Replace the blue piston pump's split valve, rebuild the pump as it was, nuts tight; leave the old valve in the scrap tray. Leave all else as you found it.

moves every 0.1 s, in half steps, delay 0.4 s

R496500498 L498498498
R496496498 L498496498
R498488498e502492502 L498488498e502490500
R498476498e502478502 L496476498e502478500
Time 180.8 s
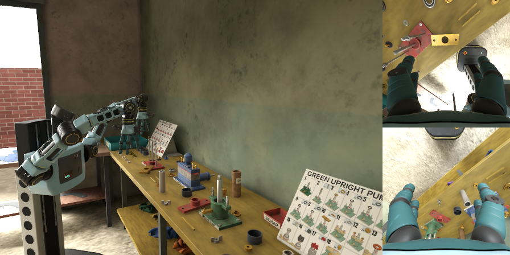C509 R421585602500600500523500597112t519434631i519566631m481566631r481434631e357557570 L421579703500600500477500403112t519566631i519434631m481434631r481566631e352552721

R496464498e502464500 L496462500e500462500
R496450498e502456502 L496448500e502452498
R496438498e503452508 L496436498e504444494
R498434500e505452510 L498432498e504442494
R498434500e505450510 L498434498e504442494
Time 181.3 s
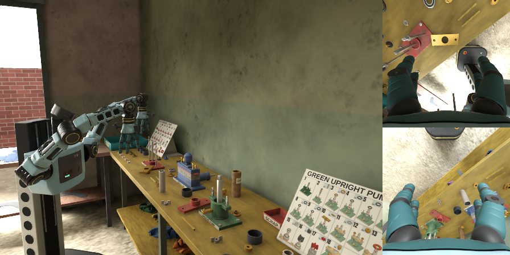C509 R421582602500600500523500597112t519434631i519566631m481566631r481434631e357554570 L421576703500600500477500403112t519566631i519434631m481434631r481566631e352549721

R498438500e504448506 L498438498e502442498
R496442498e502444502 L496440498e502442500
R496442498e502444500 L496442498e502444500
R496442498e502444500 L496442500e502444500
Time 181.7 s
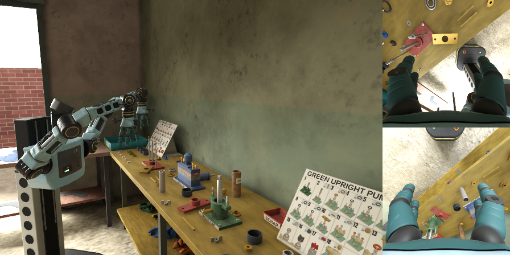C509 R421573602500600500523500597112t519434631i519566631m481566631r481434631e357546571 L421567703500600500477500403112t519566631i519434631m481434631r481566631e353540720

R496442498e502446502 L498440500e502442498
R496444498e502446500 L498444500e502444500
R496444498e502446502 L498444498e502444498
R496444498e502446502 L496444498e502444500
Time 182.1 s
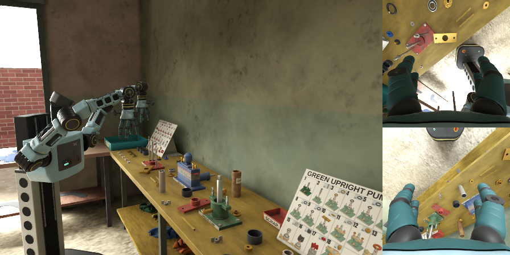C509 R421563602500600500523500597112t519434631i519566631m481566631r481434631e357537571 L421557703500600500477500403112t519566631i519434631m481434631r481566631e353531720

R496444498e502446502 L496442498e502444500
R496442498e502446504 L496440498e502444498
R496444498e502446502 L496444498e502444500
R498444498e502448502 L498442498e502444498
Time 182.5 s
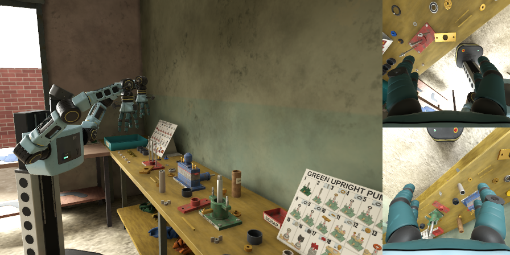C509 R421554602500600500523500597112t519434631i519566631m481566631r481434631e357528571 L421548703500600500477500403112t519566631i519434631m481434631r481566631e353522720

R498444498e502446502 L498444498e502444500
R496444498e502446500 L498442498e502444500
R496448500e500444498 L496446498e502446502
R496456500e499442492 L496454498e500448506
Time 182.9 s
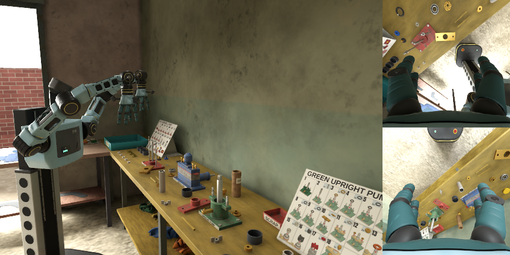C509 R421545602500600500523500597112t519434631i519566631m481566631r481434631e357518571 L421539703500600500477500403112t519566631i519434631m481434631r481566631e353512720

R496468498e498456494 L496468498e500460504
R496482498e500474496
hold
hold
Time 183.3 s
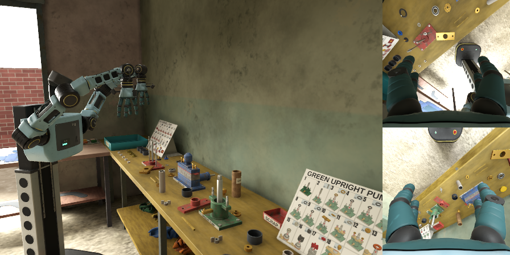C509 R421536602500600500523500597112t519434631i519566631m481566631r481434631e357509571 L421530703500600500477500403112t519566631i519434631m481434631r481566631e353503720

hold
L496496500
hold
hold
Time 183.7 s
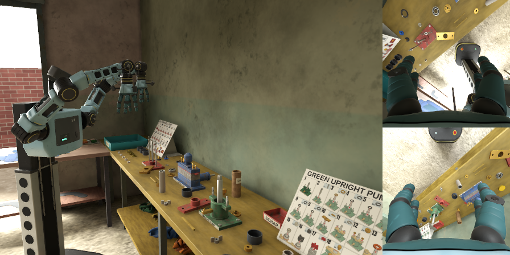C509 R421533602500600500523500597112t519434631i519566631m481566631r481434631e357505570 L421527703500600500477500403112t519566631i519434631m481434631r481566631e352500721

B502499503
B507495511
B516490523
B525484535
B532480546
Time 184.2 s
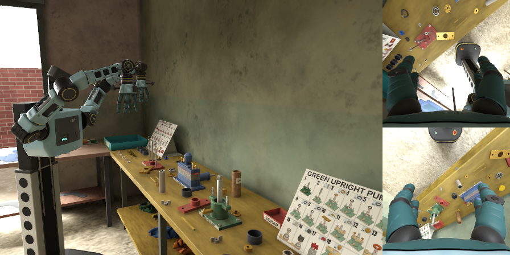C509 R421533602500600500523500597112t519434631i519566631m481566631r481434631e357505570 L421527704500600500477500403112t519566631i519434631m481434631r481566631e352500721

B539476556
B545473564
B549471571
B552470575
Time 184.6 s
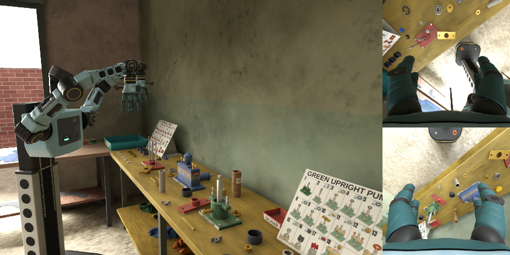C509 R428533605500600500515500599112t519434631i519566631m481566631r481434631e371505567 L421527706500600500485500401112t519566631i519434631m481434631r481566631e351500716

B554469577
L498498498 B554469577
B552469576
B550470572
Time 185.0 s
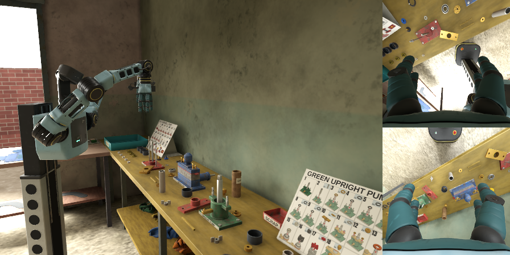C509 R448533614500600500495500600112t519434631i519566631m481566631r481434631e400506566 L420527712500600500504500400112t519566631i519434631m481434631r481566631e350500708

B546473566
B541476558
B534479549
B526483539
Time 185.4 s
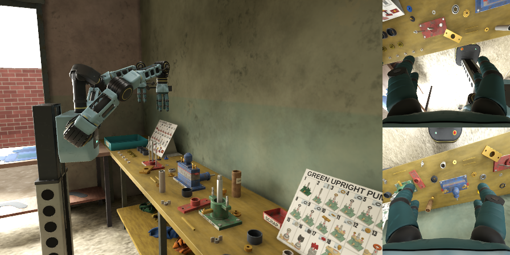C509 R467533630500600500473500596112t519434631i519566631m481566631r481434631e431505572 L418527718500600500527500404112t519566631i519434631m481434631r481566631e350500699

B518488528
B510493515
hold
hold
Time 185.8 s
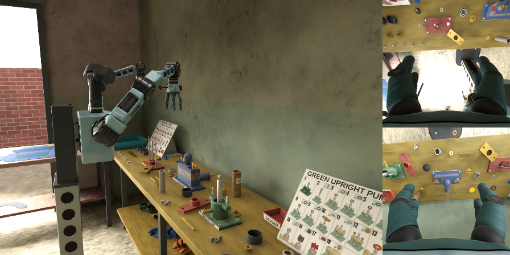C509 R479533644500600499457500590112t519434631i519566631m481566631r481434631e450505579 L416527723500600500543500410112t519566631i519434631m481434631r481566631e351501692

hold
hold
hold
hold
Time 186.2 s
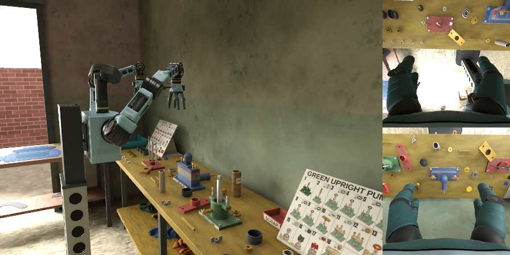C509 R481533647500600500453500589112t519434631i519566631m481566631r481434631e454505581 L415527724500600500546500411112t519566631i519434631m481434631r481566631e351501691

hold
hold
hold
R498502498
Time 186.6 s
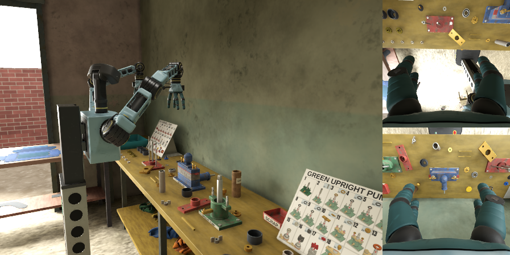C509 R481533647500600500454500589112t519434631i519566631m481566631r481434631e454505581 L415527724500600500546500411112t519566631i519434631m481434631r481566631e352500691

R502506504504504498500
R503512512508508497500
R502516522512512495500
R500524534517518493500
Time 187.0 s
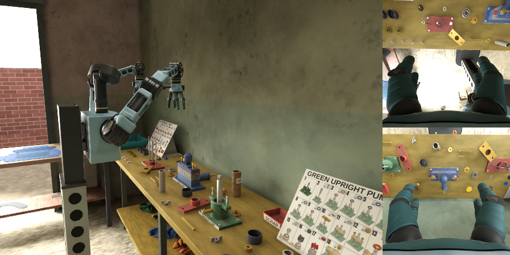C509 R481533647500600500454500589112t519434631i519566631m481566631r481434631e454505581 L415527724500600500546500411112t519566631i519434631m481434631r481566631e351500691

R499530546522522494500
R496536558530526494500
R489538565536530496500e517500483
R481538575544532499500
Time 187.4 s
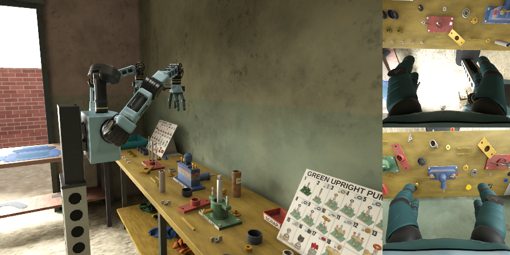C509 R481535650502600504458497591112t519434631i519566631m481566631r481434631e454505580 L415527724500600500546500411112t519566631i519434631m481434631r481566631e351500691

R470536582552534504500
R460530587560532508500
R458518589567526511500e526500468
R468496586576512507500e533504460
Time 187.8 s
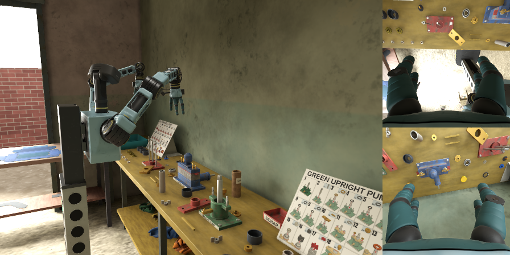C509 R481541660507598519471484594112t519434631i519566631m481566631r481434631e456505578 L415527724500600500546500411112t519566631i519434631m481434631r481566631e352500691

R485470579582496498500e541510453
R499440568591478484500
R504410552598468471500
R500380532603460457500
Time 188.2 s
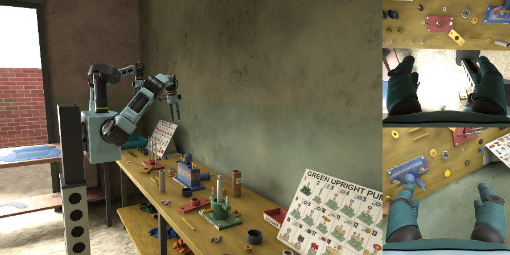C509 R476546676509587548488454588112t519434631i519566631m481566631r481434631e459504573 L415527724500600500546500411112t519566631i519434631m481434631r481566631e351500691

R491354509608456445500
R481346487603454437500e542526443
R470358468589452434500e537528452
R453386453573448431500e533528462
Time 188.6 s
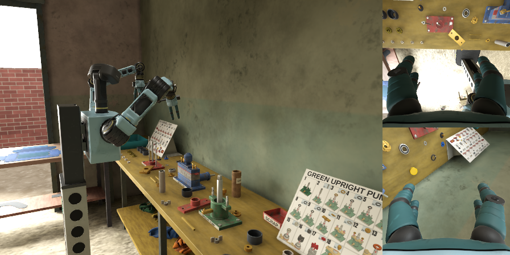C509 R476535688509553584475419553112t519434631i519566631m481566631r481434631e466506564 L415527724500600500546500411112t519566631i519434631m481434631r481566631e352500691

R436422439557442430500e526524466
R421464426541436429500e522522469
R416506416523434427500e520520469
R420548408507432426500e518520471
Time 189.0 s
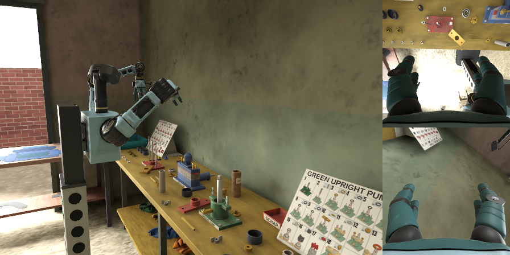C509 R473511688494501600440420497112t519434631i519566631m481566631r481434631e472509555 L415527724500600500546500411112t519566631i519434631m481434631r481566631e351500691

R435588401489434425500e516520473
R457622397473438424500e514520473
R487646393459446423500e514520475
R518658389449456424500e512518475
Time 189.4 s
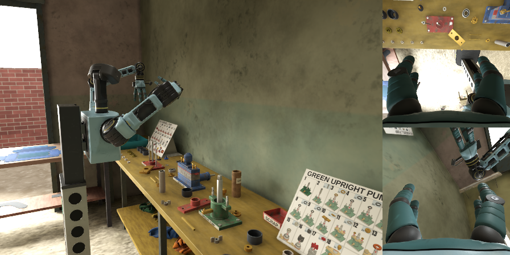C509 R460504677459489590422453458112t519434631i519566631m481566631r481434631e475513550 L415527724500600500546500411112t519566631i519434631m481434631r481566631e351500691

R548662387441466424500e510516477
R574656385437478426500e507514478
R596644384433488427500e507514480
R610626383433498431500e507514482
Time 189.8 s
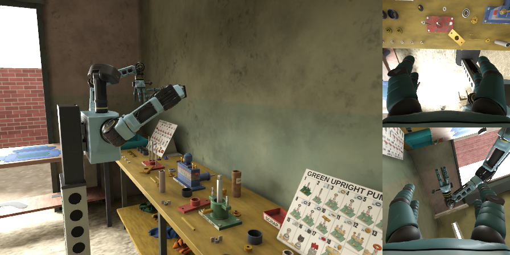C509 R453524660433522571426478437112t519434631i519566631m481566631r481434631e478516545 L415527724500600500546500411112t519566631i519434631m481434631r481566631e351500691

R620606386434504435500e507512484
R622584390438510440500e505510486
R617566396444516444500e503508488
R609548403449518448500e503508488
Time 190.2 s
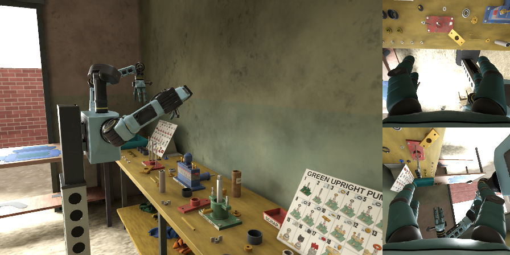C509 R464550642444568547427485434112t519434631i519566631m481566631r481434631e479519540 L415527724500600500546500411112t519566631i519434631m481434631r481566631e352501691

R598534413457518455500e503508490
R583522424463518461500e503506492
R569512437470516468500e502506494
R553506452478514474500e502506496
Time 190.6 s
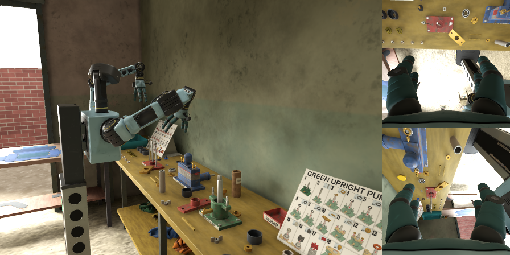C509 R484564624472593523419490442112t519434631i519566631m481566631r481434631e480521537 L415527724500600500546500411112t519566631i519434631m481434631r481566631e351500691

R536502466483510481500
R521500479
R509500489
hold
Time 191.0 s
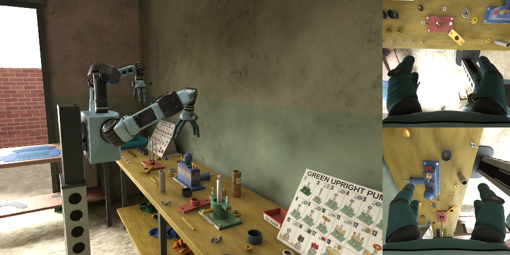C509 R498568612493600506412496452112t519434631i519566631m481566631r481434631e480522535 L415527724500600500546500411112t519566631i519434631m481434631r481566631e351500691

hold
hold
hold
hold
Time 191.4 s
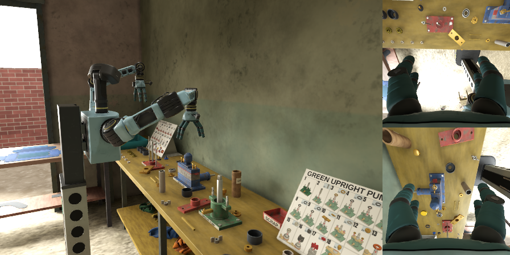C509 R502569609499600500411499455112t519434631i519566631m481566631r481434631e480522535 L415527724500600500546500411112t519566631i519434631m481434631r481566631e351500691

R498498496
R496498496
hold
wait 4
L494498502500494498500
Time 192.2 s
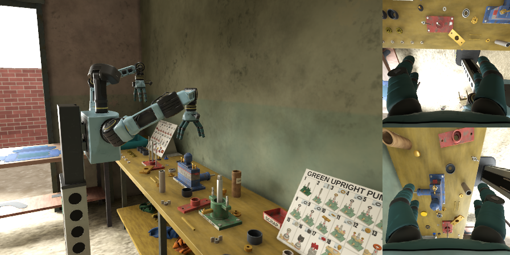C509 R502569608500600500411500455112t519434631i519566631m481566631r481434631e480522535 L415527724500600500546500411112t519566631i519434631m481434631r481566631e351500691

L485496507501486492500
L475492514501476486500
L464492522501466480500e455522509
L456492529498454474500e445534514
L452494535496444468500e435546518
L449496539490434463500e429558519
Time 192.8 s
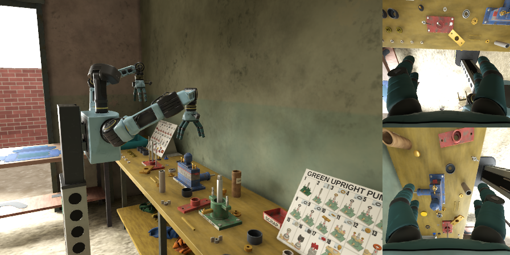C509 R502569608499600500411499455112t519434631i519566631m481566631r481434631e480522535 L414526725502600500550499414112t519566631i519434631m481434631r481566631e349501692

L453502539487428457500e428570523
L461506537479424452500e430584527
L476508534471424448500e440598534
L496508528464426445500e455608539
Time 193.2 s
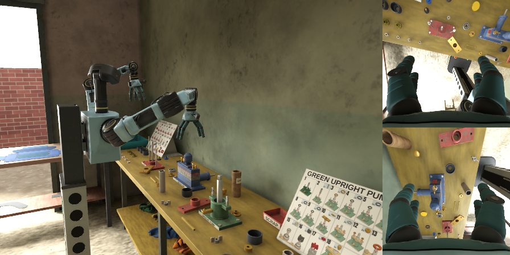C509 R502569608499600500411499455112t519434631i519566631m481566631r481434631e480522535 L407525730517599501570489430112t519566631i519434631m481434631r481566631e338508694

L521504517458430443500e477616547
L546498503450436444500e502618552
L575496487441444448500e530614558
L608508467431458459500e560604564
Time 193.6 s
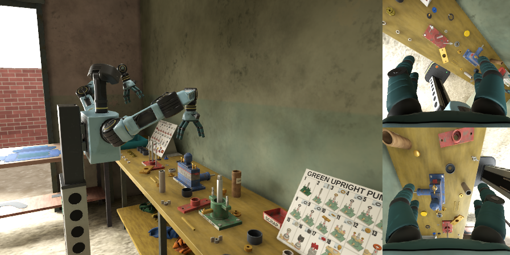C509 R502568608499600500411499455112t519434631i519566631m481566631r481434631e480522535 L402526736543590502586460467112t519566631i519434631m481434631r481566631e328523699

L646534442425476479500e598592567
Re500498502 L674562414426496501500e628566565
Re500498504 L684584386434512524500e645540554
L676590360451520541500e650512536
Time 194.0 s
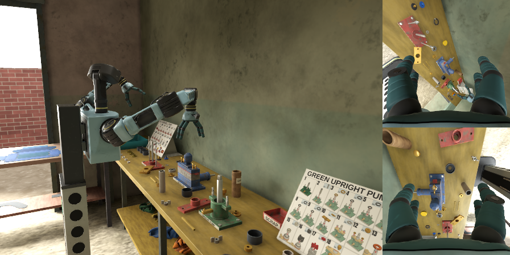C509 R502569608500600500411500455112t519434631i519566631m481566631r481434631e480522535 L410526738569573499572432513112t519566631i519434631m481434631r481566631e330542708

Re500498504 L657588340468522552500e649486522
L634584333484520557500e640468508
L607580337498516558500e635446493
L582576351512510557500e624434480
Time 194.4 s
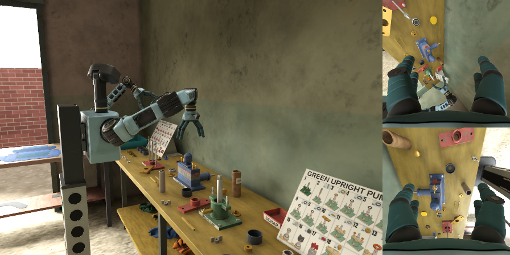C509 R502569609500600500411500455112t519434631i519566631m481566631r481434631e480521535 L438537724568568472572444541112t519566631i519434631m481434631r481566631e352551717

L559572374522502556500e606430471
L539566398531496550500e593424462
L523560425535490545500e577422457
L512552449537488539500e563428456
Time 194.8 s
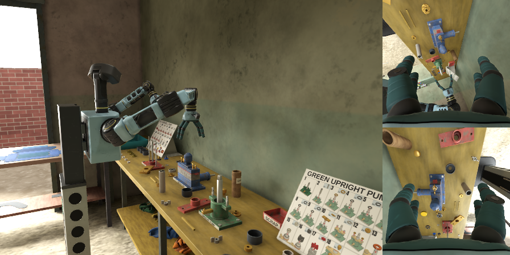C509 R502569608500600500411500455112t519434631i519566631m481566631r481434631e480521535 L460551698541582459589474536112t519566631i519434631m481434631r481566631e374544718

L504542468538486531500e551434455
L501532484534486524500e541444459
L498524494531486518500e531454464
L496516500525488514500e522462469
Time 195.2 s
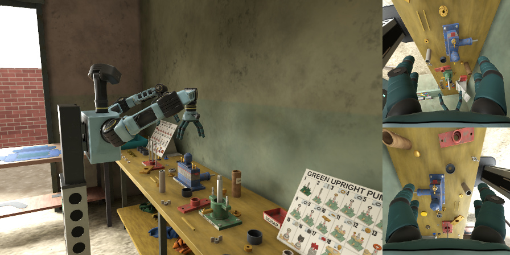C509 R502569608500600500411499455112t519434631i519566631m481566631r481434631e480521535 L466562682516595474593494535112t519566631i519434631m481434631r481566631e388532711

L496510502517492509500
hold
L498500502506498502500
hold
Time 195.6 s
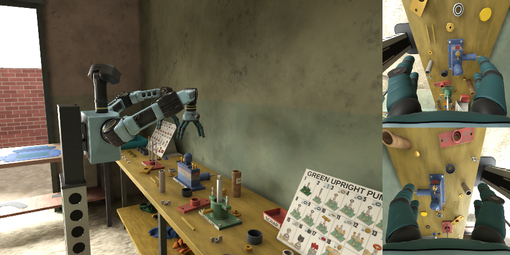C509 R502569608500600500411499455112t519434631i519566631m481566631r481434631e480521535 L466568679503600494591500542112t519566631i519434631m481434631r481566631e393523705

hold
hold
hold
hold
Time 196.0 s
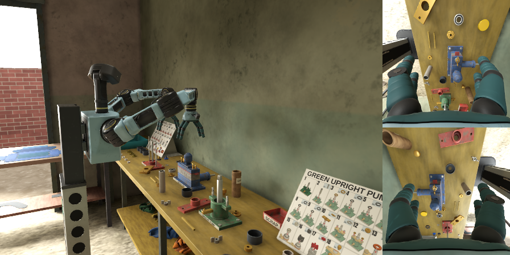C509 R502569608500600500411500455112t519434631i519566631m481566631r481434631e480521535 L466569680500600500589500545112t519566631i519434631m481434631r481566631e394522704

L496498498
hold
hold
L496498498
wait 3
Lt500493503i500504502m500504502r500496502
Lt500467509i500512505m500512505r500488505
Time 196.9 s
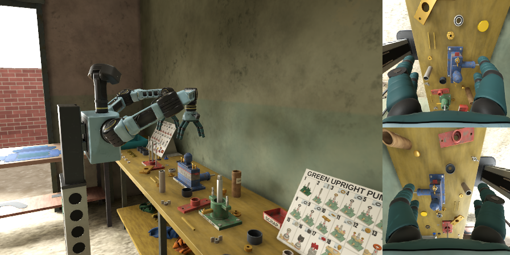C509 R502569608500600500411500455112t519434631i519566631m481566631r481434631e480521535 L466568680500600500589500545112t519566631i519434631m481434631r481566631e394522704

Lt500439507i500540509m500540509r500460509
Lt500420492i500547508m500547508r500453508
Lt500425476i500544504m500544504r500456504
Lt500453478i500528500m500528500r500472500
Lt500483490i500506500m500508500r500492500
Lt499489493i500508500m500501499r500499500
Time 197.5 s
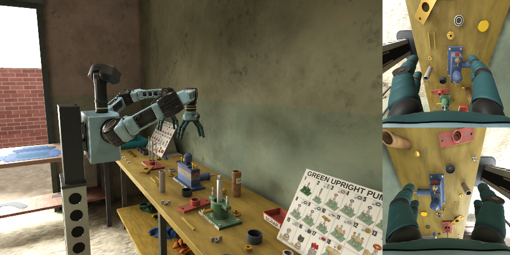C509 R502569608500600500411500455112t519434631i519566631m481566631r481434631e480521535 L466568680500600500589500545056t519526641i519453638m481453638r481547638e394522704

Lt495498497i500517494m500501495r500499495
Lt490509501i500518483m500503482r500497482
Lt486516502i500516469m500505469r500495469
Lt487518502i500513470m500500470r500501469
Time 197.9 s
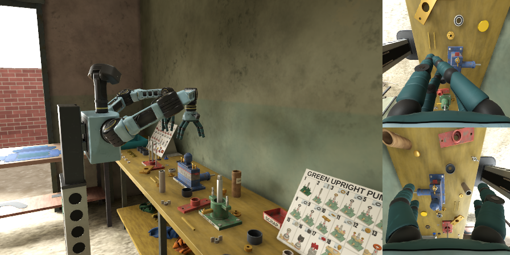C509 R502569608500600500411500455112t519434631i519566631m481566631r481434631e480521535 L466568680500600500589500545000t519481629i519469641m481486640r481514640e394522704

Lt493512501i500506476m500497479
Lt496507500i500501490
Lt498502500i500497497m500498495r500502495
Li500500497
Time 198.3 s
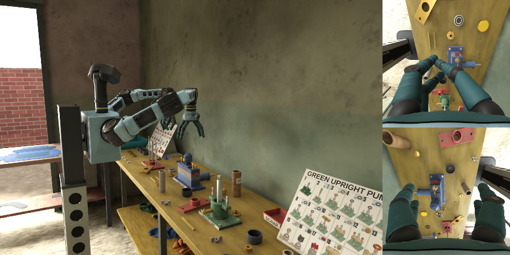C509 R502569608500600500411500455112t519434631i519566631m481566631r481434631e480521535 L466568680500600500589500545000t507491631i519482626m481491622r481509622e394522704

Rt500507503i500497502m500497502r500503502 Li500501496
Rt500533509i500488505m500488505r500512505 Lt499499500
Rt500561506i500460509m500460509r500540509 Li500502498
Rt500580492i500451507m500451507r500549507 Li500501499
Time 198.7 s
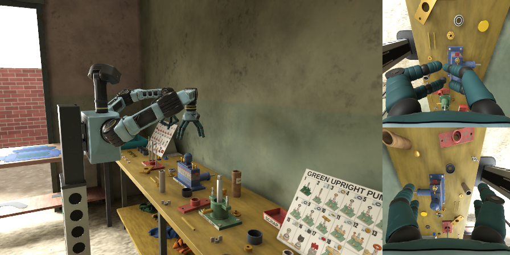C509 R502569608500600500411500455112t519434631i519566631m481566631r481434631e480521535 L466568680500600500589500545000t502501632i519485609m481488606r481513606e394522704

Rt500575477i500453503m500453503r500547503
Rt500546479i500473500m500473500r500527500
Ri500493500m500494500r500506500
Rt499516488i500486499m500499500r500501500
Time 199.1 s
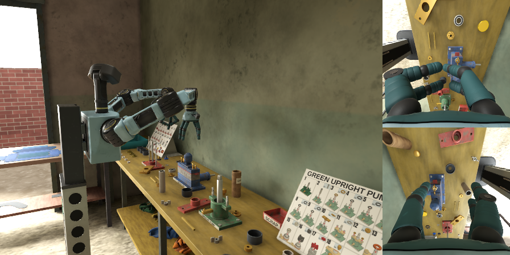C509 R502569608500600500411500455033t519488639i519538640m481538640r481462640e480521535 L466568680500600500589500545000t501500632i519487606m481488605r481513605e394522704

Rt494506494i500483494m500499495r500501495
Rt488492500i500482481m500497482r500503482
Rt487485502i500483470m500496470r500504470
Rt489483502i500488471m500501470r500499470
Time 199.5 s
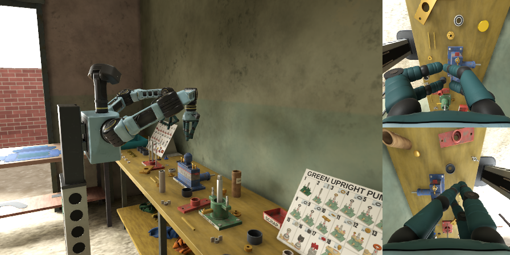C509 R502569608500600500411500455000t519520629i519530641m481515640r481485640e480521535 L466568680500600500589500545000t501500632i519487606m481488605r481513605e394522704

Rt495488502i500492478
Rt496492501i500501490
Rt497498500i500503497m500502495r500498495
Ri500501497m500501498
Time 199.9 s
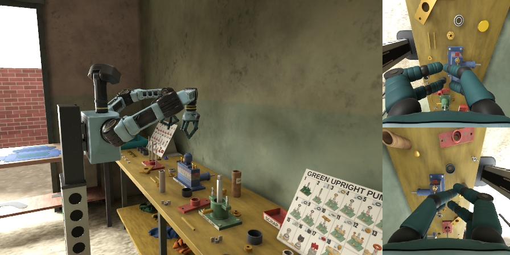C509 R502569608500600500411500455000t505507630i519515620m481509617r481491617e480521535 L466568680500600500589500545000t501500632i519487606m481488605r481513605e394522704

R498506506i500499497 L502506494
R499516516t499500500i500498496 L513516487
R502532532500500498500 L528534478
R503550548t499500501i500499498 L542550467
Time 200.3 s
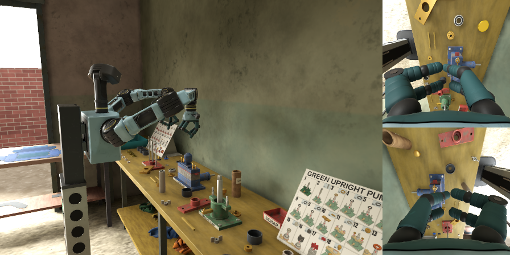C509 R502569608500600500411500455000t502500631i519515610m481512606r481488606e480521535 L466568680500600500589500545000t501500632i519487606m481488605r481513605e394522704

R504566562 L555566458498500498500
R501582570 L562578450
R499594570 L562590448
R497602566 L556600450
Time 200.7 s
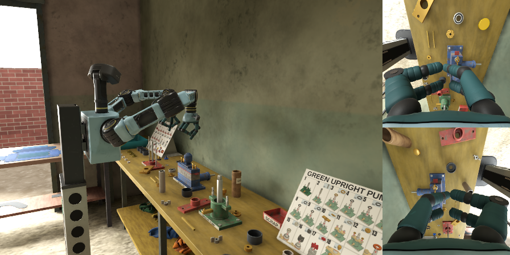C509 R502573612500600500411500455000t502500632i519513606m481512606r481488605e481522539 L470573677499600500589500545000t501500632i519487606m481488605r481513605e398523702

R494604552 L543604457
R491600539 L528602466
R490584525 L516588475e531534484
R491566517 L507570482
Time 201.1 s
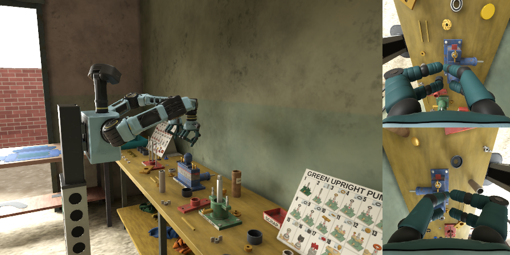C509 R503587624500600499411500455000t501501632i519513606m481512606r481488605e484527550 L480587669499600500589501545000t501500632i519487606m481488605r481513605e409528697

R493542508 L503546488
R496522504
hold
hold
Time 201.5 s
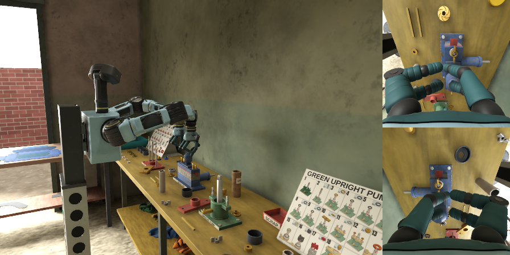C509 R502602629500600499411500455000t501501632i519513606m481512606r481488605e485534556 L484602664500600499590500545000t501500632i519487606m481488605r481513605e414534694

hold
R498502498 L498502500
R498512498 L498512500
R498524500 L498526500
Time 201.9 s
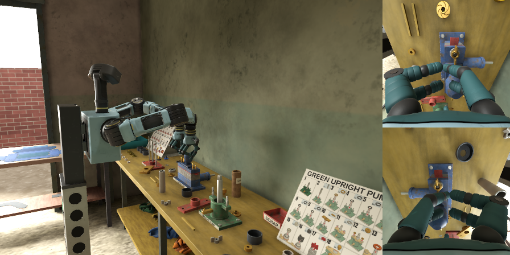C509 R502605630500600500411500455000t501501632i519513606m481512606r481488605e485535556 L484605664500600500589500545000t501500632i519487606m481488605r481513605e415535694

R498540500 L498540500502498500500
R498550500 L498550500
R498552500 L498550502
R500544498 L500544500500500500500
R509528493 L509528493
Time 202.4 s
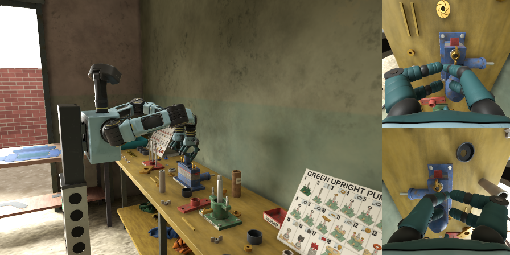C509 R502608630500600500411500455000t501501632i519513606m481512606r481488605e486536557 L485608664500600500589500545000t501500632i519487606m481488605r481513605e416537694

R517514487 L517516487
R525504486 L525504488
R531500490 L531500492
R532500500 L532498500t500500501
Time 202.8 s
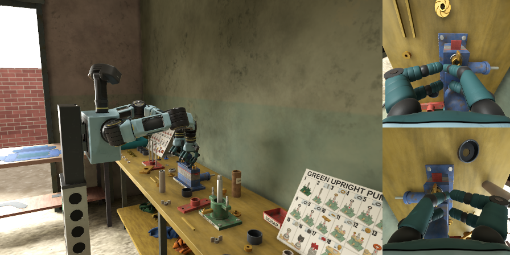C509 R502616630500600500411500455000t501501632i519513606m481512606r481488605e486540558 L485616664500600500589500545000t501500632i519487606m481488605r481513605e417540693

R532500508 L532500508t500502501
R524502508 L523502510t500504502
Rt500497501 Lt499506502
Lt499507503
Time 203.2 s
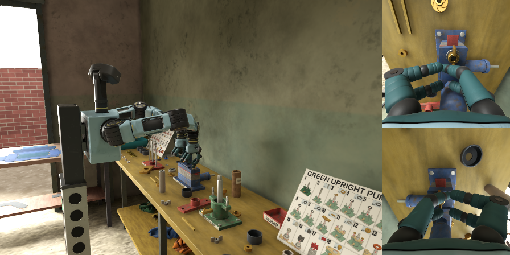C509 R506616628500600500411500455000t501503632i519513606m481512606r481488605e487541557 L489616662500600500589500545000t502496630i519487606m481488605r481513605e420542689

Rt500496501 L500502502t499508503
Lt499508503
R500498502 Lt500508503
hold
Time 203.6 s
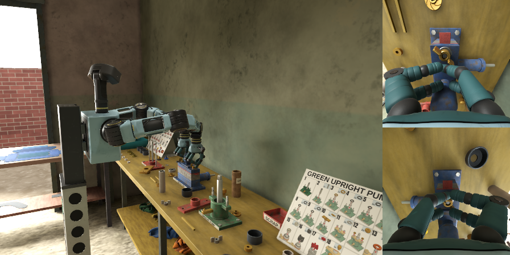C509 R509617629500600500411500455000t501502632i519513606m481512606r481488605e487542559 L492616663500600500589500545000t501495631i519487606m481488605r481513605e422543688

Lt500507502
hold
R502500506 L500504506
R507498521 L507502521
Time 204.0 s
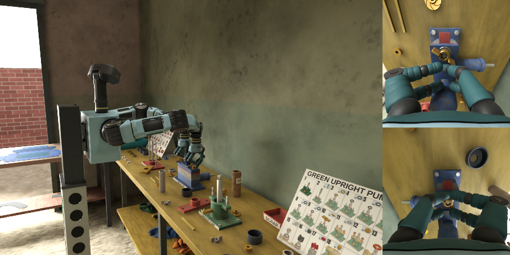C509 R509616629500600500411500455000t501500632i519513606m481512606r481488605e487542559 L492616663500600500589500545000t501499632i519487606m481488605r481513605e422543688

R510498537 L510502537
R501498548 L501500548t500502500
R487498549 L484500551t500501500
R467498540 L463498542
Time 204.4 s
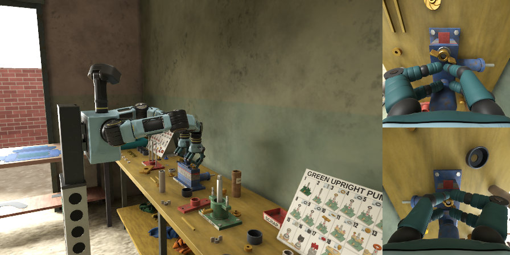C509 R510617630500600500411500455000t501500632i519513606m481512606r481488605e486542560 L493616664500600500589500545000t501503633i519487606m481488605r481513605e422543688

R452498525 L450496523t500501500
R446498502 L446496500t500499500
R449498482t499502499e504482478 L449498480
R462498463 L462498463t500496499
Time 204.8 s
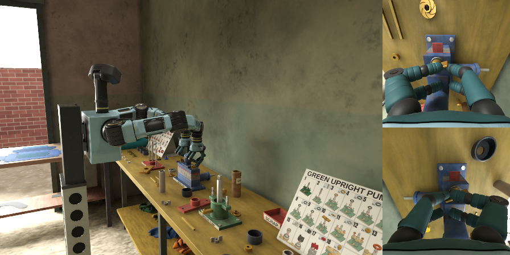C509 R509617637500600500411500455000t502499633i519513606m481512606r481488605e485544567 L492617672500600500589500545001t501505634i519487606m481488605r481513605e419544691

R479498450 L479498450t500495499
R500498446t500505498 L504498446t500493498
R522498449t500506498 L524496449t499493497
R541500461t500506498 L543496463t498492497
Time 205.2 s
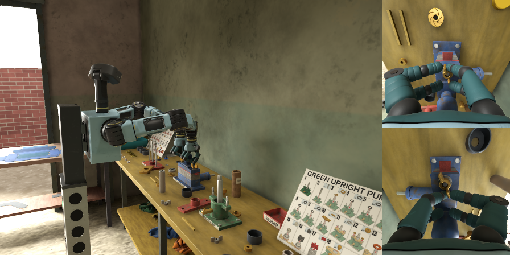C509 R502616637501600500411501455001t501496634i519513606m481512606r481488605e485541564 L484617671500600500589499545004t501507635i519487606m481488605r481513605e415541696

R552502479 L551498481t498494497
R552502506 L552500508
R542502529 L542502529t499499499
R525500544t500497501 L523502544t499502500
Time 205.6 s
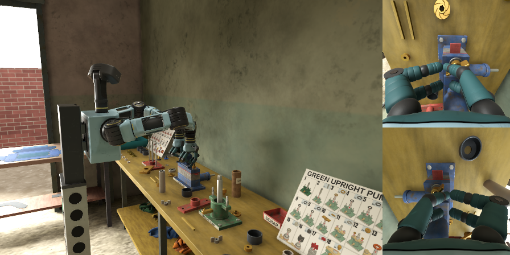C509 R503616630501600500411501455000t501503631i519513606m481512606r481488605e486540557 L486616664500600500589500546000t502497632i519487606m481488605r481513605e418541692

R503500550 L503500550t499504502
R481498549t499496501 L481500549t499506502
R461498539t499494502 L463500542t499507503
R446498522t498495501 L446502524t499506502
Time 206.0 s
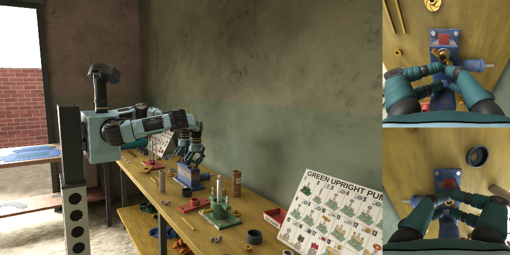C509 R511616632500600500411500455000t501505630i519513606m481512606r481488605e486542562 L493616666500600500589500545000t501490628i519487606m481488605r481513605e422544688

R442496502 L442502502t499506502e470482532
R449496476 L449500476t499504501e481480517
R465496457 L465496459
R488498447 L486498447t499500499
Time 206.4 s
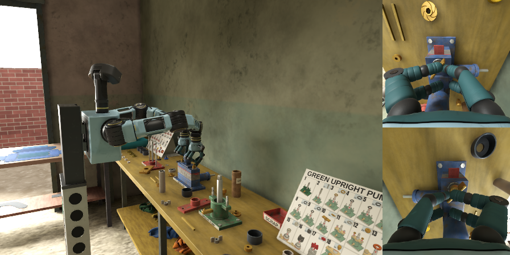C509 R507616638500600500411500455000t502498633i519513606m481512606r481488605e484543567 L490616672500600500589500545000t501499632i519487606m481488605r481513605e418543693

R508498448t499503499 L508498446
R529500454t499504499 L529498454t499498498
R545502465t499504498 L544498469t499497498
R553504488t499502499 L553498490t499498499
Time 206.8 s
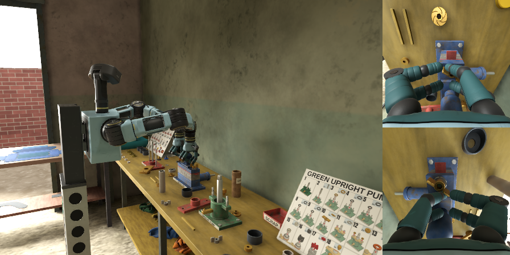C509 R501616635501600500411501455001t501495634i519513606m481512606r481488605e486540561 L483616669500600500589500546001t501504634i519487606m481488605r481513605e415540696

R551502512 L551500510t499499499
R538500533t499499500 L540502531t499503501
R521500548t499498501 L523502548
R496498552t499497501 L496502554t498506503
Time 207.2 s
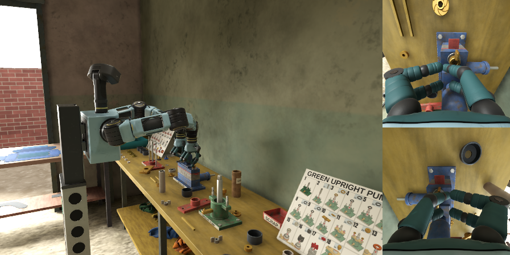C509 R506616629500600500411500455000t501503631i519513606m481512606r481488605e487541557 L488615663500600500589500546000t502497631i519487606m481488605r481513605e420541690

R475498548 L474502550t498506502
R456498533 L457500535t499505502
R445498514t499497500e496486506 L447498514t499503500
R445496490 L446496492
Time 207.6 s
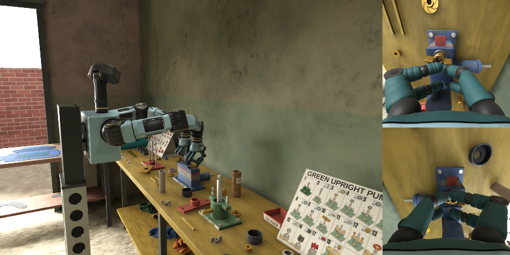C509 R511616634500600500411500455000t501503632i519513606m481512606r481488605e485543564 L494616668500600500589500545000t501497631i519487606m481488605r481513605e421543689

R454496471 L456496473
R471498456t500502499 L471498456t499497499
R492498447 L492498447
R514500449t500504498 L514498447t499495498
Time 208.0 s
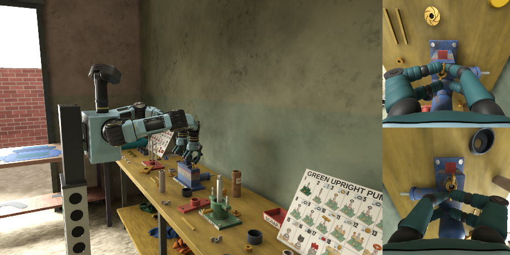C509 R504616638501600500411501455000t501497633i519513606m481512606r481488605e485541566 L487616672500600500589500545002t501505634i519487606m481488605r481513605e416541695

R533500454 L533498454t499495498
R550502471t500504498 L548498473t499496498
R555502494t499503499 L554498496t499497498
R549502519t499500500 L549500519
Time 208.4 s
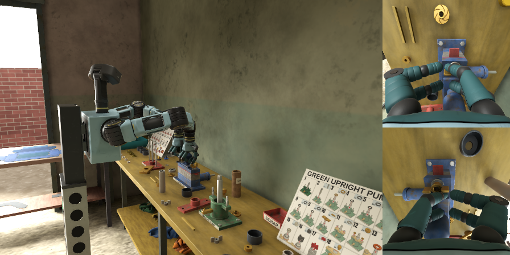C509 R501615633501600500411501455000t501497633i519513606m481512606r481488605e486539559 L484616666500600500589500546000t501503634i519487606m481488605r481513605e416540695

R533502538 L535502539
R513500549t499498501 L515502549
R490498551t499497501 L492502554t499505502
R469496544 L471500546t499506502
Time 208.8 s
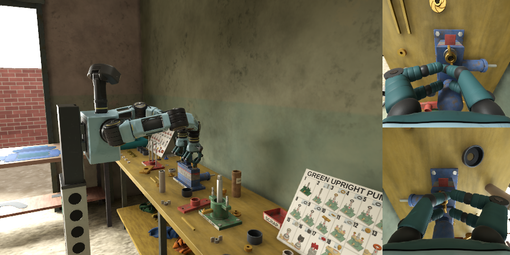C509 R509615629500600500411500455000t502505630i519513606m481512606r481488605e486541559 L491615663500600500589500545000t501493630i519487606m481488605r481513605e421543689

R452498531t499496501 L454500533t499507502
R443496508t499497501 L445498510
R445496486 L447498488
R458496465 L458498465t499500500e487482509
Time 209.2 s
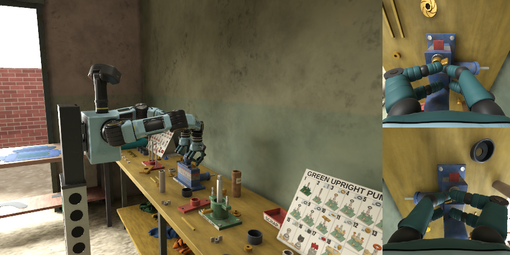C509 R510616637500600500411500455000t502502632i519513606m481512606r481488605e485543566 L493615671500600500589500545000t501498632i519487606m481488605r481513605e420543691

R477498452 L475498452t499500500
R500498448t499504499 L498498448
R511498451t499505498 L513496451t499497499
R512494465 L512492465t499496498
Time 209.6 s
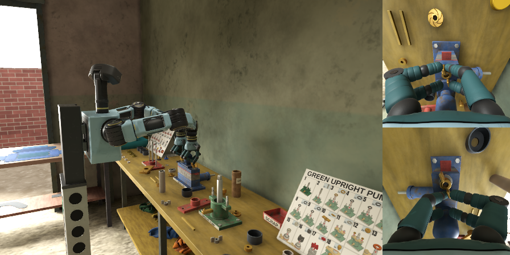C509 R502615637501600500411501455000t501497634i519513606m481512606r481488605e485540564 L485615671501600500589499545001t501505634i519487606m481488605r481513605e415541696

R507486480t500501499 L507482482t499496498
R500470494t500500499 L500466494t499497498
R496458502 L498456500t499498499
R496466502t500499500 L496464502
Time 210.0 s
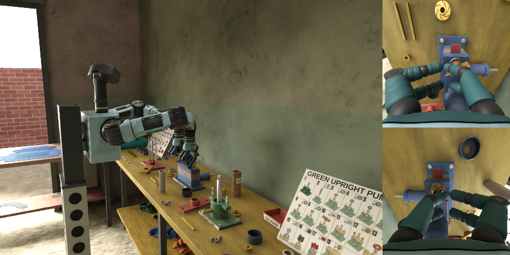C509 R502614630501600500411501455000t501502632i519513606m481512606r481488605e486539557 L484615664500600500589500545000t501502633i519487606m481488605r481513605e417540693

R496480500 Lt499500500
Lt500501500
hold
Lt500501500
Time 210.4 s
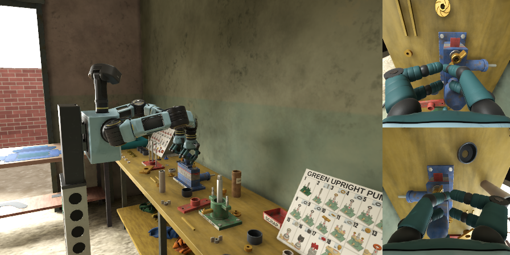C509 R502610629500600500411500455000t501502631i519513606m481512606r481488605e486537556 L485609663500600500589500545000t501498632i519487606m481488605r481513605e416537693

hold
hold
R498498500
hold
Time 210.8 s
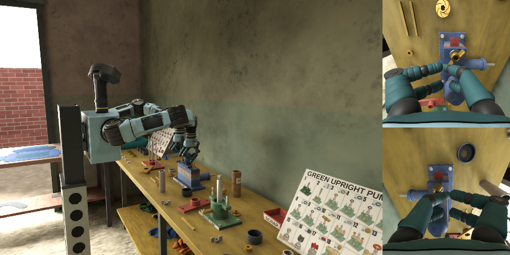C509 R502609629500600500411500455000t501501632i519513606m481512606r481488605e486536556 L485609664500600500589500545000t501499632i519487606m481488605r481513605e416537693

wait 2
Lt501506502i500497504m500497505r500503505
Lt506524506i500485517m500484518r500515518
Lt510545505i500464526m500464526r500536526
Lt514555499i500452521m500452521r500547521
Lt512544494i500463511m500463511r500537511
Lt507527493i500479502
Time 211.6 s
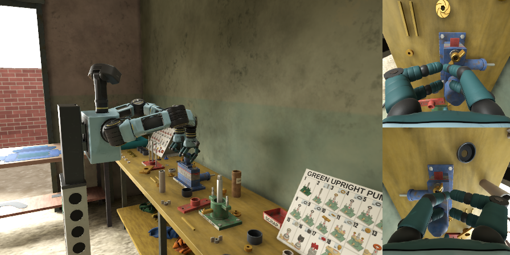C509 R502609630500600500411500455000t501501632i519513606m481512606r481488605e486536556 L485609664500600500589500545005t503506634i519484610m481484610r481516610e416537693

Lt504512496i500488499m500488499r500512499
hold
hold
Rt501494503i500503505m500503505r500497505
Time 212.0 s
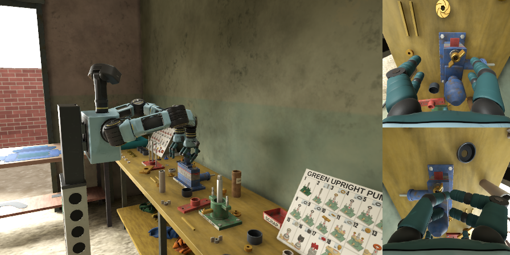C509 R502609630500600500411500455000t501501632i519513606m481512606r481488605e486536556 L485609664500600500589500545104t517561633i519440632m481440632r481559632e416537693

Rt506476506i500515518m500516518r500484518
Rt511455505i500535526m500536526r500464526
Rt514445499i500547521m500548521r500452521
Rt511456494i500537511m500537511r500463511
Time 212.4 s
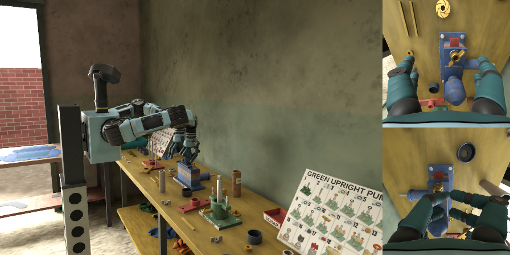C509 R502609630500600500411500455000t501500632i519513606m481513606r481487606e486536556 L485609664500600500589500545112t519566631i519434631m481434631r481566631e416537693

Rt507473493i500526501m500525501r500475502
hold
Rt502495498r500494499
Rt501500499i500499499m500499499r500501499 Lt500498500i500503500m500503500r500497500
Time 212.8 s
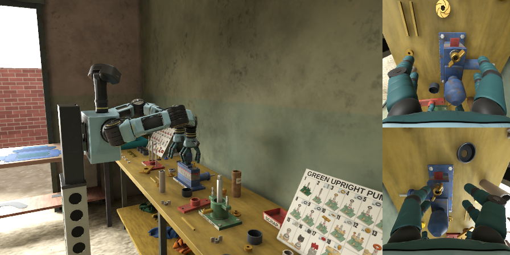C509 R502609630500600500411500455092t515446636i519554632m481555632r481445632e486536556 L485609664500600500589500545112t519566631i519433631m481433631r481566631e416537693

R498500500500502500500t501511500i500488500m500489500r500511500 L500500500500504500500t500488500i500513500m500512500r500487500
R500500502500508500500m500488500 L500500502500510500500i500512500m500512500
R502502504500516500500t500511500i500488500m500488500r500511500 L502502504500520500500t500490500i500511500m500511500r500488500
R504502504500522500500t500510500i500489500m500489500r500510500 L504502506500528500500t500490500i500511500m500511500r500489500
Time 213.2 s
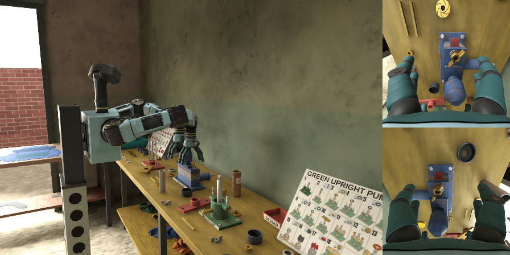C509 R502609630500600500411500455112t518435631i519565631m481565631r481435631e486536556 L485609664500600500589500545112t519566631i519434631m481434631r481566631e416537693

R506502506500528500500t500511500i500488500m500489500r500510500 L506502506500534500500t500490500i500511500m500511500r500488500
R506502506500534500500t500511500i500488500m500489500r500510500 L505502508500540500500t500490500i500511500m500511500r500488500
R507504509500538500500t500510500i500489500m500489500r500510500e495496518 L507504509500544498500t500490500i500511500m500511500r500489500
R507504509502540500500t500511500i500489500m500489500r500510500e497498518 L507506511500546498500t500490500i500511500m500511500r500489500
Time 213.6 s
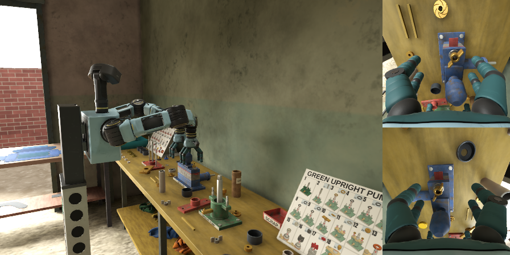C509 R503609630500600500408500461087t519448632i519552631m481551631r481448632e486537557 L485609664500600500593500537089t519552632i519447631m481447631r481552631e416538693

R509506511502540500500t500511500i500488500m500489500r500511500 L507506511500546500500t500490500i500511500m500511500r500488500
R509508509500538500500t500511500i500488500m500488500r500511500 L507506511500544500500t500489500i500511500m500511500r500488500
R508510507500534500500t500512500i500488500m500488500r500511500 L505508508500540500500t500488500i500512500m500512500r500488500
R506512506500530498500t500513500i500488500m500488500r500512500 L505512508500536498500t500487500i500512500m500512500r500488500
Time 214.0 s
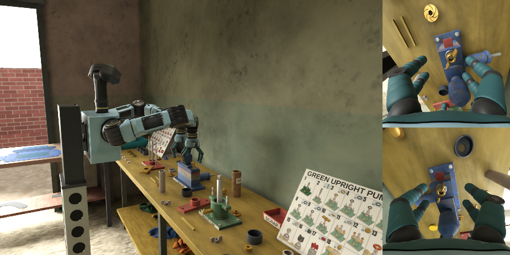C509 R504610632500600500402500480061t519461632i519539631m481539631r481459632e485536559 L487610666500600500599500514063t519540632i519460631m481460631r481539631e417539693

R504516504500522498500t500506499i500489499m500489499r500513499 L504518506500528498500t500488500i500513500m500513500r500489500
R502520502500516500500t500506499i500494499m500494499r500507499 L502522504500520500500t500493499i500506499m500506499r500494499
R500518500i500496500m500495500r500507500 L500518502500512500500t500496499i500506499m500506499r500496499
Rt500504499i500496499m500495499r500505499 Li500503500r500498500
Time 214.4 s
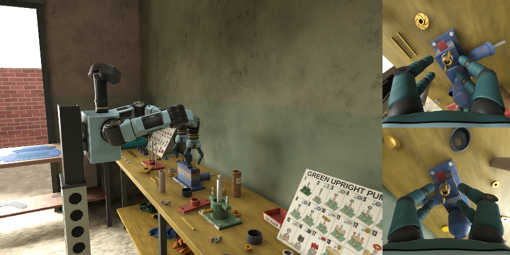C509 R506611633500600500400500501033t519476632i519525631m481526632r481471632e485537561 L488611667500600500600500491037t519526632i519473632m481472632r481525631e417541693

Rt500501500i500499500m500499500r500501500 L498504500
Rt500504499i500493498m500493498r500507498 Li500501500
Rt500500501i500500501m500501500r500501500 Lm500501500
hold
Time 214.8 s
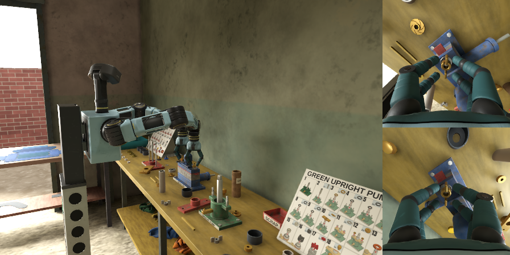C509 R506614634499600500400499508021t519481631i519519631m481519631r481480631e485538562 L489615668500600500598500482021t519518631i519481631m481481631r481519631e418543693

Rt500503501i500498501m500497501r500503501 Lt500495500i500505500m500504500r500495500
R498500500500502498500t500505500i500496500m500497501
Rt500506500i500495500r500504500 Lm500504500r500494500
Rt500506500i500495500m500495500r500505500 Lt500495500i500505500m500504500r500494500
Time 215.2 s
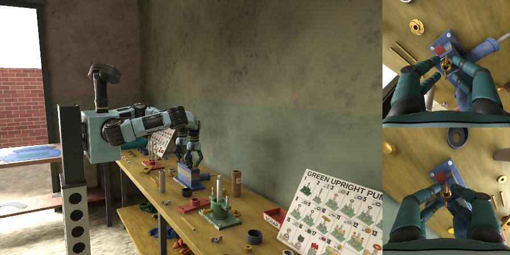C509 R506615634500600500400500508018t519482631i519517631m481517630r481483631e485539562 L489615668500600500598500481020t519518631i519482631m481482631r481518631e418543693

R498498498500500500500t500505500i500495500m500495500r500505500 Lt500495500i500505500m500504500r500495500
Rt500505500i500495500m500495500r500505500 Li500505500m500504500r500494500
R498498498500488500500t500501500i500495500m500495500r500505500 L498498498500488500500t500495500i500505500m500504500r500494500
R498498500500456500500i500499500m500495500r500505500 L498498498500452500500t500501500i500505500m500504501r500495500
R498498500500420500500t500503499i500497499m500498499r500503499 L496498500500416500500t500499499i500502499m500502499r500498499
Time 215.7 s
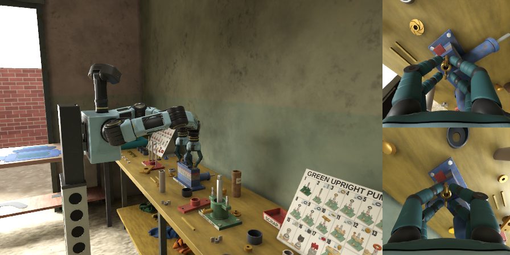C509 R506615634500600500400500509006t519489631i519512631m481512631r481488631e485538563 L489615668500600500598500481008t519512631i519487631m481487631r481511631e418543693

R498500500500396500500t500508497i500491496m500493497r500509496 L496500500500388500500t500494497i500508496m500508496r500492496
R498500498500384500500t500511495i500484492m500486492r500515492 L498500500500378500500t500489495i500512494m500514493r500487493
R498500498500382500500t500511495i500482491m500484491r500517491 L498498498500374500500t500488495i500514493m500516492r500485492e505486490
R496498498500380500500i500482491 L498498498500372500500
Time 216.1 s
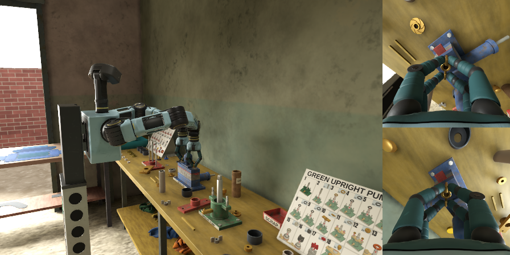C509 R506614634500600500400500496003t519491632i519510632m481508632r481490632e485539562 L489615668500600500600500495003t519511632i519492632m481489632r481507632e418543693

R498498498500380500500m500485492 L498498498500372500500
R498498498500388500500 L496496498500380500500
R498494500502414500500 L498494500500408500500
R498492500502436500500 L498490498500434500500
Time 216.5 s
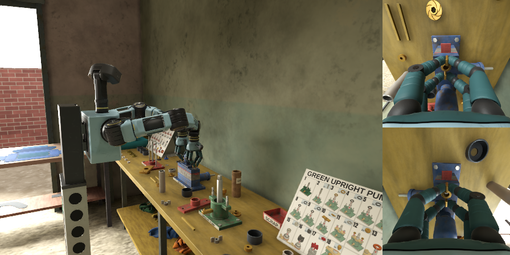C509 R506615634500600500422500437000t519493631i519509631m481507631r481492631e486541562 L489615668500600500581500558000t519509631i519493631m481490630r481506631e418541692

R498486500502444500500 L498486498500444500500
R498480494500452498500 L494480500500450500500
R505470484500476498500 L480470503500476500500
R510464473500508500500e499476480 L464466506500508500500
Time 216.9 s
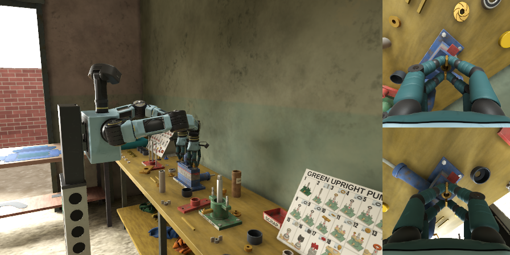C509 R506614634500600500469500405000t519493631i519509631m481508631r481492631e486543561 L489614668500600500532500595000t519509630i519493631m481490630r481506631e418539692

R519474459500540500500e502480470 L447476508500542500500
R522492449500562500500 L435492510500562502500
R528506444500574500500 L429506511500574502500
R528512444500580500500 L427510511500578502500
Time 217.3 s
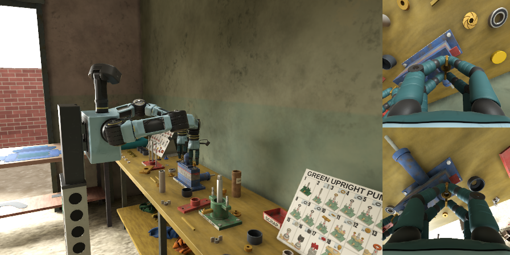C509 R507611632500600500491500400000t519493631i519509631m481508631r481492631e486541559 L487611668500600500510500599000t519509630i519493631m481490630r481506631e416536693

R528514442500580500500 L427512509500580500500
R526518442500580500500 L425518509500580500500e451502537
R528530442500580500500 L425532511500580500500
R526552446498574502500i500482491r500515493 L431552509500574502500
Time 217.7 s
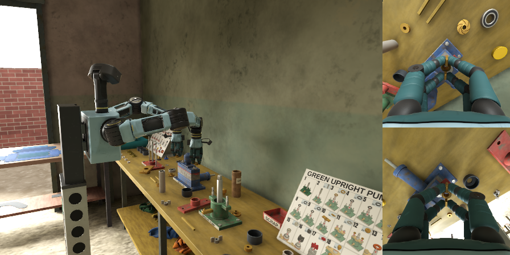C509 R511610625500600501459501409000t519493631i519509631m481508631r481492631e487539552 L478610670500600500542500591000t519509630i519493631m481490630r481506631e408534700

R519582459498556502500 L449582507500558502500
R512610473498538500500e506540506 L466608504500538502500
R505624486 L482624501
R503622492 L490622499
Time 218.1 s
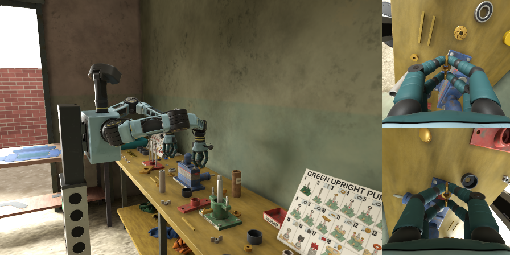C509 R516613615500600501423501436000t519493631i519509631m481508631r481492631e488541545 L466614672501600500578499563000t519509630i519493631m481490630r481506631e400536707

R498604496 L494606500
R496582498 L496584500
R496560498 L496560500
R496542500 L498540500
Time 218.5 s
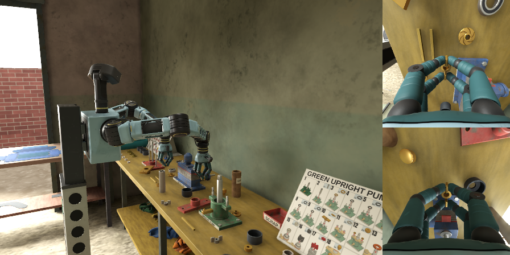C509 R518631611500600500411499454000t519493631i519509631m481508631r481492631e489548547 L461631673500600500589500545000t519509630i519493631m481490630r481506631e402544708

L498522498
hold
hold
L498500500
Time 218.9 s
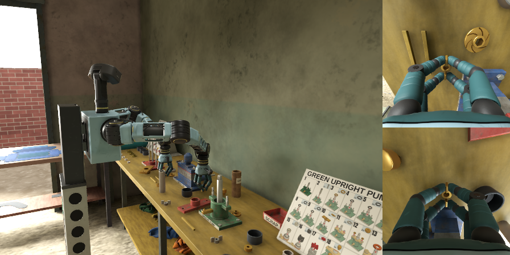C509 R518645611500600499411500454000t519493631i519509631m481508631r481492631e489554550 L460645673499600500589501545000t519509630i519493631m481490630r481506631e404550706

hold
hold
hold
Rt500507497i500488495m500490496r500510496 Lt500494498i500509496m500510496r500491496
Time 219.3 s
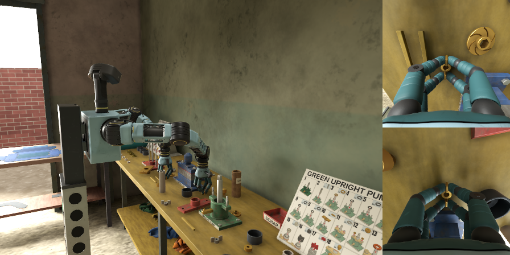C509 R518646611500600500411500454000t519493631i519509631m481508631r481492631e489555550 L460647672500600500589500545000t519509630i519493631m481490630r481506631e405551706

R498500498502502500500t500502499i500497499m500498499r500502499 Lt500499499i500502499m500502499r500498499
Rt500498500i500502500m500502500r500498500 Lt500502500i500498500m500498500r500502500
R498498498500500500500t500496500i500504500m500504500r500496500 L498498500t500504500i500496500m500496500r500503500
R500484500t500493500i500506500m500506500r500494500 L498482500t500506500i500492500m500493500r500509500
R500464500t500484500i500515500m500515500r500486500 L498460498t500519500i500480500m500480500r500523500
R498434500t500487500i500511500m500512500r500489500 L498426498t500529500i500470500m500471500r500531500e483458507
R498408498t500492500 L498398498t500526500i500473500m500475500r500528500
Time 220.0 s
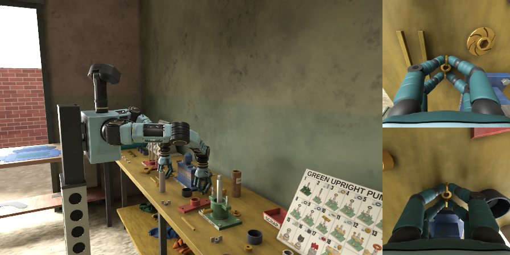C509 R518646611500600500411500455003t519492631i519511632m481509631r481490631e489555550 L460647673500600500589500545003t519510631i519491631m481488631r481508631e405551706

R496388498 L500376500
R496374500 L506366498
R496368504 L532372496i500496500
R493366508e491442491 L563388492
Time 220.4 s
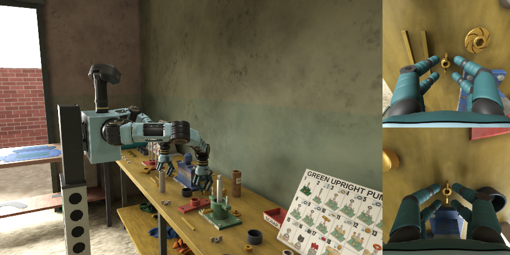C509 R518640611500600500411500454028t519478631i519522632m481521631r481479631e489551547 L460639673500600500589500545046t519532631i519470632m481468631r481530632e402545707

R491374513e490446501 L599420487
R489388519e489452509 L621450482
R489412519 L624474472
R489434517 L613486460
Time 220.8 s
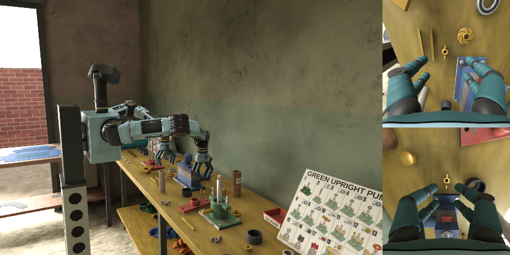C509 R518620611501600500411501454030t519477631i519523632m481523631r481477631e488541544 L463619673500600500589500545068t519542631i519458631m481458631r481542631e401537707

R491460509 L588496446
L565504434
L547512427
L539514427
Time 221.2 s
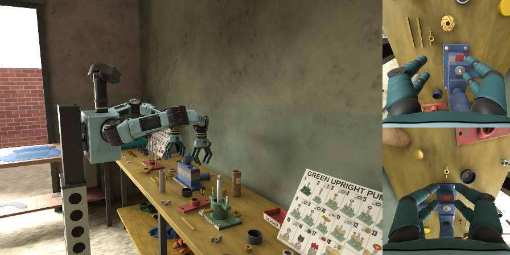C509 R516603614500600500411500454030t519477631i519523632m481523631r481477631e486535544 L482610670499600500589501545069t519543631i519457631m481458631r481543631e415538696

L531512434
L524510445
L515506463
R496498502 L505502480500500498500
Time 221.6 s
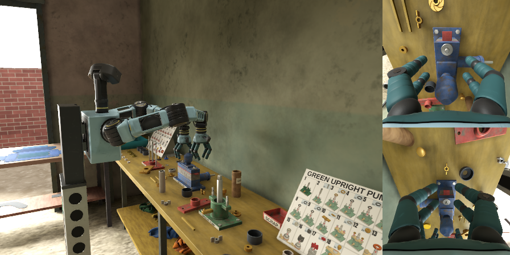C509 R516599615500600500411500454030t519477631i519523632m481523631r481477631e486534545 L493611659499600500589501545069t519543631i519457631m481458631r481543631e424541684

hold
hold
hold
hold
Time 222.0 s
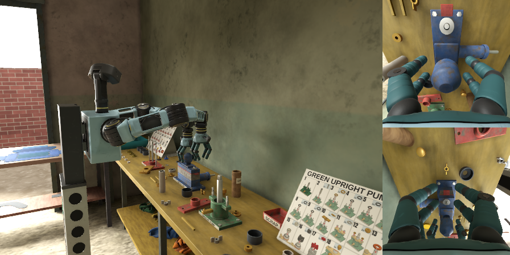C509 R516599615500600500411500454030t519477631i519523632m481523631r481477631e486534545 L497613651499600500589501545069t519543631i519457631m481458631r481543631e427543678

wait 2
L498500502
L498500504
hold
L496498502
hold
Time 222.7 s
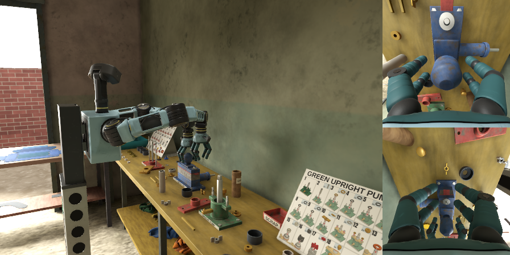C509 R516599615500600500411500454030t519477631i519523632m481523631r481477631e486534545 L498613651500600500589500545069t519543631i519457631m481458631r481543631e427543678

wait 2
Lt500488500i500511500m500512500r500489500
L496498500500502500500
Lt500488500i500511500m500512500r500489500
L496498500500500500500t500488500i500512500m500512500r500488500
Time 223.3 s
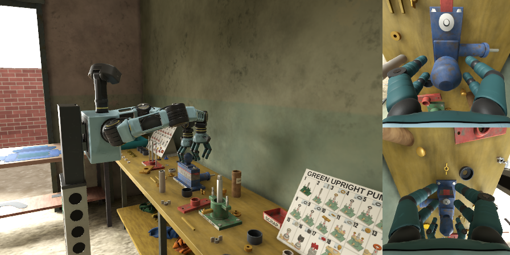C509 R516599615500600500411500454030t519477631i519523632m481523631r481477631e486534545 L497613651500600500589500545069t519543631i519457631m481458631r481543631e427543679

Lt500488500i500512500m500512500r500488500
L496500500500498500500t500489500i500513500m500512500r500487500
Lt500498499i500505498m500504499r500495498
Lt500487495i500520492m500521492r500480492
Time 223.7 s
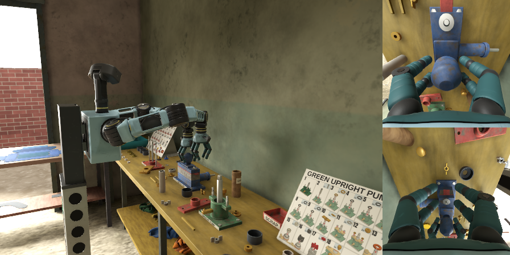C509 R516599615500600500411500454030t519477631i519523632m481523631r481477631e486534545 L497613651500600500590500544044t519529631i519469631m481470631r481531631e427543679

Lt500475488i500536481m500537480r500463480
Lt500468483i500544472m500545471r500454471
Lt499473487i500539478m500540477r500459477
Lt499471485i500542473m500543472r500456472
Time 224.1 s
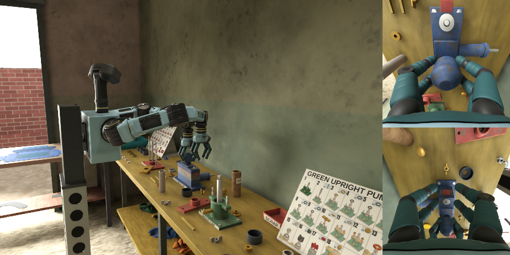C509 R516599615500600500411500454030t519477631i519523632m481523631r481477631e486534545 L497613651500600500589500545032t519524631i519476631m481476631r481525631e427543679

Li500542474
hold
Rt500488500i500511500m500512500r500488500 L496488500
Rt500479500i500521500m500521500r500479500 L496474500
L496456500
L496434500500500498500
Ri500506499 L492420499
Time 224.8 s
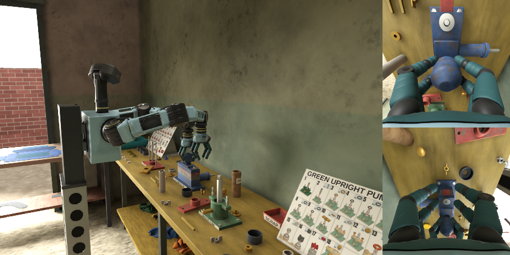C509 R516599615500600500411500454033t519475631i519525632m481525631r481476631e486534545 L497613651500600500589500545027t520521629i519478630m481478630r481523630e427543679

L486414499
R491500507 L462414503
R484502523 L425436509e456452551
R471504548 L391460515e437452574
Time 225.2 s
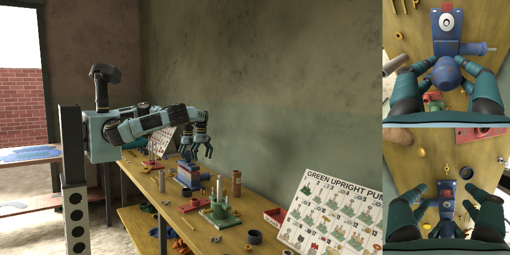C509 R516599615500600500411500454070t519457631i519543632m481543631r481457631e486533545 L497606651500600500589500545027t520521629i519478630m481478630r481523630e426540679

R455506573 L367480517e422460583
R443510596 L356486518e416468582
R436514612 L354490518e411474576
R436514616 L354492518e409480568
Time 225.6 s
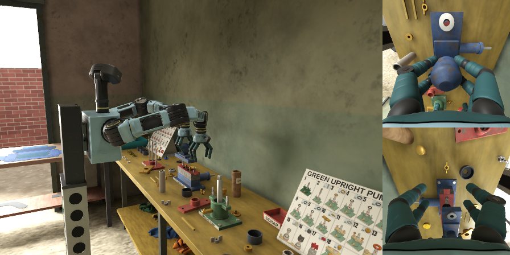C509 R515600618500600500411500454072t519456631i519544631m481544631r481457631e486534548 L489597652500600500589499545027t520521629i519478630m481478630r481523630e420532686

R438514614 L357492516e406486562
R445512598 L359492516e402492557
R455510575 L361490515e402500551
R469506550 L369490513e405504544
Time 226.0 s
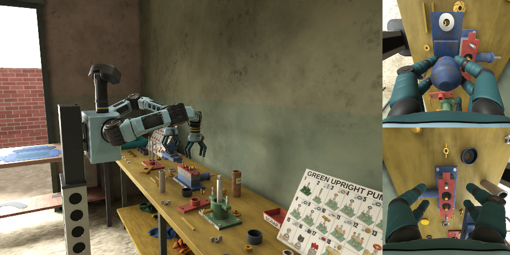C509 R506602635500600499411499454072t519456631i519544631m481544631r481457631e484535562 L466596655501600500589499545027t520521629i519478630m481478630r481523630e405527700

L383490510e413510534
L405490506e428512525
L430492503e443510518
L454492501e463508512
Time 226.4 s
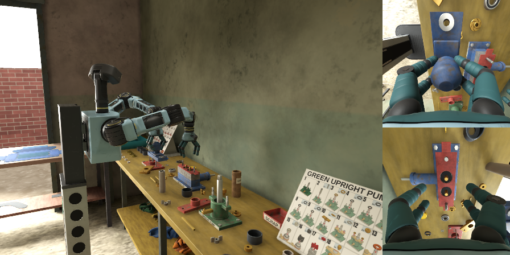C509 R498604650500600499411499454072t519456631i519544631m481544631r481457631e480537576 L444597658501600500589499545027t520521629i519478630m481478630r481523630e388527709

L474492500e480504505
Le492502501
L494490498
hold
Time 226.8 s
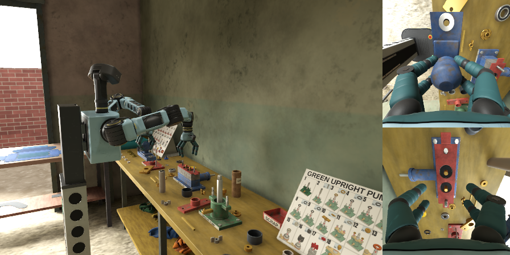C509 R497604651500600500411500454072t519456631i519544631m481544631r481457631e479538577 L431597660501600500589499545027t520521629i519478630m481478630r481523630e378528713

hold
hold
hold
L500490494
R498498494
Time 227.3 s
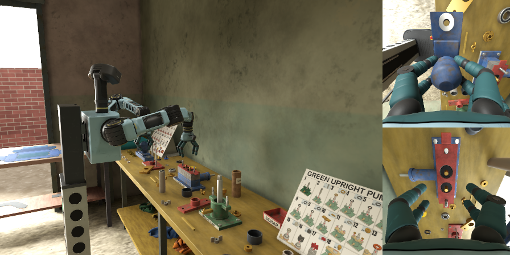C509 R497604651500600500411500454072t519456631i519544631m481544631r481457631e479538577 L429597660500600500589500545027t520521629i519478630m481478630r481523630e376529713

hold
L498488494
hold
hold
hold
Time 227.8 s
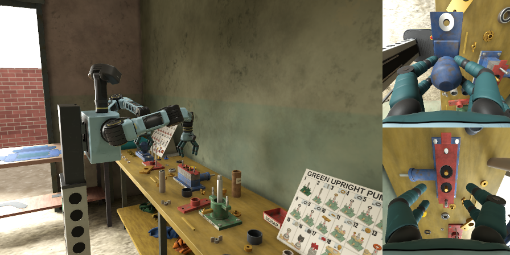C509 R497604651500600500411500454072t519456631i519544631m481544631r481457631e479538577 L430597660500600500589500545027t520521629i519478630m481478630r481523630e377529713

R498518496 L498504496
R498540496502502500500 L498522496
R498572496 L498546496
R498596496 L500564498e522520502
R498604496 L498586498e532526500
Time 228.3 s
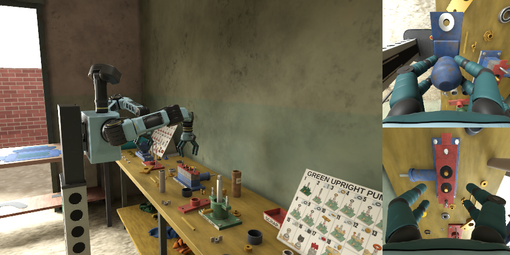C509 R497605651500600500411500454072t519456631i519544631m481544631r481457631e479538577 L430597659500600500589500545027t520521629i519478630m481478630r481523630e377529713

R498600496 L498602498e538534499
R498584496 L496608496e542540497
R498566496 L496602496e542542495
R498540496 L496586496
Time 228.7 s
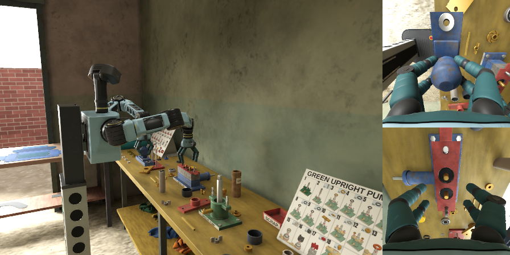C509 R497618651500600500411500455072t519456631i519544631m481544631r481457631e480545578 L430608659500600500589500545027t520521629i519478630m481478630r481523630e380532714

L496568496
L496548496e514538501
L496532498502500500500e506536504
L496520498
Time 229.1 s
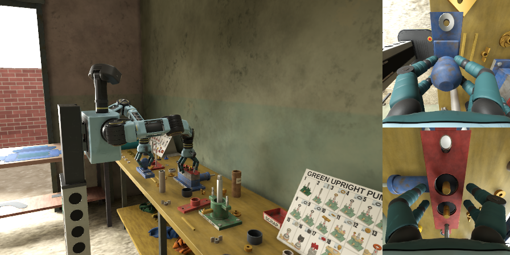C509 R498631651500600500411500455072t519456631i519544631m481544631r481457631e480551579 L430627659500600500589500545027t520521629i519478630m481478630r481523630e387539713

L498516498
hold
hold
hold
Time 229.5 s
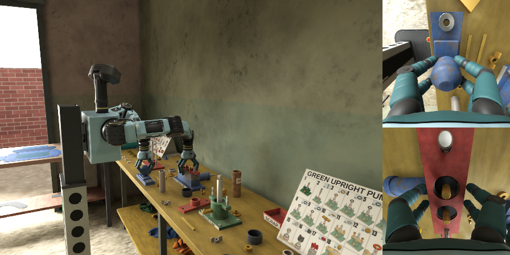C509 R498631651500600500411500455072t519456631i519544631m481544631r481457631e480552579 L430635659500600500589500545027t520521629i519478630m481478630r481523630e390545714

hold
R498498498500502500500t500512500i500488500m500488500r500512500 L498500496t499485495i500524490m500525490r500475490
Lt499500500i500499500m500499500r500499500
Rt500512500i500488500m500488500r500511500 Lt500502500i500498500m500498500r500502500
Rt500502500i500496500m500496500r500504500 L498496496t500504500i500496500m500496500r500504500
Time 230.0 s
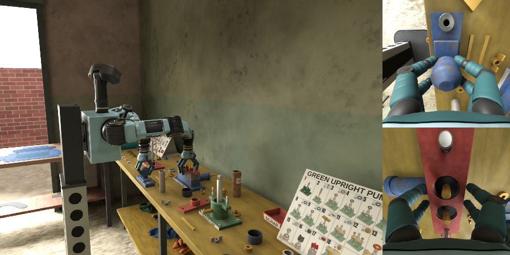C509 R498631651500600500411500455072t519456631i519544631m481544631r481457631e480552579 L430637659500600500589500545027t520521629i519478630m481478630r481523630e390546714

R498498496t500515497i500477495m500476495r500523495 L498480496t500510500i500489500m500490500r500510500
Rt500528491i500459485m500458484r500542484 L498458496t499515501i500485500m500485500r500514500
Rt500535486i500451476m500450475r500550475 L498426498t498515501m500488500
Rt500534487m500451476 L498398498t499507501i500493500m500494500r500506500
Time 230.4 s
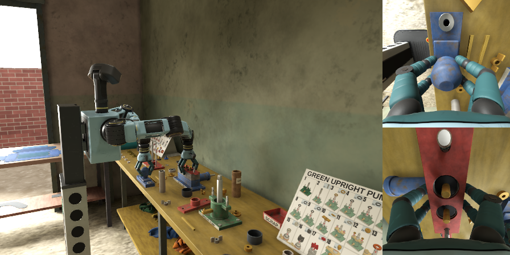C509 R497631651500600500410500456054t519465631i519536631m481536631r481465632e480552580 L430637659500600500589500545033t520524630i519475630m481474630r481526631e390546714

Rt500533488r500548476 L498382498t499501500i500498500e462450503
Ri500452477r500547477 L498378498e464450500
L498396496t500499500e470458500
L498420496e480468497
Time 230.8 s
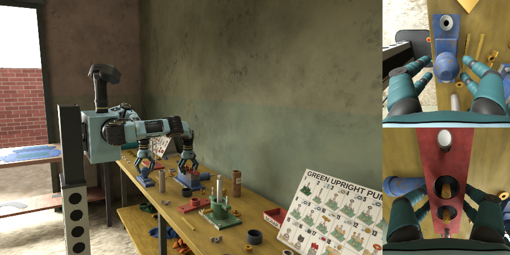C509 R497631651500600500410500456051t519467630i519534631m481534631r481467631e480552580 L430627659500600500589500545062t519540631i519462630m481462630r481539631e387542714

Rt500532489i500453478m500452477r500547478 L498450496
hold
L498490498
hold
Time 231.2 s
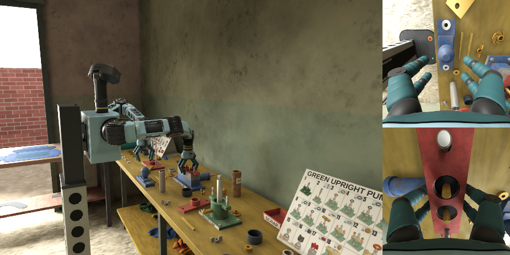C509 R497631651499600500410500456051t519467630i519534631m481534631r481467631e480552580 L430610659500600500589499545061t519538631i519461630m481462630r481539631e381535714

hold
hold
hold
R500496498
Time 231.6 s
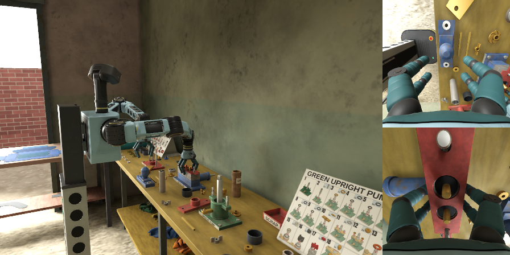C509 R497631651499600500410500456051t519467630i519534631m481534631r481467631e480552580 L430607659500600500589500545061t519538631i519461630m481462630r481539631e380534714

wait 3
R500480498 Lt500488500i500512500m500512500r500488500
R500464498
R498440498 Lt500488500i500512500m500512500r500488500
R496422498 Lt500496499r500494499
R496406498 Lt500485496i500522494m500522494r500477494
R498402498 L500498496t500496499i500506499m500506499r500493499
R498404498 L514498495498500498500t500486497i500519494m500519494r500480494
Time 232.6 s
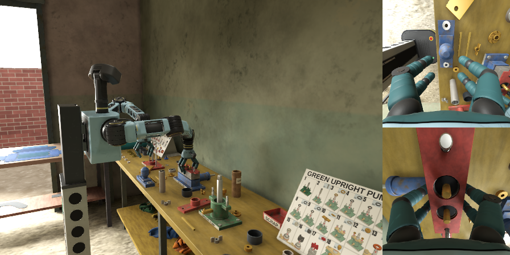C509 R498628651500600500410500456051t519467630i519534631m481534631r481467631e480550579 L430607659500600500589500545040t519527631i519471631m481472631r481529631e380534714

R498406494 L532500494t500506503i500492503m500491503r500508503
R496404474 L559498490494500498500t500506502m500491503
R495402450 L583498488494500496500
R496412416e518442417 L603498483492500495500
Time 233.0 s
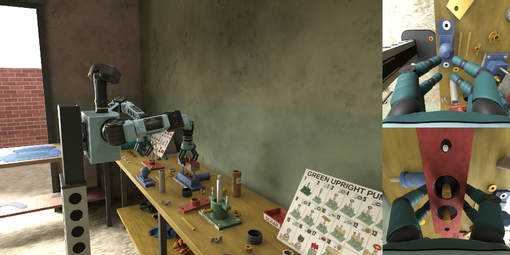C509 R498614651500600500410500456051t519467630i519534631m481534631r481467631e480543577 L430607659500600500589500545017t519518629i519484628m481485628r481515628e381534714

R494426387e519446391 L618498480490500493500
R493436369e517452375 L626498481490500493500
R491440363e509462368 L630498481489500491500r500501500
R491442361e501472368 L630498481489500491500
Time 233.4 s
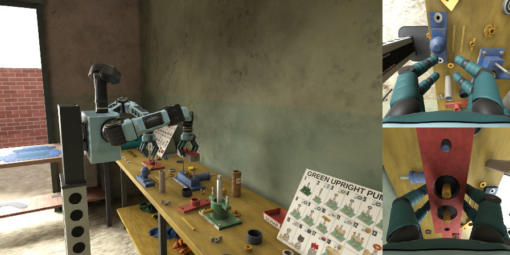C509 R497600645500600501410500456051t519467630i519534631m481534631r481467631e482535570 L442607658501600497589501545030t519524631i519477631m481477631r481523631e389534712

R489444363e491480369 L629496483489500491500
R489444363e483488371 L629498483489500491500
R489442363e475496372 L627498485491498491500
R491442365e470506378 L619498484491498491500
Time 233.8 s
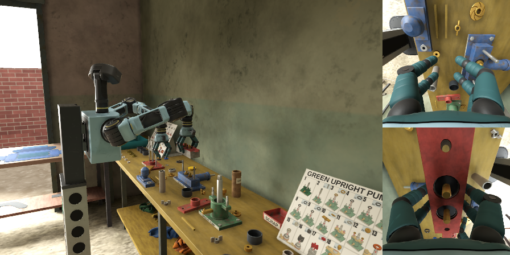C509 R497590624500600501410501456051t519467630i519534631m481534631r481467631e484527548 L463607655504600491589501545031t519524631i519476631m481476631r481524631e402536706

R491444369e466514385 L607496485491498491500
R490450383e465518401 L585498490
R491456399e466520417 L563498494494500494500
R491464423e472518440 L536498496
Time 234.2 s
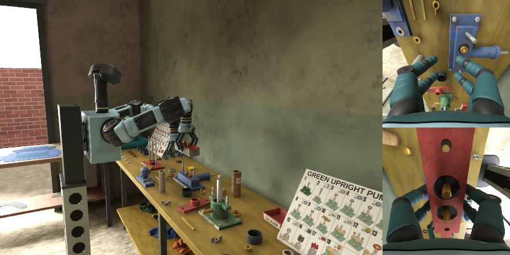C509 R496582602500600501410501456051t519467630i519534631m481534631r481467631e480526526 L484607652506599485589501545031t519524631i519476631m481476631r481524631e414540697

R492472443e479514458
R492480467e488506477
hold
R496492496
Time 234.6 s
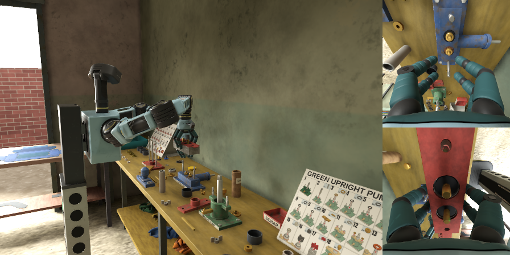C509 R495575584500600501410501456051t519467630i519534631m481534631r481467631e474530511 L497607650509598481589501545031t519524631i519476631m481476631r481524631e421543689

hold
Rt500531489m500453477r500546478
hold
hold
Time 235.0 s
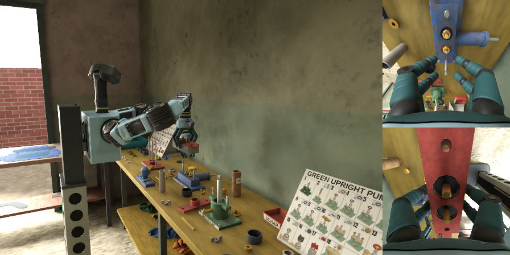C509 R495574580500600501410500456051t519467630i519534631m481534631r481467631e473531507 L498607650510598481589500545031t519524631i519476631m481476631r481524631e421543689

hold
R494494504 L494498504
L494496506
hold
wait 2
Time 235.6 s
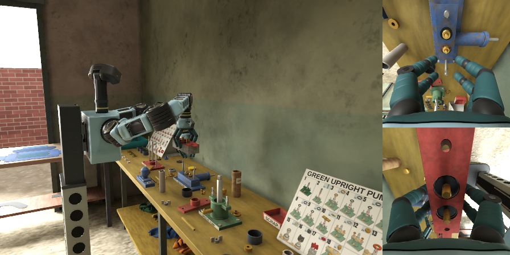C509 R495574580500600500410500456051t519467630i519534631m481534631r481467631e473531508 L498607650510598481589500545031t519524631i519476631m481476631r481524631e421543689

L503508488
L512518475
L521536455
L528552444
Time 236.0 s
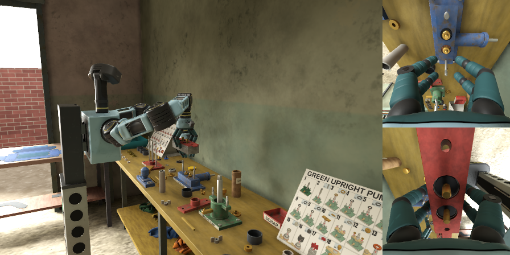C509 R495574580500600500410500456051t519467630i519534631m481534631r481467631e473531508 L497606651510598481589500545031t519524631i519476631m481476631r481524631e421543689

L521574453500500500500
L512588471
R494492502 L503586488
L498572498
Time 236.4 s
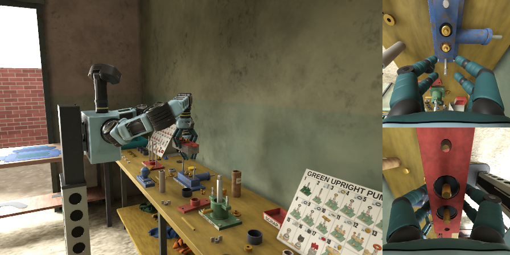C509 R495574580500600500410500456051t519467630i519534631m481534631r481467631e473531508 L501611645509598481589500545031t519524631i519476631m481476631r481524631e425546684

L496556500
L496542500
L496528500
hold
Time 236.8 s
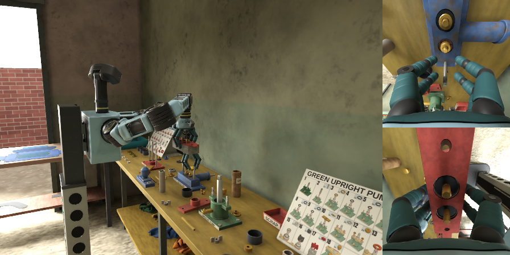C509 R494574580500600500410500456051t519467630i519534631m481534631r481467631e473530508 L503625642509598481589501545031t519524631i519476631m481476631r481524631e428554679

hold
hold
hold
Lt500495500i500505500m500505500r500495500
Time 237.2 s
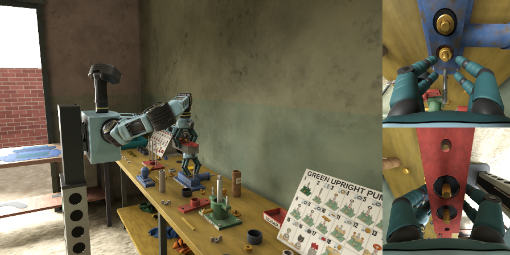C509 R494574580500600500410500456051t519467630i519534631m481534631r481467631e473530508 L503631641509598481589500545031t519524631i519476631m481476631r481524631e428557678

L496496502500498500500
Li500505500m500505500r500495500
L496496502500500500500t500495500i500505500m500505500r500495500
Lt500495500i500505500m500505500r500495500
Li500505500m500505500r500495500
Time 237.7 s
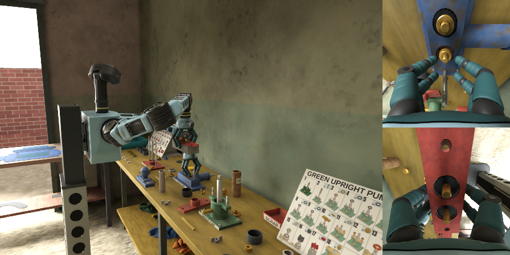C509 R494574580500600500410500456051t519467630i519534631m481534631r481467631e473530508 L503631641509598481589500545025t519521631i519479631m481479631r481521631e428557678

Lt500495500i500505500m500505500r500495500
Lt500495500i500505500m500505500r500495500
Lt500495500i500506500m500505500r500495500
Lt500495500i500500499m500505500r500495500
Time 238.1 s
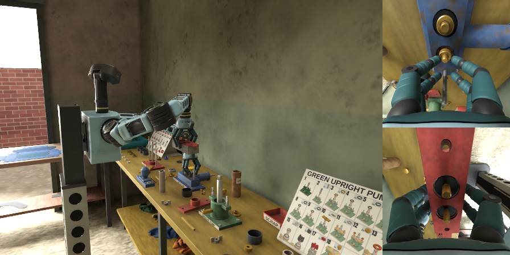C509 R494574580500600500410500456051t519467630i519534631m481534631r481467631e473530508 L503631642509598481589500545015t519515631i519484631m481484631r481516631e428557678

Lt500501500i500500499m500505500r500495500
Lm500505500r500495500
Lt500498499i500504499m500501499r500498499
Lt500493498i500509497m500505497r500495497
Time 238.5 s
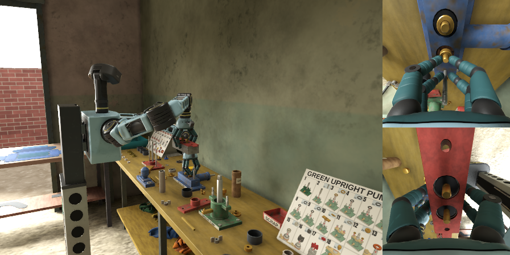C509 R494574580500600500410500456051t519467630i519534631m481534631r481467631e473530508 L503631642509598481589500545009t519511632i519486632m481490631r481510631e428557678

Lt500490497i500513495m500509495r500490495
Lt500490496i500515494m500512494r500489494
hold
hold
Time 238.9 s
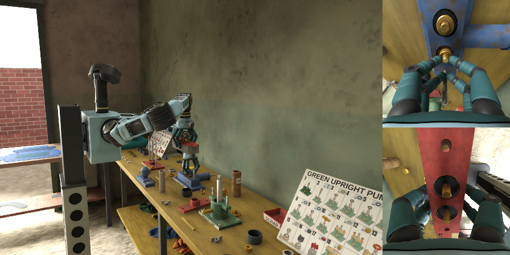C509 R494574580500600500410500456051t519467630i519534631m481534631r481467631e473530508 L503631642509598481589500545008t519511631i519486631m481493631r481507631e428557678

L496480500m500510495
L496462500
L496432500
L496408502
L494384504
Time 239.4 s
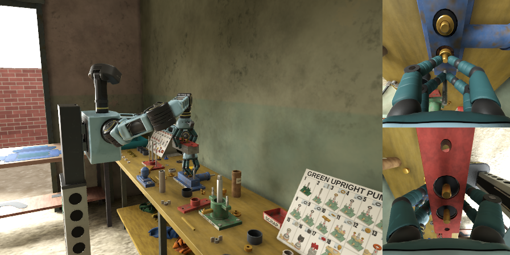C509 R494574580500600500410500456051t519467630i519534631m481534631r481467631e473530508 L503631642509598481589500545007t519509631i519486631m481494630r481506630e428557678

L487370511
L474372534
L456384561
Rt500531490 L440400584500496500500e443444570
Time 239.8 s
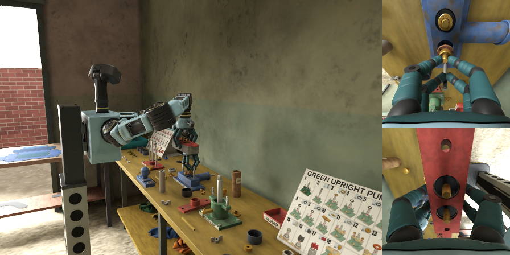C509 R494574580500600500410500456051t519467630i519534631m481534631r481467631e473531508 L503620642509598481589500545007t519509631i519486631m481494630r481506630e427550680

L431412600500488500500
L424428607500474502500
L420442613500460502500
L418458617500442502500
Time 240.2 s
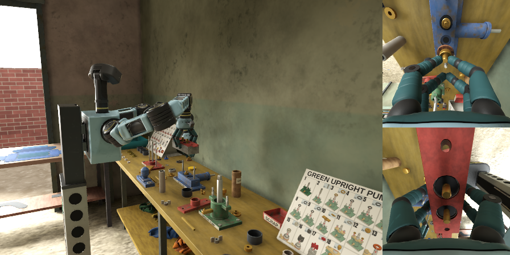C509 R494574580500600501410500456051t519467630i519534631m481534631r481467631e473530508 L499600647510598482589500545007t519509631i519486631m481494630r481506630e421540688

L416468621500430502500
L413476622500422502500
L413480622500420502500
L413482622500418502500e395492541
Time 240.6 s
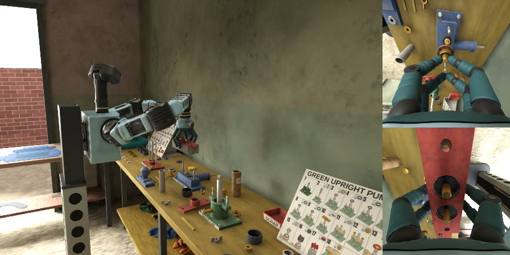C509 R494574580500600501410500456051t519467630i519534631m481534631r481467631e473531508 L488589664513598483581499558007t519509631i519486631m481494630r481506630e406534702

L413482622500418502500
L413482622500416502500
L416482621500416502500
L416482621500416500500
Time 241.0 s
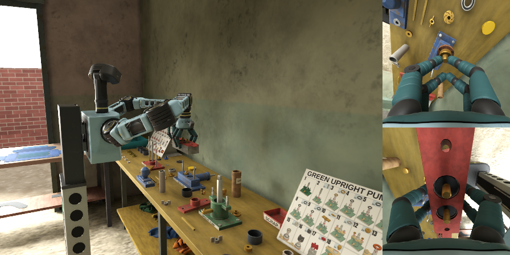C509 R494574581500600500410500456051t519467630i519534631m481534631r481467631e473531508 L475585684519598490550500587007t519509631i519486631m481494630r481506630e388532711

L415482622500416500500
L415482622502416502500
L415482622502416502500
L416482621502416502500e448512500
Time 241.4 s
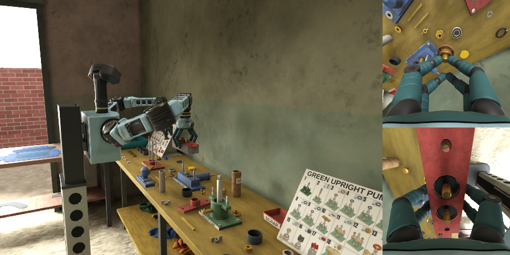C509 R494574581500600500410500456051t519467630i519534631m481534631r481467631e473531508 L462582704521598498506500600007t519509631i519486631m481494630r481506630e372534715

L415480622502416502500
L415480622500416500500
L418482621500418500500
L420484615502420500500
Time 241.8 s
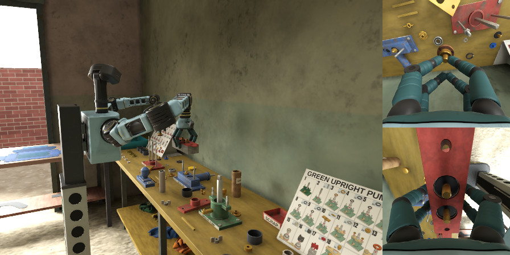C509 R494574581500600500410500456051t519467630i519534631m481534631r481467631e473531508 L449579724520598508461500592007t519509631i519486631m481494630r481506630e361537717

L427484605502426502500
L440486586502440502500
L453488565502454502500
L471492538
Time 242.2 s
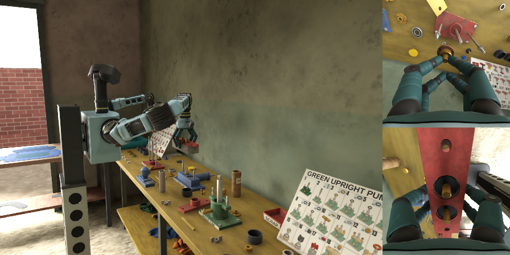C509 R494574581500600500410500456051t519467630i519534631m481534631r481467631e473531508 L436576743514598515424501565007t519509631i519486631m481494630r481506630e355539716

L485496519502486500500
hold
hold
hold
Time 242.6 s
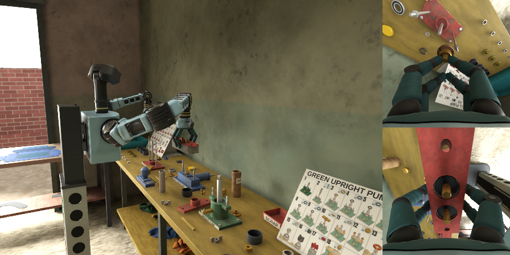C509 R494574581500600500410500456051t519467630i519534631m481534631r481467631e473531508 L427574757508598519407500537007t519509631i519486631m481494630r481506630e354540716

hold
hold
hold
L498498496
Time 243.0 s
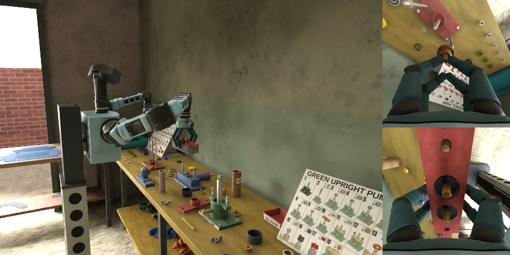C509 R494574581500600500410500456051t519467630i519534631m481534631r481467631e473531508 L426573759507598520406500534007t519509631i519486631m481494630r481506630e354540716

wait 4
B500497495
B499487482
B497475464
B496464449
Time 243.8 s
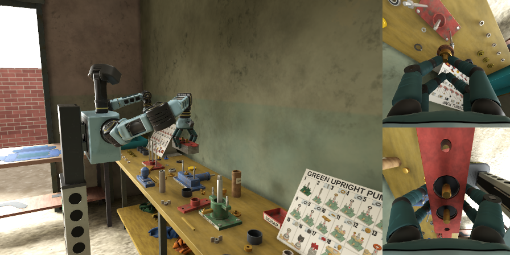C509 R494574581500600500410500456051t519467630i519534631m481534631r481467631e473531508 L426573759507598520406500534007t519509631i519486631m481494630r481506630e354540716

B495458440
B495456439
B496461445
B497471458
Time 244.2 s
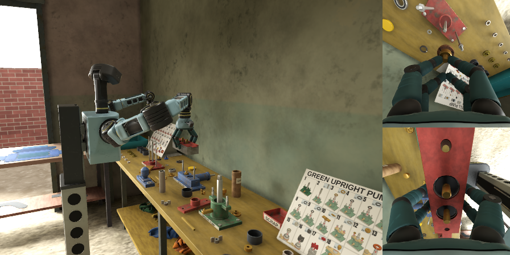C509 R495574567500600500407500462051t519467630i519534631m481534631r481467631e468531490 L440574749509598519409500541007t519509631i519486631m481494630r481506630e370540709

B498483475
B500492488
B503489484
B505477468
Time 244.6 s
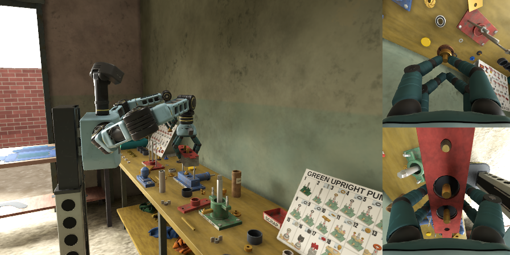C509 R496575527500600501402500479051t519467630i519534631m481534631r481467631e456531461 L473573716511598518417499556007t519509631i519486631m481494630r481506630e395540693

B507465451
B508458441
B509456439
B508460446
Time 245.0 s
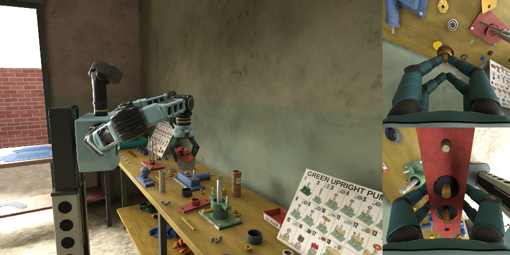C509 R494573519500600499401500484051t519467630i519534631m481534631r481467631e452531451 L482575709513598516420501560007t519509631i519486631m481494630r481506630e405540686

B506470460
B503484478
B502493488
Rt500530491i501453477m501453476 B506491482
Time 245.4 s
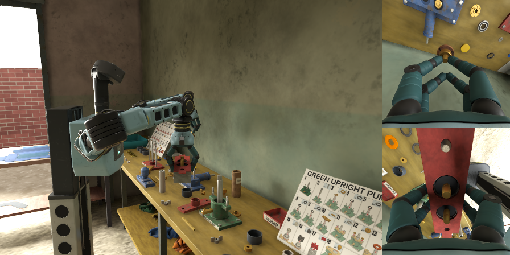C509 R493575480500600501400500502051t519467630i519534631m481534631r481467631e438531424 L514573669515598515432499573007t519509631i519486631m481494630r481506630e433540664

B514480465
B520469450
B522462441
B522462440
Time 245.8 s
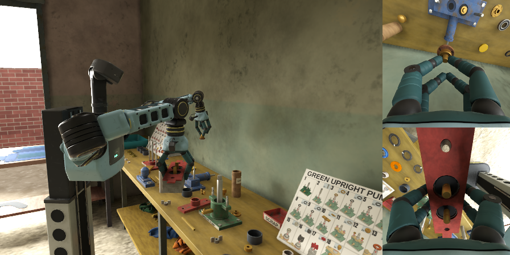C509 R489574468500600500400500509051t519467630i519534631m481534631r481467631e432530415 L523573656517598513437500578007t519509631i519486631m481494630r481506630e442540655

B520467447
B515476461
B508487479
B505494489
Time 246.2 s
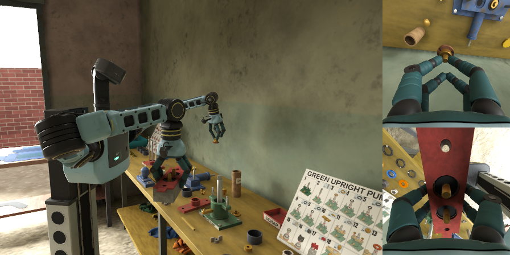C509 R486575439500600501403499524051t519467630i519534631m481534631r481467631e419531395 L548574619518598511450499587007t519509631i519486631m481494630r481506630e469539630

B511493481
B521485463
B530477448
Lt500493497i500515493 B535473441
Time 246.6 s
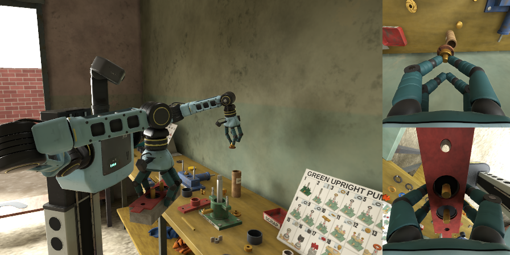C509 R479574421500600501406500533051t519467630i519534631m481534631r481467631e412531386 L559573594519598509459500591007t519509631i519486631m481494630r481506630e480540616

B535473440
B530477448
B522484462
B511492481
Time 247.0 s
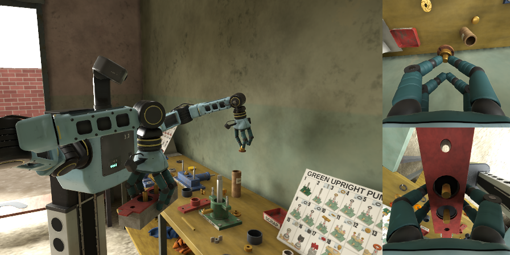C509 R475574404500600500410500544051t519467630i519534631m481534631r481467631e402531374 L575574567520598506470500595007t519509631i519486631m481494630r481506630e502539592

hold
hold
hold
hold
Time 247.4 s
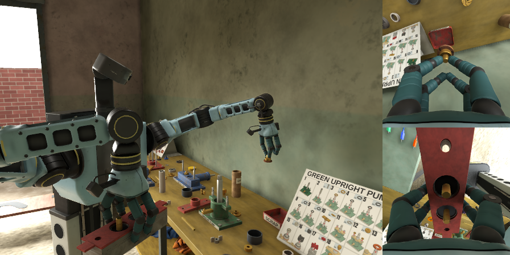C509 R467575381500600501417500556051t519467630i519534631m481534631r481467631e392531365 L589573528521598504483499599007t519510631i519487631m481494630r481506630e517540571

hold
hold
hold
hold
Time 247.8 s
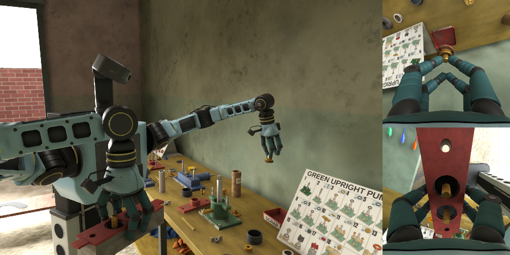C509 R467574383500600500417500556051t519467630i519534631m481534631r481467631e393531365 L589573530521598503483500599007t519510631i519487631m481494630r481506630e517540571

hold
hold
hold
L502516500
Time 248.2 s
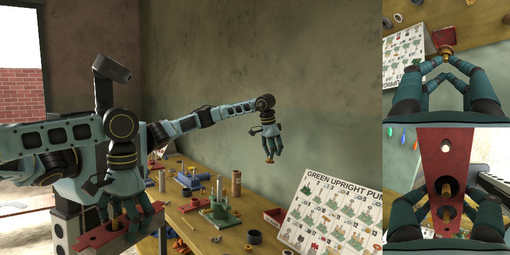C509 R467574382500600500417500556051t519467630i519534631m481534631r481467631e393531365 L589573529521598504483500599007t519510631i519487631m481494630r481506630e517540571

L508536503
L518566503
L526592502
L532612500500502500500
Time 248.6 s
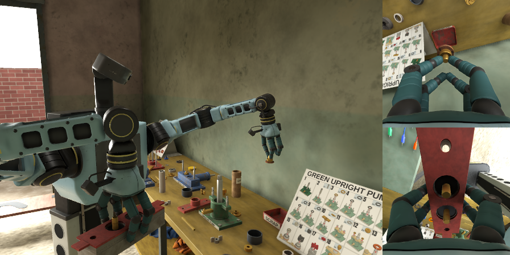C509 R467574382500600500417500556051t519467630i519534631m481534631r481467631e393531365 L589574529521598504483500599007t519510631i519487631m481494630r481506630e517540571

L534626500
L534632502
L532636502
L526638502e524520468
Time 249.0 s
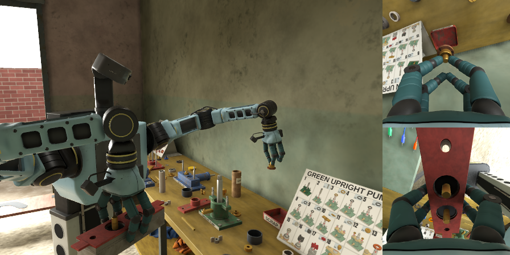C509 R467574382500600500417500556051t519467630i519534631m481534631r481467631e393531365 L592585529521598504483500599007t519510631i519487631m481494630r481506630e518543570

L520640501
L512638503
L506632502
L500616502
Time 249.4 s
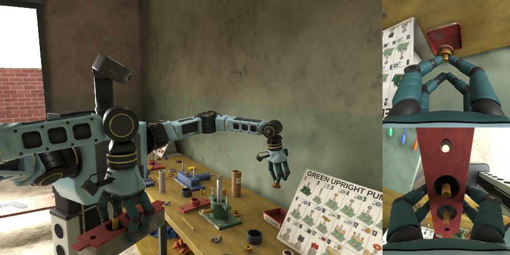C509 R467574382500600500417500556051t519467630i519534631m481534631r481467631e393531365 L598606529520598504484499599007t519510631i519487631m481494630r481506630e522546566

L498596502
L496570502
L496548502
L496526502
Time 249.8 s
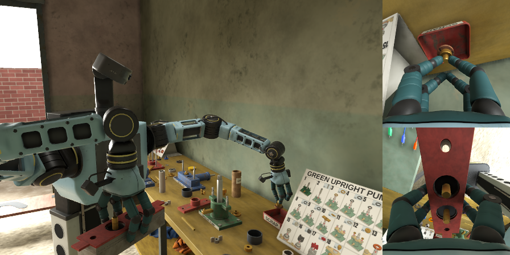C509 R467574382500600500417500556051t519467630i519534631m481534631r481467631e393531365 L601629529520598504484499599007t519510631i519487631m481494630r481506630e525551560

L496512502
hold
hold
hold
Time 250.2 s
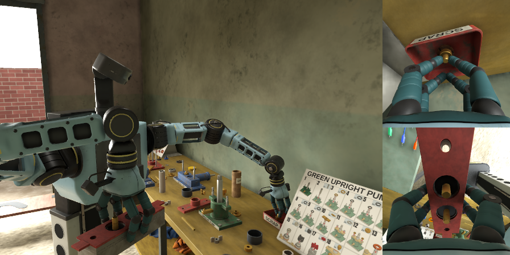C509 R467574382500600500417500556051t519467630i519534631m481534631r481467631e393531365 L601641529520598504484500599007t519510631i519487631m481494630r481506630e527555558

L498498502500502500500t500495499i500507498m500505498r500495498
Lt500499500i500499500m500499500r500499500
Lt500502500i500498500m500498500r500502500
L498500502t500504500i500496500m500496500r500504500
L498506502t500511499i500490499m500488500r500512500
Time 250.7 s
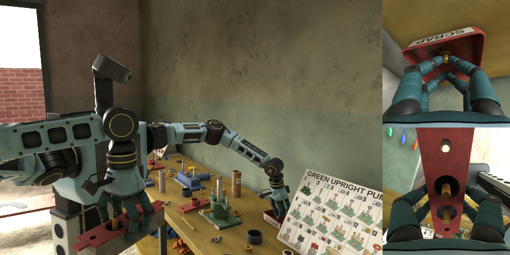C509 R467574382500600500417500556051t519467630i519534631m481534631r481467631e393531365 L601642529521598504484500599007t519510631i519487631m481494630r481506630e527555558

L498512502t500515500i500485500m500484501r500517501
L498516502t500511500i500490500m500485501
L498518502i500497500
Li500501500r500505500
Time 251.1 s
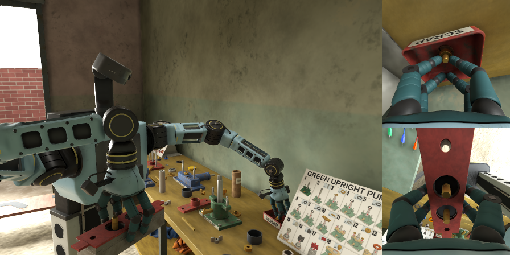C509 R467574382500600500417500556051t519467630i519534631m481534631r481467631e393531365 L601642529521598503485500599016t519515631i519482631m481490630r481510630e527555558

hold
hold
hold
L496498502500498500500t500495500i500505500m500505500r500495500
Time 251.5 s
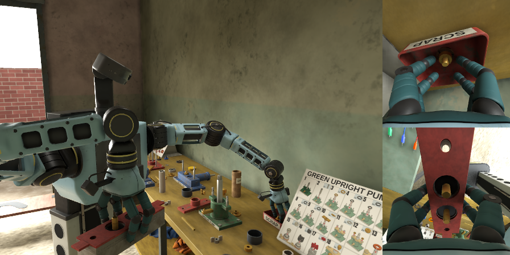C509 R467574382500600500417500556051t519467630i519534631m481534631r481467631e393531365 L601645529520598503485500599035t519525631i519474631m481475631r481524631e527556557

hold
Lt500495500i500505500m500505500
Lt500495500i500505500m500505500r500495500
Lt500495500i500505500m500505500r500495500
Lt500495500i500505500m500505500r500495500
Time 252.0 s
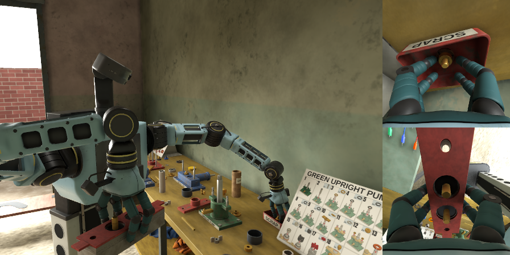C509 R467574382500600500417500556051t519467630i519534631m481534631r481467631e393531365 L601645529520598504484500599029t519522631i519477631m481478631r481522631e527556557

Ri501453477m501452476r501547478 Lt500500499i500500499m500505500r500495500
Lt500500499i500500499m500505500r500495500
Lm500505500r500495500
Lm500505500r500495500
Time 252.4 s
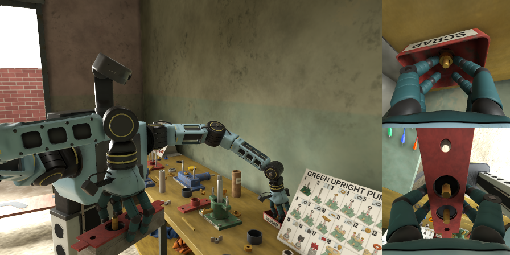C509 R467574382500600500417500556051t519467630i519534631m481534631r481467631e393531365 L601645529520598504484500599022t519518632i519480632m481483631r481517631e527556557

Lm500505500r500495500
Li500499500m500505500r500495500
Lm500505500r500495500
Lm500505500r500495500
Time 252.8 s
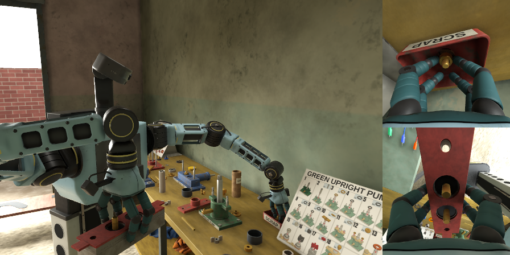C509 R467574382500600500417500556051t519467630i519534631m481534631r481467631e393531365 L601645529520598504484500599023t519519631i519479631m481488631r481512631e527556557

Lt500497499i500505499m500504498r500496498
Lt500494498i500511497m500509495r500492495
L498490502t500491497i500515495m500513493r500488493
L498474502i500513496m500512494
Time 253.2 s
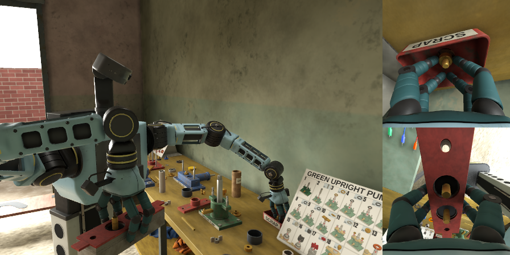C509 R467574382500600500417500556051t519467630i519534631m481534631r481467631e393531365 L601645529520598504484500599024t519519631i519478631m481493631r481507631e527556557

L498450502
L496426502r500489495
L494402502498496500500
L488382501498488500500
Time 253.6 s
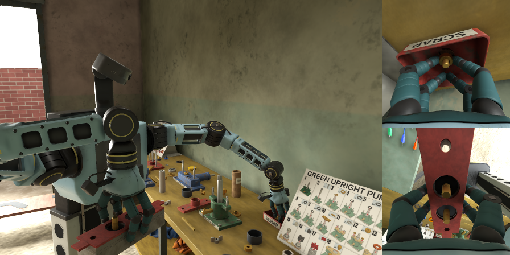C509 R467574382500600500417500556051t519467630i519534631m481534631r481467631e393531365 L601644529520598504484499599019t519517630i519481630m481495630r481506630e527556557

L484368501500482500500
L478362502500476500500
Ri501453477m501453476r501547478 L476360502500472500500
L476360502500470502500
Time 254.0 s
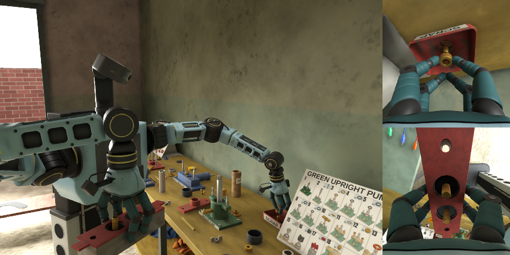C509 R467574382500600500417500556051t519467630i519534631m481534631r481467631e393531365 L600630529521598503482500598019t519517630i519481630m481495630r481506630e525552562

L476358502500470502500
L476358502500470502500
L476362502500472500500
Ri501453477m501453476r501547478 L476370502502472500500
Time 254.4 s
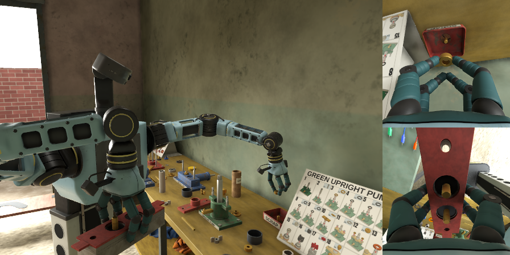C509 R467574382500600500417500556051t519467630i519534631m481534631r481467631e393531365 L597608530520598506469501595019t519517630i519481630m481495630r481506630e521547567

Ri501453477m501453476r501547478 L478388502502476500500
Ri501453477m501453476r501547478 L482414501500482502500
Ri501453477m501453476r501547478 L488442501500488502500
Ri501453477m501453476r501547478
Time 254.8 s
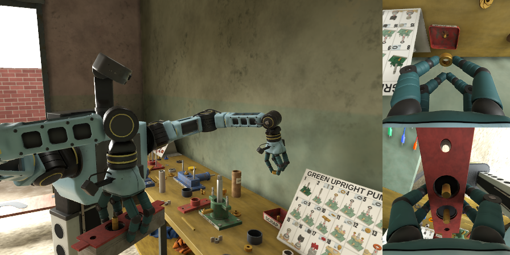C509 R467574382500600500417500556051t519467630i519534631m481534631r481467631e393531365 L594586530519598509454501589019t519517630i519481630m481495630r481506630e520542568

Ri501453477m501453476r501547478 L496486502
Ri501453477m501453476r501547478
Ri501453477m501453476r501547478
Ri501453477m501453476r501547478
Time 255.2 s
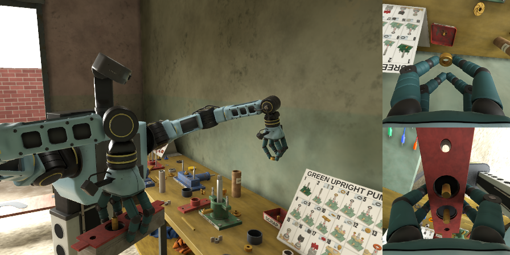C509 R467574382500600500417500556051t519467630i519534631m481534631r481467631e393531365 L592575530518598510447501585019t519517630i519481630m481495630r481506630e520539566

Ri501453477m501453476r501547478 B499501501
Ri501453477m501453476r501547478 B493505509
Ri501453477m501453476r501547478 B481513522
Ri501453477m501453476r501547478 L495498510 B468521537
Ri501453477m501453476r501547478 B459527548
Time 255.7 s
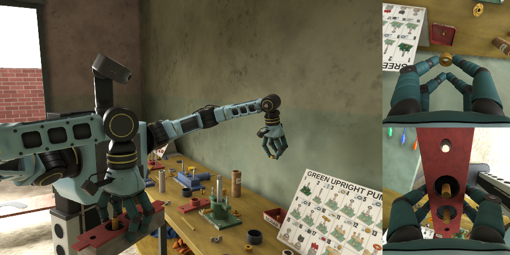C509 R467574382500600500417500556051t519467630i519534631m481534631r481467631e393531366 L592574530517598511446500584019t519517630i519481630m481495630r481506630e520539566

Ri501453477m501453476r501547478 B455529553
Ri501453477m501453476r501547478 B456529551
Ri501453477m501453476r501547478 B463525543
Rt499530492i501453477m501453476r501547478 B474518531
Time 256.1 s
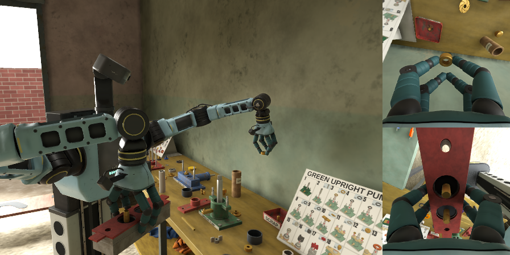C509 R472574401500600501412500548051t519467630i519534631m481534631r481467631e399531377 L581574560516598513438500578019t519517630i519481630m481495630r481506630e506539590

Ri501453477m501453476r501547478 B487508516
Ri501453477m501453476r501547478 B493506509
Rt500531491i501453477m501453476r501547478 B489513517
Ri501454477m501453476r501547478 B479526531
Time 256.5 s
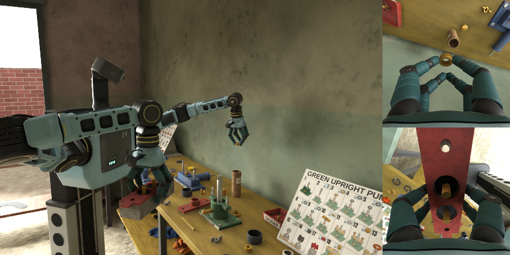C509 R474574428500600500407500536051t519467630i519534631m481534631r481467631e406531393 L561574600515598514428501570019t519517630i519481630m481495630r481506630e485539617

Ri501454477m501453476r501546478 B470536544
Ri501454477m501453476r501546478 B465541550
Ri501454477m501453476r501546478 B464541551
Ri501454477m501453476r501546478 B468537545
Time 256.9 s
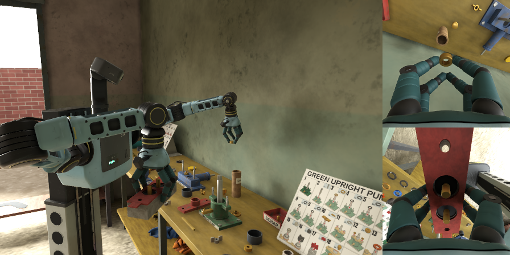C509 R478576435500600502405499531051t518466631i519533631m481534631r481467631e410531401 L555574612513598517425499566019t519517630i519481630m481495630r481506630e475539629

Ri501454477m501453476r501546478 L501494484502500500500 B476528534
Ri501454477m501453476r501546478 B487516520
B495508510
B495512513
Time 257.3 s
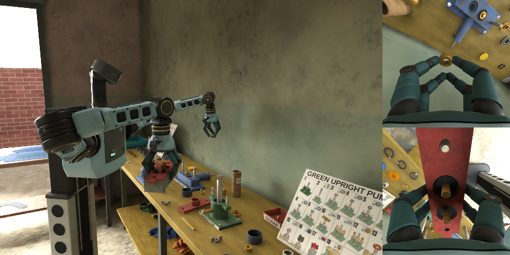C509 R478573473500600500401500516051t518466631i519533631m481534631r481467631e418531424 L529574659511598516416501554019t519517630i519481630m481495630r481506630e449539660

B490525526
B483539540
L486504525 B479548549
B478551552
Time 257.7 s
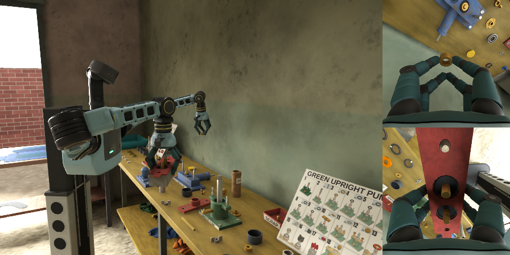C509 R480575481500600501401500512051t518466631i519533631m481534631r481467631e421531433 L521574669510598518413500550019t519517630i519481630m481495630r481506630e441539669

B480547548
B484538539
B489524526
B495511512
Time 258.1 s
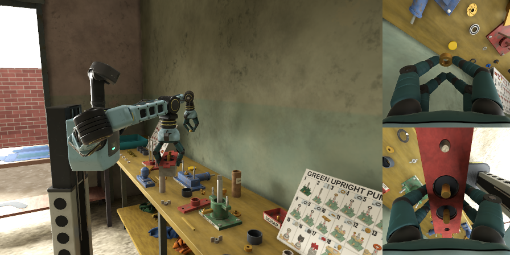C509 R480574517500600500400500498051t518466631i519533631m481534631r481467631e430530458 L495575709508598518407501537019t519517630i519481630m481495630r481506630e417539696

B499509509
B499519519
B496533533
B494544543
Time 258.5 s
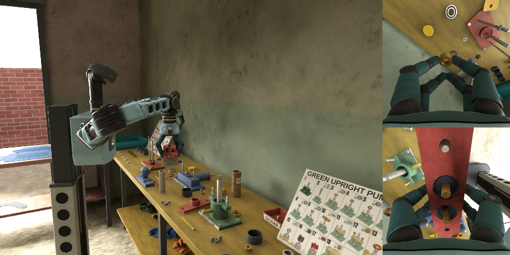C509 R479574536500600500401500489051t518466631i519533631m481534631r481467631e434531474 L478574729506598519404501529019t519517630i519481630m481495630r481506630e401539710

B494551549
B494551549
B494546545
R501496486 B495537536
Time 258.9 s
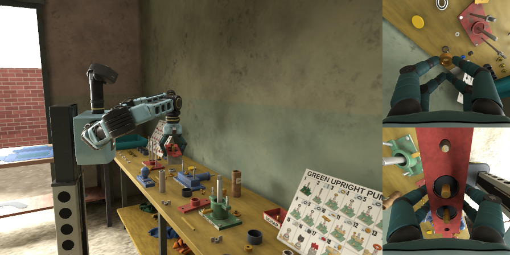C509 R481575556499600501402500481051t518466631i519533631m481534631r481467631e441530493 L463574748504598521402500521019t519517630i519481630m481495630r481506630e387539724

B497524524
L501494490 B499510510
hold
hold
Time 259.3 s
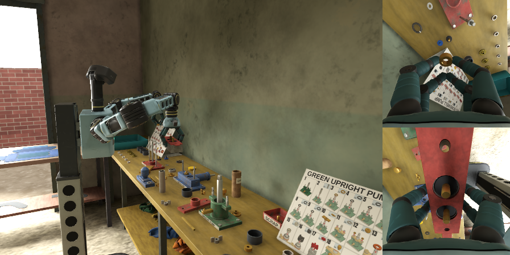C509 R477574592500600500405500468051t518466631i519533631m481534631r481467631e446531521 L434575780502598520400500507019t519517630i519481630m481495630r481506630e362539744

hold
hold
hold
hold
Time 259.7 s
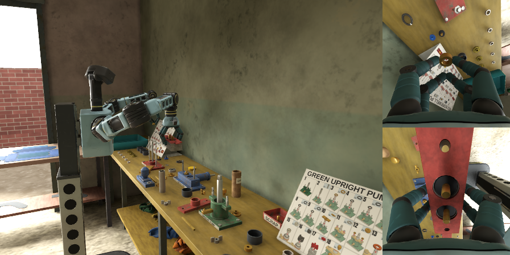C509 R477574595500600501406500466051t518466631i519533631m481534631r481467631e447531525 L431574782501598521400500506019t519517630i519481630m481495630r481506630e359539746

hold
hold
hold
hold
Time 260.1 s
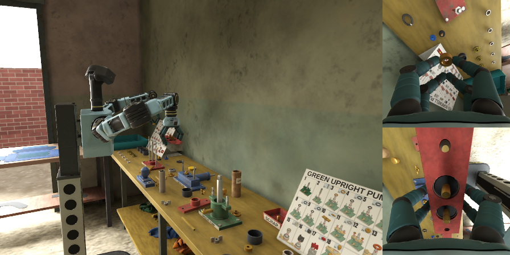C509 R477574596500600500406500466051t518466631i519533631m481534631r481467631e447531525 L430574783501598520400500506019t519517630i519481630m481495630r481506630e359539746

hold
L500516504
L503536508
L509568515
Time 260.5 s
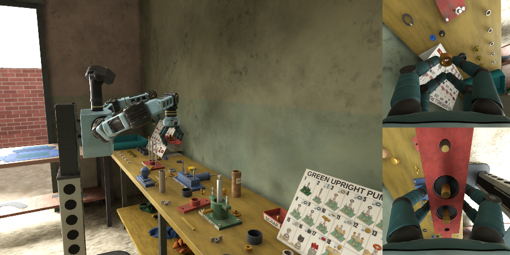C509 R477574595500600500406500466051t518466631i519533631m481534631r481467631e447531525 L430574783501598521400500506019t519517630i519481630m481495630r481506630e359539746

L513594521
L514614527
L516626529
L516634529
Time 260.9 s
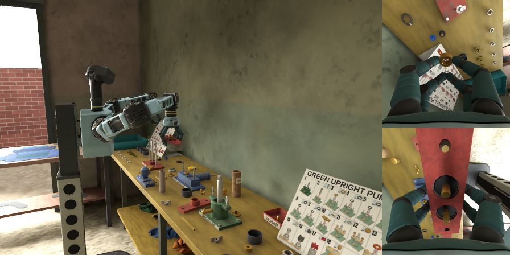C509 R477574595500600500406500466051t518466631i519533631m481534631r481467631e447531525 L431579784501598520400500506019t519517630i519481630m481495630r481506630e360540746

L514638525
L511640521
L507640515e536534496
L503634508
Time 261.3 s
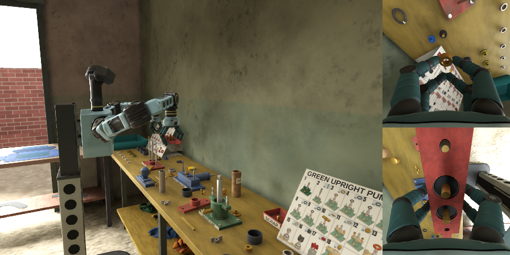C509 R477574595500600500406500466051t518466631i519533631m481534631r481467631e447531525 L434599789501598520400500505019t519517630i519481630m481495630r481506630e363545747

L502624504
L500600500
L498574498
L496542498
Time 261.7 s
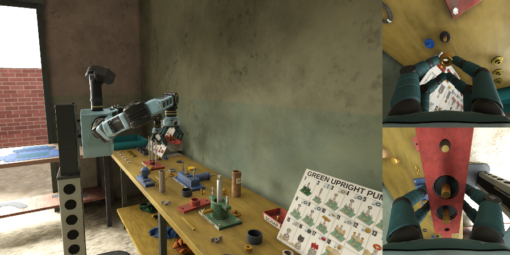C509 R477574595500600500406500466051t518466631i519533631m481534631r481467631e447530525 L436622792501598520400500505019t519517630i519481630m481495630r481506630e369551747

L496520498
hold
hold
hold
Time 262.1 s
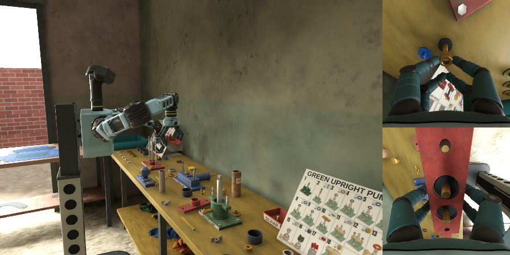C509 R477574595500600500406500466051t518466631i519533631m481534631r481467631e447530525 L436636792501598520400500506019t519517630i519481630m481495630r481506630e372556746

L500506496
L502512494
L502518494
L500520496
L498524498
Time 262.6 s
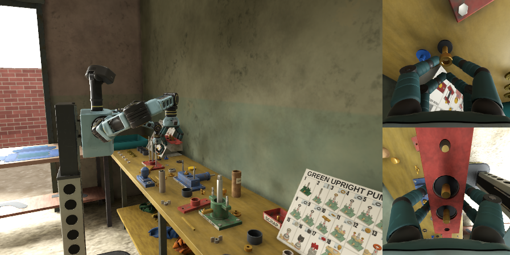C509 R477574595500600500406500466051t518466631i519533631m481534631r481467631e447530525 L436637792501598520400500506019t519517630i519481630m481495630r481506630e372556746

L496526498
L496528498
L498526498
L498520500
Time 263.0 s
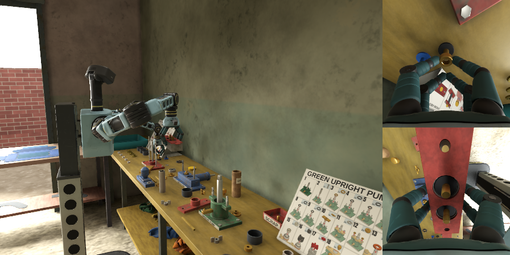C509 R477574595500600500406500466051t518466631i519533631m481534631r481467631e447530525 L437640792501598520400500506019t519517630i519481630m481495630r481506630e374558745

hold
hold
hold
hold
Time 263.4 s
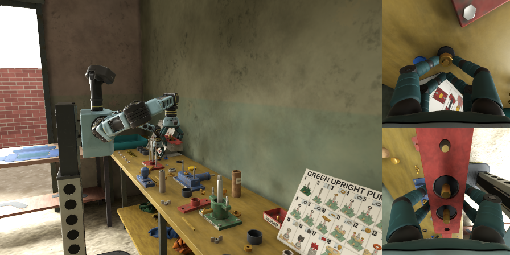C509 R477574595500600500406500466051t518466631i519533631m481534631r481467631e447530525 L437645791501598520400500506019t519517630i519481630m481495630r481506630e376560745

Lt500496499i500506498m500506497r500494497
Lt500501500i500501500m500501500r500501500
Lt500502500i500498500m500498500r500502500
L496496498t500504500i500496500m500496500r500504500
L496490498t500508500i500492500m500486500r500513500
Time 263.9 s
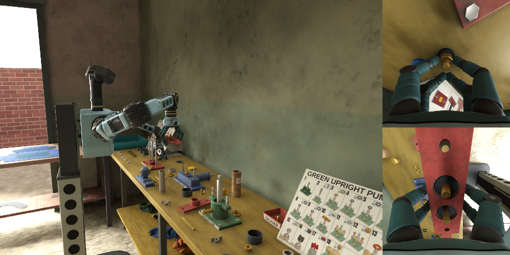C509 R477574595500600500406500466051t518466631i519533631m481534631r481467631e447530525 L437646792501598520400500506019t519517630i519481630m481494630r481506630e376560745

L496484500m500484500r500514500
L496480502t500502500i500498500
L496480502i500502500r500507500
L496484500
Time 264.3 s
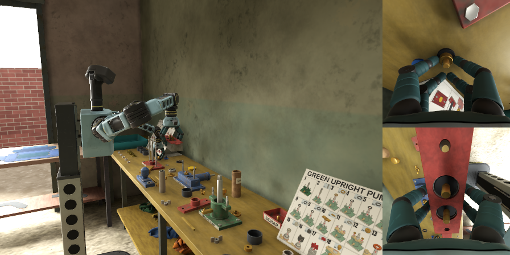C509 R477574595500600500406500466051t518466631i519533631m481534631r481467631e447530525 L437646792501598520400500506027t519521630i519477631m481490631r481511630e375560745

hold
hold
hold
hold
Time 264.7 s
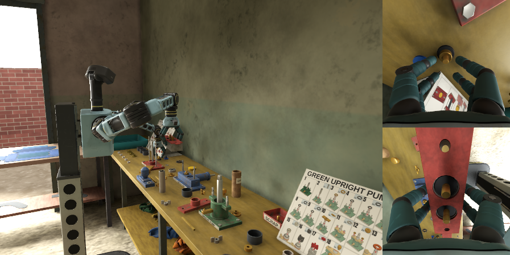C509 R477574595500600500406500466051t518466631i519533631m481534631r481467631e447530525 L437643792501598520400500506032t519524630i519476631m481477631r481522631e374559745

Lt500496500i500504500m500504500r500496500
L496498500
Li500504500
Lt500496500i500504500m500504500r500496500
Li500504500m500504500r500496500
Lt500496500i500504500m500504500
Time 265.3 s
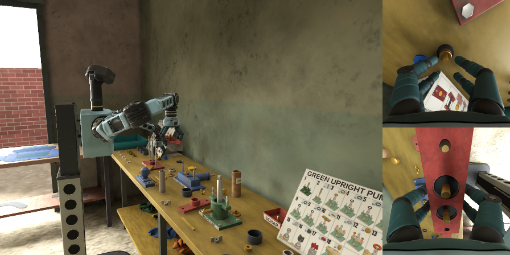C509 R477574595500600500406500466051t518466631i519533631m481534631r481467631e447530525 L437643792501598520400500506026t519521630i519479631m481479631r481521631e374558745

Lt500496500i500504500m500504500r500496500
Li500504500m500504500r500496500
Lt500496500i500504500m500504500
Li500504500m500504500r500496500
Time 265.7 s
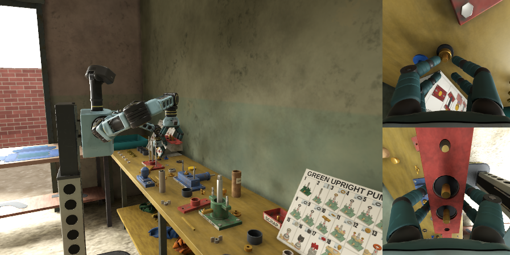C509 R477574595500600500406500466051t518466631i519533631m481534631r481467631e447530525 L436643792501598520400500506018t519517630i519483631m481483631r481517631e374558745

Lt500496500i500504500m500504500r500496500
Lt500501500i500499500m500504500
Li500499500m500504500r500496500
Lm500498500r500496500
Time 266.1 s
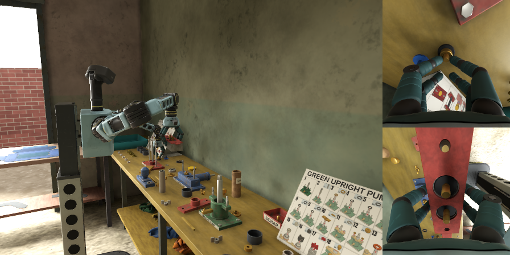C509 R477574595500600500406500466051t518466631i519533631m481534631r481467631e447530525 L436643792501598520400500506010t519513631i519486631m481487631r481513631e374558745

hold
Lr500496501
Li500502499m500502500r500499500
Lt500496499i500507498m500508498r500495498
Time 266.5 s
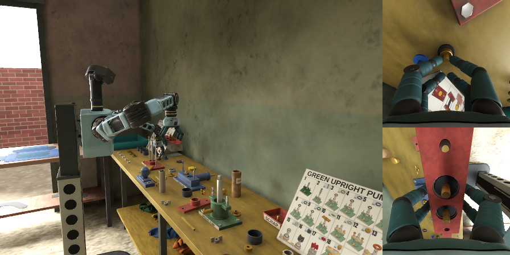C509 R477574595500600500406500466051t518466631i519533631m481534631r481467631e447530525 L436643792501598520400500506011t519514631i519486631m481491631r481509631e374558745

Lt500496500i500505500m500504500r500498500
Lt500501500i500499500m500504500
L498490498
L498474498m500504500
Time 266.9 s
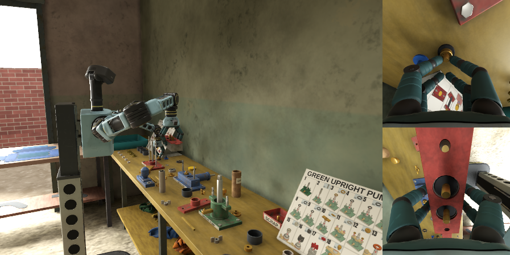C509 R477574595500600500406500466051t518466631i519533631m481534631r481467631e447530525 L436643792501598520400500506010t519513631i519487631m481490630r481506631e374558745

L498450498t500496499i500507498m500504498r500495497
L498424498t500492498i500512496m500509496r500490495
L499400488t500497501i500504501m500503500r500498500
L506384470t500498501i500502501m500503500r500499500
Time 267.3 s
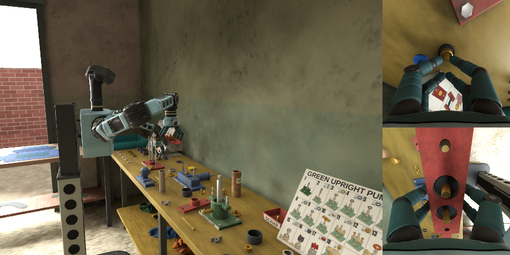C509 R477574595500600500406500466051t518466631i519533631m481534631r481467631e447530525 L436641792501598520400500506012t519514631i519486631m481492631r481506632e374558745

L511374455t500498501i500501502e478452502
L516370443t500496500i500503500
L518372435t500495500i500503500
L519374429500502502500t500498499i500504498m500507497r500494497
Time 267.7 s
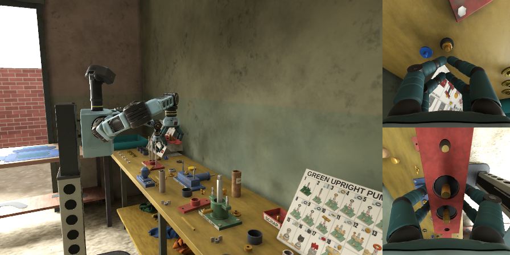C509 R477574595500600500406500466051t518466631i519533631m481534631r481467631e447530525 L437627790502598521400501506001t519510631i519493630m481493632r481506632e369553747

L521380421500510502500t500497499i500506498m500508497r500492497
L524388411500522502500t500497498
L529406398500538500500r500493497
L532424386500554500500
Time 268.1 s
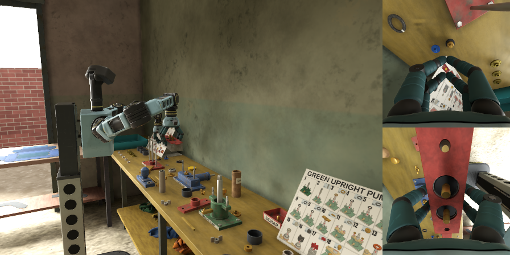C509 R477574595500600500406500466051t518466631i519533631m481534631r481467631e447531525 L440607781502598521400501506000t519507631i519493631m481493632r481506632e366546747

L534444378500568502500
L537462374498576502500t500497499m500507497r500494497e517480493
L537474374498582502500e523478492
L537482376498584500500m500506497
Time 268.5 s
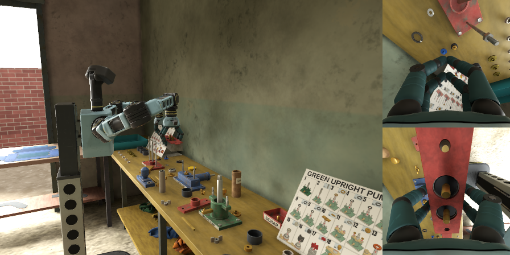C509 R477574595500600500406500466051t518466631i519533631m481534631r481467631e447531525 L445591765505598521403500523000t519507631i519494631m481494632r481506632e366541746

L537484376498584500500t500497499
L537484376498584500500r500494497
L537484376498584500500i500504498r500495497
L537484376498586500500
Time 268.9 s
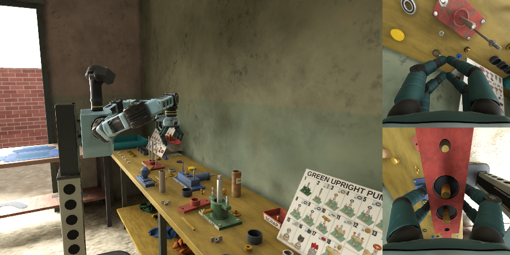C509 R477574595500600500406500466051t518466631i519533631m481534631r481467631e447531525 L452585746513598517422499562000t519507631i519494631m481494632r481506632e368538745

L537484376498586500500
L535484376498584500500t500498499
L534484378498584500500m500505498e562484470
Rt501531491i499454477m499453475r499546478 L536484378498584500500e567482464
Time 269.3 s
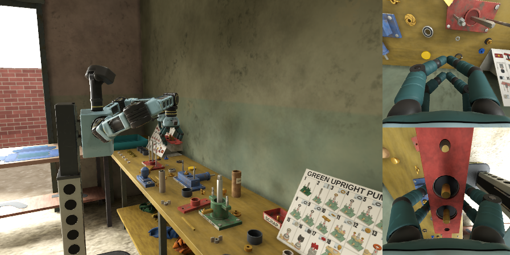C509 R477574595500600500406500466051t518466631i519533631m481534631r481467631e447531525 L458583726519598509458499591000t519507631i519494631m481494631r481506631e375536743

Ri499454477m499453475r499546478 L536484378498584500500r500495498
Ri499454477m499453475r499547478 L536484378498584498500
Ri499454477m499453476r499547478 L536484378498584498500
L536484380498582498500m500504498
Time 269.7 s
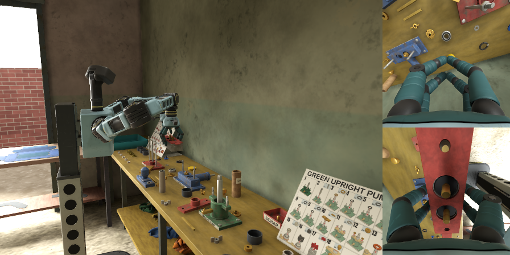C509 R477574595500600500406500466051t518466631i519533631m481534631r481467631e447531525 L465581706520598500504499600000t519507631i519494631m481494631r481506631e384534739

L536484380500582500500
L536484380500582500500r500496498
L536484382498580498500
L532484390498576498500
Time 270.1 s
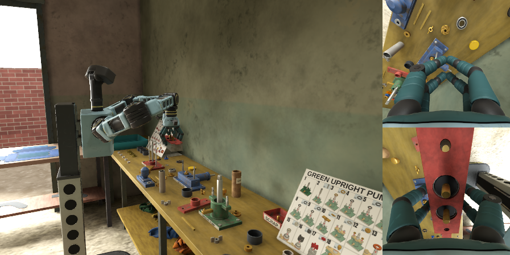C509 R477574595500600500406500466051t519466631i519533631m481533631r481467631e447531525 L471578686518598490549500587000t519507631i519494631m481494631r481506631e396532731

L527486406498566498500
L519490427498552498500m500504498
L511494451498534498500
L506496474498518498500i500503498
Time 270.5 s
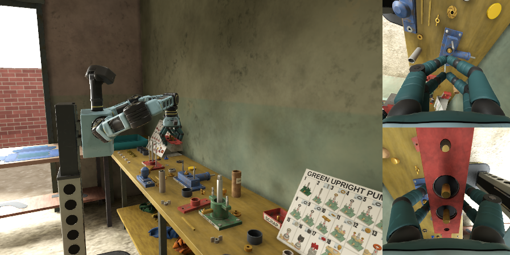C509 R477574595500600500406500466051t519466631i519533631m481533631r481467631e447531525 L478576666511598484583500556000t519507631i519494631m481494631r481507631e409533719

Lt500498499r500496498
hold
hold
Lm500503498
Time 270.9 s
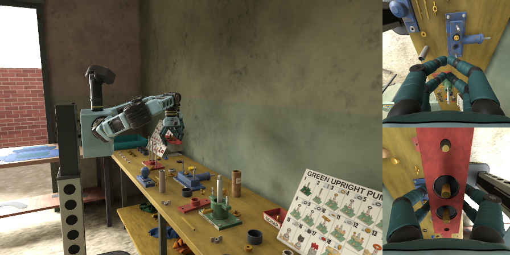C509 R477574595500600500406500466051t519466631i519533631m481533631r481467631e447531525 L481575656507598481594500535000t519507631i519494631m481494631r481507631e414533710

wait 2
L494498504
L494498506
hold
Lr500497498
hold
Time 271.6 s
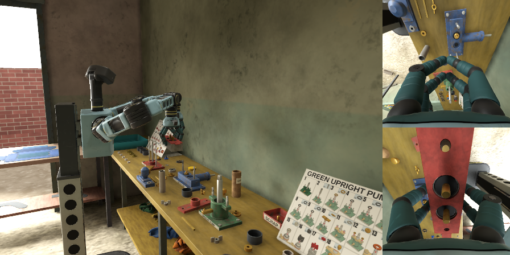C509 R477574595500600500406500466051t519466631i519533631m481533631r481467631e447531525 L481574656507598480594500534000t519507631i519494631m481493631r481506631e415533710

hold
L491500519500490500500t500500499i500502499m500501499r500499499
L483502541500478500500t500508500i500493500m500492500r500508500
L473506572500460500500t500515501i500484501m500482501r500517501
L463508596500446500500t500516501i500482501m500481501r500519501
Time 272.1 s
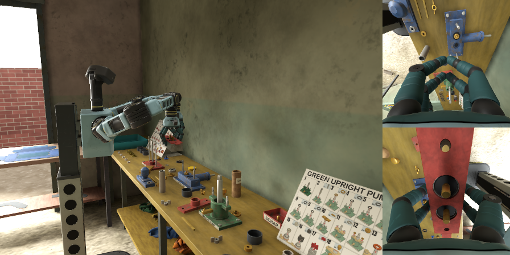C509 R477574595500600500406500466051t519466631i519533631m481533631r481467631e447531525 L481574656507598480594500534000t519507631i519494631m481493630r481507630e414533710

L456512615500434500500t500511500
L451514627500428500500m500494500r500507500e422494581
L451516635500424500500r500502500e417498576
L451514637500422502500i500499500
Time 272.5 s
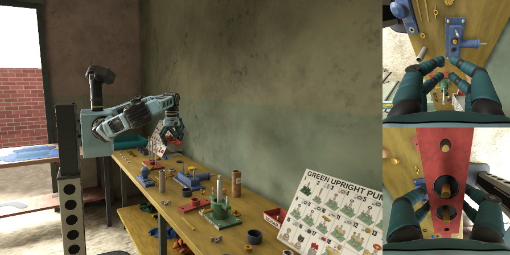C509 R477574595500600501406500466051t519466631i519533631m481533631r481467631e447531525 L478575665511598482586500551021t519520631i519483631m481481631r481519631e409533718

L451516637500420502500m500501500r500499500
L451516637502420502500t500499500
L451516637502420502500
L451516637502420500500i500501500r500499500
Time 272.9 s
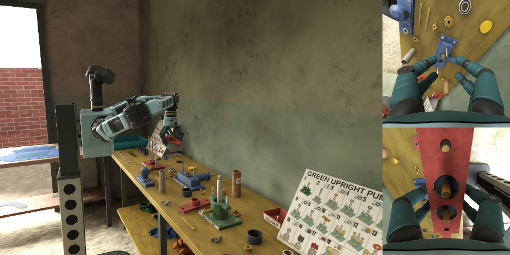C509 R477574595500600501406500466051t519466631i519533631m481533631r481467631e447531525 L471578687517598488558500582033t519525631i519476631m481475631r481526631e395533732

L451516637500420500500m500501500r500499500
L451516637500420500500
L451516637500420500500r500499500
L453516637502420500500e447512516
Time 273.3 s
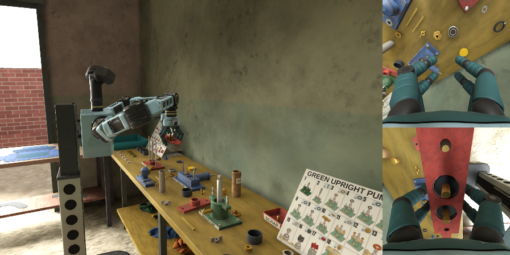C509 R477574595500600501406500466051t519466631i519533631m481533631r481467631e447531525 L464581709520598497516500599032t519524631i519476631m481475631r481525631e382535740

L453514637502420500500
L452514639502420502500
L453516637502420502500
L453516637502420500500
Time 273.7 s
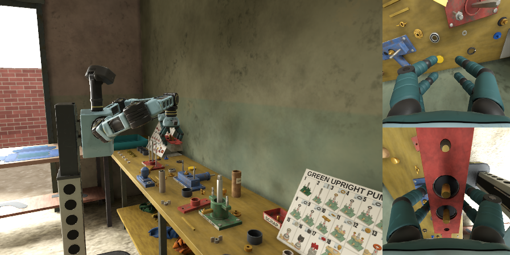C509 R477574595500600500406500466051t519466631i519533631m481533631r481467631e447531525 L456584731520598505472501596031t519524631i519476631m481476631r481524631e370539745

L453516637502420500500
L453516637502420500500
L453516637502420500500
L455522635502420500500e518502499
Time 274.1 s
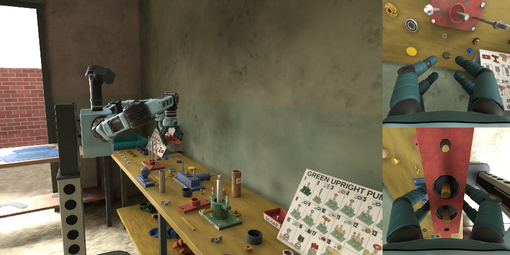C509 R477574595500600500406500466051t519466631i519533631m481533631r481467631e447531525 L449586754515598513433500574031t519524631i519476631m481476631r481524631e364541746

L459544626502426500500e524504498
L464568610502436500500
L473598578504454500500
L483620547504472500500
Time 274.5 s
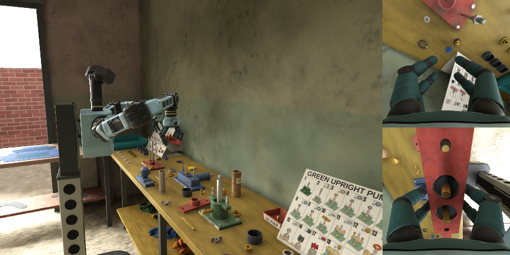C509 R477574595500600500406500466051t519466631i519533631m481533631r481467631e447531525 L442590776508598518407500537031t519524631i519476631m481476631r481524631e363543747

L491636521
L493640508
L496636502
L498626498
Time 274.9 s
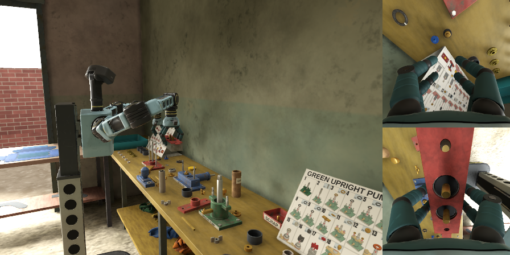C509 R477574595500600500406500466051t519466631i519533631m481533631r481467631e447531525 L437604791501598520400500508031t519524631i519476631m481476631r481524631e367546747

L500606498
L500586496
L498566496
L498552498
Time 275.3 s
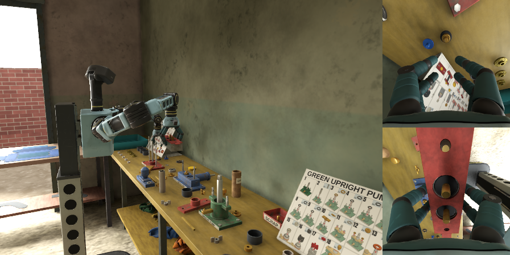C509 R477574595500600500406500466051t519466631i519533631m481533631r481467631e447531525 L436626793500598521400499506031t519524631i519477631m481476631r481524631e370553746

L498532498
hold
hold
hold
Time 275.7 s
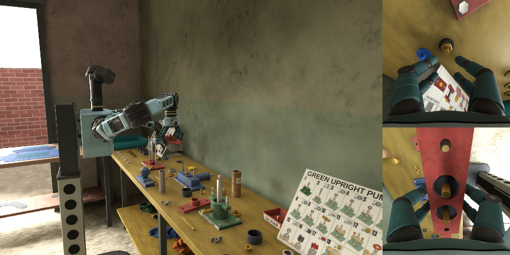C509 R477574595500600500406500466051t519466631i519533631m481533631r481467631e447531525 L436638793501598521400499506031t519524631i519477631m481476631r481524631e373558746

hold
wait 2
L498498496
hold
hold
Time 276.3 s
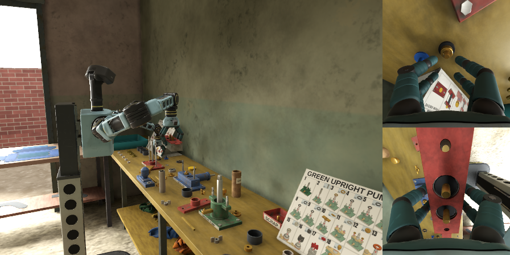C509 R477574595500600500406500466051t519466631i519533631m481533631r481467631e447531525 L437641793501598521400500506031t519524631i519477631m481476631r481524631e374558745

hold
L494506498t500496500i500506500m500505500r500495500
L490514495
Lt500496500i500506500m500505500r500495500
Lt500496500i500506500m500505500r500495500
Lt500496500i500506500m500505500r500495500
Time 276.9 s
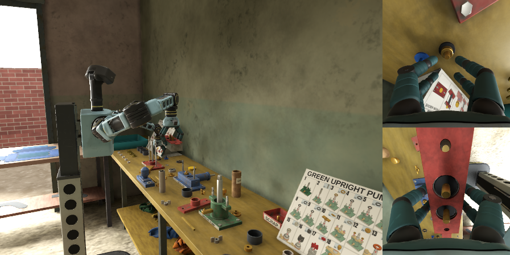C509 R477574595500600500406500466051t519466631i519533631m481533631r481467631e447531525 L437641792501598521400500506031t519523631i519477631m481476631r481524631e373558745

Lt500496500i500506500m500505500r500495500
Lt500496500i500506500m500505500r500495500
Lt500496500i500506500m500505500r500495500
Lt500496500i500506499m500505500r500495500
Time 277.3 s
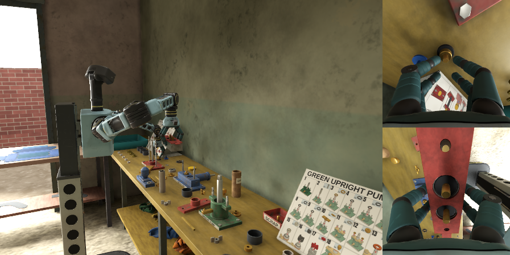C509 R477574595500600500406500466051t519466631i519533631m481533631r481467631e447531525 L436643792501598521400500506018t519518631i519484631m481482631r481518631e373559745

Lt500501500i500501499m500505500r500495500
Lt500501500m500505500r500495500
Lm500505500r500495500
Lt500499499i500503499m500501499r500499499
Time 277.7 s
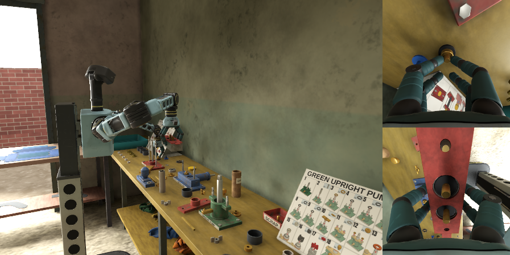C509 R477574595500600500406500466051t519466631i519533631m481533631r481467631e447531525 L436643792501598521400500506009t519514631i519489632m481488631r481512631e373559745

Lt500495498i500508497m500505497r500496497
Lt500492497i500512495m500509495r500491495
Lt500491497i500514494m500512494r500488494
Lr500489495
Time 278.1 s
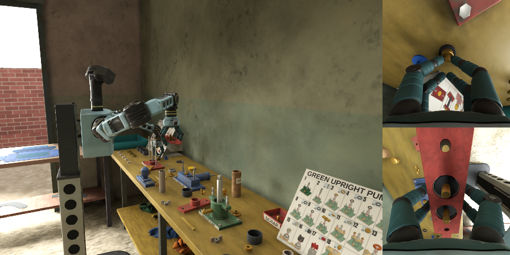C509 R477574595500600500406500466051t519466631i519533631m481533631r481467631e447531525 L436643792501598521400500506010t519515631i519489631m481493631r481507631e373559745

hold
hold
L498482500
L496464500e494478502
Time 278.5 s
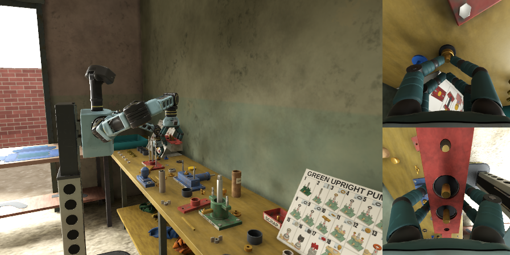C509 R477574595500600500406500466051t519466631i519533631m481533631r481467631e447531525 L436643792501598521400500506007t519513630i519490631m481494630r481506630e373559745

L496434498e488470505
L498412494
L503390480
L508378464
L514372449
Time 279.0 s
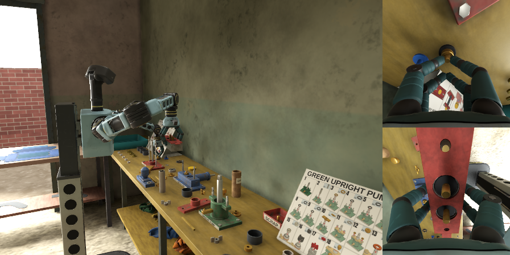C509 R477574595500600500406500466051t519466631i519533631m481533631r481467631e447531525 L436640792501598521400500506007t519513630i519490631m481494630r481506630e372556746

L518370439
L519372431498502500500
L521374427498506500500
L524382417498516502500
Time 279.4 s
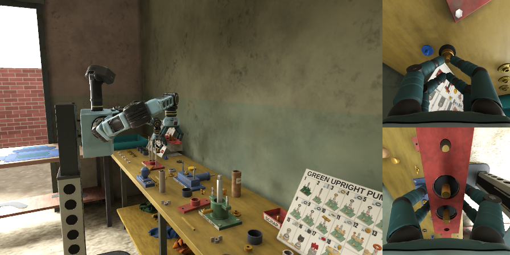C509 R477574595500600500406500466051t519466631i519533631m481533631r481467631e447530525 L437623789501598522400500506007t519513630i519490631m481494630r481506630e366550747

L527394406500528502500e511462493
L531414392500544502500
L534432380500560500500
L537452376498572500500
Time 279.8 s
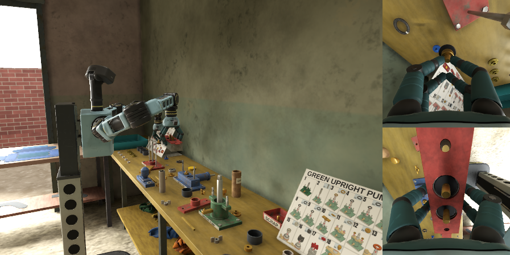C509 R477574595500600500406500466051t519466631i519533631m481533631r481467631e447530525 L440602778502598521400501508007t519513630i519490631m481494630r481506630e365545747

L537468374498578500500
L537478374498582500500
L537482374498584500500
L537482374498586500500
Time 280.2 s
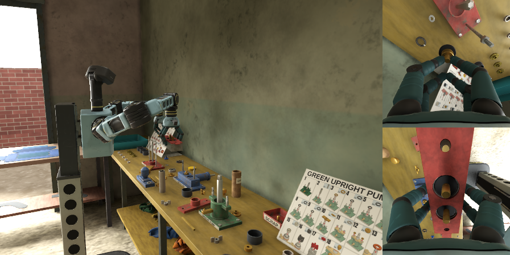C509 R477574595500600500406500466051t519466631i519533631m481533631r481467631e447531525 L446588761507598521406500533007t519513630i519490631m481494630r481506630e366541746

L537484376500586500500e543480487
L539484376498586500500
L539484376498584500500
L539484376498584500500
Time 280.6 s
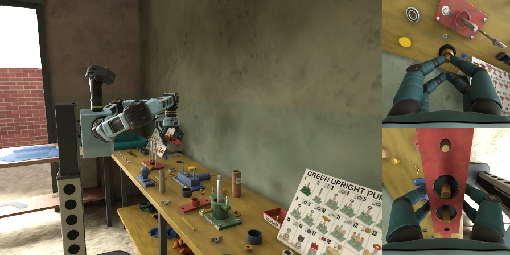C509 R477574595500600500406500466051t519466631i519533631m481533631r481467631e447531525 L453585741515598515429500571007t519513630i519490631m481494630r481506630e370539745

L537482376498584500500
L536482378498584500500
L536482378498584500500
L536482378498584500500
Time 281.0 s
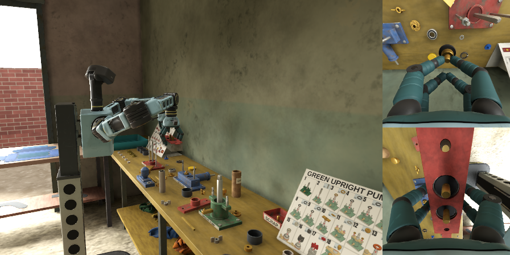C509 R477574595500600500406500466051t519466631i519533631m481533631r481467631e447530525 L459582721520598507469499595007t519513630i519490631m481494630r481506630e377536742

L536482378498584498500e574486451
L536484378498584498500e576490445
L538482378498582498500
L538482378498582498500
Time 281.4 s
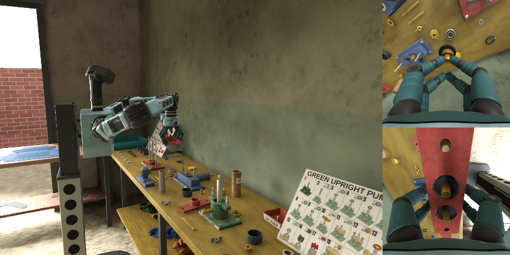C509 R477574595500600500406500466051t519466631i519533631m481533631r481467631e447530525 L466579701520598497516500599007t519513630i519490631m481494630r481506630e388534737

L536482380498582498500
L534484386500578498500
L531484396500572498500
L524488415500558498500
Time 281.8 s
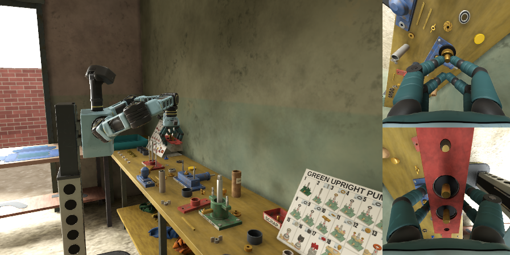C509 R477574595500600500406500466051t519466631i519533631m481533631r481467631e447531525 L473577681517598488559500581007t519513630i519490631m481494630r481506630e401533727

L516490437498544500500
L506494464498526500500
hold
hold
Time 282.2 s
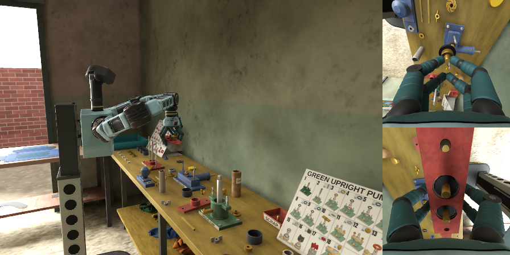C509 R477574595500600500406500466051t519466631i519533631m481533631r481467631e447531525 L479574663510598482588500548007t519513630i519490631m481494630r481506630e412533714

L496498500
L496498500500500498500
hold
B500496502
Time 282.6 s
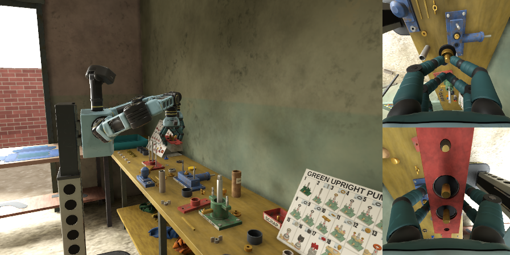C509 R477574595500600500406500466051t519466631i519533631m481533631r481467631e447531525 L481574656507598480594501534007t519513630i519490631m481494630r481506630e415533710

B501486507
B503472514
L500498494 B505460520
Rt499531491i501454477m501453476r501546478 Li500514493 B506453524
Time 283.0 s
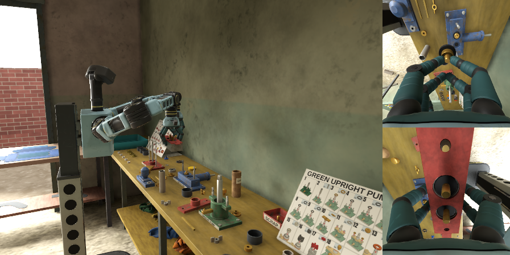C509 R477574595500600500406500466051t519466631i519533631m481533631r481467631e447531525 L481574656507598480594500534007t519513630i519490631m481494630r481506630e415533710

Ri501454477m501453476r501547478 B506451525
Ri501454477m501453476r501547478 B505454524
B504463519
B503476513
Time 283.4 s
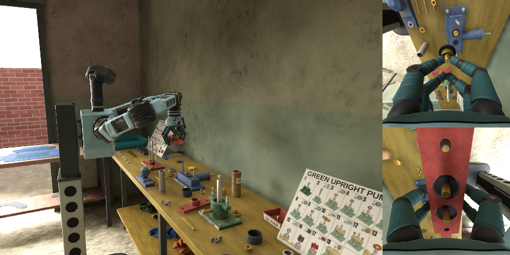C509 R484574590500600500408500462051t519466631i519533631m481533631r481467631e460531516 L485573651508598480592500539007t519513630i519490631m481494630r481506630e417533698

B502490506
hold
hold
hold
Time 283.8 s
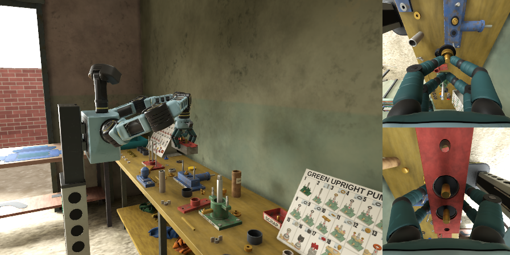C509 R495574580499600501410500456051t518466631i519533631m481534631r481467631e473530508 L492574641509598482590500545007t519514631i519491631m481494630r481506630e419533688

hold
hold
hold
hold
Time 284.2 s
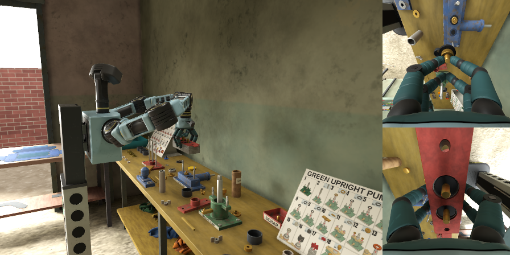C509 R495574582500600500411500455051t518466631i519533631m481534631r481467631e474530508 L492573643510598481589500545007t519514631i519491631m481494630r481506630e420533688

hold
L500514500
L508536499
L520566497
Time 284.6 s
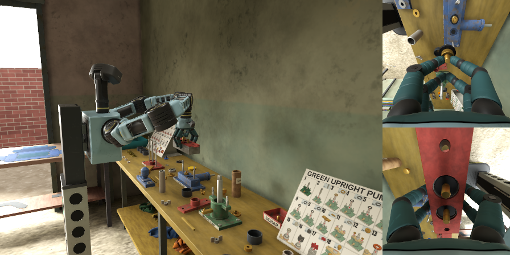C509 R495574580500600501410500455051t518466631i519533631m481534631r481467631e474531508 L492574641509598481589500545007t519514631i519491631m481494630r481506630e420533687

L528592498
L534612500500500498500
L532626500500500496500
L524634500505500492500
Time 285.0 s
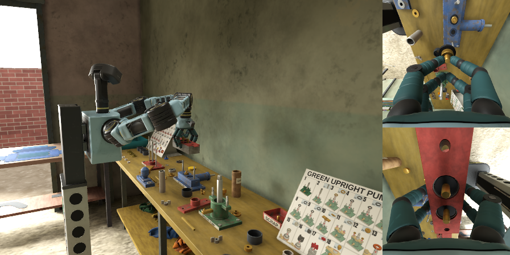C509 R495574580500600500411500455051t518466631i519533631m481534631r481467631e474531508 L493577641509598481589500545007t519514631i519491631m481494630r481506630e421536687

R496492500 L514638499507500488500
L504636498507500484500
L498628500507500482500
L494606500507500482500
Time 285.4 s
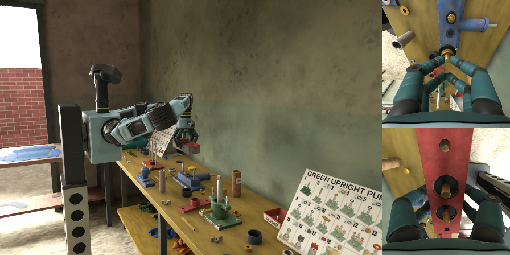C509 R495574581500600500411500455051t518466631i519533631m481534631r481467631e474531508 L499595641510598481589500545007t519514631i519491631m481494630r481506630e425545684

L494584500505500486500
L494558500505500490500
L494538500503500492500
L494524500502500494500
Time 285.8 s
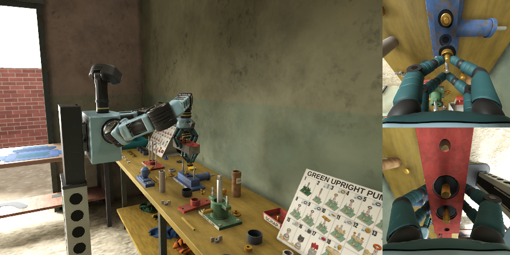C509 R495574580500600500411500455051t518466631i519533631m481534631r481467631e474531508 L501617641517597485589491545007t519514631i519491631m481494630r481506630e425553686

L494516500
L492512499
L492506499
L492504499500500502500
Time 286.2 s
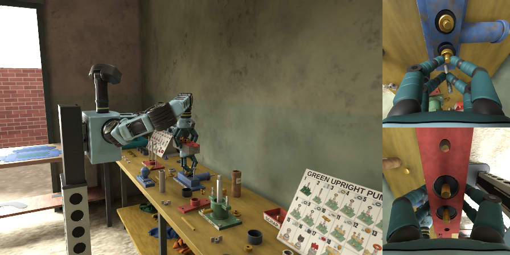C509 R495574580500600500411500455051t518466631i519533631m481534631r481467631e474531508 L501627641522597488588485544007t519514631i519491631m481494630r481506630e424557686

L494502500498500504500
L498504502495500510500
L502504504493500516500
L506506506491500519500
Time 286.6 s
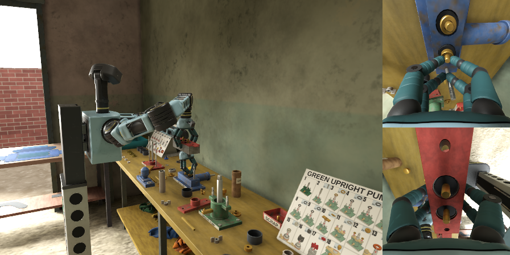C509 R495574580500600500411500455051t518466631i519533631m481534631r481467631e474531508 L500629641523597488588484544007t519514631i519491631m481494630r481506630e424557686

L506508506489500519500
L504506506491500515500
hold
hold
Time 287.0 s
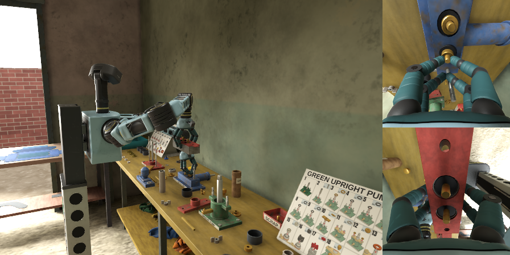C509 R495574580500600500411500455051t518466631i519533631m481534631r481467631e474531508 L501630640517597486589491545006t519514631i519491631m481494630r481506630e425559684

hold
hold
hold
hold
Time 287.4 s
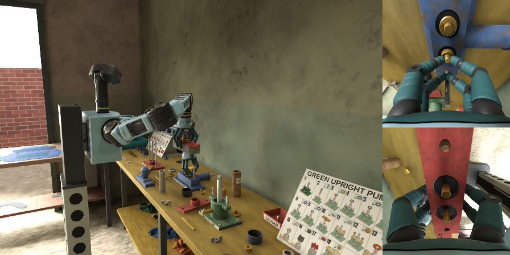C509 R495574581500600500411500455051t518466631i519533631m481534631r481467631e474531508 L502631641509598481589500545006t519514631i519491630m481494630r481506630e427561681

L496498502
L496498504
hold
hold
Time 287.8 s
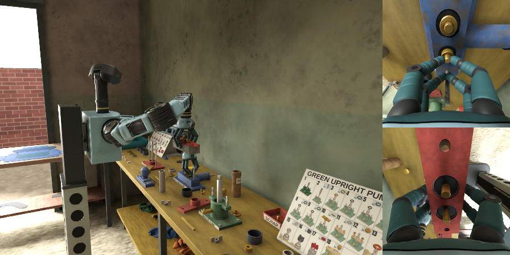C509 R495574580500600500411500455051t518466631i519533631m481534631r481467631e474531508 L502631641509598481589500545006t519514631i519491630m481494630r481506630e427561681

hold
Lt500496499i500507498m500505498r500495498
Lt500501500i500501500m500501500r500501500
Lt500502500i500498500m500498500r500502500
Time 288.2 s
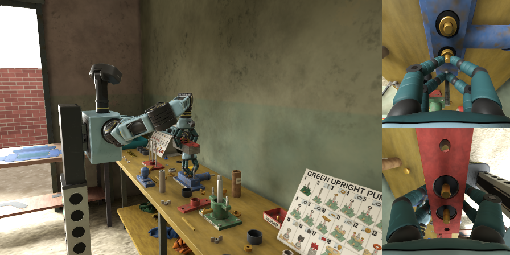C509 R495574580500600500411500455051t518466631i519533631m481534631r481467631e474531508 L502631641509598481589500545006t519514631i519491630m481494630r481506630e427561681

L494496502t500504500i500496500m500496500r500504500
L496482502t500510500i500488499m500486500r500513500
L496462502t500522500i500475500m500474501r500525501
L496432500t500526500i500471500m500468501r500532501
R496492504 L494406500t500518500
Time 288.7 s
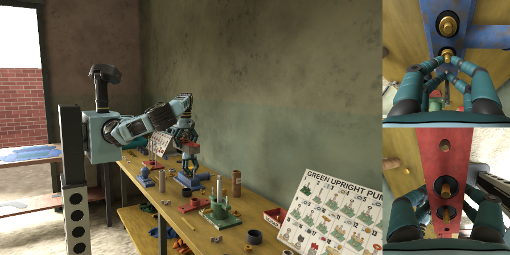C509 R495574580500600500411500455051t518466631i519533631m481534631r481467631e474531508 L502631641509598481589500545010t519516631i519489631m481493630r481508630e427561681

R495498516 L482390505
R496504532 L463388510502500500500
R496514556 L431416517506500502500t500501500m500497500r500503500
R499524578 L398452527508500505500e447454569
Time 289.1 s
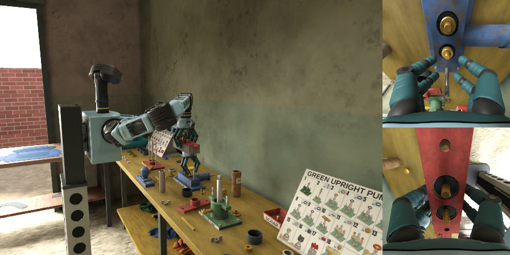C509 R495574580500600500411500455051t518466631i519533631m481534631r481467631e474531508 L502624642510598481589500545056t519538631i519466631m481468632r481532631e426557682

R499532600 L376482532508500507500e435468578
R500540618 L363498535510500507500
R499544630 L361504535510500507500
R499548634 L359506534510500507500
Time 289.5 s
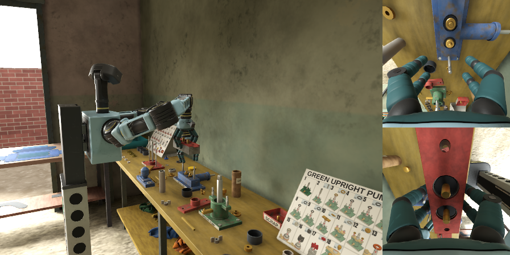C509 R495576586500600500410500455051t518466631i519533631m481534631r481467631e477529514 L495608643510598483589499545069t519543631i519458631m481458631r481542631e421548690

R499548636 L359506534509500509500
R499548636 L359506534509500509500
R499548636e504518641 L359506532509500509500
R499548636 L361508533509500509500
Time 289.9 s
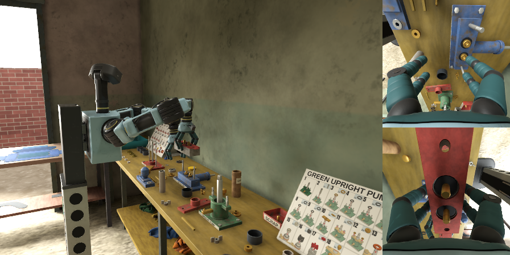C509 R496584605499600499411499455051t518466631i519533631m481534631r481467631e483526532 L475608649508599489589498545069t519543631i519458631m481458632r481542631e408544703

R501546634 L361510533509500509500
R499546628 L368518531510500507500
R499550606 L392540525508500507500e428514523
R499554580 L423562515
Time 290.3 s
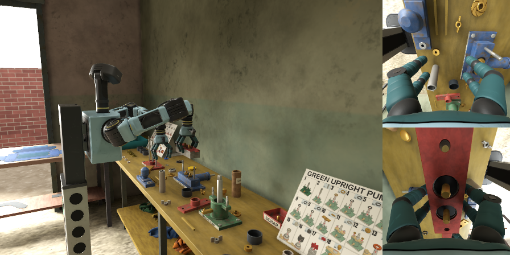C509 R497593627499600499410499455051t518466631i519533631m481534631r481467631e485529555 L453609654505600494589499545069t519543631i519458631m481458632r481542631e394543712

R501552546 L456568505504500504500
R501544520502500498500 L478560498
R502526504 L490538497
R498510498
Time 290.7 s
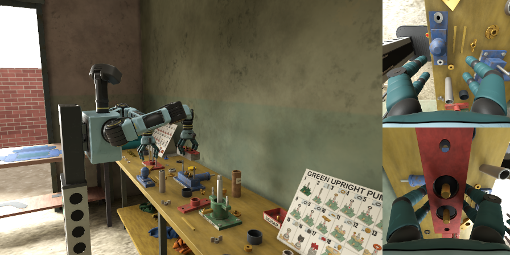C509 R497602647499600499411499455051t518466631i519533631m481533631r481467631e481537574 L433613660502600499589499545069t519543631i519458631m481458632r481542631e381546716

R498498498500500498500 L496506498
hold
hold
hold
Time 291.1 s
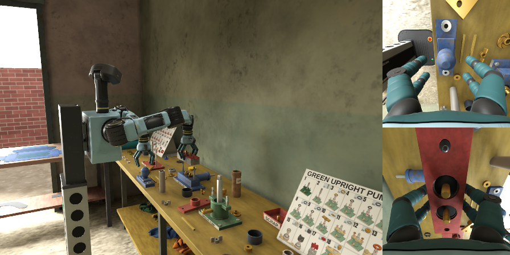C509 R497610651500600500411499455051t518466631i519533631m481534631r481467631e480541578 L429622660500600500589500545069t519543631i519458631m481458632r481542631e381549717

hold
L498498496
R500490494 L500498494
R501490492
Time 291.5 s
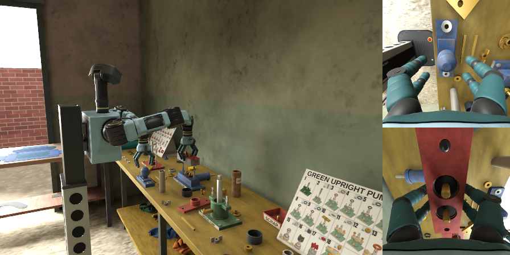C509 R497610652500600500411500455051t518466631i519533631m481534631r481467631e480541578 L429623661500600500589500545069t519543631i519458631m481458632r481542631e381549717

L500498494
hold
hold
hold
hold
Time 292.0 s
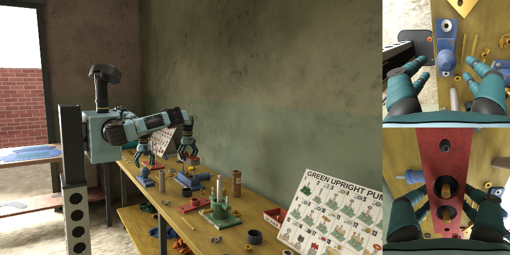C509 R498610651500600500411500455051t518466631i519533631m481534631r481467631e480540577 L429623660500600500589500545069t519543631i519458631m481458632r481542631e381549716

R496496496
R496498494502502500500
R496502494
R496504494
R496506496
R496506496
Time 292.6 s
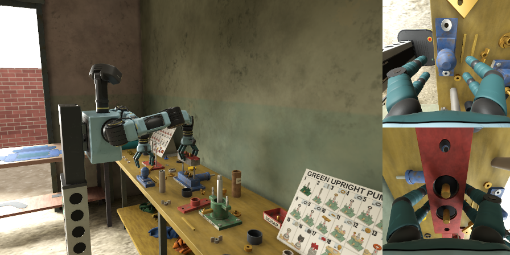C509 R497610651500600500410500455051t518466631i519533631m481534631r481467631e481541577 L429622660500600500589500545069t519543631i519458631m481458632r481542631e381549716

R498502498
hold
hold
hold
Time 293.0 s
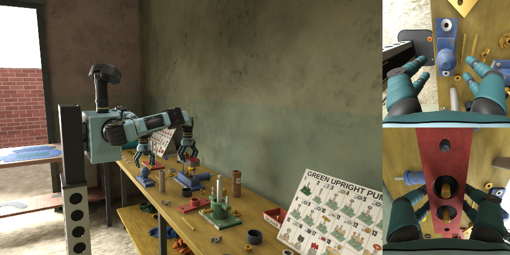C509 R497612651500600500410500456051t518466631i519533631m481534631r481467631e481541577 L430622660500600500589500545069t519543631i519458631m481458632r481542631e381549716

R496506496
R496520496
R498534496
R498538498
R498542498
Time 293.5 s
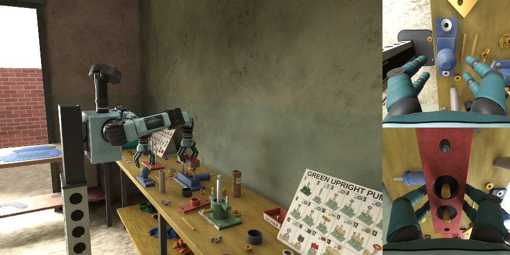C509 R497613651500600500410500456051t518466631i519533631m481533631r481467631e481542577 L429622660500600500589500545069t519543631i519458631m481458632r481542631e381549716

R498540496
R498536496
R498528496
R496522496
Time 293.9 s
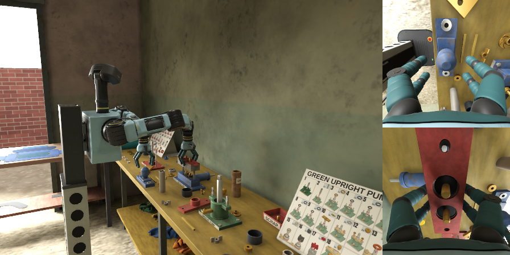C509 R497620651500600500410500456051t518466631i519533631m481533631r481467631e481545578 L430622660500600500589500545069t519543631i519458631m481458632r481542631e381549716

R496520498
R498518498
R498516498
R498510496
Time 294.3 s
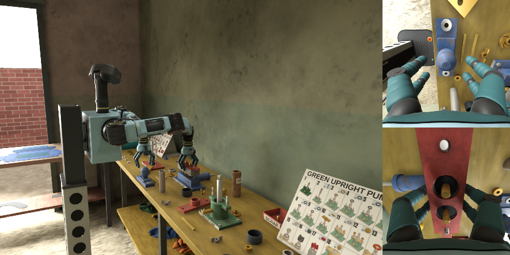C509 R497627651500600500410500456051t518466631i519533631m481533631r481467631e481549579 L430622660500600500589500545069t519543631i519458631m481458632r481542631e381549716

hold
hold
hold
R498498498t501524495i499463486m499462485r499537487 L498516496
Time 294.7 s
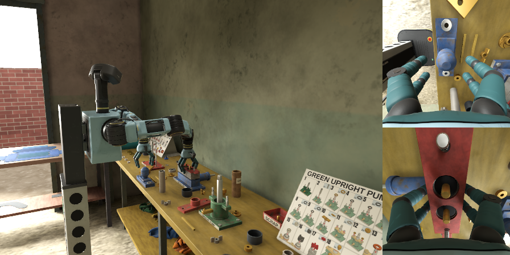C509 R497631651500600500410500456051t518466631i519533631m481533631r481467631e481551579 L429622660500600500589500545069t519543631i519458631m481458632r481542631e381549716

Rt500508499i500486497m500486497r500514497 L498534494
Rt500499500i500501500m500501500r500499500 L498554494
R498494498t500497500i500503500m500503500r500497500 L500562496
R498480498t500495500i500505500m500505500r500495500 L500560496
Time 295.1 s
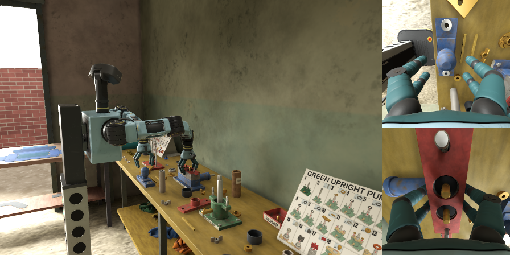C509 R497631651500600500410500456051t518466631i519533631m481534631r481467631e481551579 L429623660500600500589500545069t519543631i519458631m481458632r481543631e382549716

R498460498t500490500i500510500m500509500r500490500 L498552498
R498432496t500492500 L498534498500500500500
R501408492t500495500i500506500r500494500 Le510502497
R507392478t500499500i500502500m500502500r500498500
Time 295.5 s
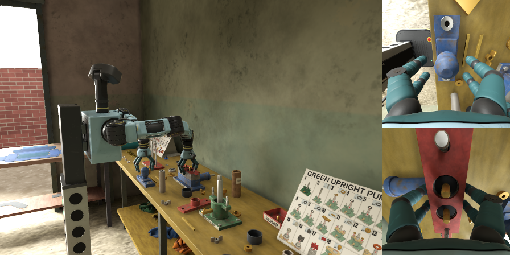C509 R497631651500600500410500456058t518463631i519537631m481537631r481463631e481551579 L430632659500600500589500545069t519543631i519458631m481458632r481543631e384553716

R519390457
R533410428t500501500
R547434403e522456413
R556454386
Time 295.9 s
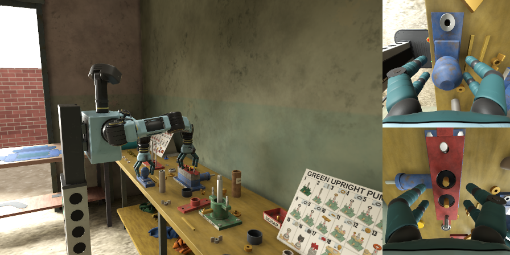C509 R498618650500600501410501456073t518455631i519544631m481544631r481455631e482544577 L429637659500600500589500545069t519543631i519458631m481458632r481543631e385555716

R559462378498498502500
R556466382
R552472391
R542478413
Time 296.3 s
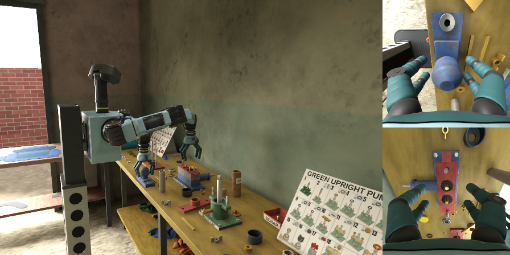C509 R504605637501600501410501456072t518456631i519544631m481544631r481455631e485536563 L430637659500600500589500545069t519543631i519458631m481458632r481543631e385555716

R531484434
R517490461
hold
hold
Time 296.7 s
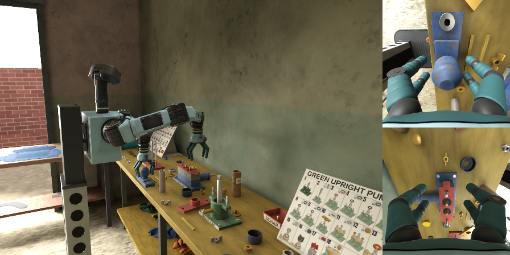C509 R513600620500600501410500455072t518456631i519544631m481544631r481455631e487534548 L430637659500600500589500545069t519543631i519458631m481458632r481543631e385555716

hold
R498498498
hold
hold
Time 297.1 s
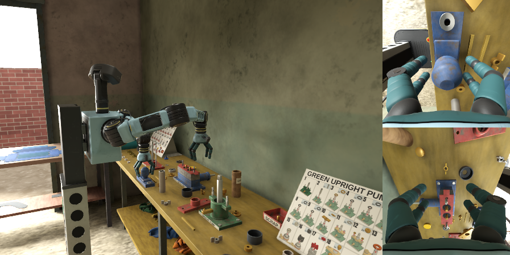C509 R515599615500600500411500455072t518456631i519544631m481544631r481455631e487534544 L430637659500600500589500545069t519543631i519458631m481458632r481543631e385555716

hold
R498500500 L498500500
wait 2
L500500500t500488500i500512500m500511500r500489500
R498498500 L500500500502498500500
Lt500488500i500512500m500511500r500488500
L498500500500500500500t500488500i500512500m500512500r500488500
L498498500500502500500t500488500i500512500m500512500r500488500
Lt500489500i500512500m500513500r500487500
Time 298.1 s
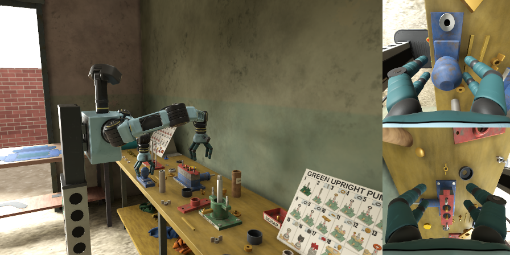C509 R515599615500600500411500455072t518456631i519544631m481544631r481455631e487534544 L430637659500600500589500546054t519535631i519464631m481464632r481536631e385555716

Lt500493498i500512497m500513497r500488497
L498500498t500481492i500528487m500531486r500470486
Lt500471484i500543474m500545472r500455472
Li500541475
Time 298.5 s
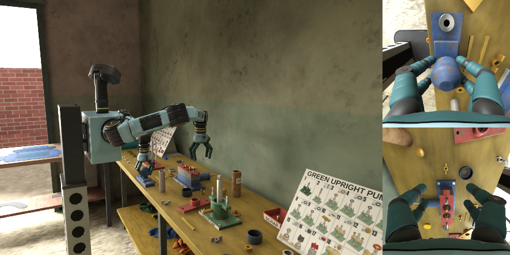C509 R515599615500600500411500455072t518456631i519544631m481544631r481455631e487534545 L430637660500600500589500545032t519524632i519476632m481474632r481526632e385555716

Lt499474487i500539477m500542475r500458475
Lt498472485i500543472m500545470r500454470
hold
hold
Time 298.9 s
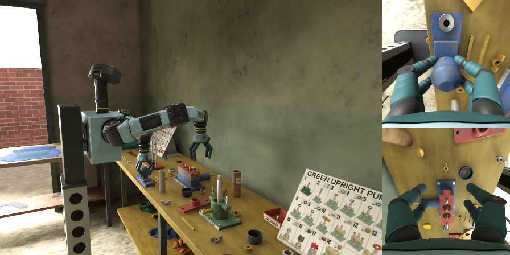C509 R515599615500600500411500455072t518456631i519544631m481544631r481455631e487534545 L430637660500600500589500545026t520520629i519479630m481477631r481524631e385555716

L498484498
L498470498
L498448498
L500426498e488464503
L498404496e484456503
L498374496e478444502
L500358496e478446500
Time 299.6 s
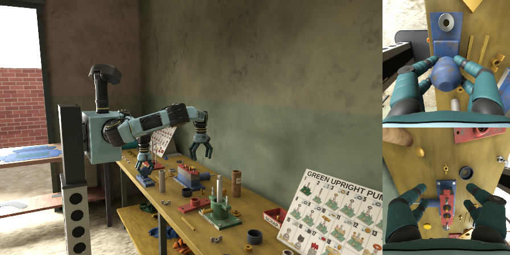C509 R516599615500600500411500455072t518456631i519544631m481544631r481455631e487534544 L430635660500600500589500545025t520520629i519479630m481477631r481524631e385554716

L502350496e480446499
L516358495500500500500e497444492
L537370492e519448485
L573404487e556458476
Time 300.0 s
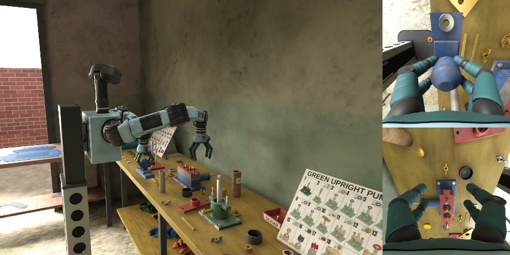C509 R515599615500600500411500455072t518456631i519544631m481544631r481455631e487534544 L430618660500600500589500545025t520520629i519479630m481477631r481524631e381547716

L605440483e585470466
L628470479e601480457
L636484479e606492449
L636494477e602496443
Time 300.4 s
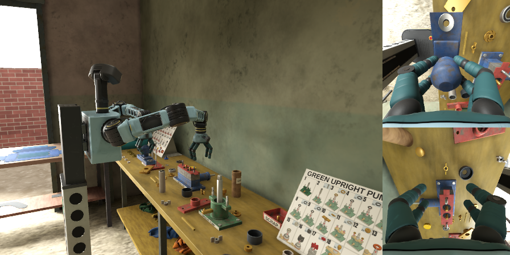C509 R515599615500600500411500455072t518456631i519544631m481544631r481455631e487534544 L435598659500600500589500546025t520520629i519479630m481477631r481524631e383539715

L636494479t498473486i501543471m501545469r501454469e599500437
L636494479e595504430
L636490479e592506422
L634490479i501543471m501545469r501454470e590514414
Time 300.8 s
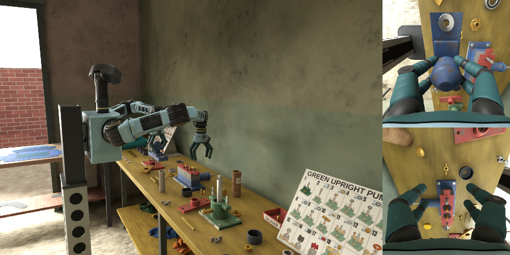C509 R516599615500600500411500455072t518456631i519544631m481544631r481455631e487533544 L456596656498600500589501545025t520520629i519479630m481477631r481524631e400537707

L630490481e583514407
L615494484e572520409
L593500486e560520416
L561510490e540520439
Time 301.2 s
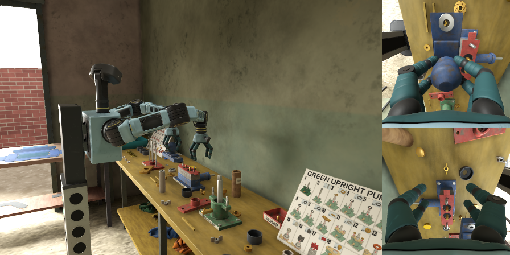C509 R516599615500600500411500455072t518456631i519544631m481544631r481455631e487533544 L479597653498600500589502545025t520520629i519479630m481477631r481524631e415538695

L532518494e523518463
L510512499e511510483
L500502502e507506492
Lt498473487i501543472m501545469r501454470e504504496
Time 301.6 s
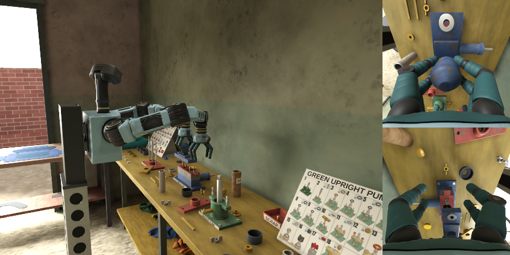C509 R516599615500600500411500455072t518456631i519544631m481544631r481455631e487533544 L496598651498600500589502545025t520520629i519479630m481477631r481524631e426542682

Li501543471m501545469r501454469
L496490500i501543471m501545469r501454469
Li501543472m501545469r501454470
L496490500500502498500i501543472m501545469r501454470
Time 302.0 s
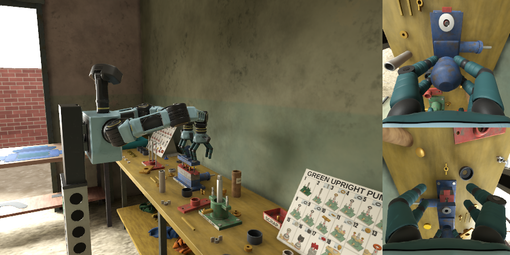C509 R516599615500600500411500455072t518456631i519544631m481544631r481455631e487533544 L498601651499600500589501545025t520520629i519479630m481477631r481524631e427543680

L494494500i501543472m501545469r501454470
L494498502i501543471m501546469r501454469
L494500500i501543471m501546469r501454469
L494502500i501543471m501546469r501454469
L494502500i502543471m501546468r501454469
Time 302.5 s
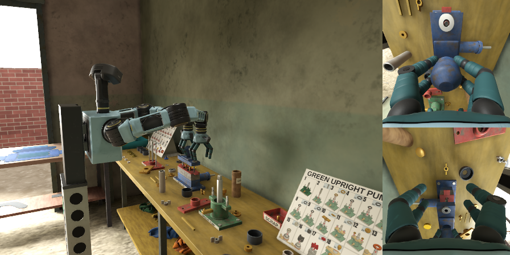C509 R516599615500600500411500455072t518456631i519544631m481544631r481455631e487533544 L498602651500600500589500545025t520520630i519479630m481477631r481524631e427544681

L494502500i502543471m502546468r502454469
L494502500i502543471m502546468r502454469
L496504500i502543471m502546468r502454469
L496504500i502543471m502546468r502454469
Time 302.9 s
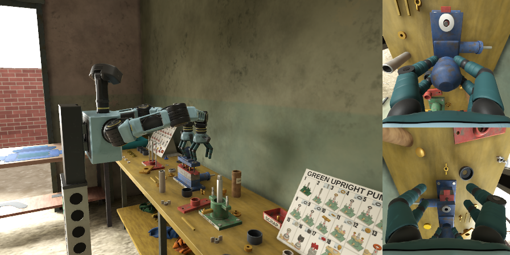C509 R516599615500600500411500455072t518456631i519544631m481544631r481455631e487533544 L498604651500600500589500545025t520520630i519479630m481477631r481524631e426545681

L496504500i502543471m502546468r502454469
L496502500i502543471m502546468r502454469
L496502500i502543471m502546468r502454469e507502492
L496502500i502543471m502546468r502454469e507502492
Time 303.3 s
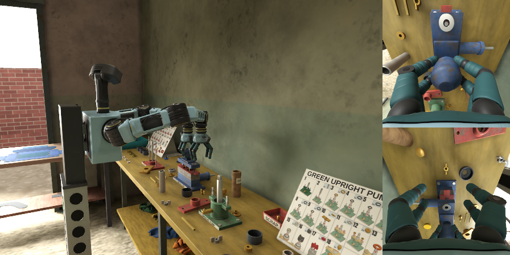C509 R516599615500600500411500455072t518456631i519544631m481544631r481455631e487533544 L498606651500600500589500545025t520521630i519479630m481477631r481524631e427546681

L494502500i502543471m502546468r502454469e502500496
L494502500i502543471m502546468r502454469e504504496
L494502500i502543471m502546468r502454469e504506496
L496502500i502543471m502546468r502454469e504506494
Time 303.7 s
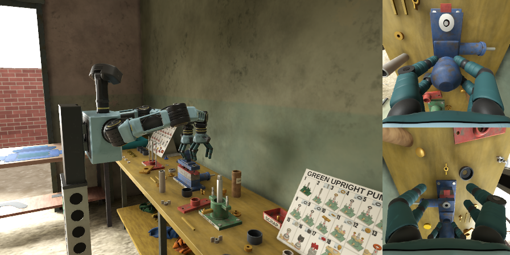C509 R516599615500600500411500455072t518456631i519544631m481544631r481455631e487533544 L498609651500600500590500545025t520521630i519479630m481477631r481524631e427547681

L496502500i502543471m502546468r502454469e504506494
L496502500i502543471m502546468r502454469e504506494
L496500500i502543471m502546468r502454469e504504494
Lt498473488i502543471m502546468r502454469e502502496
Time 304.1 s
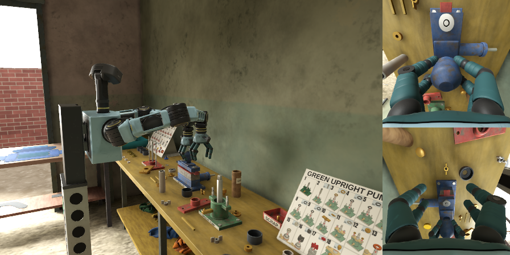C509 R516599615500600500411500455072t518456631i519544631m481544631r481455631e487533544 L498611651500600500589500545025t520521630i519479630m481477631r481524631e427548681

Li502543471m502545468r502454469
Li502543471m502545468r502454469
Lt498473487i502542471m502545468r502454469
Li502542472m502545469r502454469
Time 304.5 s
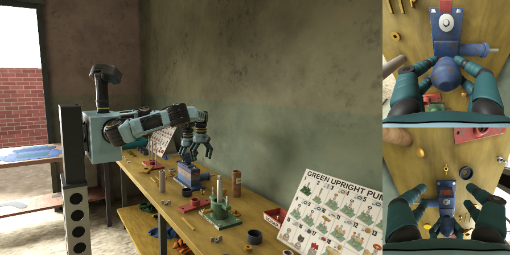C509 R516599615500600500411500455072t518456631i519544631m481544631r481455631e487533544 L498613651500600500590500545026t520521630i519479630m481477631r481524631e427548681

L496488500i502542472m502545469r502454469
Li502542472m502545469r502454469
Li502542472m502545469r502454469
Li502542472m502545469r502454469
R496498498t500504500i500496500m500496500r500503500 L496498500t499477490i502538478m502541475r502459476
R498512494t500512500i500488500m500487500r500512500 L496500500t499490497i501518493m501519493r501480493
R501532488t500512500i500488500 L496502500500502500500t500501500i500499500m500499500r500501500
R505564482t500512500i500488500m500488500r500511500 Lt500503500i500497500m500497500r500503500
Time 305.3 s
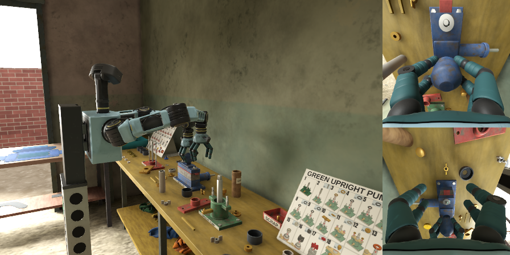C509 R516599615500600500411500455072t518456631i519544631m481544631r481455631e487533544 L498613651500600500589500545026t520521630i519479630m481477631r481524631e427548681

R509592479i500489500m500489500r500512500 L496502500t500504500i500495500m500496500r500504500
R509618479500502498500t500505500i500495500m500495500r500505500 L489500511t499515500i500485500m500486499r500513499
R507632484t500505500i500495500m500495500r500505500 L482496525t499520500i500480500m500482499r500517499
R501636492t500503499i500496499m500497499r500504499 L473488546500498500500t499516501i500485501m500487500r500513500
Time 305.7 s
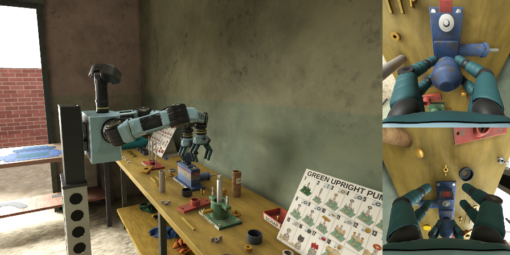C509 R516604614500600500411500455049t518468631i519533631m481533631r481466631e487535544 L497613651500600500590500544030t520523630i519477630m481475631r481527631e427548681

R498630498t500509498i500486497m500486497r500514497 L466484562t499506500i500493500m500494500r500505500
R496608500t500502500i500497500m500497500r500503500 L459482571
R496582500t500499501i500501501m500501501 L453482575t500498500
R496550500 L435486568500500500500
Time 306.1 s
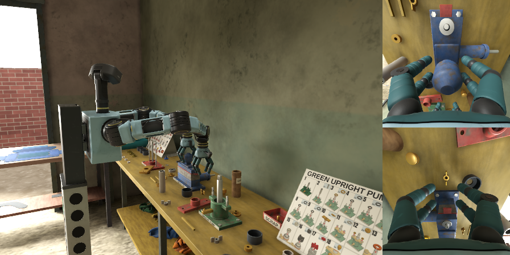C509 R518624611500600500410500456036t518474631i519527631m481526631r481472631e489544544 L496613654500600500590500544064t519541631i519461631m481460631r481541631e425548684

R498524500502498498500 L414492556500502500500
Rr500498500 L393500541
R498500500502500500500r500499500 L378508530500504500500
L376528520
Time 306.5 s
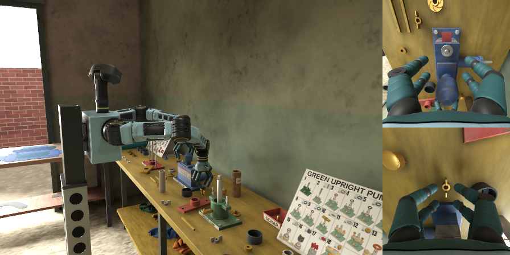C509 R518640611500600500410500456032t518476631i519524631m481523631r481477631e490552547 L489610666501600500589499545065t519541631i519460631m481459631r481541631e417546695

R498498500500500500500 L385552512500504502500
L417582506
L450608503e483538513
L478618500
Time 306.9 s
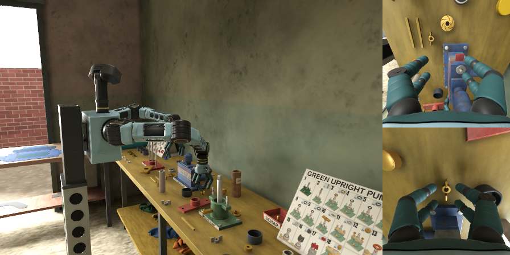C509 R518641611500600501410500456034t518475631i519525631m481525631r481475631e490552547 L471611672502600500590498543065t519541631i519460631m481459631r481541631e403545707

L490614499
L494594500
L496570500
L496544498
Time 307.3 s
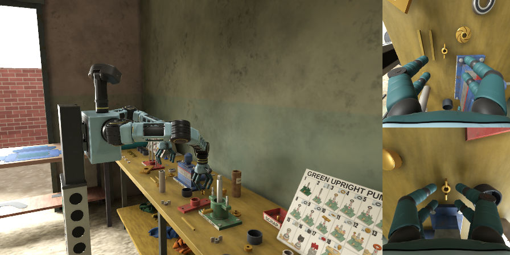C509 R518641611500600500411500455034t518475631i519525631m481525631r481475631e490552547 L461627673501600500591499542065t519541631i519460631m481459631r481541631e397550711

hold
hold
hold
hold
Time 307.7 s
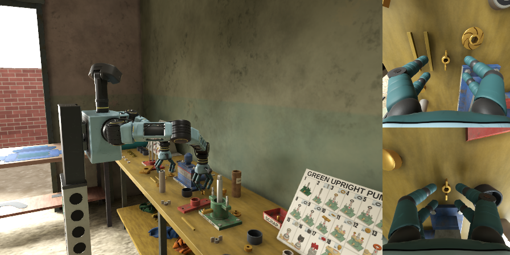C509 R518641611500600500411500455034t518475631i519525631m481525631r481475631e490552547 L460640673500600500591500542065t519541631i519460631m481459631r481541631e399556710

R498506498500502500500t500504500i500496500m500496500r500504500 L498506500500504500500t500496500i500504500m500504500r500496500
R498514496498504500500t500505500i500495500m500495500r500505500 L498512500500508502500t500488500i500512500m500512500r500488500
R500520496t500506500i500495500m500495500r500505500 L498518500500508502500t500488500i500512500m500512500r500488500
R500522498t500503499i500495499m500495499r500505499 L498520498t500488500i500512500m500512500r500488500
R500520500500502500500t500511496i500483494m500483494r500517494 L498520498500504500500t500488500i500512500m500512500r500488500
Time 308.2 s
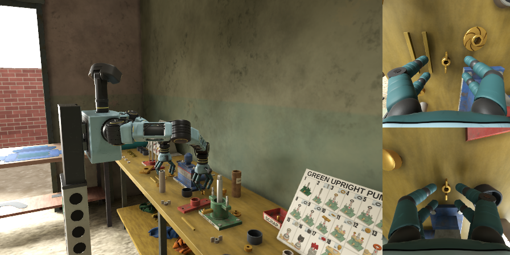C509 R518641611500600500410500456033t518475631i519524631m481524631r481476631e490552547 L460641673501600500591499542064t519540631i519460631m481460631r481541631e399557710

R498520500t500505499i500493498m500493498r500507498 L498518498t500489500i500512500m500512500r500488500
Rt500510497i500486495m500486495r500514495 L498512500t500496499i500507499m500507499r500493499
Rt500495502i500507503m500507503r500493503 Lt500486495i500523492m500523492r500477492
Rt500495502 L498502500t500497500i500505499m500505499r500495499
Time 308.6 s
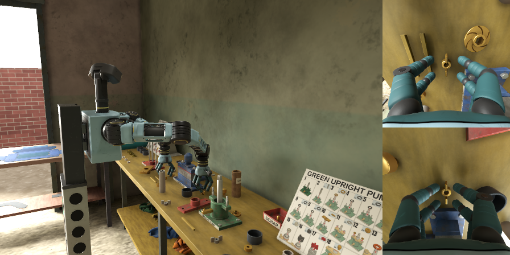C509 R518645611500600500410500457018t518482630i519517630m481517630r481483630e490554549 L460644673500600500592500538036t519525631i519473631m481473631r481527631e400558709

R498500498i500510504m500510504r500490504 Lt500488496i500518493m500518493r500482493
Rt500497501m500505502r500495502 Lt500505503i500492504m500492504r500507504
Ri500502500m500502500r500498500 Lm500492503
Lt500508503i500488504m500489504r500510504
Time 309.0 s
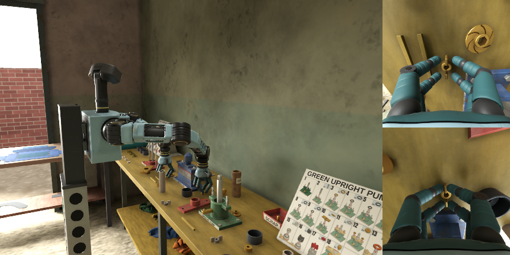C509 R518646611500600500409500458012t518485630i519513630m481513630r481487630e490555549 L460646673500600500593500538007t519513628i519490627m481490628r481511628e400559709

Rt500505500i500494500m500494500r500506500 Lt500499500i500502500m500502500r500498500
R498498500500498500500i500495500m500495500r500505500 Lt500492497i500512496m500512496r500489496
Rt500505500i500495500m500495500r500505500 Lt500495500i500504500m500505500r500495500
R498498500500500500500t500505500i500495500m500494500r500505500 Lt500497501i500502501m500503501r500497501
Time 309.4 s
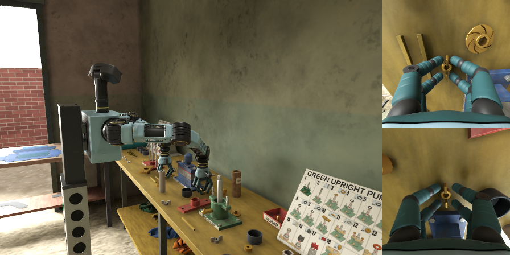C509 R518647611500600500409500458020t518482631i519518631m481518631r481482631e490555549 L460646673500600500593500538017t519517631i519484631m481484631r481516631e400559709

Rt500505500i500495500m500495500r500505500 Lt500499502i500500502m500495502r500504502
Rt500505500i500495500m500495500r500505500 Lt500496501i500502501
Rt500505500i500495500m500495500r500505500 Lt500495500i500504500
Rt500501500i500499500m500499500r500501500 Lt500494500i500504500m500499500
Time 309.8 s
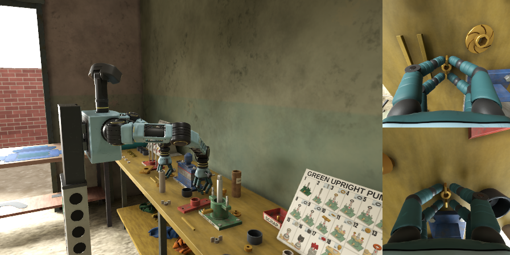C509 R518647611500600500410500457009t518488631i519513631m481513631r481487631e490555549 L460646673500600500593500538006t519512630i519490630m481489630r481511630e400559709

Rt500504498i500493497m500493497r500507497 Lt500498499i500503499m500503499r500496499
Rt500508495i500487493m500487493r500513493 Lt500494497i500509496m500510497r500490497
Rt500511494i500483491m500483491r500517491 Lt500491495i500515492m500515494r500484493
Rt500510495r500516492 Lt500490495i500516492m500515494r500485494
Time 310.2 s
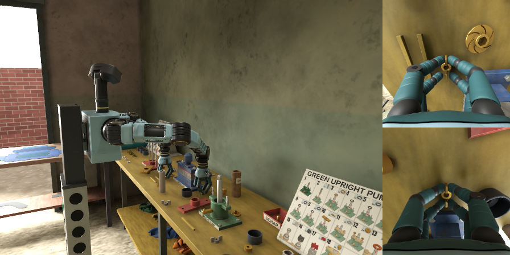C509 R518646611500600500410500457002t518491632i519510632m481509632r481490632e490555549 L460646673500600500593500538002t519509632i519491631m481486631r481514631e400559709

R498496498m500485492 L498496498i500516492m500511495r500488494
R498482498 L498482498r500489495
R498462498 L498460500
R498434500e501462490 L498430500e498486504
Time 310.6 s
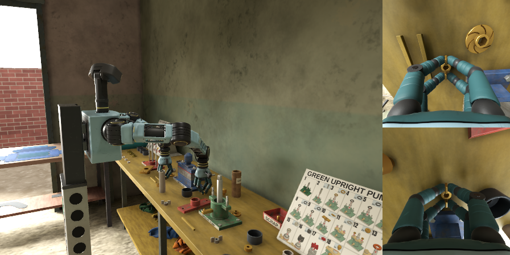C509 R518647611500600500410500457000t518492630i519508631m481508631r481492631e490555549 L460646673500600500593500538000t519508631i519492631m481491629r481508630e400559709

R496410500500498500500 L498404498
R498386500 L498382500
R496374500500498500500 L500370500500498500500e488436505
R493370510500486500500 L514370497500484500500e500430496
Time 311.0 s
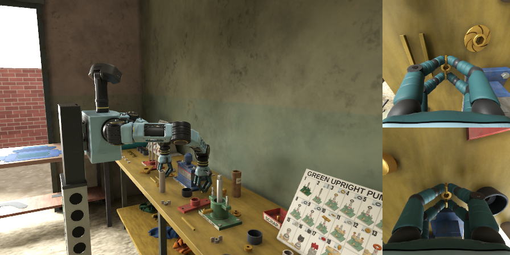C509 R518642611500600500410500457000t518492630i519508631m481508631r481492631e490553548 L460641673500600500593500538000t519508631i519492631m481491629r481508630e399557710

R487378521500472502500 L531380492500468500500
R479404537500454502500 L551408489500448500500
R472434550500438502500 L563440488500432502500
R470462558500428500500 L571466487500424502500
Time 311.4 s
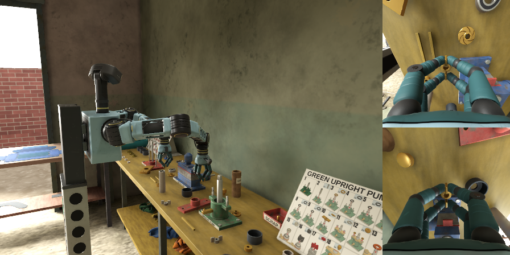C509 R518623611500600500411500455000t518492630i519508631m481508631r481492631e489543544 L461622673500600500592500540000t519508631i519492631m481491629r481508630e396549711

R468478562500424500500 L575480487500420500500
R466486562500422500500 L575486487500420498500
R466490560500422500500 L573490485500420498500
R466494558500428500500 L569494487500424498500
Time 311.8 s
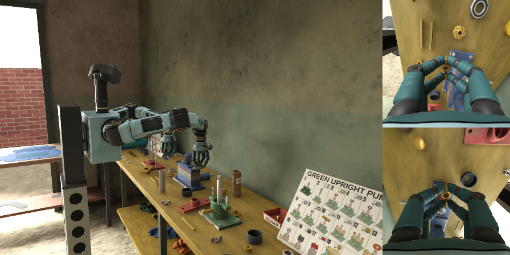C509 R514610618500600500428500431000t518492630i519508631m481508631r481492631e488539548 L470610671499600500574500568000t519508631i519492631m481491629r481508630e403543707

R471500550500436500500 L561500488500434498500
R477514537502454500500 L545512491500452498500
R487522521502472500500 L528524494502470498500
R493520510 L512522497502484498500
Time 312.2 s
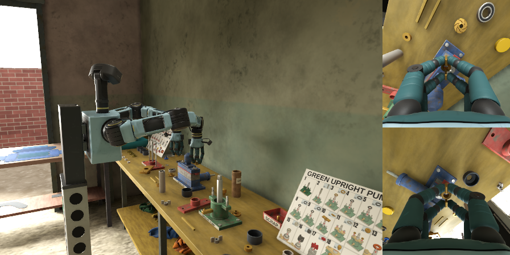C509 R509608628500600499464499407000t518492630i519508631m481508631r481492631e487540556 L482608669499600500537501593000t519508631i519492631m481491629r481508630e413543699

hold
R498504500
hold
hold
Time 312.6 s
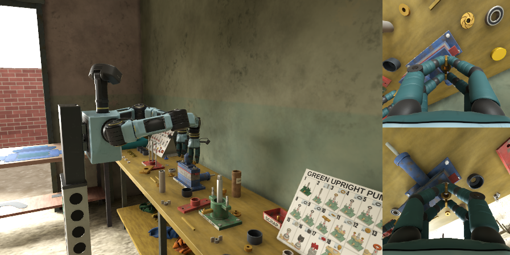C509 R506611633499600500484500401000t518492630i519508631m481508631r481492631e487542560 L489611668499600500516500599000t519508631i519492631m481491629r481508630e417545695

R498506500 L498506500
R498512498 L498514500
R498516498 L498518500
R496516498500504500500 L498516500500506500500
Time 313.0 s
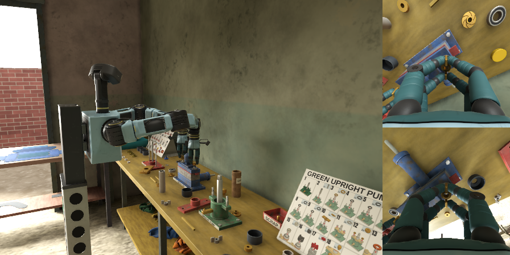C509 R506612633500600500485500401000t518492630i519508631m481508631r481492631e487542560 L489611668500600500514500599000t519508631i519492631m481491629r481508630e417545695

R496512498500536500500e498496506 L498512498500536500500
R496506498500570500500e497492508 L498506498500572500500
R498500498500598498500 L498502498500598500500
R498498498500610498500 L498498498500610500500
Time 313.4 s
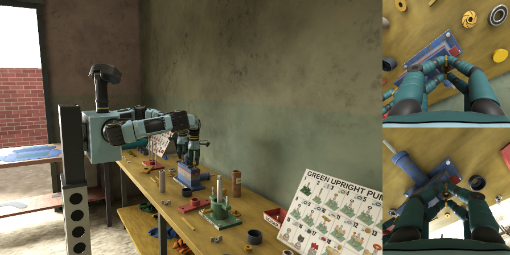C509 R507614633500600500484500401000t518492630i519508631m481508631r481492631e487543561 L489614668500600500515500599000t519508631i519492631m481491629r481508630e418547695

R498498498500614500500 L498500498500614500500
R498498498500616500500 L498500498500616500500
R498498498500616500500 L498500498500616498500
R498498498500610500500 L498500498500612498500
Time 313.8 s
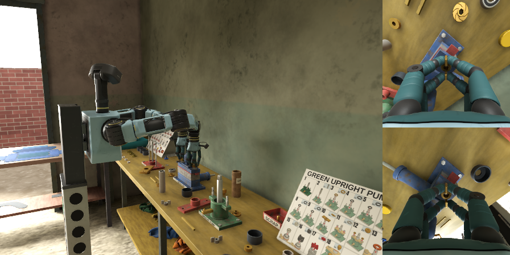C509 R506615633500600500442500418000t518492630i519508631m481508631r481492631e487541561 L489615668500600500557500582000t519508631i519492631m481491629r481508630e418548695

R498498498500580500500 L498498498500580500500
R498498498500546500500 L498498498500546500500
hold
hold
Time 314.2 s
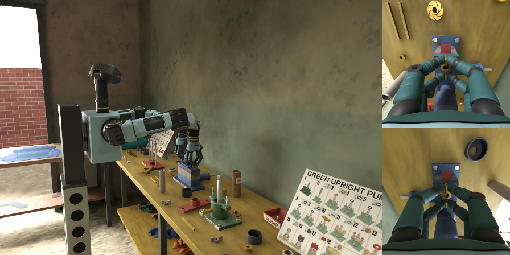C509 R506615633500600500405500469000t518492630i519508631m481508631r481492631e487540561 L489615668500600500595500531000t519508631i519492631m481491629r481508630e417549695

hold
hold
Rt500505498i500492496m500492496r500508496 Lt500496498i500508496m500505498r500494498
Rt500499500i500499500m500501500r500501500 Lt500499500i500499500m500501500r500501500
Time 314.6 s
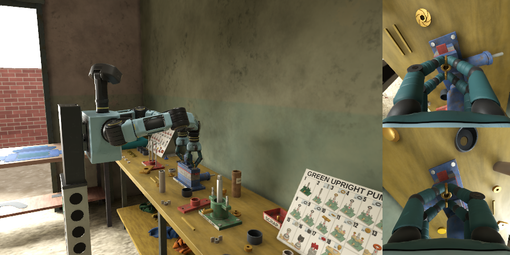C509 R506615633500600500401500489000t518492630i519508631m481508631r481492631e486540562 L489615668500600500599500512000t519508631i519492631m481491629r481508630e417549695

Rt500498500i500502500m500502500r500498500 Lt500502500i500498500m500498500r500502500
R498496498t500496500i500504500m500504500r500496500 Lt500504500i500496500m500496500r500504500
R498486498t500496500i500505500m500504500r500495500 L496486498t500504500i500496500m500496500r500504500
R496472498500496500500 L496472498500496500500t500503500i500497500r500503500
R488464501500484500500t500498500m500503500 L488464499500484500500t500503500i500498500m500499500
R478464502500468500500t500498500r500498500 L480464501500468500500i500498500m500499501r500502501
R472470506500456500500i500501500 L472472500500458502500t500502500m500499501e483478513
R470478506500452500500m500501500 L472478502500452502500r500502501
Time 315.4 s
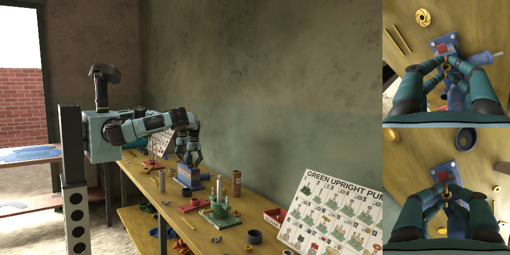C509 R506614633500600500401500489008t518488631i519512631m481512631r481488631e486539561 L489614668500600500599500512008t519512631i519487631m481487630r481512630e417548695

R474486504500458500500 L476486500500458502500
R480492503500468500500e498494506 L482490501500468500500m500499500
R486494501500480500500 L488494501500480500500
L492498499
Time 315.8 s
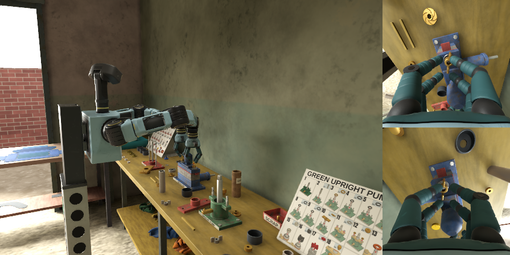C509 R503609634500600500404500472013t518485631i519514631m481514631r481485631e486537561 L486608668500600500596500528013t519514631i519485631m481486631r481514631e415545697

R496498500
hold
hold
hold
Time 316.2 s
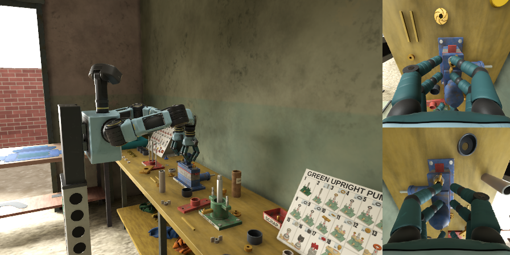C509 R500607635500600500410500455013t518485631i519515631m481515631r481485631e486536561 L483607668500600500590500545013t519515631i519485631m481485631r481515631e413544699

Lt500497501i500500501m500500501r500500501
Lt500486501i500504502m500502503r500497502
Lt500468497i500499507m500503507r500497506
Lt500457489i500504508m500500508r500496507
Lt500462485m500504505r500497506
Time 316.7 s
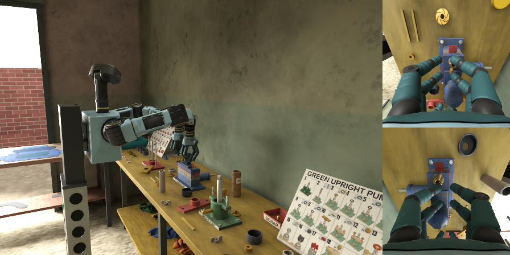C509 R500607635500600500411500455013t518485631i519515631m481515631r481485631e486536561 L483607668500600500589500545013t519514631i519485631m481485631r481515631e413544699

hold
Lt500482487i500516499r500502502
Lt499492494i500514499r500502501
Lt495496495i500520494m500507494r500500496
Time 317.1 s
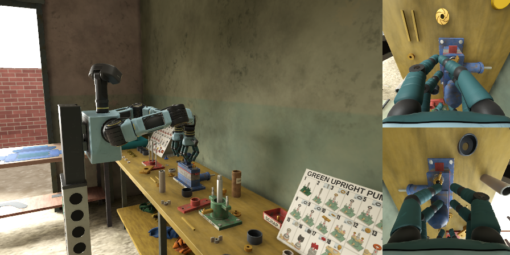C509 R500607635500600500411500455013t518485631i519515631m481515631r481485631e486536561 L483607668500600500589500545000t519485631i519475641m481486639r481512638e413544699

Lt488507499i500517482m500501485r500499484
Lt486513501i500516470m500498472r500499470
Lt488514501i500510468m500494474r500502472
Lt494510501i500504476
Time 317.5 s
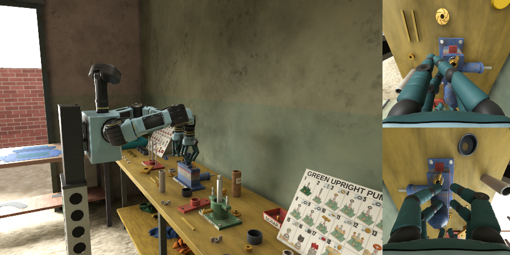C509 R500607635500600500411500455013t518485631i519515631m481515631r481485631e486536561 L483607668500600500589500545000t518484630i519473641m481491638r481513640e413544699

Lt496507500i500499490
Lt497503500i500497498m500497497r500503497
Lt498500500i500500497m500498497r500501497
Rt500503501i500500501m500500501r500500501 Lm500499497r500500496
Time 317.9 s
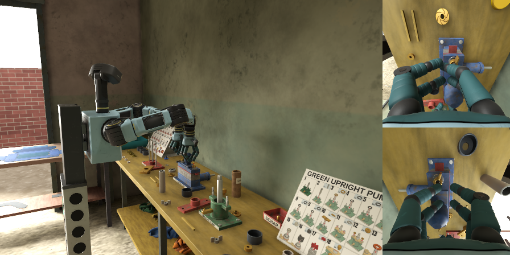C509 R500607635500600500411500455013t518485631i519515631m481515631r481485631e486536561 L483607668500600500589500545000t504497631i519487612m481490612r481511612e413544699

Rt500514501i500497502m500497502r500503502 Lt499499500m500500497
Rt500532497i500497506m500497506r500503506 Lt499501501i500501498
Rt500545487i500496507m500496508r500504507
Rt500539484i500497506r500503506 Lt500500501i500501499
Rt500529484m500497503
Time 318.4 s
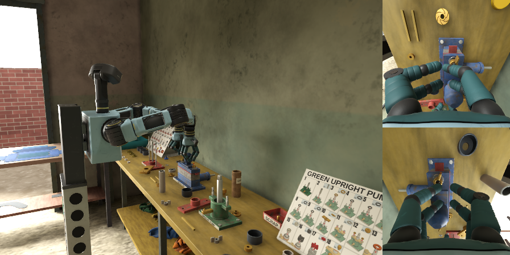C509 R500607635500600500411500455012t518487631i519515631m481515631r481485632e486536561 L483607668500600500589500545000t502499631i519486607m481487607r481513607e413544699

Rt500517488i500486500r500502501
Rt500508494i500489500r500502500
Rt495504495i500480494m500496495r500504495
Rt490493499i500483484m500498485r500501485
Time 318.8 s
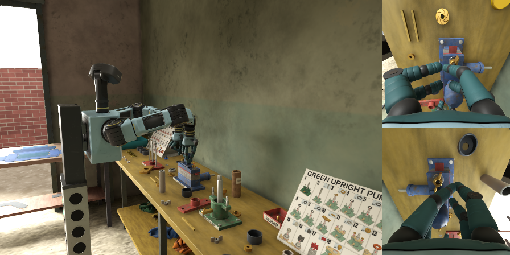C509 R500607635500600500411500455000t518518630i519527641m481512640r481488639e486536561 L483607668500600500589500545000t501500633i519487606m481487606r481513605e413544699

Rt487486501i500486470m500502474r500499472
Rt489486501i500491470m500505470r500496470
Rt494490501i500494475r500495477
Rt495494500i500499487m500504487r500496488
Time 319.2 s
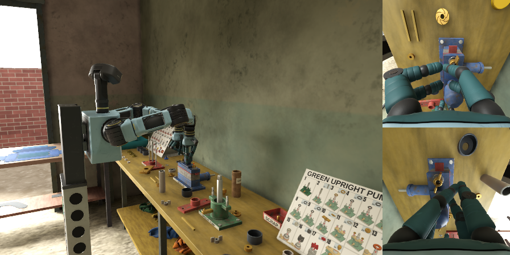C509 R500607635500600500411500455000t516516630i519526641m481508638r481492638e486536561 L483607668500600500589500545000t501500633i519487606m481487606r481513605e413544699

Rt497498500i500501494
Ri500500497m500501498r500499498
R498508498i500500498 L498506498
R498522498t499501500i500499498 L498522498500502500500
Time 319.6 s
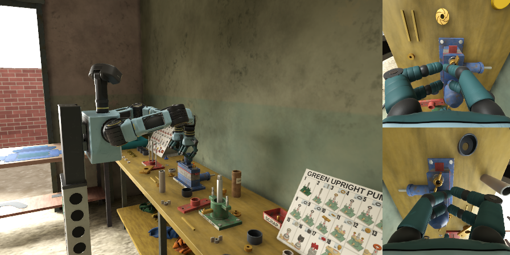C509 R500607635500600500411500455000t504502631i519514611m481511609r481489608e486536561 L483607668500600500589500545000t501500633i519487606m481487606r481513605e413544699

R498536498 L498536498
R498544498t499500500 L498544498
R502540504t499499501i500499499 L502538504
R507524517 L505524516
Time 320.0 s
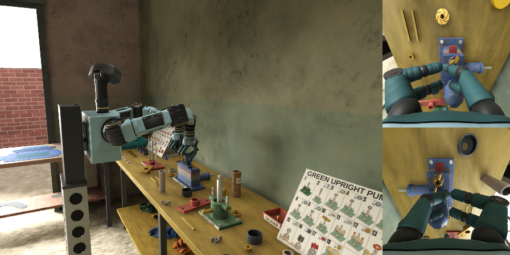C509 R500608635500600500411500455000t502501631i519514607m481512606r481488605e486536561 L483608668500600500589500545000t501500633i519487606m481487606r481513605e413544699

R514510523 L512510523
R520502525 L520502525
R529500518500502498500 L529500520
R535502510 L535500510
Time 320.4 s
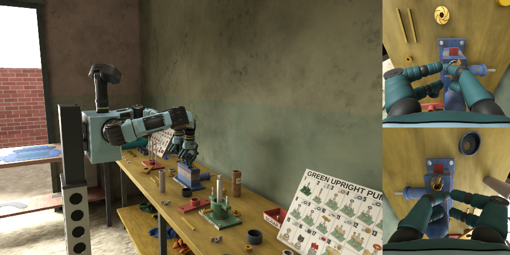C509 R501615635500600500411500455000t501500632i519513606m481512606r481488605e486540563 L483614669500600500590500544000t501500633i519487606m481487606r481513605e414547699

R540502499t500496502 L538500501
R539504489t500495502 L537500488t499502500
R531502484t500494502 L529500484t499503500
R519502485
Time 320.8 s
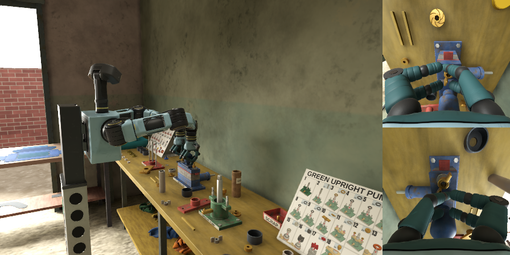C509 R504615639500600500411500455000t501503631i519513605m481512606r481488605e485542567 L487615673500600500590500545000t502498632i519487606m481487606r481513605e416548697

L507498490t499504501
L500498494
hold
Rt500501500
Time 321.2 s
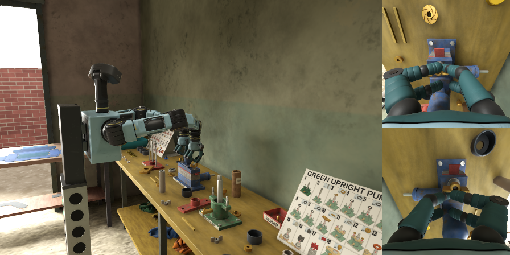C509 R510615638500600500411500455000t501499633i519513605m481512606r481488605e485543567 L492615672499600500590501545000t502498632i519487606m481487606r481513605e420549692

R498498494t500502500 L500498494t499501500
R501498480t500503499 L503498480
R505498462 L504498464
R495498452 L495500452t499500500
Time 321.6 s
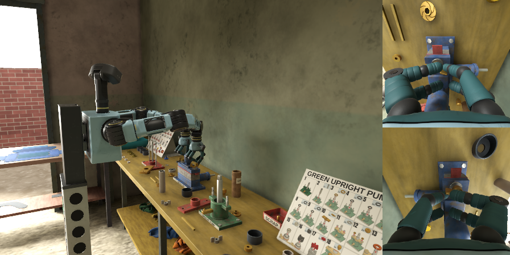C509 R510615637501600500411500455000t501497633i519513605m481512606r481488605e486543566 L493615671500600500590500545000t501501633i519487606m481487606r481513605e420549692

R481498451t500504499 L481500451
R463500461 L463498461
R451500477t500504498 L451498479t499498499
R448500500t500503499 L446498500
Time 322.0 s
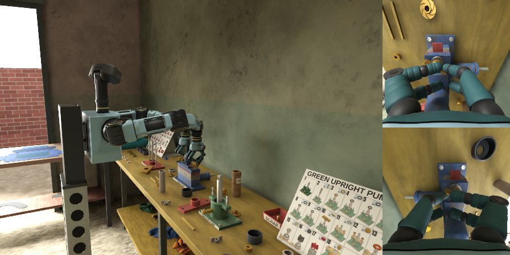C509 R511616634501600500411500455000t501498633i519513605m481512606r481488605e487542562 L494615668500600500590500545000t501501633i519487606m481487606r481513605e421549690

R450498521t501503499 L450500521t499497498
R463498540t500504498 L463500538t499496498
R481498549t500504498 L480502551t500495498
R502500552 L502504554t500496498
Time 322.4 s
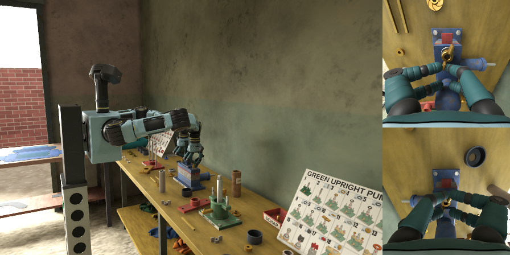C509 R506616628501600500410501455000t501499633i519513605m481512606r481488605e487540556 L489615662500600500590500544000t501503634i519487606m481487606r481513605e418548694

R523500546 L523504550
R540502529 L540502531t499501500
R549502509t499497501 L549502511
R549502485 L547500487t499503501
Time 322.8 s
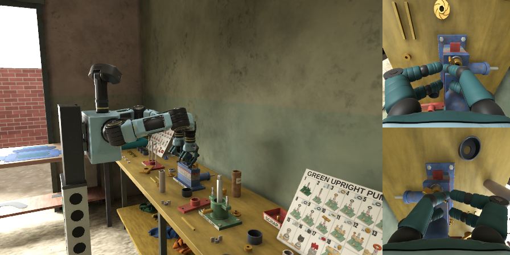C509 R501615634501600500410500455000t502504631i519513605m481512606r481488605e486541563 L484615667500600500590500544000t501498632i519487606m481487606r481513605e414548698

R542502467t499495502 L540500469t499504501
R525502452t499494502 L523498453t499505502
R508502444t499493502 L504500444t499505501
R484502447t499495502e509486455 L482498447t499503501
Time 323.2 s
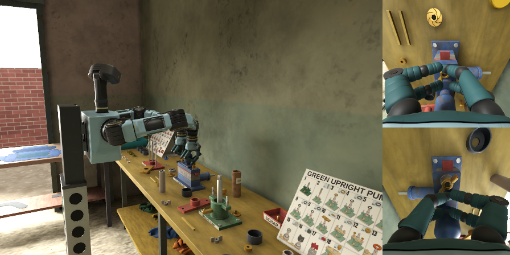C509 R506615639500600500411500455000t502507629i519513605m481512606r481488605e485543567 L490616673499600499589501545000t501495630i519487606m481487606r481513605e418549694

R465498457t499497501e505482460 L463498457
R451498479e502486478 L451498479
R446498498e498488498 L446498500
R452500521t500503499 L452500521t499496498
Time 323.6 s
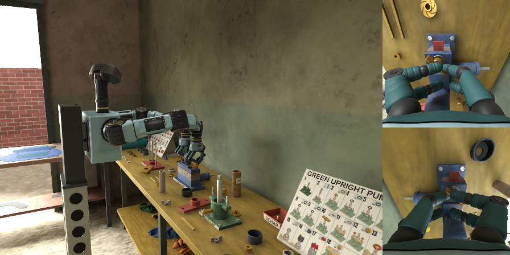C509 R511616633500600500411500455000t501499633i519513605m481512606r481488605e487542560 L493616666500600500589501545000t501501633i519487606m481487606r481513605e421550691

R463500540t499504498 L463500538t499495498
R482498553t499505498 L480502551t500494498
R502498556t499504498 L500502556t499496498
R523500548t499503498 L523504550
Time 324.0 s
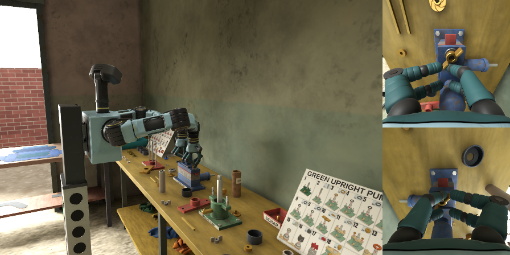C509 R504616629501600500410501456002t501495634i519513605m481512606r481488605e487539557 L487616663500600500590500544001t501505634i519487606m481487606r481513605e417548696

R540502533 L540502533
R549502509t499497501 L549502509
R551502487t499496501 L549500487t499503501
R540502467t499493502 L538500467t499504501
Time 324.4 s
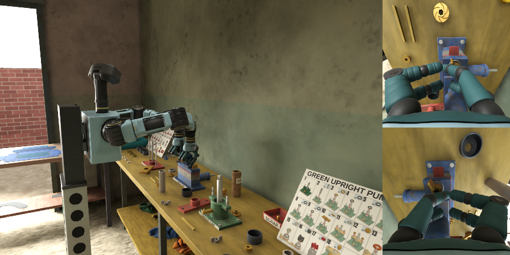C509 R502616636501600499410500456000t502504631i519513605m481512606r481488605e486541565 L484615670500600500590500544000t501497631i519487606m481487606r481513605e414549698

R525502454 L523500451t499505502
R504502446 L502500446t499505501
R483500449 L482498447t499503501
R465498461t499499500 L463498459e489490513
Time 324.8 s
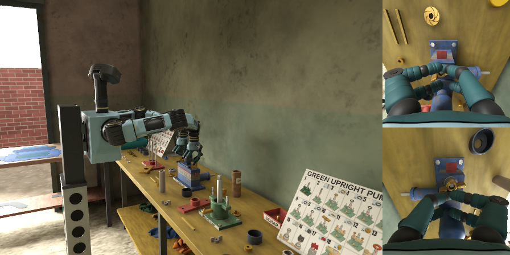C509 R508616638500600499411500455000t501505630i519513605m481512606r481488605e486543566 L491616672499600499589501545000t501496631i519487606m481487606r481513605e420550692

R451498479t499499500 L449498478e480486525
R448498502 L448498502t499497499
R450500521t499501500 L450498521t499496498
R465500540 L465500540t500495498
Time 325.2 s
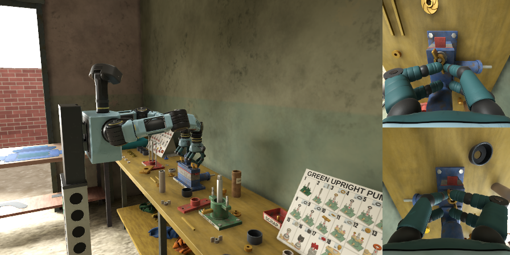C509 R510616630501600500410501455000t501497633i519513605m481512606r481488605e487541558 L492616664500600500590500545000t501503633i519487606m481487606r481513605e421549691

R480498553t498502499 L480502553t500493497
R504498554t498504498 L502504556t500495498
R525500550t498503498 L525504550
R540502531 L540502529
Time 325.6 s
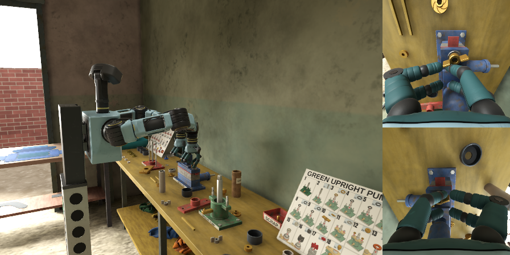C509 R503616630501600500410501456001t502496634i519513605m481512606r481488605e487540559 L485616663500600500590500544001t501504634i519487606m481487606r481513605e416547697

R549504511 L549502509t499502501
R549502487 L547500485t499503501
R542502469t498495502 L538500467t499504501
R523502453t498494502 L521498451t499504501
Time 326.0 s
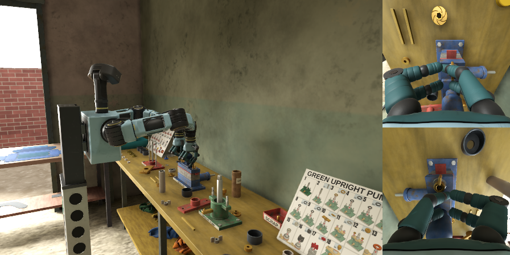C509 R503616638500600499410500456000t501505631i519513605m481512606r481488605e485542566 L486616672500600500590500544000t501496631i519487606m481487606r481513605e415548697

R506502444t498494502 L504500444t499505501
R481500449t499496501 L480498446
R465498459t499497500 L463498457
R451498481t499499500e501486480 L449498480
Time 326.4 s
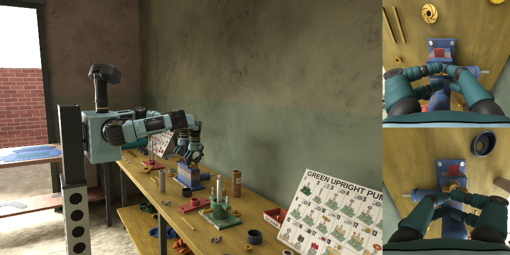C509 R510616637500600500411500455000t501502632i519513605m481512606r481488605e486543564 L493616671499600499589501545000t501498632i519487606m481487606r481513605e421550691

R448498502t499502499e498490502 L446498502
R452500523e494494524 L452498523
R461500537t499506497 L463498536
R474494532t498505497 L476496530t499497499
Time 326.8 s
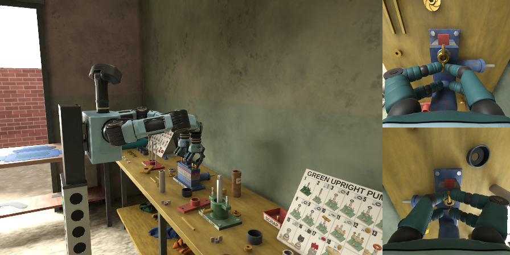C509 R508617629501600500410501455002t501494634i519513605m481512606r481488605e488541557 L491616663500600500590500544001t501504633i519487606m481487606r481513605e420549692

R487484519 L485488519t499497499
R494470506t499504498 L493474508t499498499
R498458500 L500460502
R500462498 L500464498t500499500
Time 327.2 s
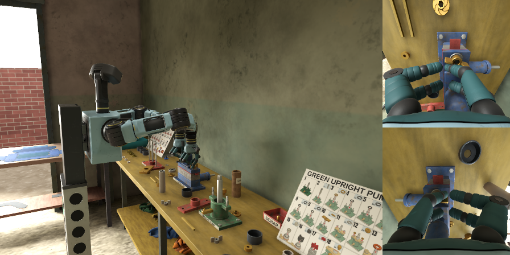C509 R501617631501600500410501456000t501498633i519513605m481512606r481488605e487540560 L484616665500600500590500544000t501502633i519487606m481487606r481513605e415548698

Rt499499500 L498476498
R498490498t500498501 Lt500501500
hold
hold
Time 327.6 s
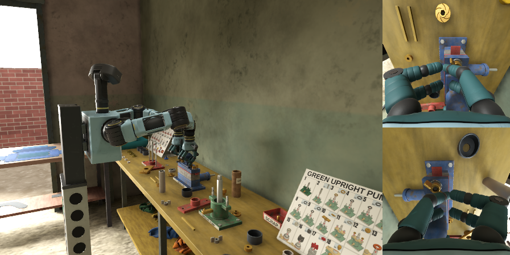C509 R500612633501600500411500455000t501503631i519513605m481512606r481488605e486537560 L483612667500600500590500545000t501499632i519487606m481487606r481513605e414546698

hold
Lt501503502i500499503m500498503r500502504
Lt505519506i500489515m500488515r500512516
Lt511542505i500469525m500468525r500532525
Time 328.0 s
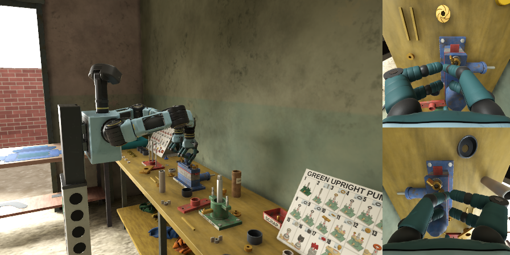C509 R500610633501600500411500455000t501501632i519513605m481512606r481488605e486537559 L483610667500600500590500545000t501500632i519487606m481487606r481513605e414545698

Lt514556499i500456523m500456523r500544523
Lt512548494i500460513m500461513r500539513
Lt507530493
Lt504513495i500485499m500485499r500515499
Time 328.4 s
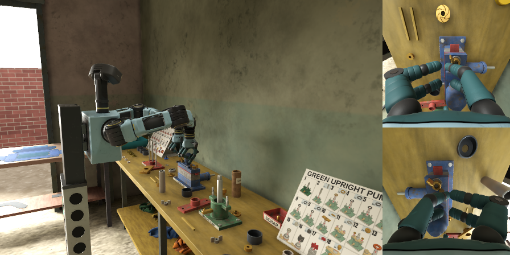C509 R500610633501600500411500455000t501501632i519513605m481512606r481488605e486537559 L483610667500600500590500545023t506517638i519478619m481477619r481522619e414545698

Lt502505498i500492499
hold
Rt501496501i500502503m500502502r500498503
Rt505480506i500512516m500512515r500488516 Lm500499500
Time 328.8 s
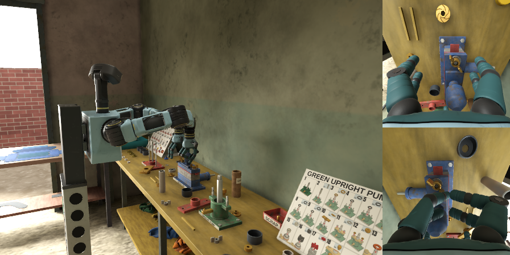C509 R500610633500600500411500455000t501501632i519513605m481512606r481488605e486537559 L483610667500600500590500545109t518564632i519439632m481439632r481561632e414545698

Rt510459506i500532526m500532525r500468526
Rt514445500i500544523m500544523r500456523
Rt511455495i500539513m500540513r500460513
Rt506469492
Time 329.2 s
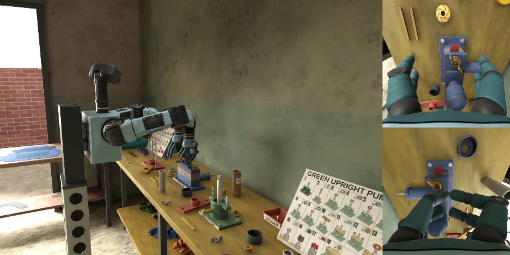C509 R500610633500600500411500455003t502496634i519515609m481514609r481485609e486537559 L483610667500600500590500545112t519566631i519434631m481434631r481566631e414545698

Rt505485495i500515499m500516499r500484499
Rt503493497m500508499r500492499
hold
R500498500500496500500t501511500i500489500m500488500r500511500 L498500498500496500500t500488500i500512500m500512500r500488500
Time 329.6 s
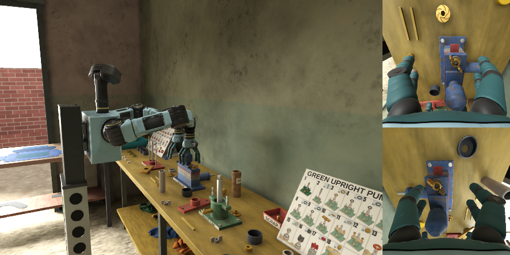C509 R500610633500600500411500455101t516441634i519558632m481558632r481442632e486537559 L483610667500600500590500545112t519566631i519434631m481434631r481566631e414545698

R500500500500490500500t500512500i500488500m500488500r500512500 L500500500500490500500
R504500500500480500500t500511500i500489500m500489500 L504500500500482500500t500489500i500511500m500512500r500489500
R506502498500468500500t500510499i500490499m500490499r500510499 L506502500500474500500t500489499i500510499m500511499r500490499
R508504499500460500500t500511500i500490500m500489500r500510500 L508502501500466500500t500489500i500511500m500511500r500489500
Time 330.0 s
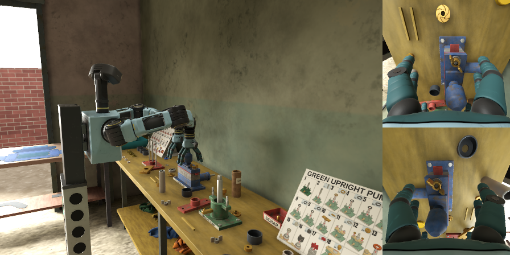C509 R500610633500600500411500455112t519436631i519564631m481564631r481436632e486537559 L483610667500600500589500545112t519564631i519436631m481435631r481564631e414545698

R510504499500452500500t500511500i500489500m500489500r500511500 L510504503500460500500t500489500i500511500m500511500r500489500
R512504501500448500500t500512500i500489500m500488500r500511500 L512504503502456500500t500488500i500512500m500512500r500488500
R514502501502446500500t500512500i500489500m500489500r500511500 L512504503502454500500t500488500i500512500m500512500r500489500
R512504501502446500500t500512500i500489500m500489500r500511500 L512506501500454500500t500488500i500511500m500512500r500489500
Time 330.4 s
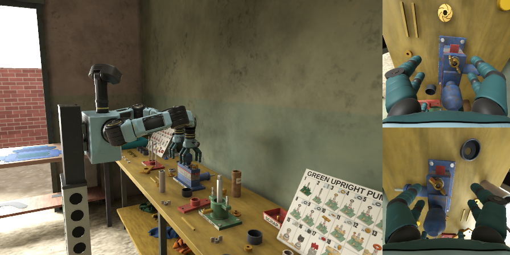C509 R501611633500600500418500442082t519451631i519550631m481549631r481450631e486538560 L484610667500600500583500556082t519548631i519450631m481451631r481550631e415545698

R512506499500446500500t500512500i500489500m500488500r500511500 L510506503500454498500t500488500i500512500m500512500r500488500
R512508499500450500500t500512500i500488500m500488500r500512500 L510508503500458498500t500488500i500512500m500512500r500488500
R510510501500454500500t500512500i500488500m500488500r500512500 L508512503500462500500t500488500i500512500m500512500r500488500
R508516501500462500500t500506500i500487500m500488500r500513500 L508516501500468500500t500495500i500512500m500512500r500487500
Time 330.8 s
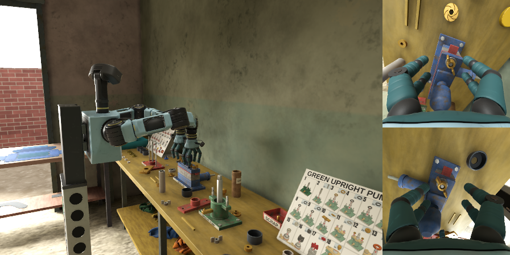C509 R504611633500600500439500421055t519466631i519537631m481537631r481462631e487540560 L486611667499600500566500575055t519534631i519463631m481464631r481537631e416546696

R506522500500472500500t500506500i500494500m500494500r500506500 L504522500500478500500t500495500i500506500m500506500r500494500
R502520498t500503500i500494500m500495500r500506500 L502520500500486500500t500497500i500506500m500505500r500494500
R500514498t500504499i500495498m500495498r500505498 Lt500493498i500508497m500508497r500492497
Rt500508497i500488496m500488496r500512496 Lt500499500i500502500m500502500r500498500
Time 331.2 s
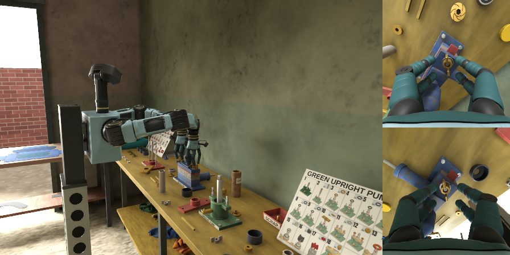C509 R506613633500600500462500407029t519479631i519524632m481524631r481475632e487542560 L488613668500600500548500588029t519521631i519476631m481477631r481524631e417547695

Rt500500499i500499500m500499500r500502500 Li500501500
Rt500498501i500501501 Lt500502501r500502501
hold
Rt500503501i500497501m500497501r500503501 Lt500495500i500505500m500505500r500495500
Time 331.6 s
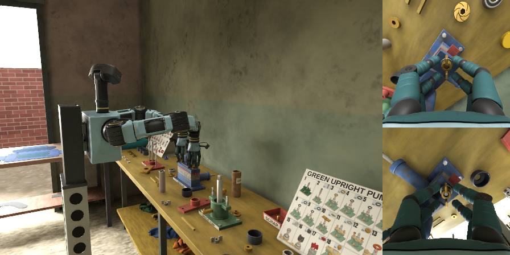C509 R506616633499600500469500405017t519484630i519517630m481516630r481483630e487544561 L489616668500600500542501591016t519516630i519483630m481484630r481516630e418548694

R498498500r500505500
Rt500505500i500495500m500495500 L498500498502502500500t500495500i500505500m500505500r500495500
Rt500505500i500495500m500495500r500506500 Lt500495500i500505500m500505500r500495500
R498498500500502500500t500505500i500495500m500495500r500505500 Lt500495500i500505500m500505500r500495500
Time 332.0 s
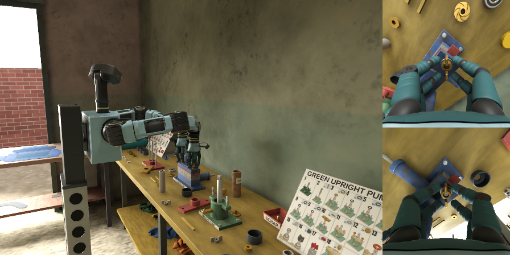C509 R506616633500600500469500405018t519483631i519517631m481517631r481483631e487544561 L489616668500600500542501591018t519517631i519483631m481483631r481517631e418548694

Rt500505500i500495500m500495500r500505500 L498498500500502498500t500495500i500505500m500505500r500495500
R498500498500508500500t500505500i500495500m500495500r500505500 L498498500500508498500t500495500i500505500m500505500r500495500
R498500498500532498500t500501500i500499500m500498500r500503500 L496498498500528500500t500500499i500505500m500505500r500500499
R498500498500560498500t500512493i500481490m500480489r500518490 L496498498500550500500t500493496i500510495m500510495r500489495
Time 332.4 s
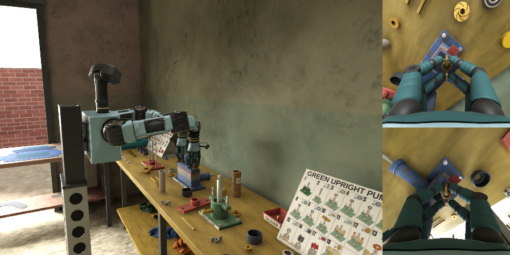C509 R506616633500600500468500405005t519489631i519511631m481511631r481490631e487544561 L489616668499600500543500590006t519511631i519489631m481489631r481511631e418548694

R498500498500582500500t500524484i500466475m500464474r500533475e497492508 L498500498500570500500t500481489i500528482m500526483r500471482
R498500500500594500500t500531477i500458462m500456460r500542462 L498500500500580500500t500471481i500540466m500537469r500457465
R498498500500600500500m500457462r500540464 L498498500500584500500t500470479i500542462m500539465r500455460
R496496500500600500500t500529479i500459464 L498496500500586500500i500542462
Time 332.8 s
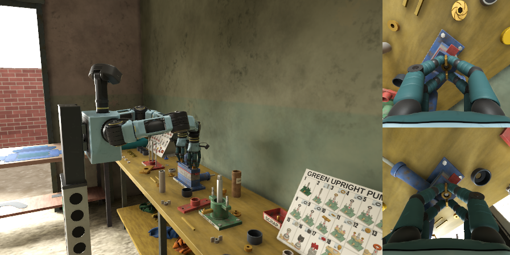C509 R507616633500600500455500411001t519491631i519508631m481510632r481493631e487544561 L489616668500600500554500584002t519509631i519491632m481493631r481512632e418548694

R498496500500596500500t500529480 L498496500500586500500t500472480r500456461
R498496500500590500500m500457462 L498496498500584500500
R498496500500584498500 L498496498500582500500
R498496500500582498500 L498496498500582500500
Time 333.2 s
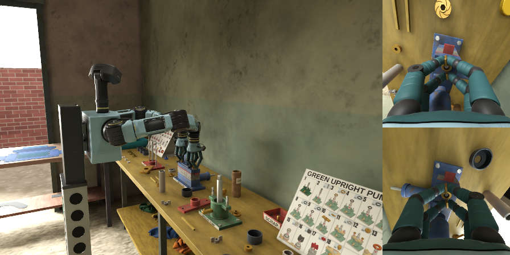C509 R507616633500600500416500446000t518493630i519507630m481508631r481494630e487542561 L489616668500600500585500552000t519506629i519492631m481495630r481509631e418549695

R498496500500582500500 L498496498500582500500e502498496
R498496500500580500500e495490510 L498496498500580500500
R498496500500568500500 L498496498500566498500
R498498498500490500500i500461465r500539465 L498498500500490500500t499473482m500538466r500456462
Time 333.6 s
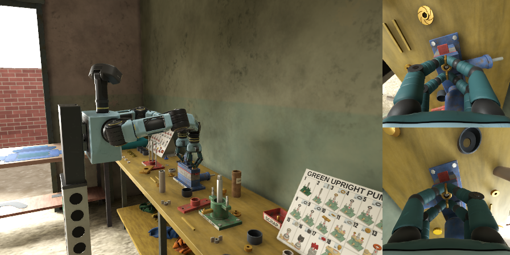C509 R506616633500600500400500492000t518492630i519506630m481509631r481495630e487541562 L489616668499600500600501508000t519506629i519492631m481495630r481509631e418550695

hold
Li500543460r500456461
Lt500472481i500542461m500540464r500458462
Ri500459463r500541463
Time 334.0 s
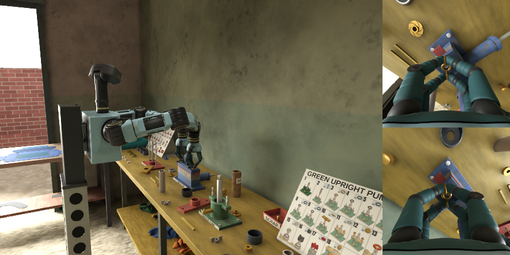C509 R506617633500600500403500523000t518492630i519506630m481509631r481495630e486540562 L489616668500600500597500477000t519506629i519492631m481495630r481509631e418549695

Rt500522486i500466475m500465474r500533475 Lt500478487i500535474m500533476r500466475
Rt500508496i500487493m500486493r500513493 Lt500492496i500514493m500513493r500487493
Rt500499500i500501500m500501500r500499500 Lt500501500i500499500m500499500r500501500
Rt500497500i500503500m500503500r500497500 Lt500503500i500497500m500497500r500503500
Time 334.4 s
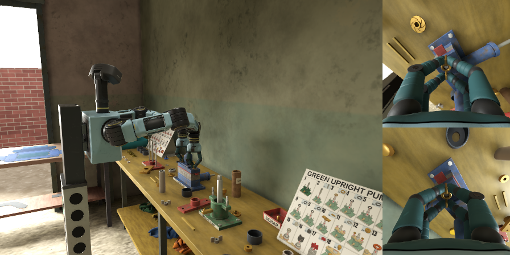C509 R506617633499600500400499510000t519493630i519507630m481508631r481494630e486540562 L489616668499600500600501490000t518506630i519492630m481494630r481508630e418549694

R498496500t500496500i500505500m500505500r500495500 L496496498t500505500i500495500m500495500r500504500
R498484500t500482500i500518499m500518499r500481499 L496484498t500518500i500483499m500481499r500517499
R498466498t500471500i500530499m500529499r500470499 L496464500500498500500t500531500i500472500m500470500r500529500
R497442490t500471501i500530500m500529500r500470500 L488438505500488500500t500530500i500471500m500469500r500530500
R494422478500498500500 L477420510500476500500t500519500m500479500r500521500
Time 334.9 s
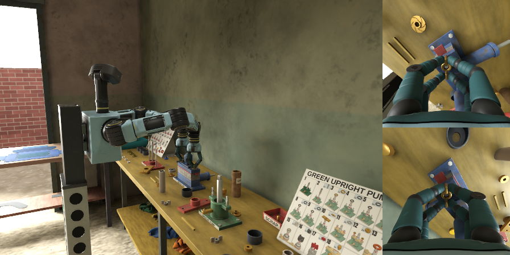C509 R506616633499600500400499510004t519490630i519510631m481511631r481490631e486540562 L489616668499600500600501491005t518510630i519489631m481490631r481511631e418549695

R491412453500494500500i500510500 L461416519500456500500r500510500
R489410431500490498500 L448422527500440500500m500496500
R488414413500486500500 L438432532500430500500
R487418403498486500500 L436436534500424500500
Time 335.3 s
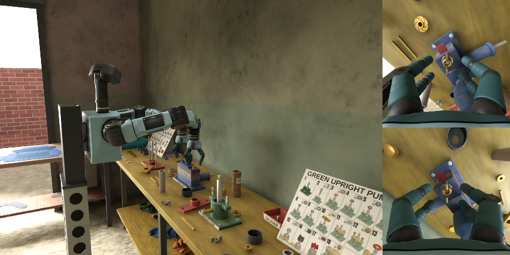C509 R506609632499600500400499509063t519460631i519539631m481539631r481461631e486536560 L487608669499600500600501496063t518541631i519462631m481461631r481539631e416545696

R488426405498486500500 L434440534500422500500
R488434415498488500500 L435442536500422500500
R491448433498490500500 L438448534500428502500
R491460449 L444452530500434502500
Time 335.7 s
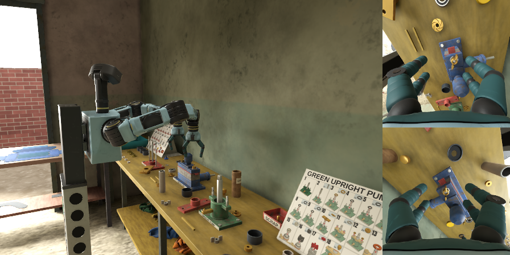C509 R505595620500600501400500503069t519457631i519542631m481543631r481457631e485530546 L479596674500600500595500531069t518543631i519457631m481457631r481543631e407540703

R496476470 L454462525500448502500
L465472518500460500500
L479484511500476502500
hold
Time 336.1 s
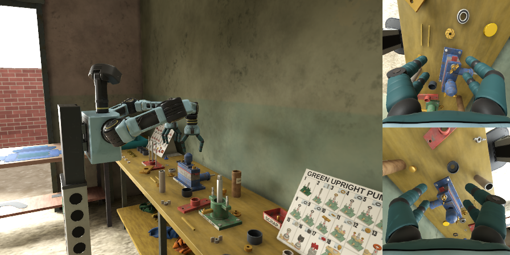C509 R503585608501600500400501497069t519457631i519542631m481543631r481457631e483527534 L469588679501600500574499567069t518543631i519457631m481457631r481543631e397536708

L496496500
hold
L496498498
hold
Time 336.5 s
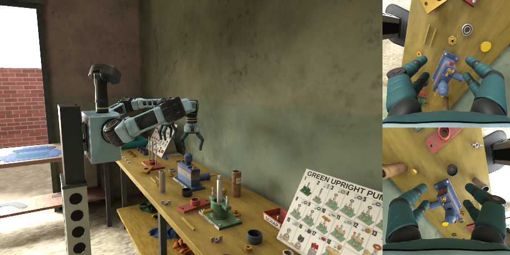C509 R503584606501600500400501497069t519457631i519542631m481543631r481457631e483527532 L465584682500600500561500579069t518543631i519457631m481457631r481543631e393535710

hold
hold
hold
hold
hold
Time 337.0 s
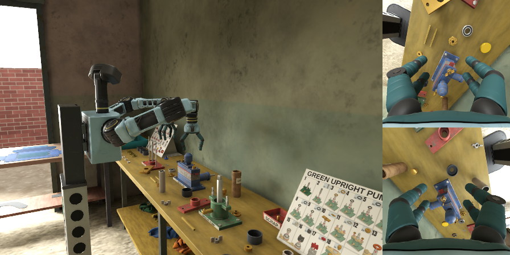C509 R503584606501600500400501497069t519457631i519542631m481543631r481457631e483527532 L464584681500600500561500579069t518543631i519457631m481457631r481543631e393534710

hold
hold
hold
hold
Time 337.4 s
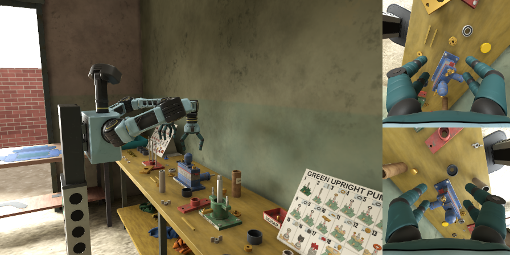C509 R503584606501600500400501497069t519457631i519542631m481543631r481457631e483527532 L464584682500600500561500579069t518543631i519457631m481457631r481543631e393534710

hold
hold
hold
hold
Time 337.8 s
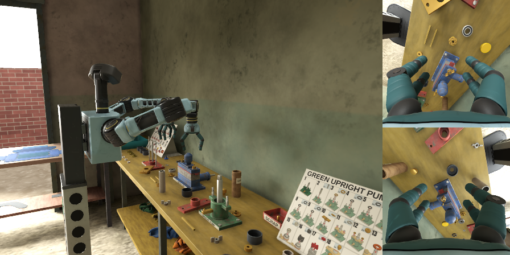C509 R503584606501600500400501497069t519457631i519542631m481543631r481457631e483527532 L464584681500600500561500579069t518543631i519457631m481457631r481543631e393534710

done
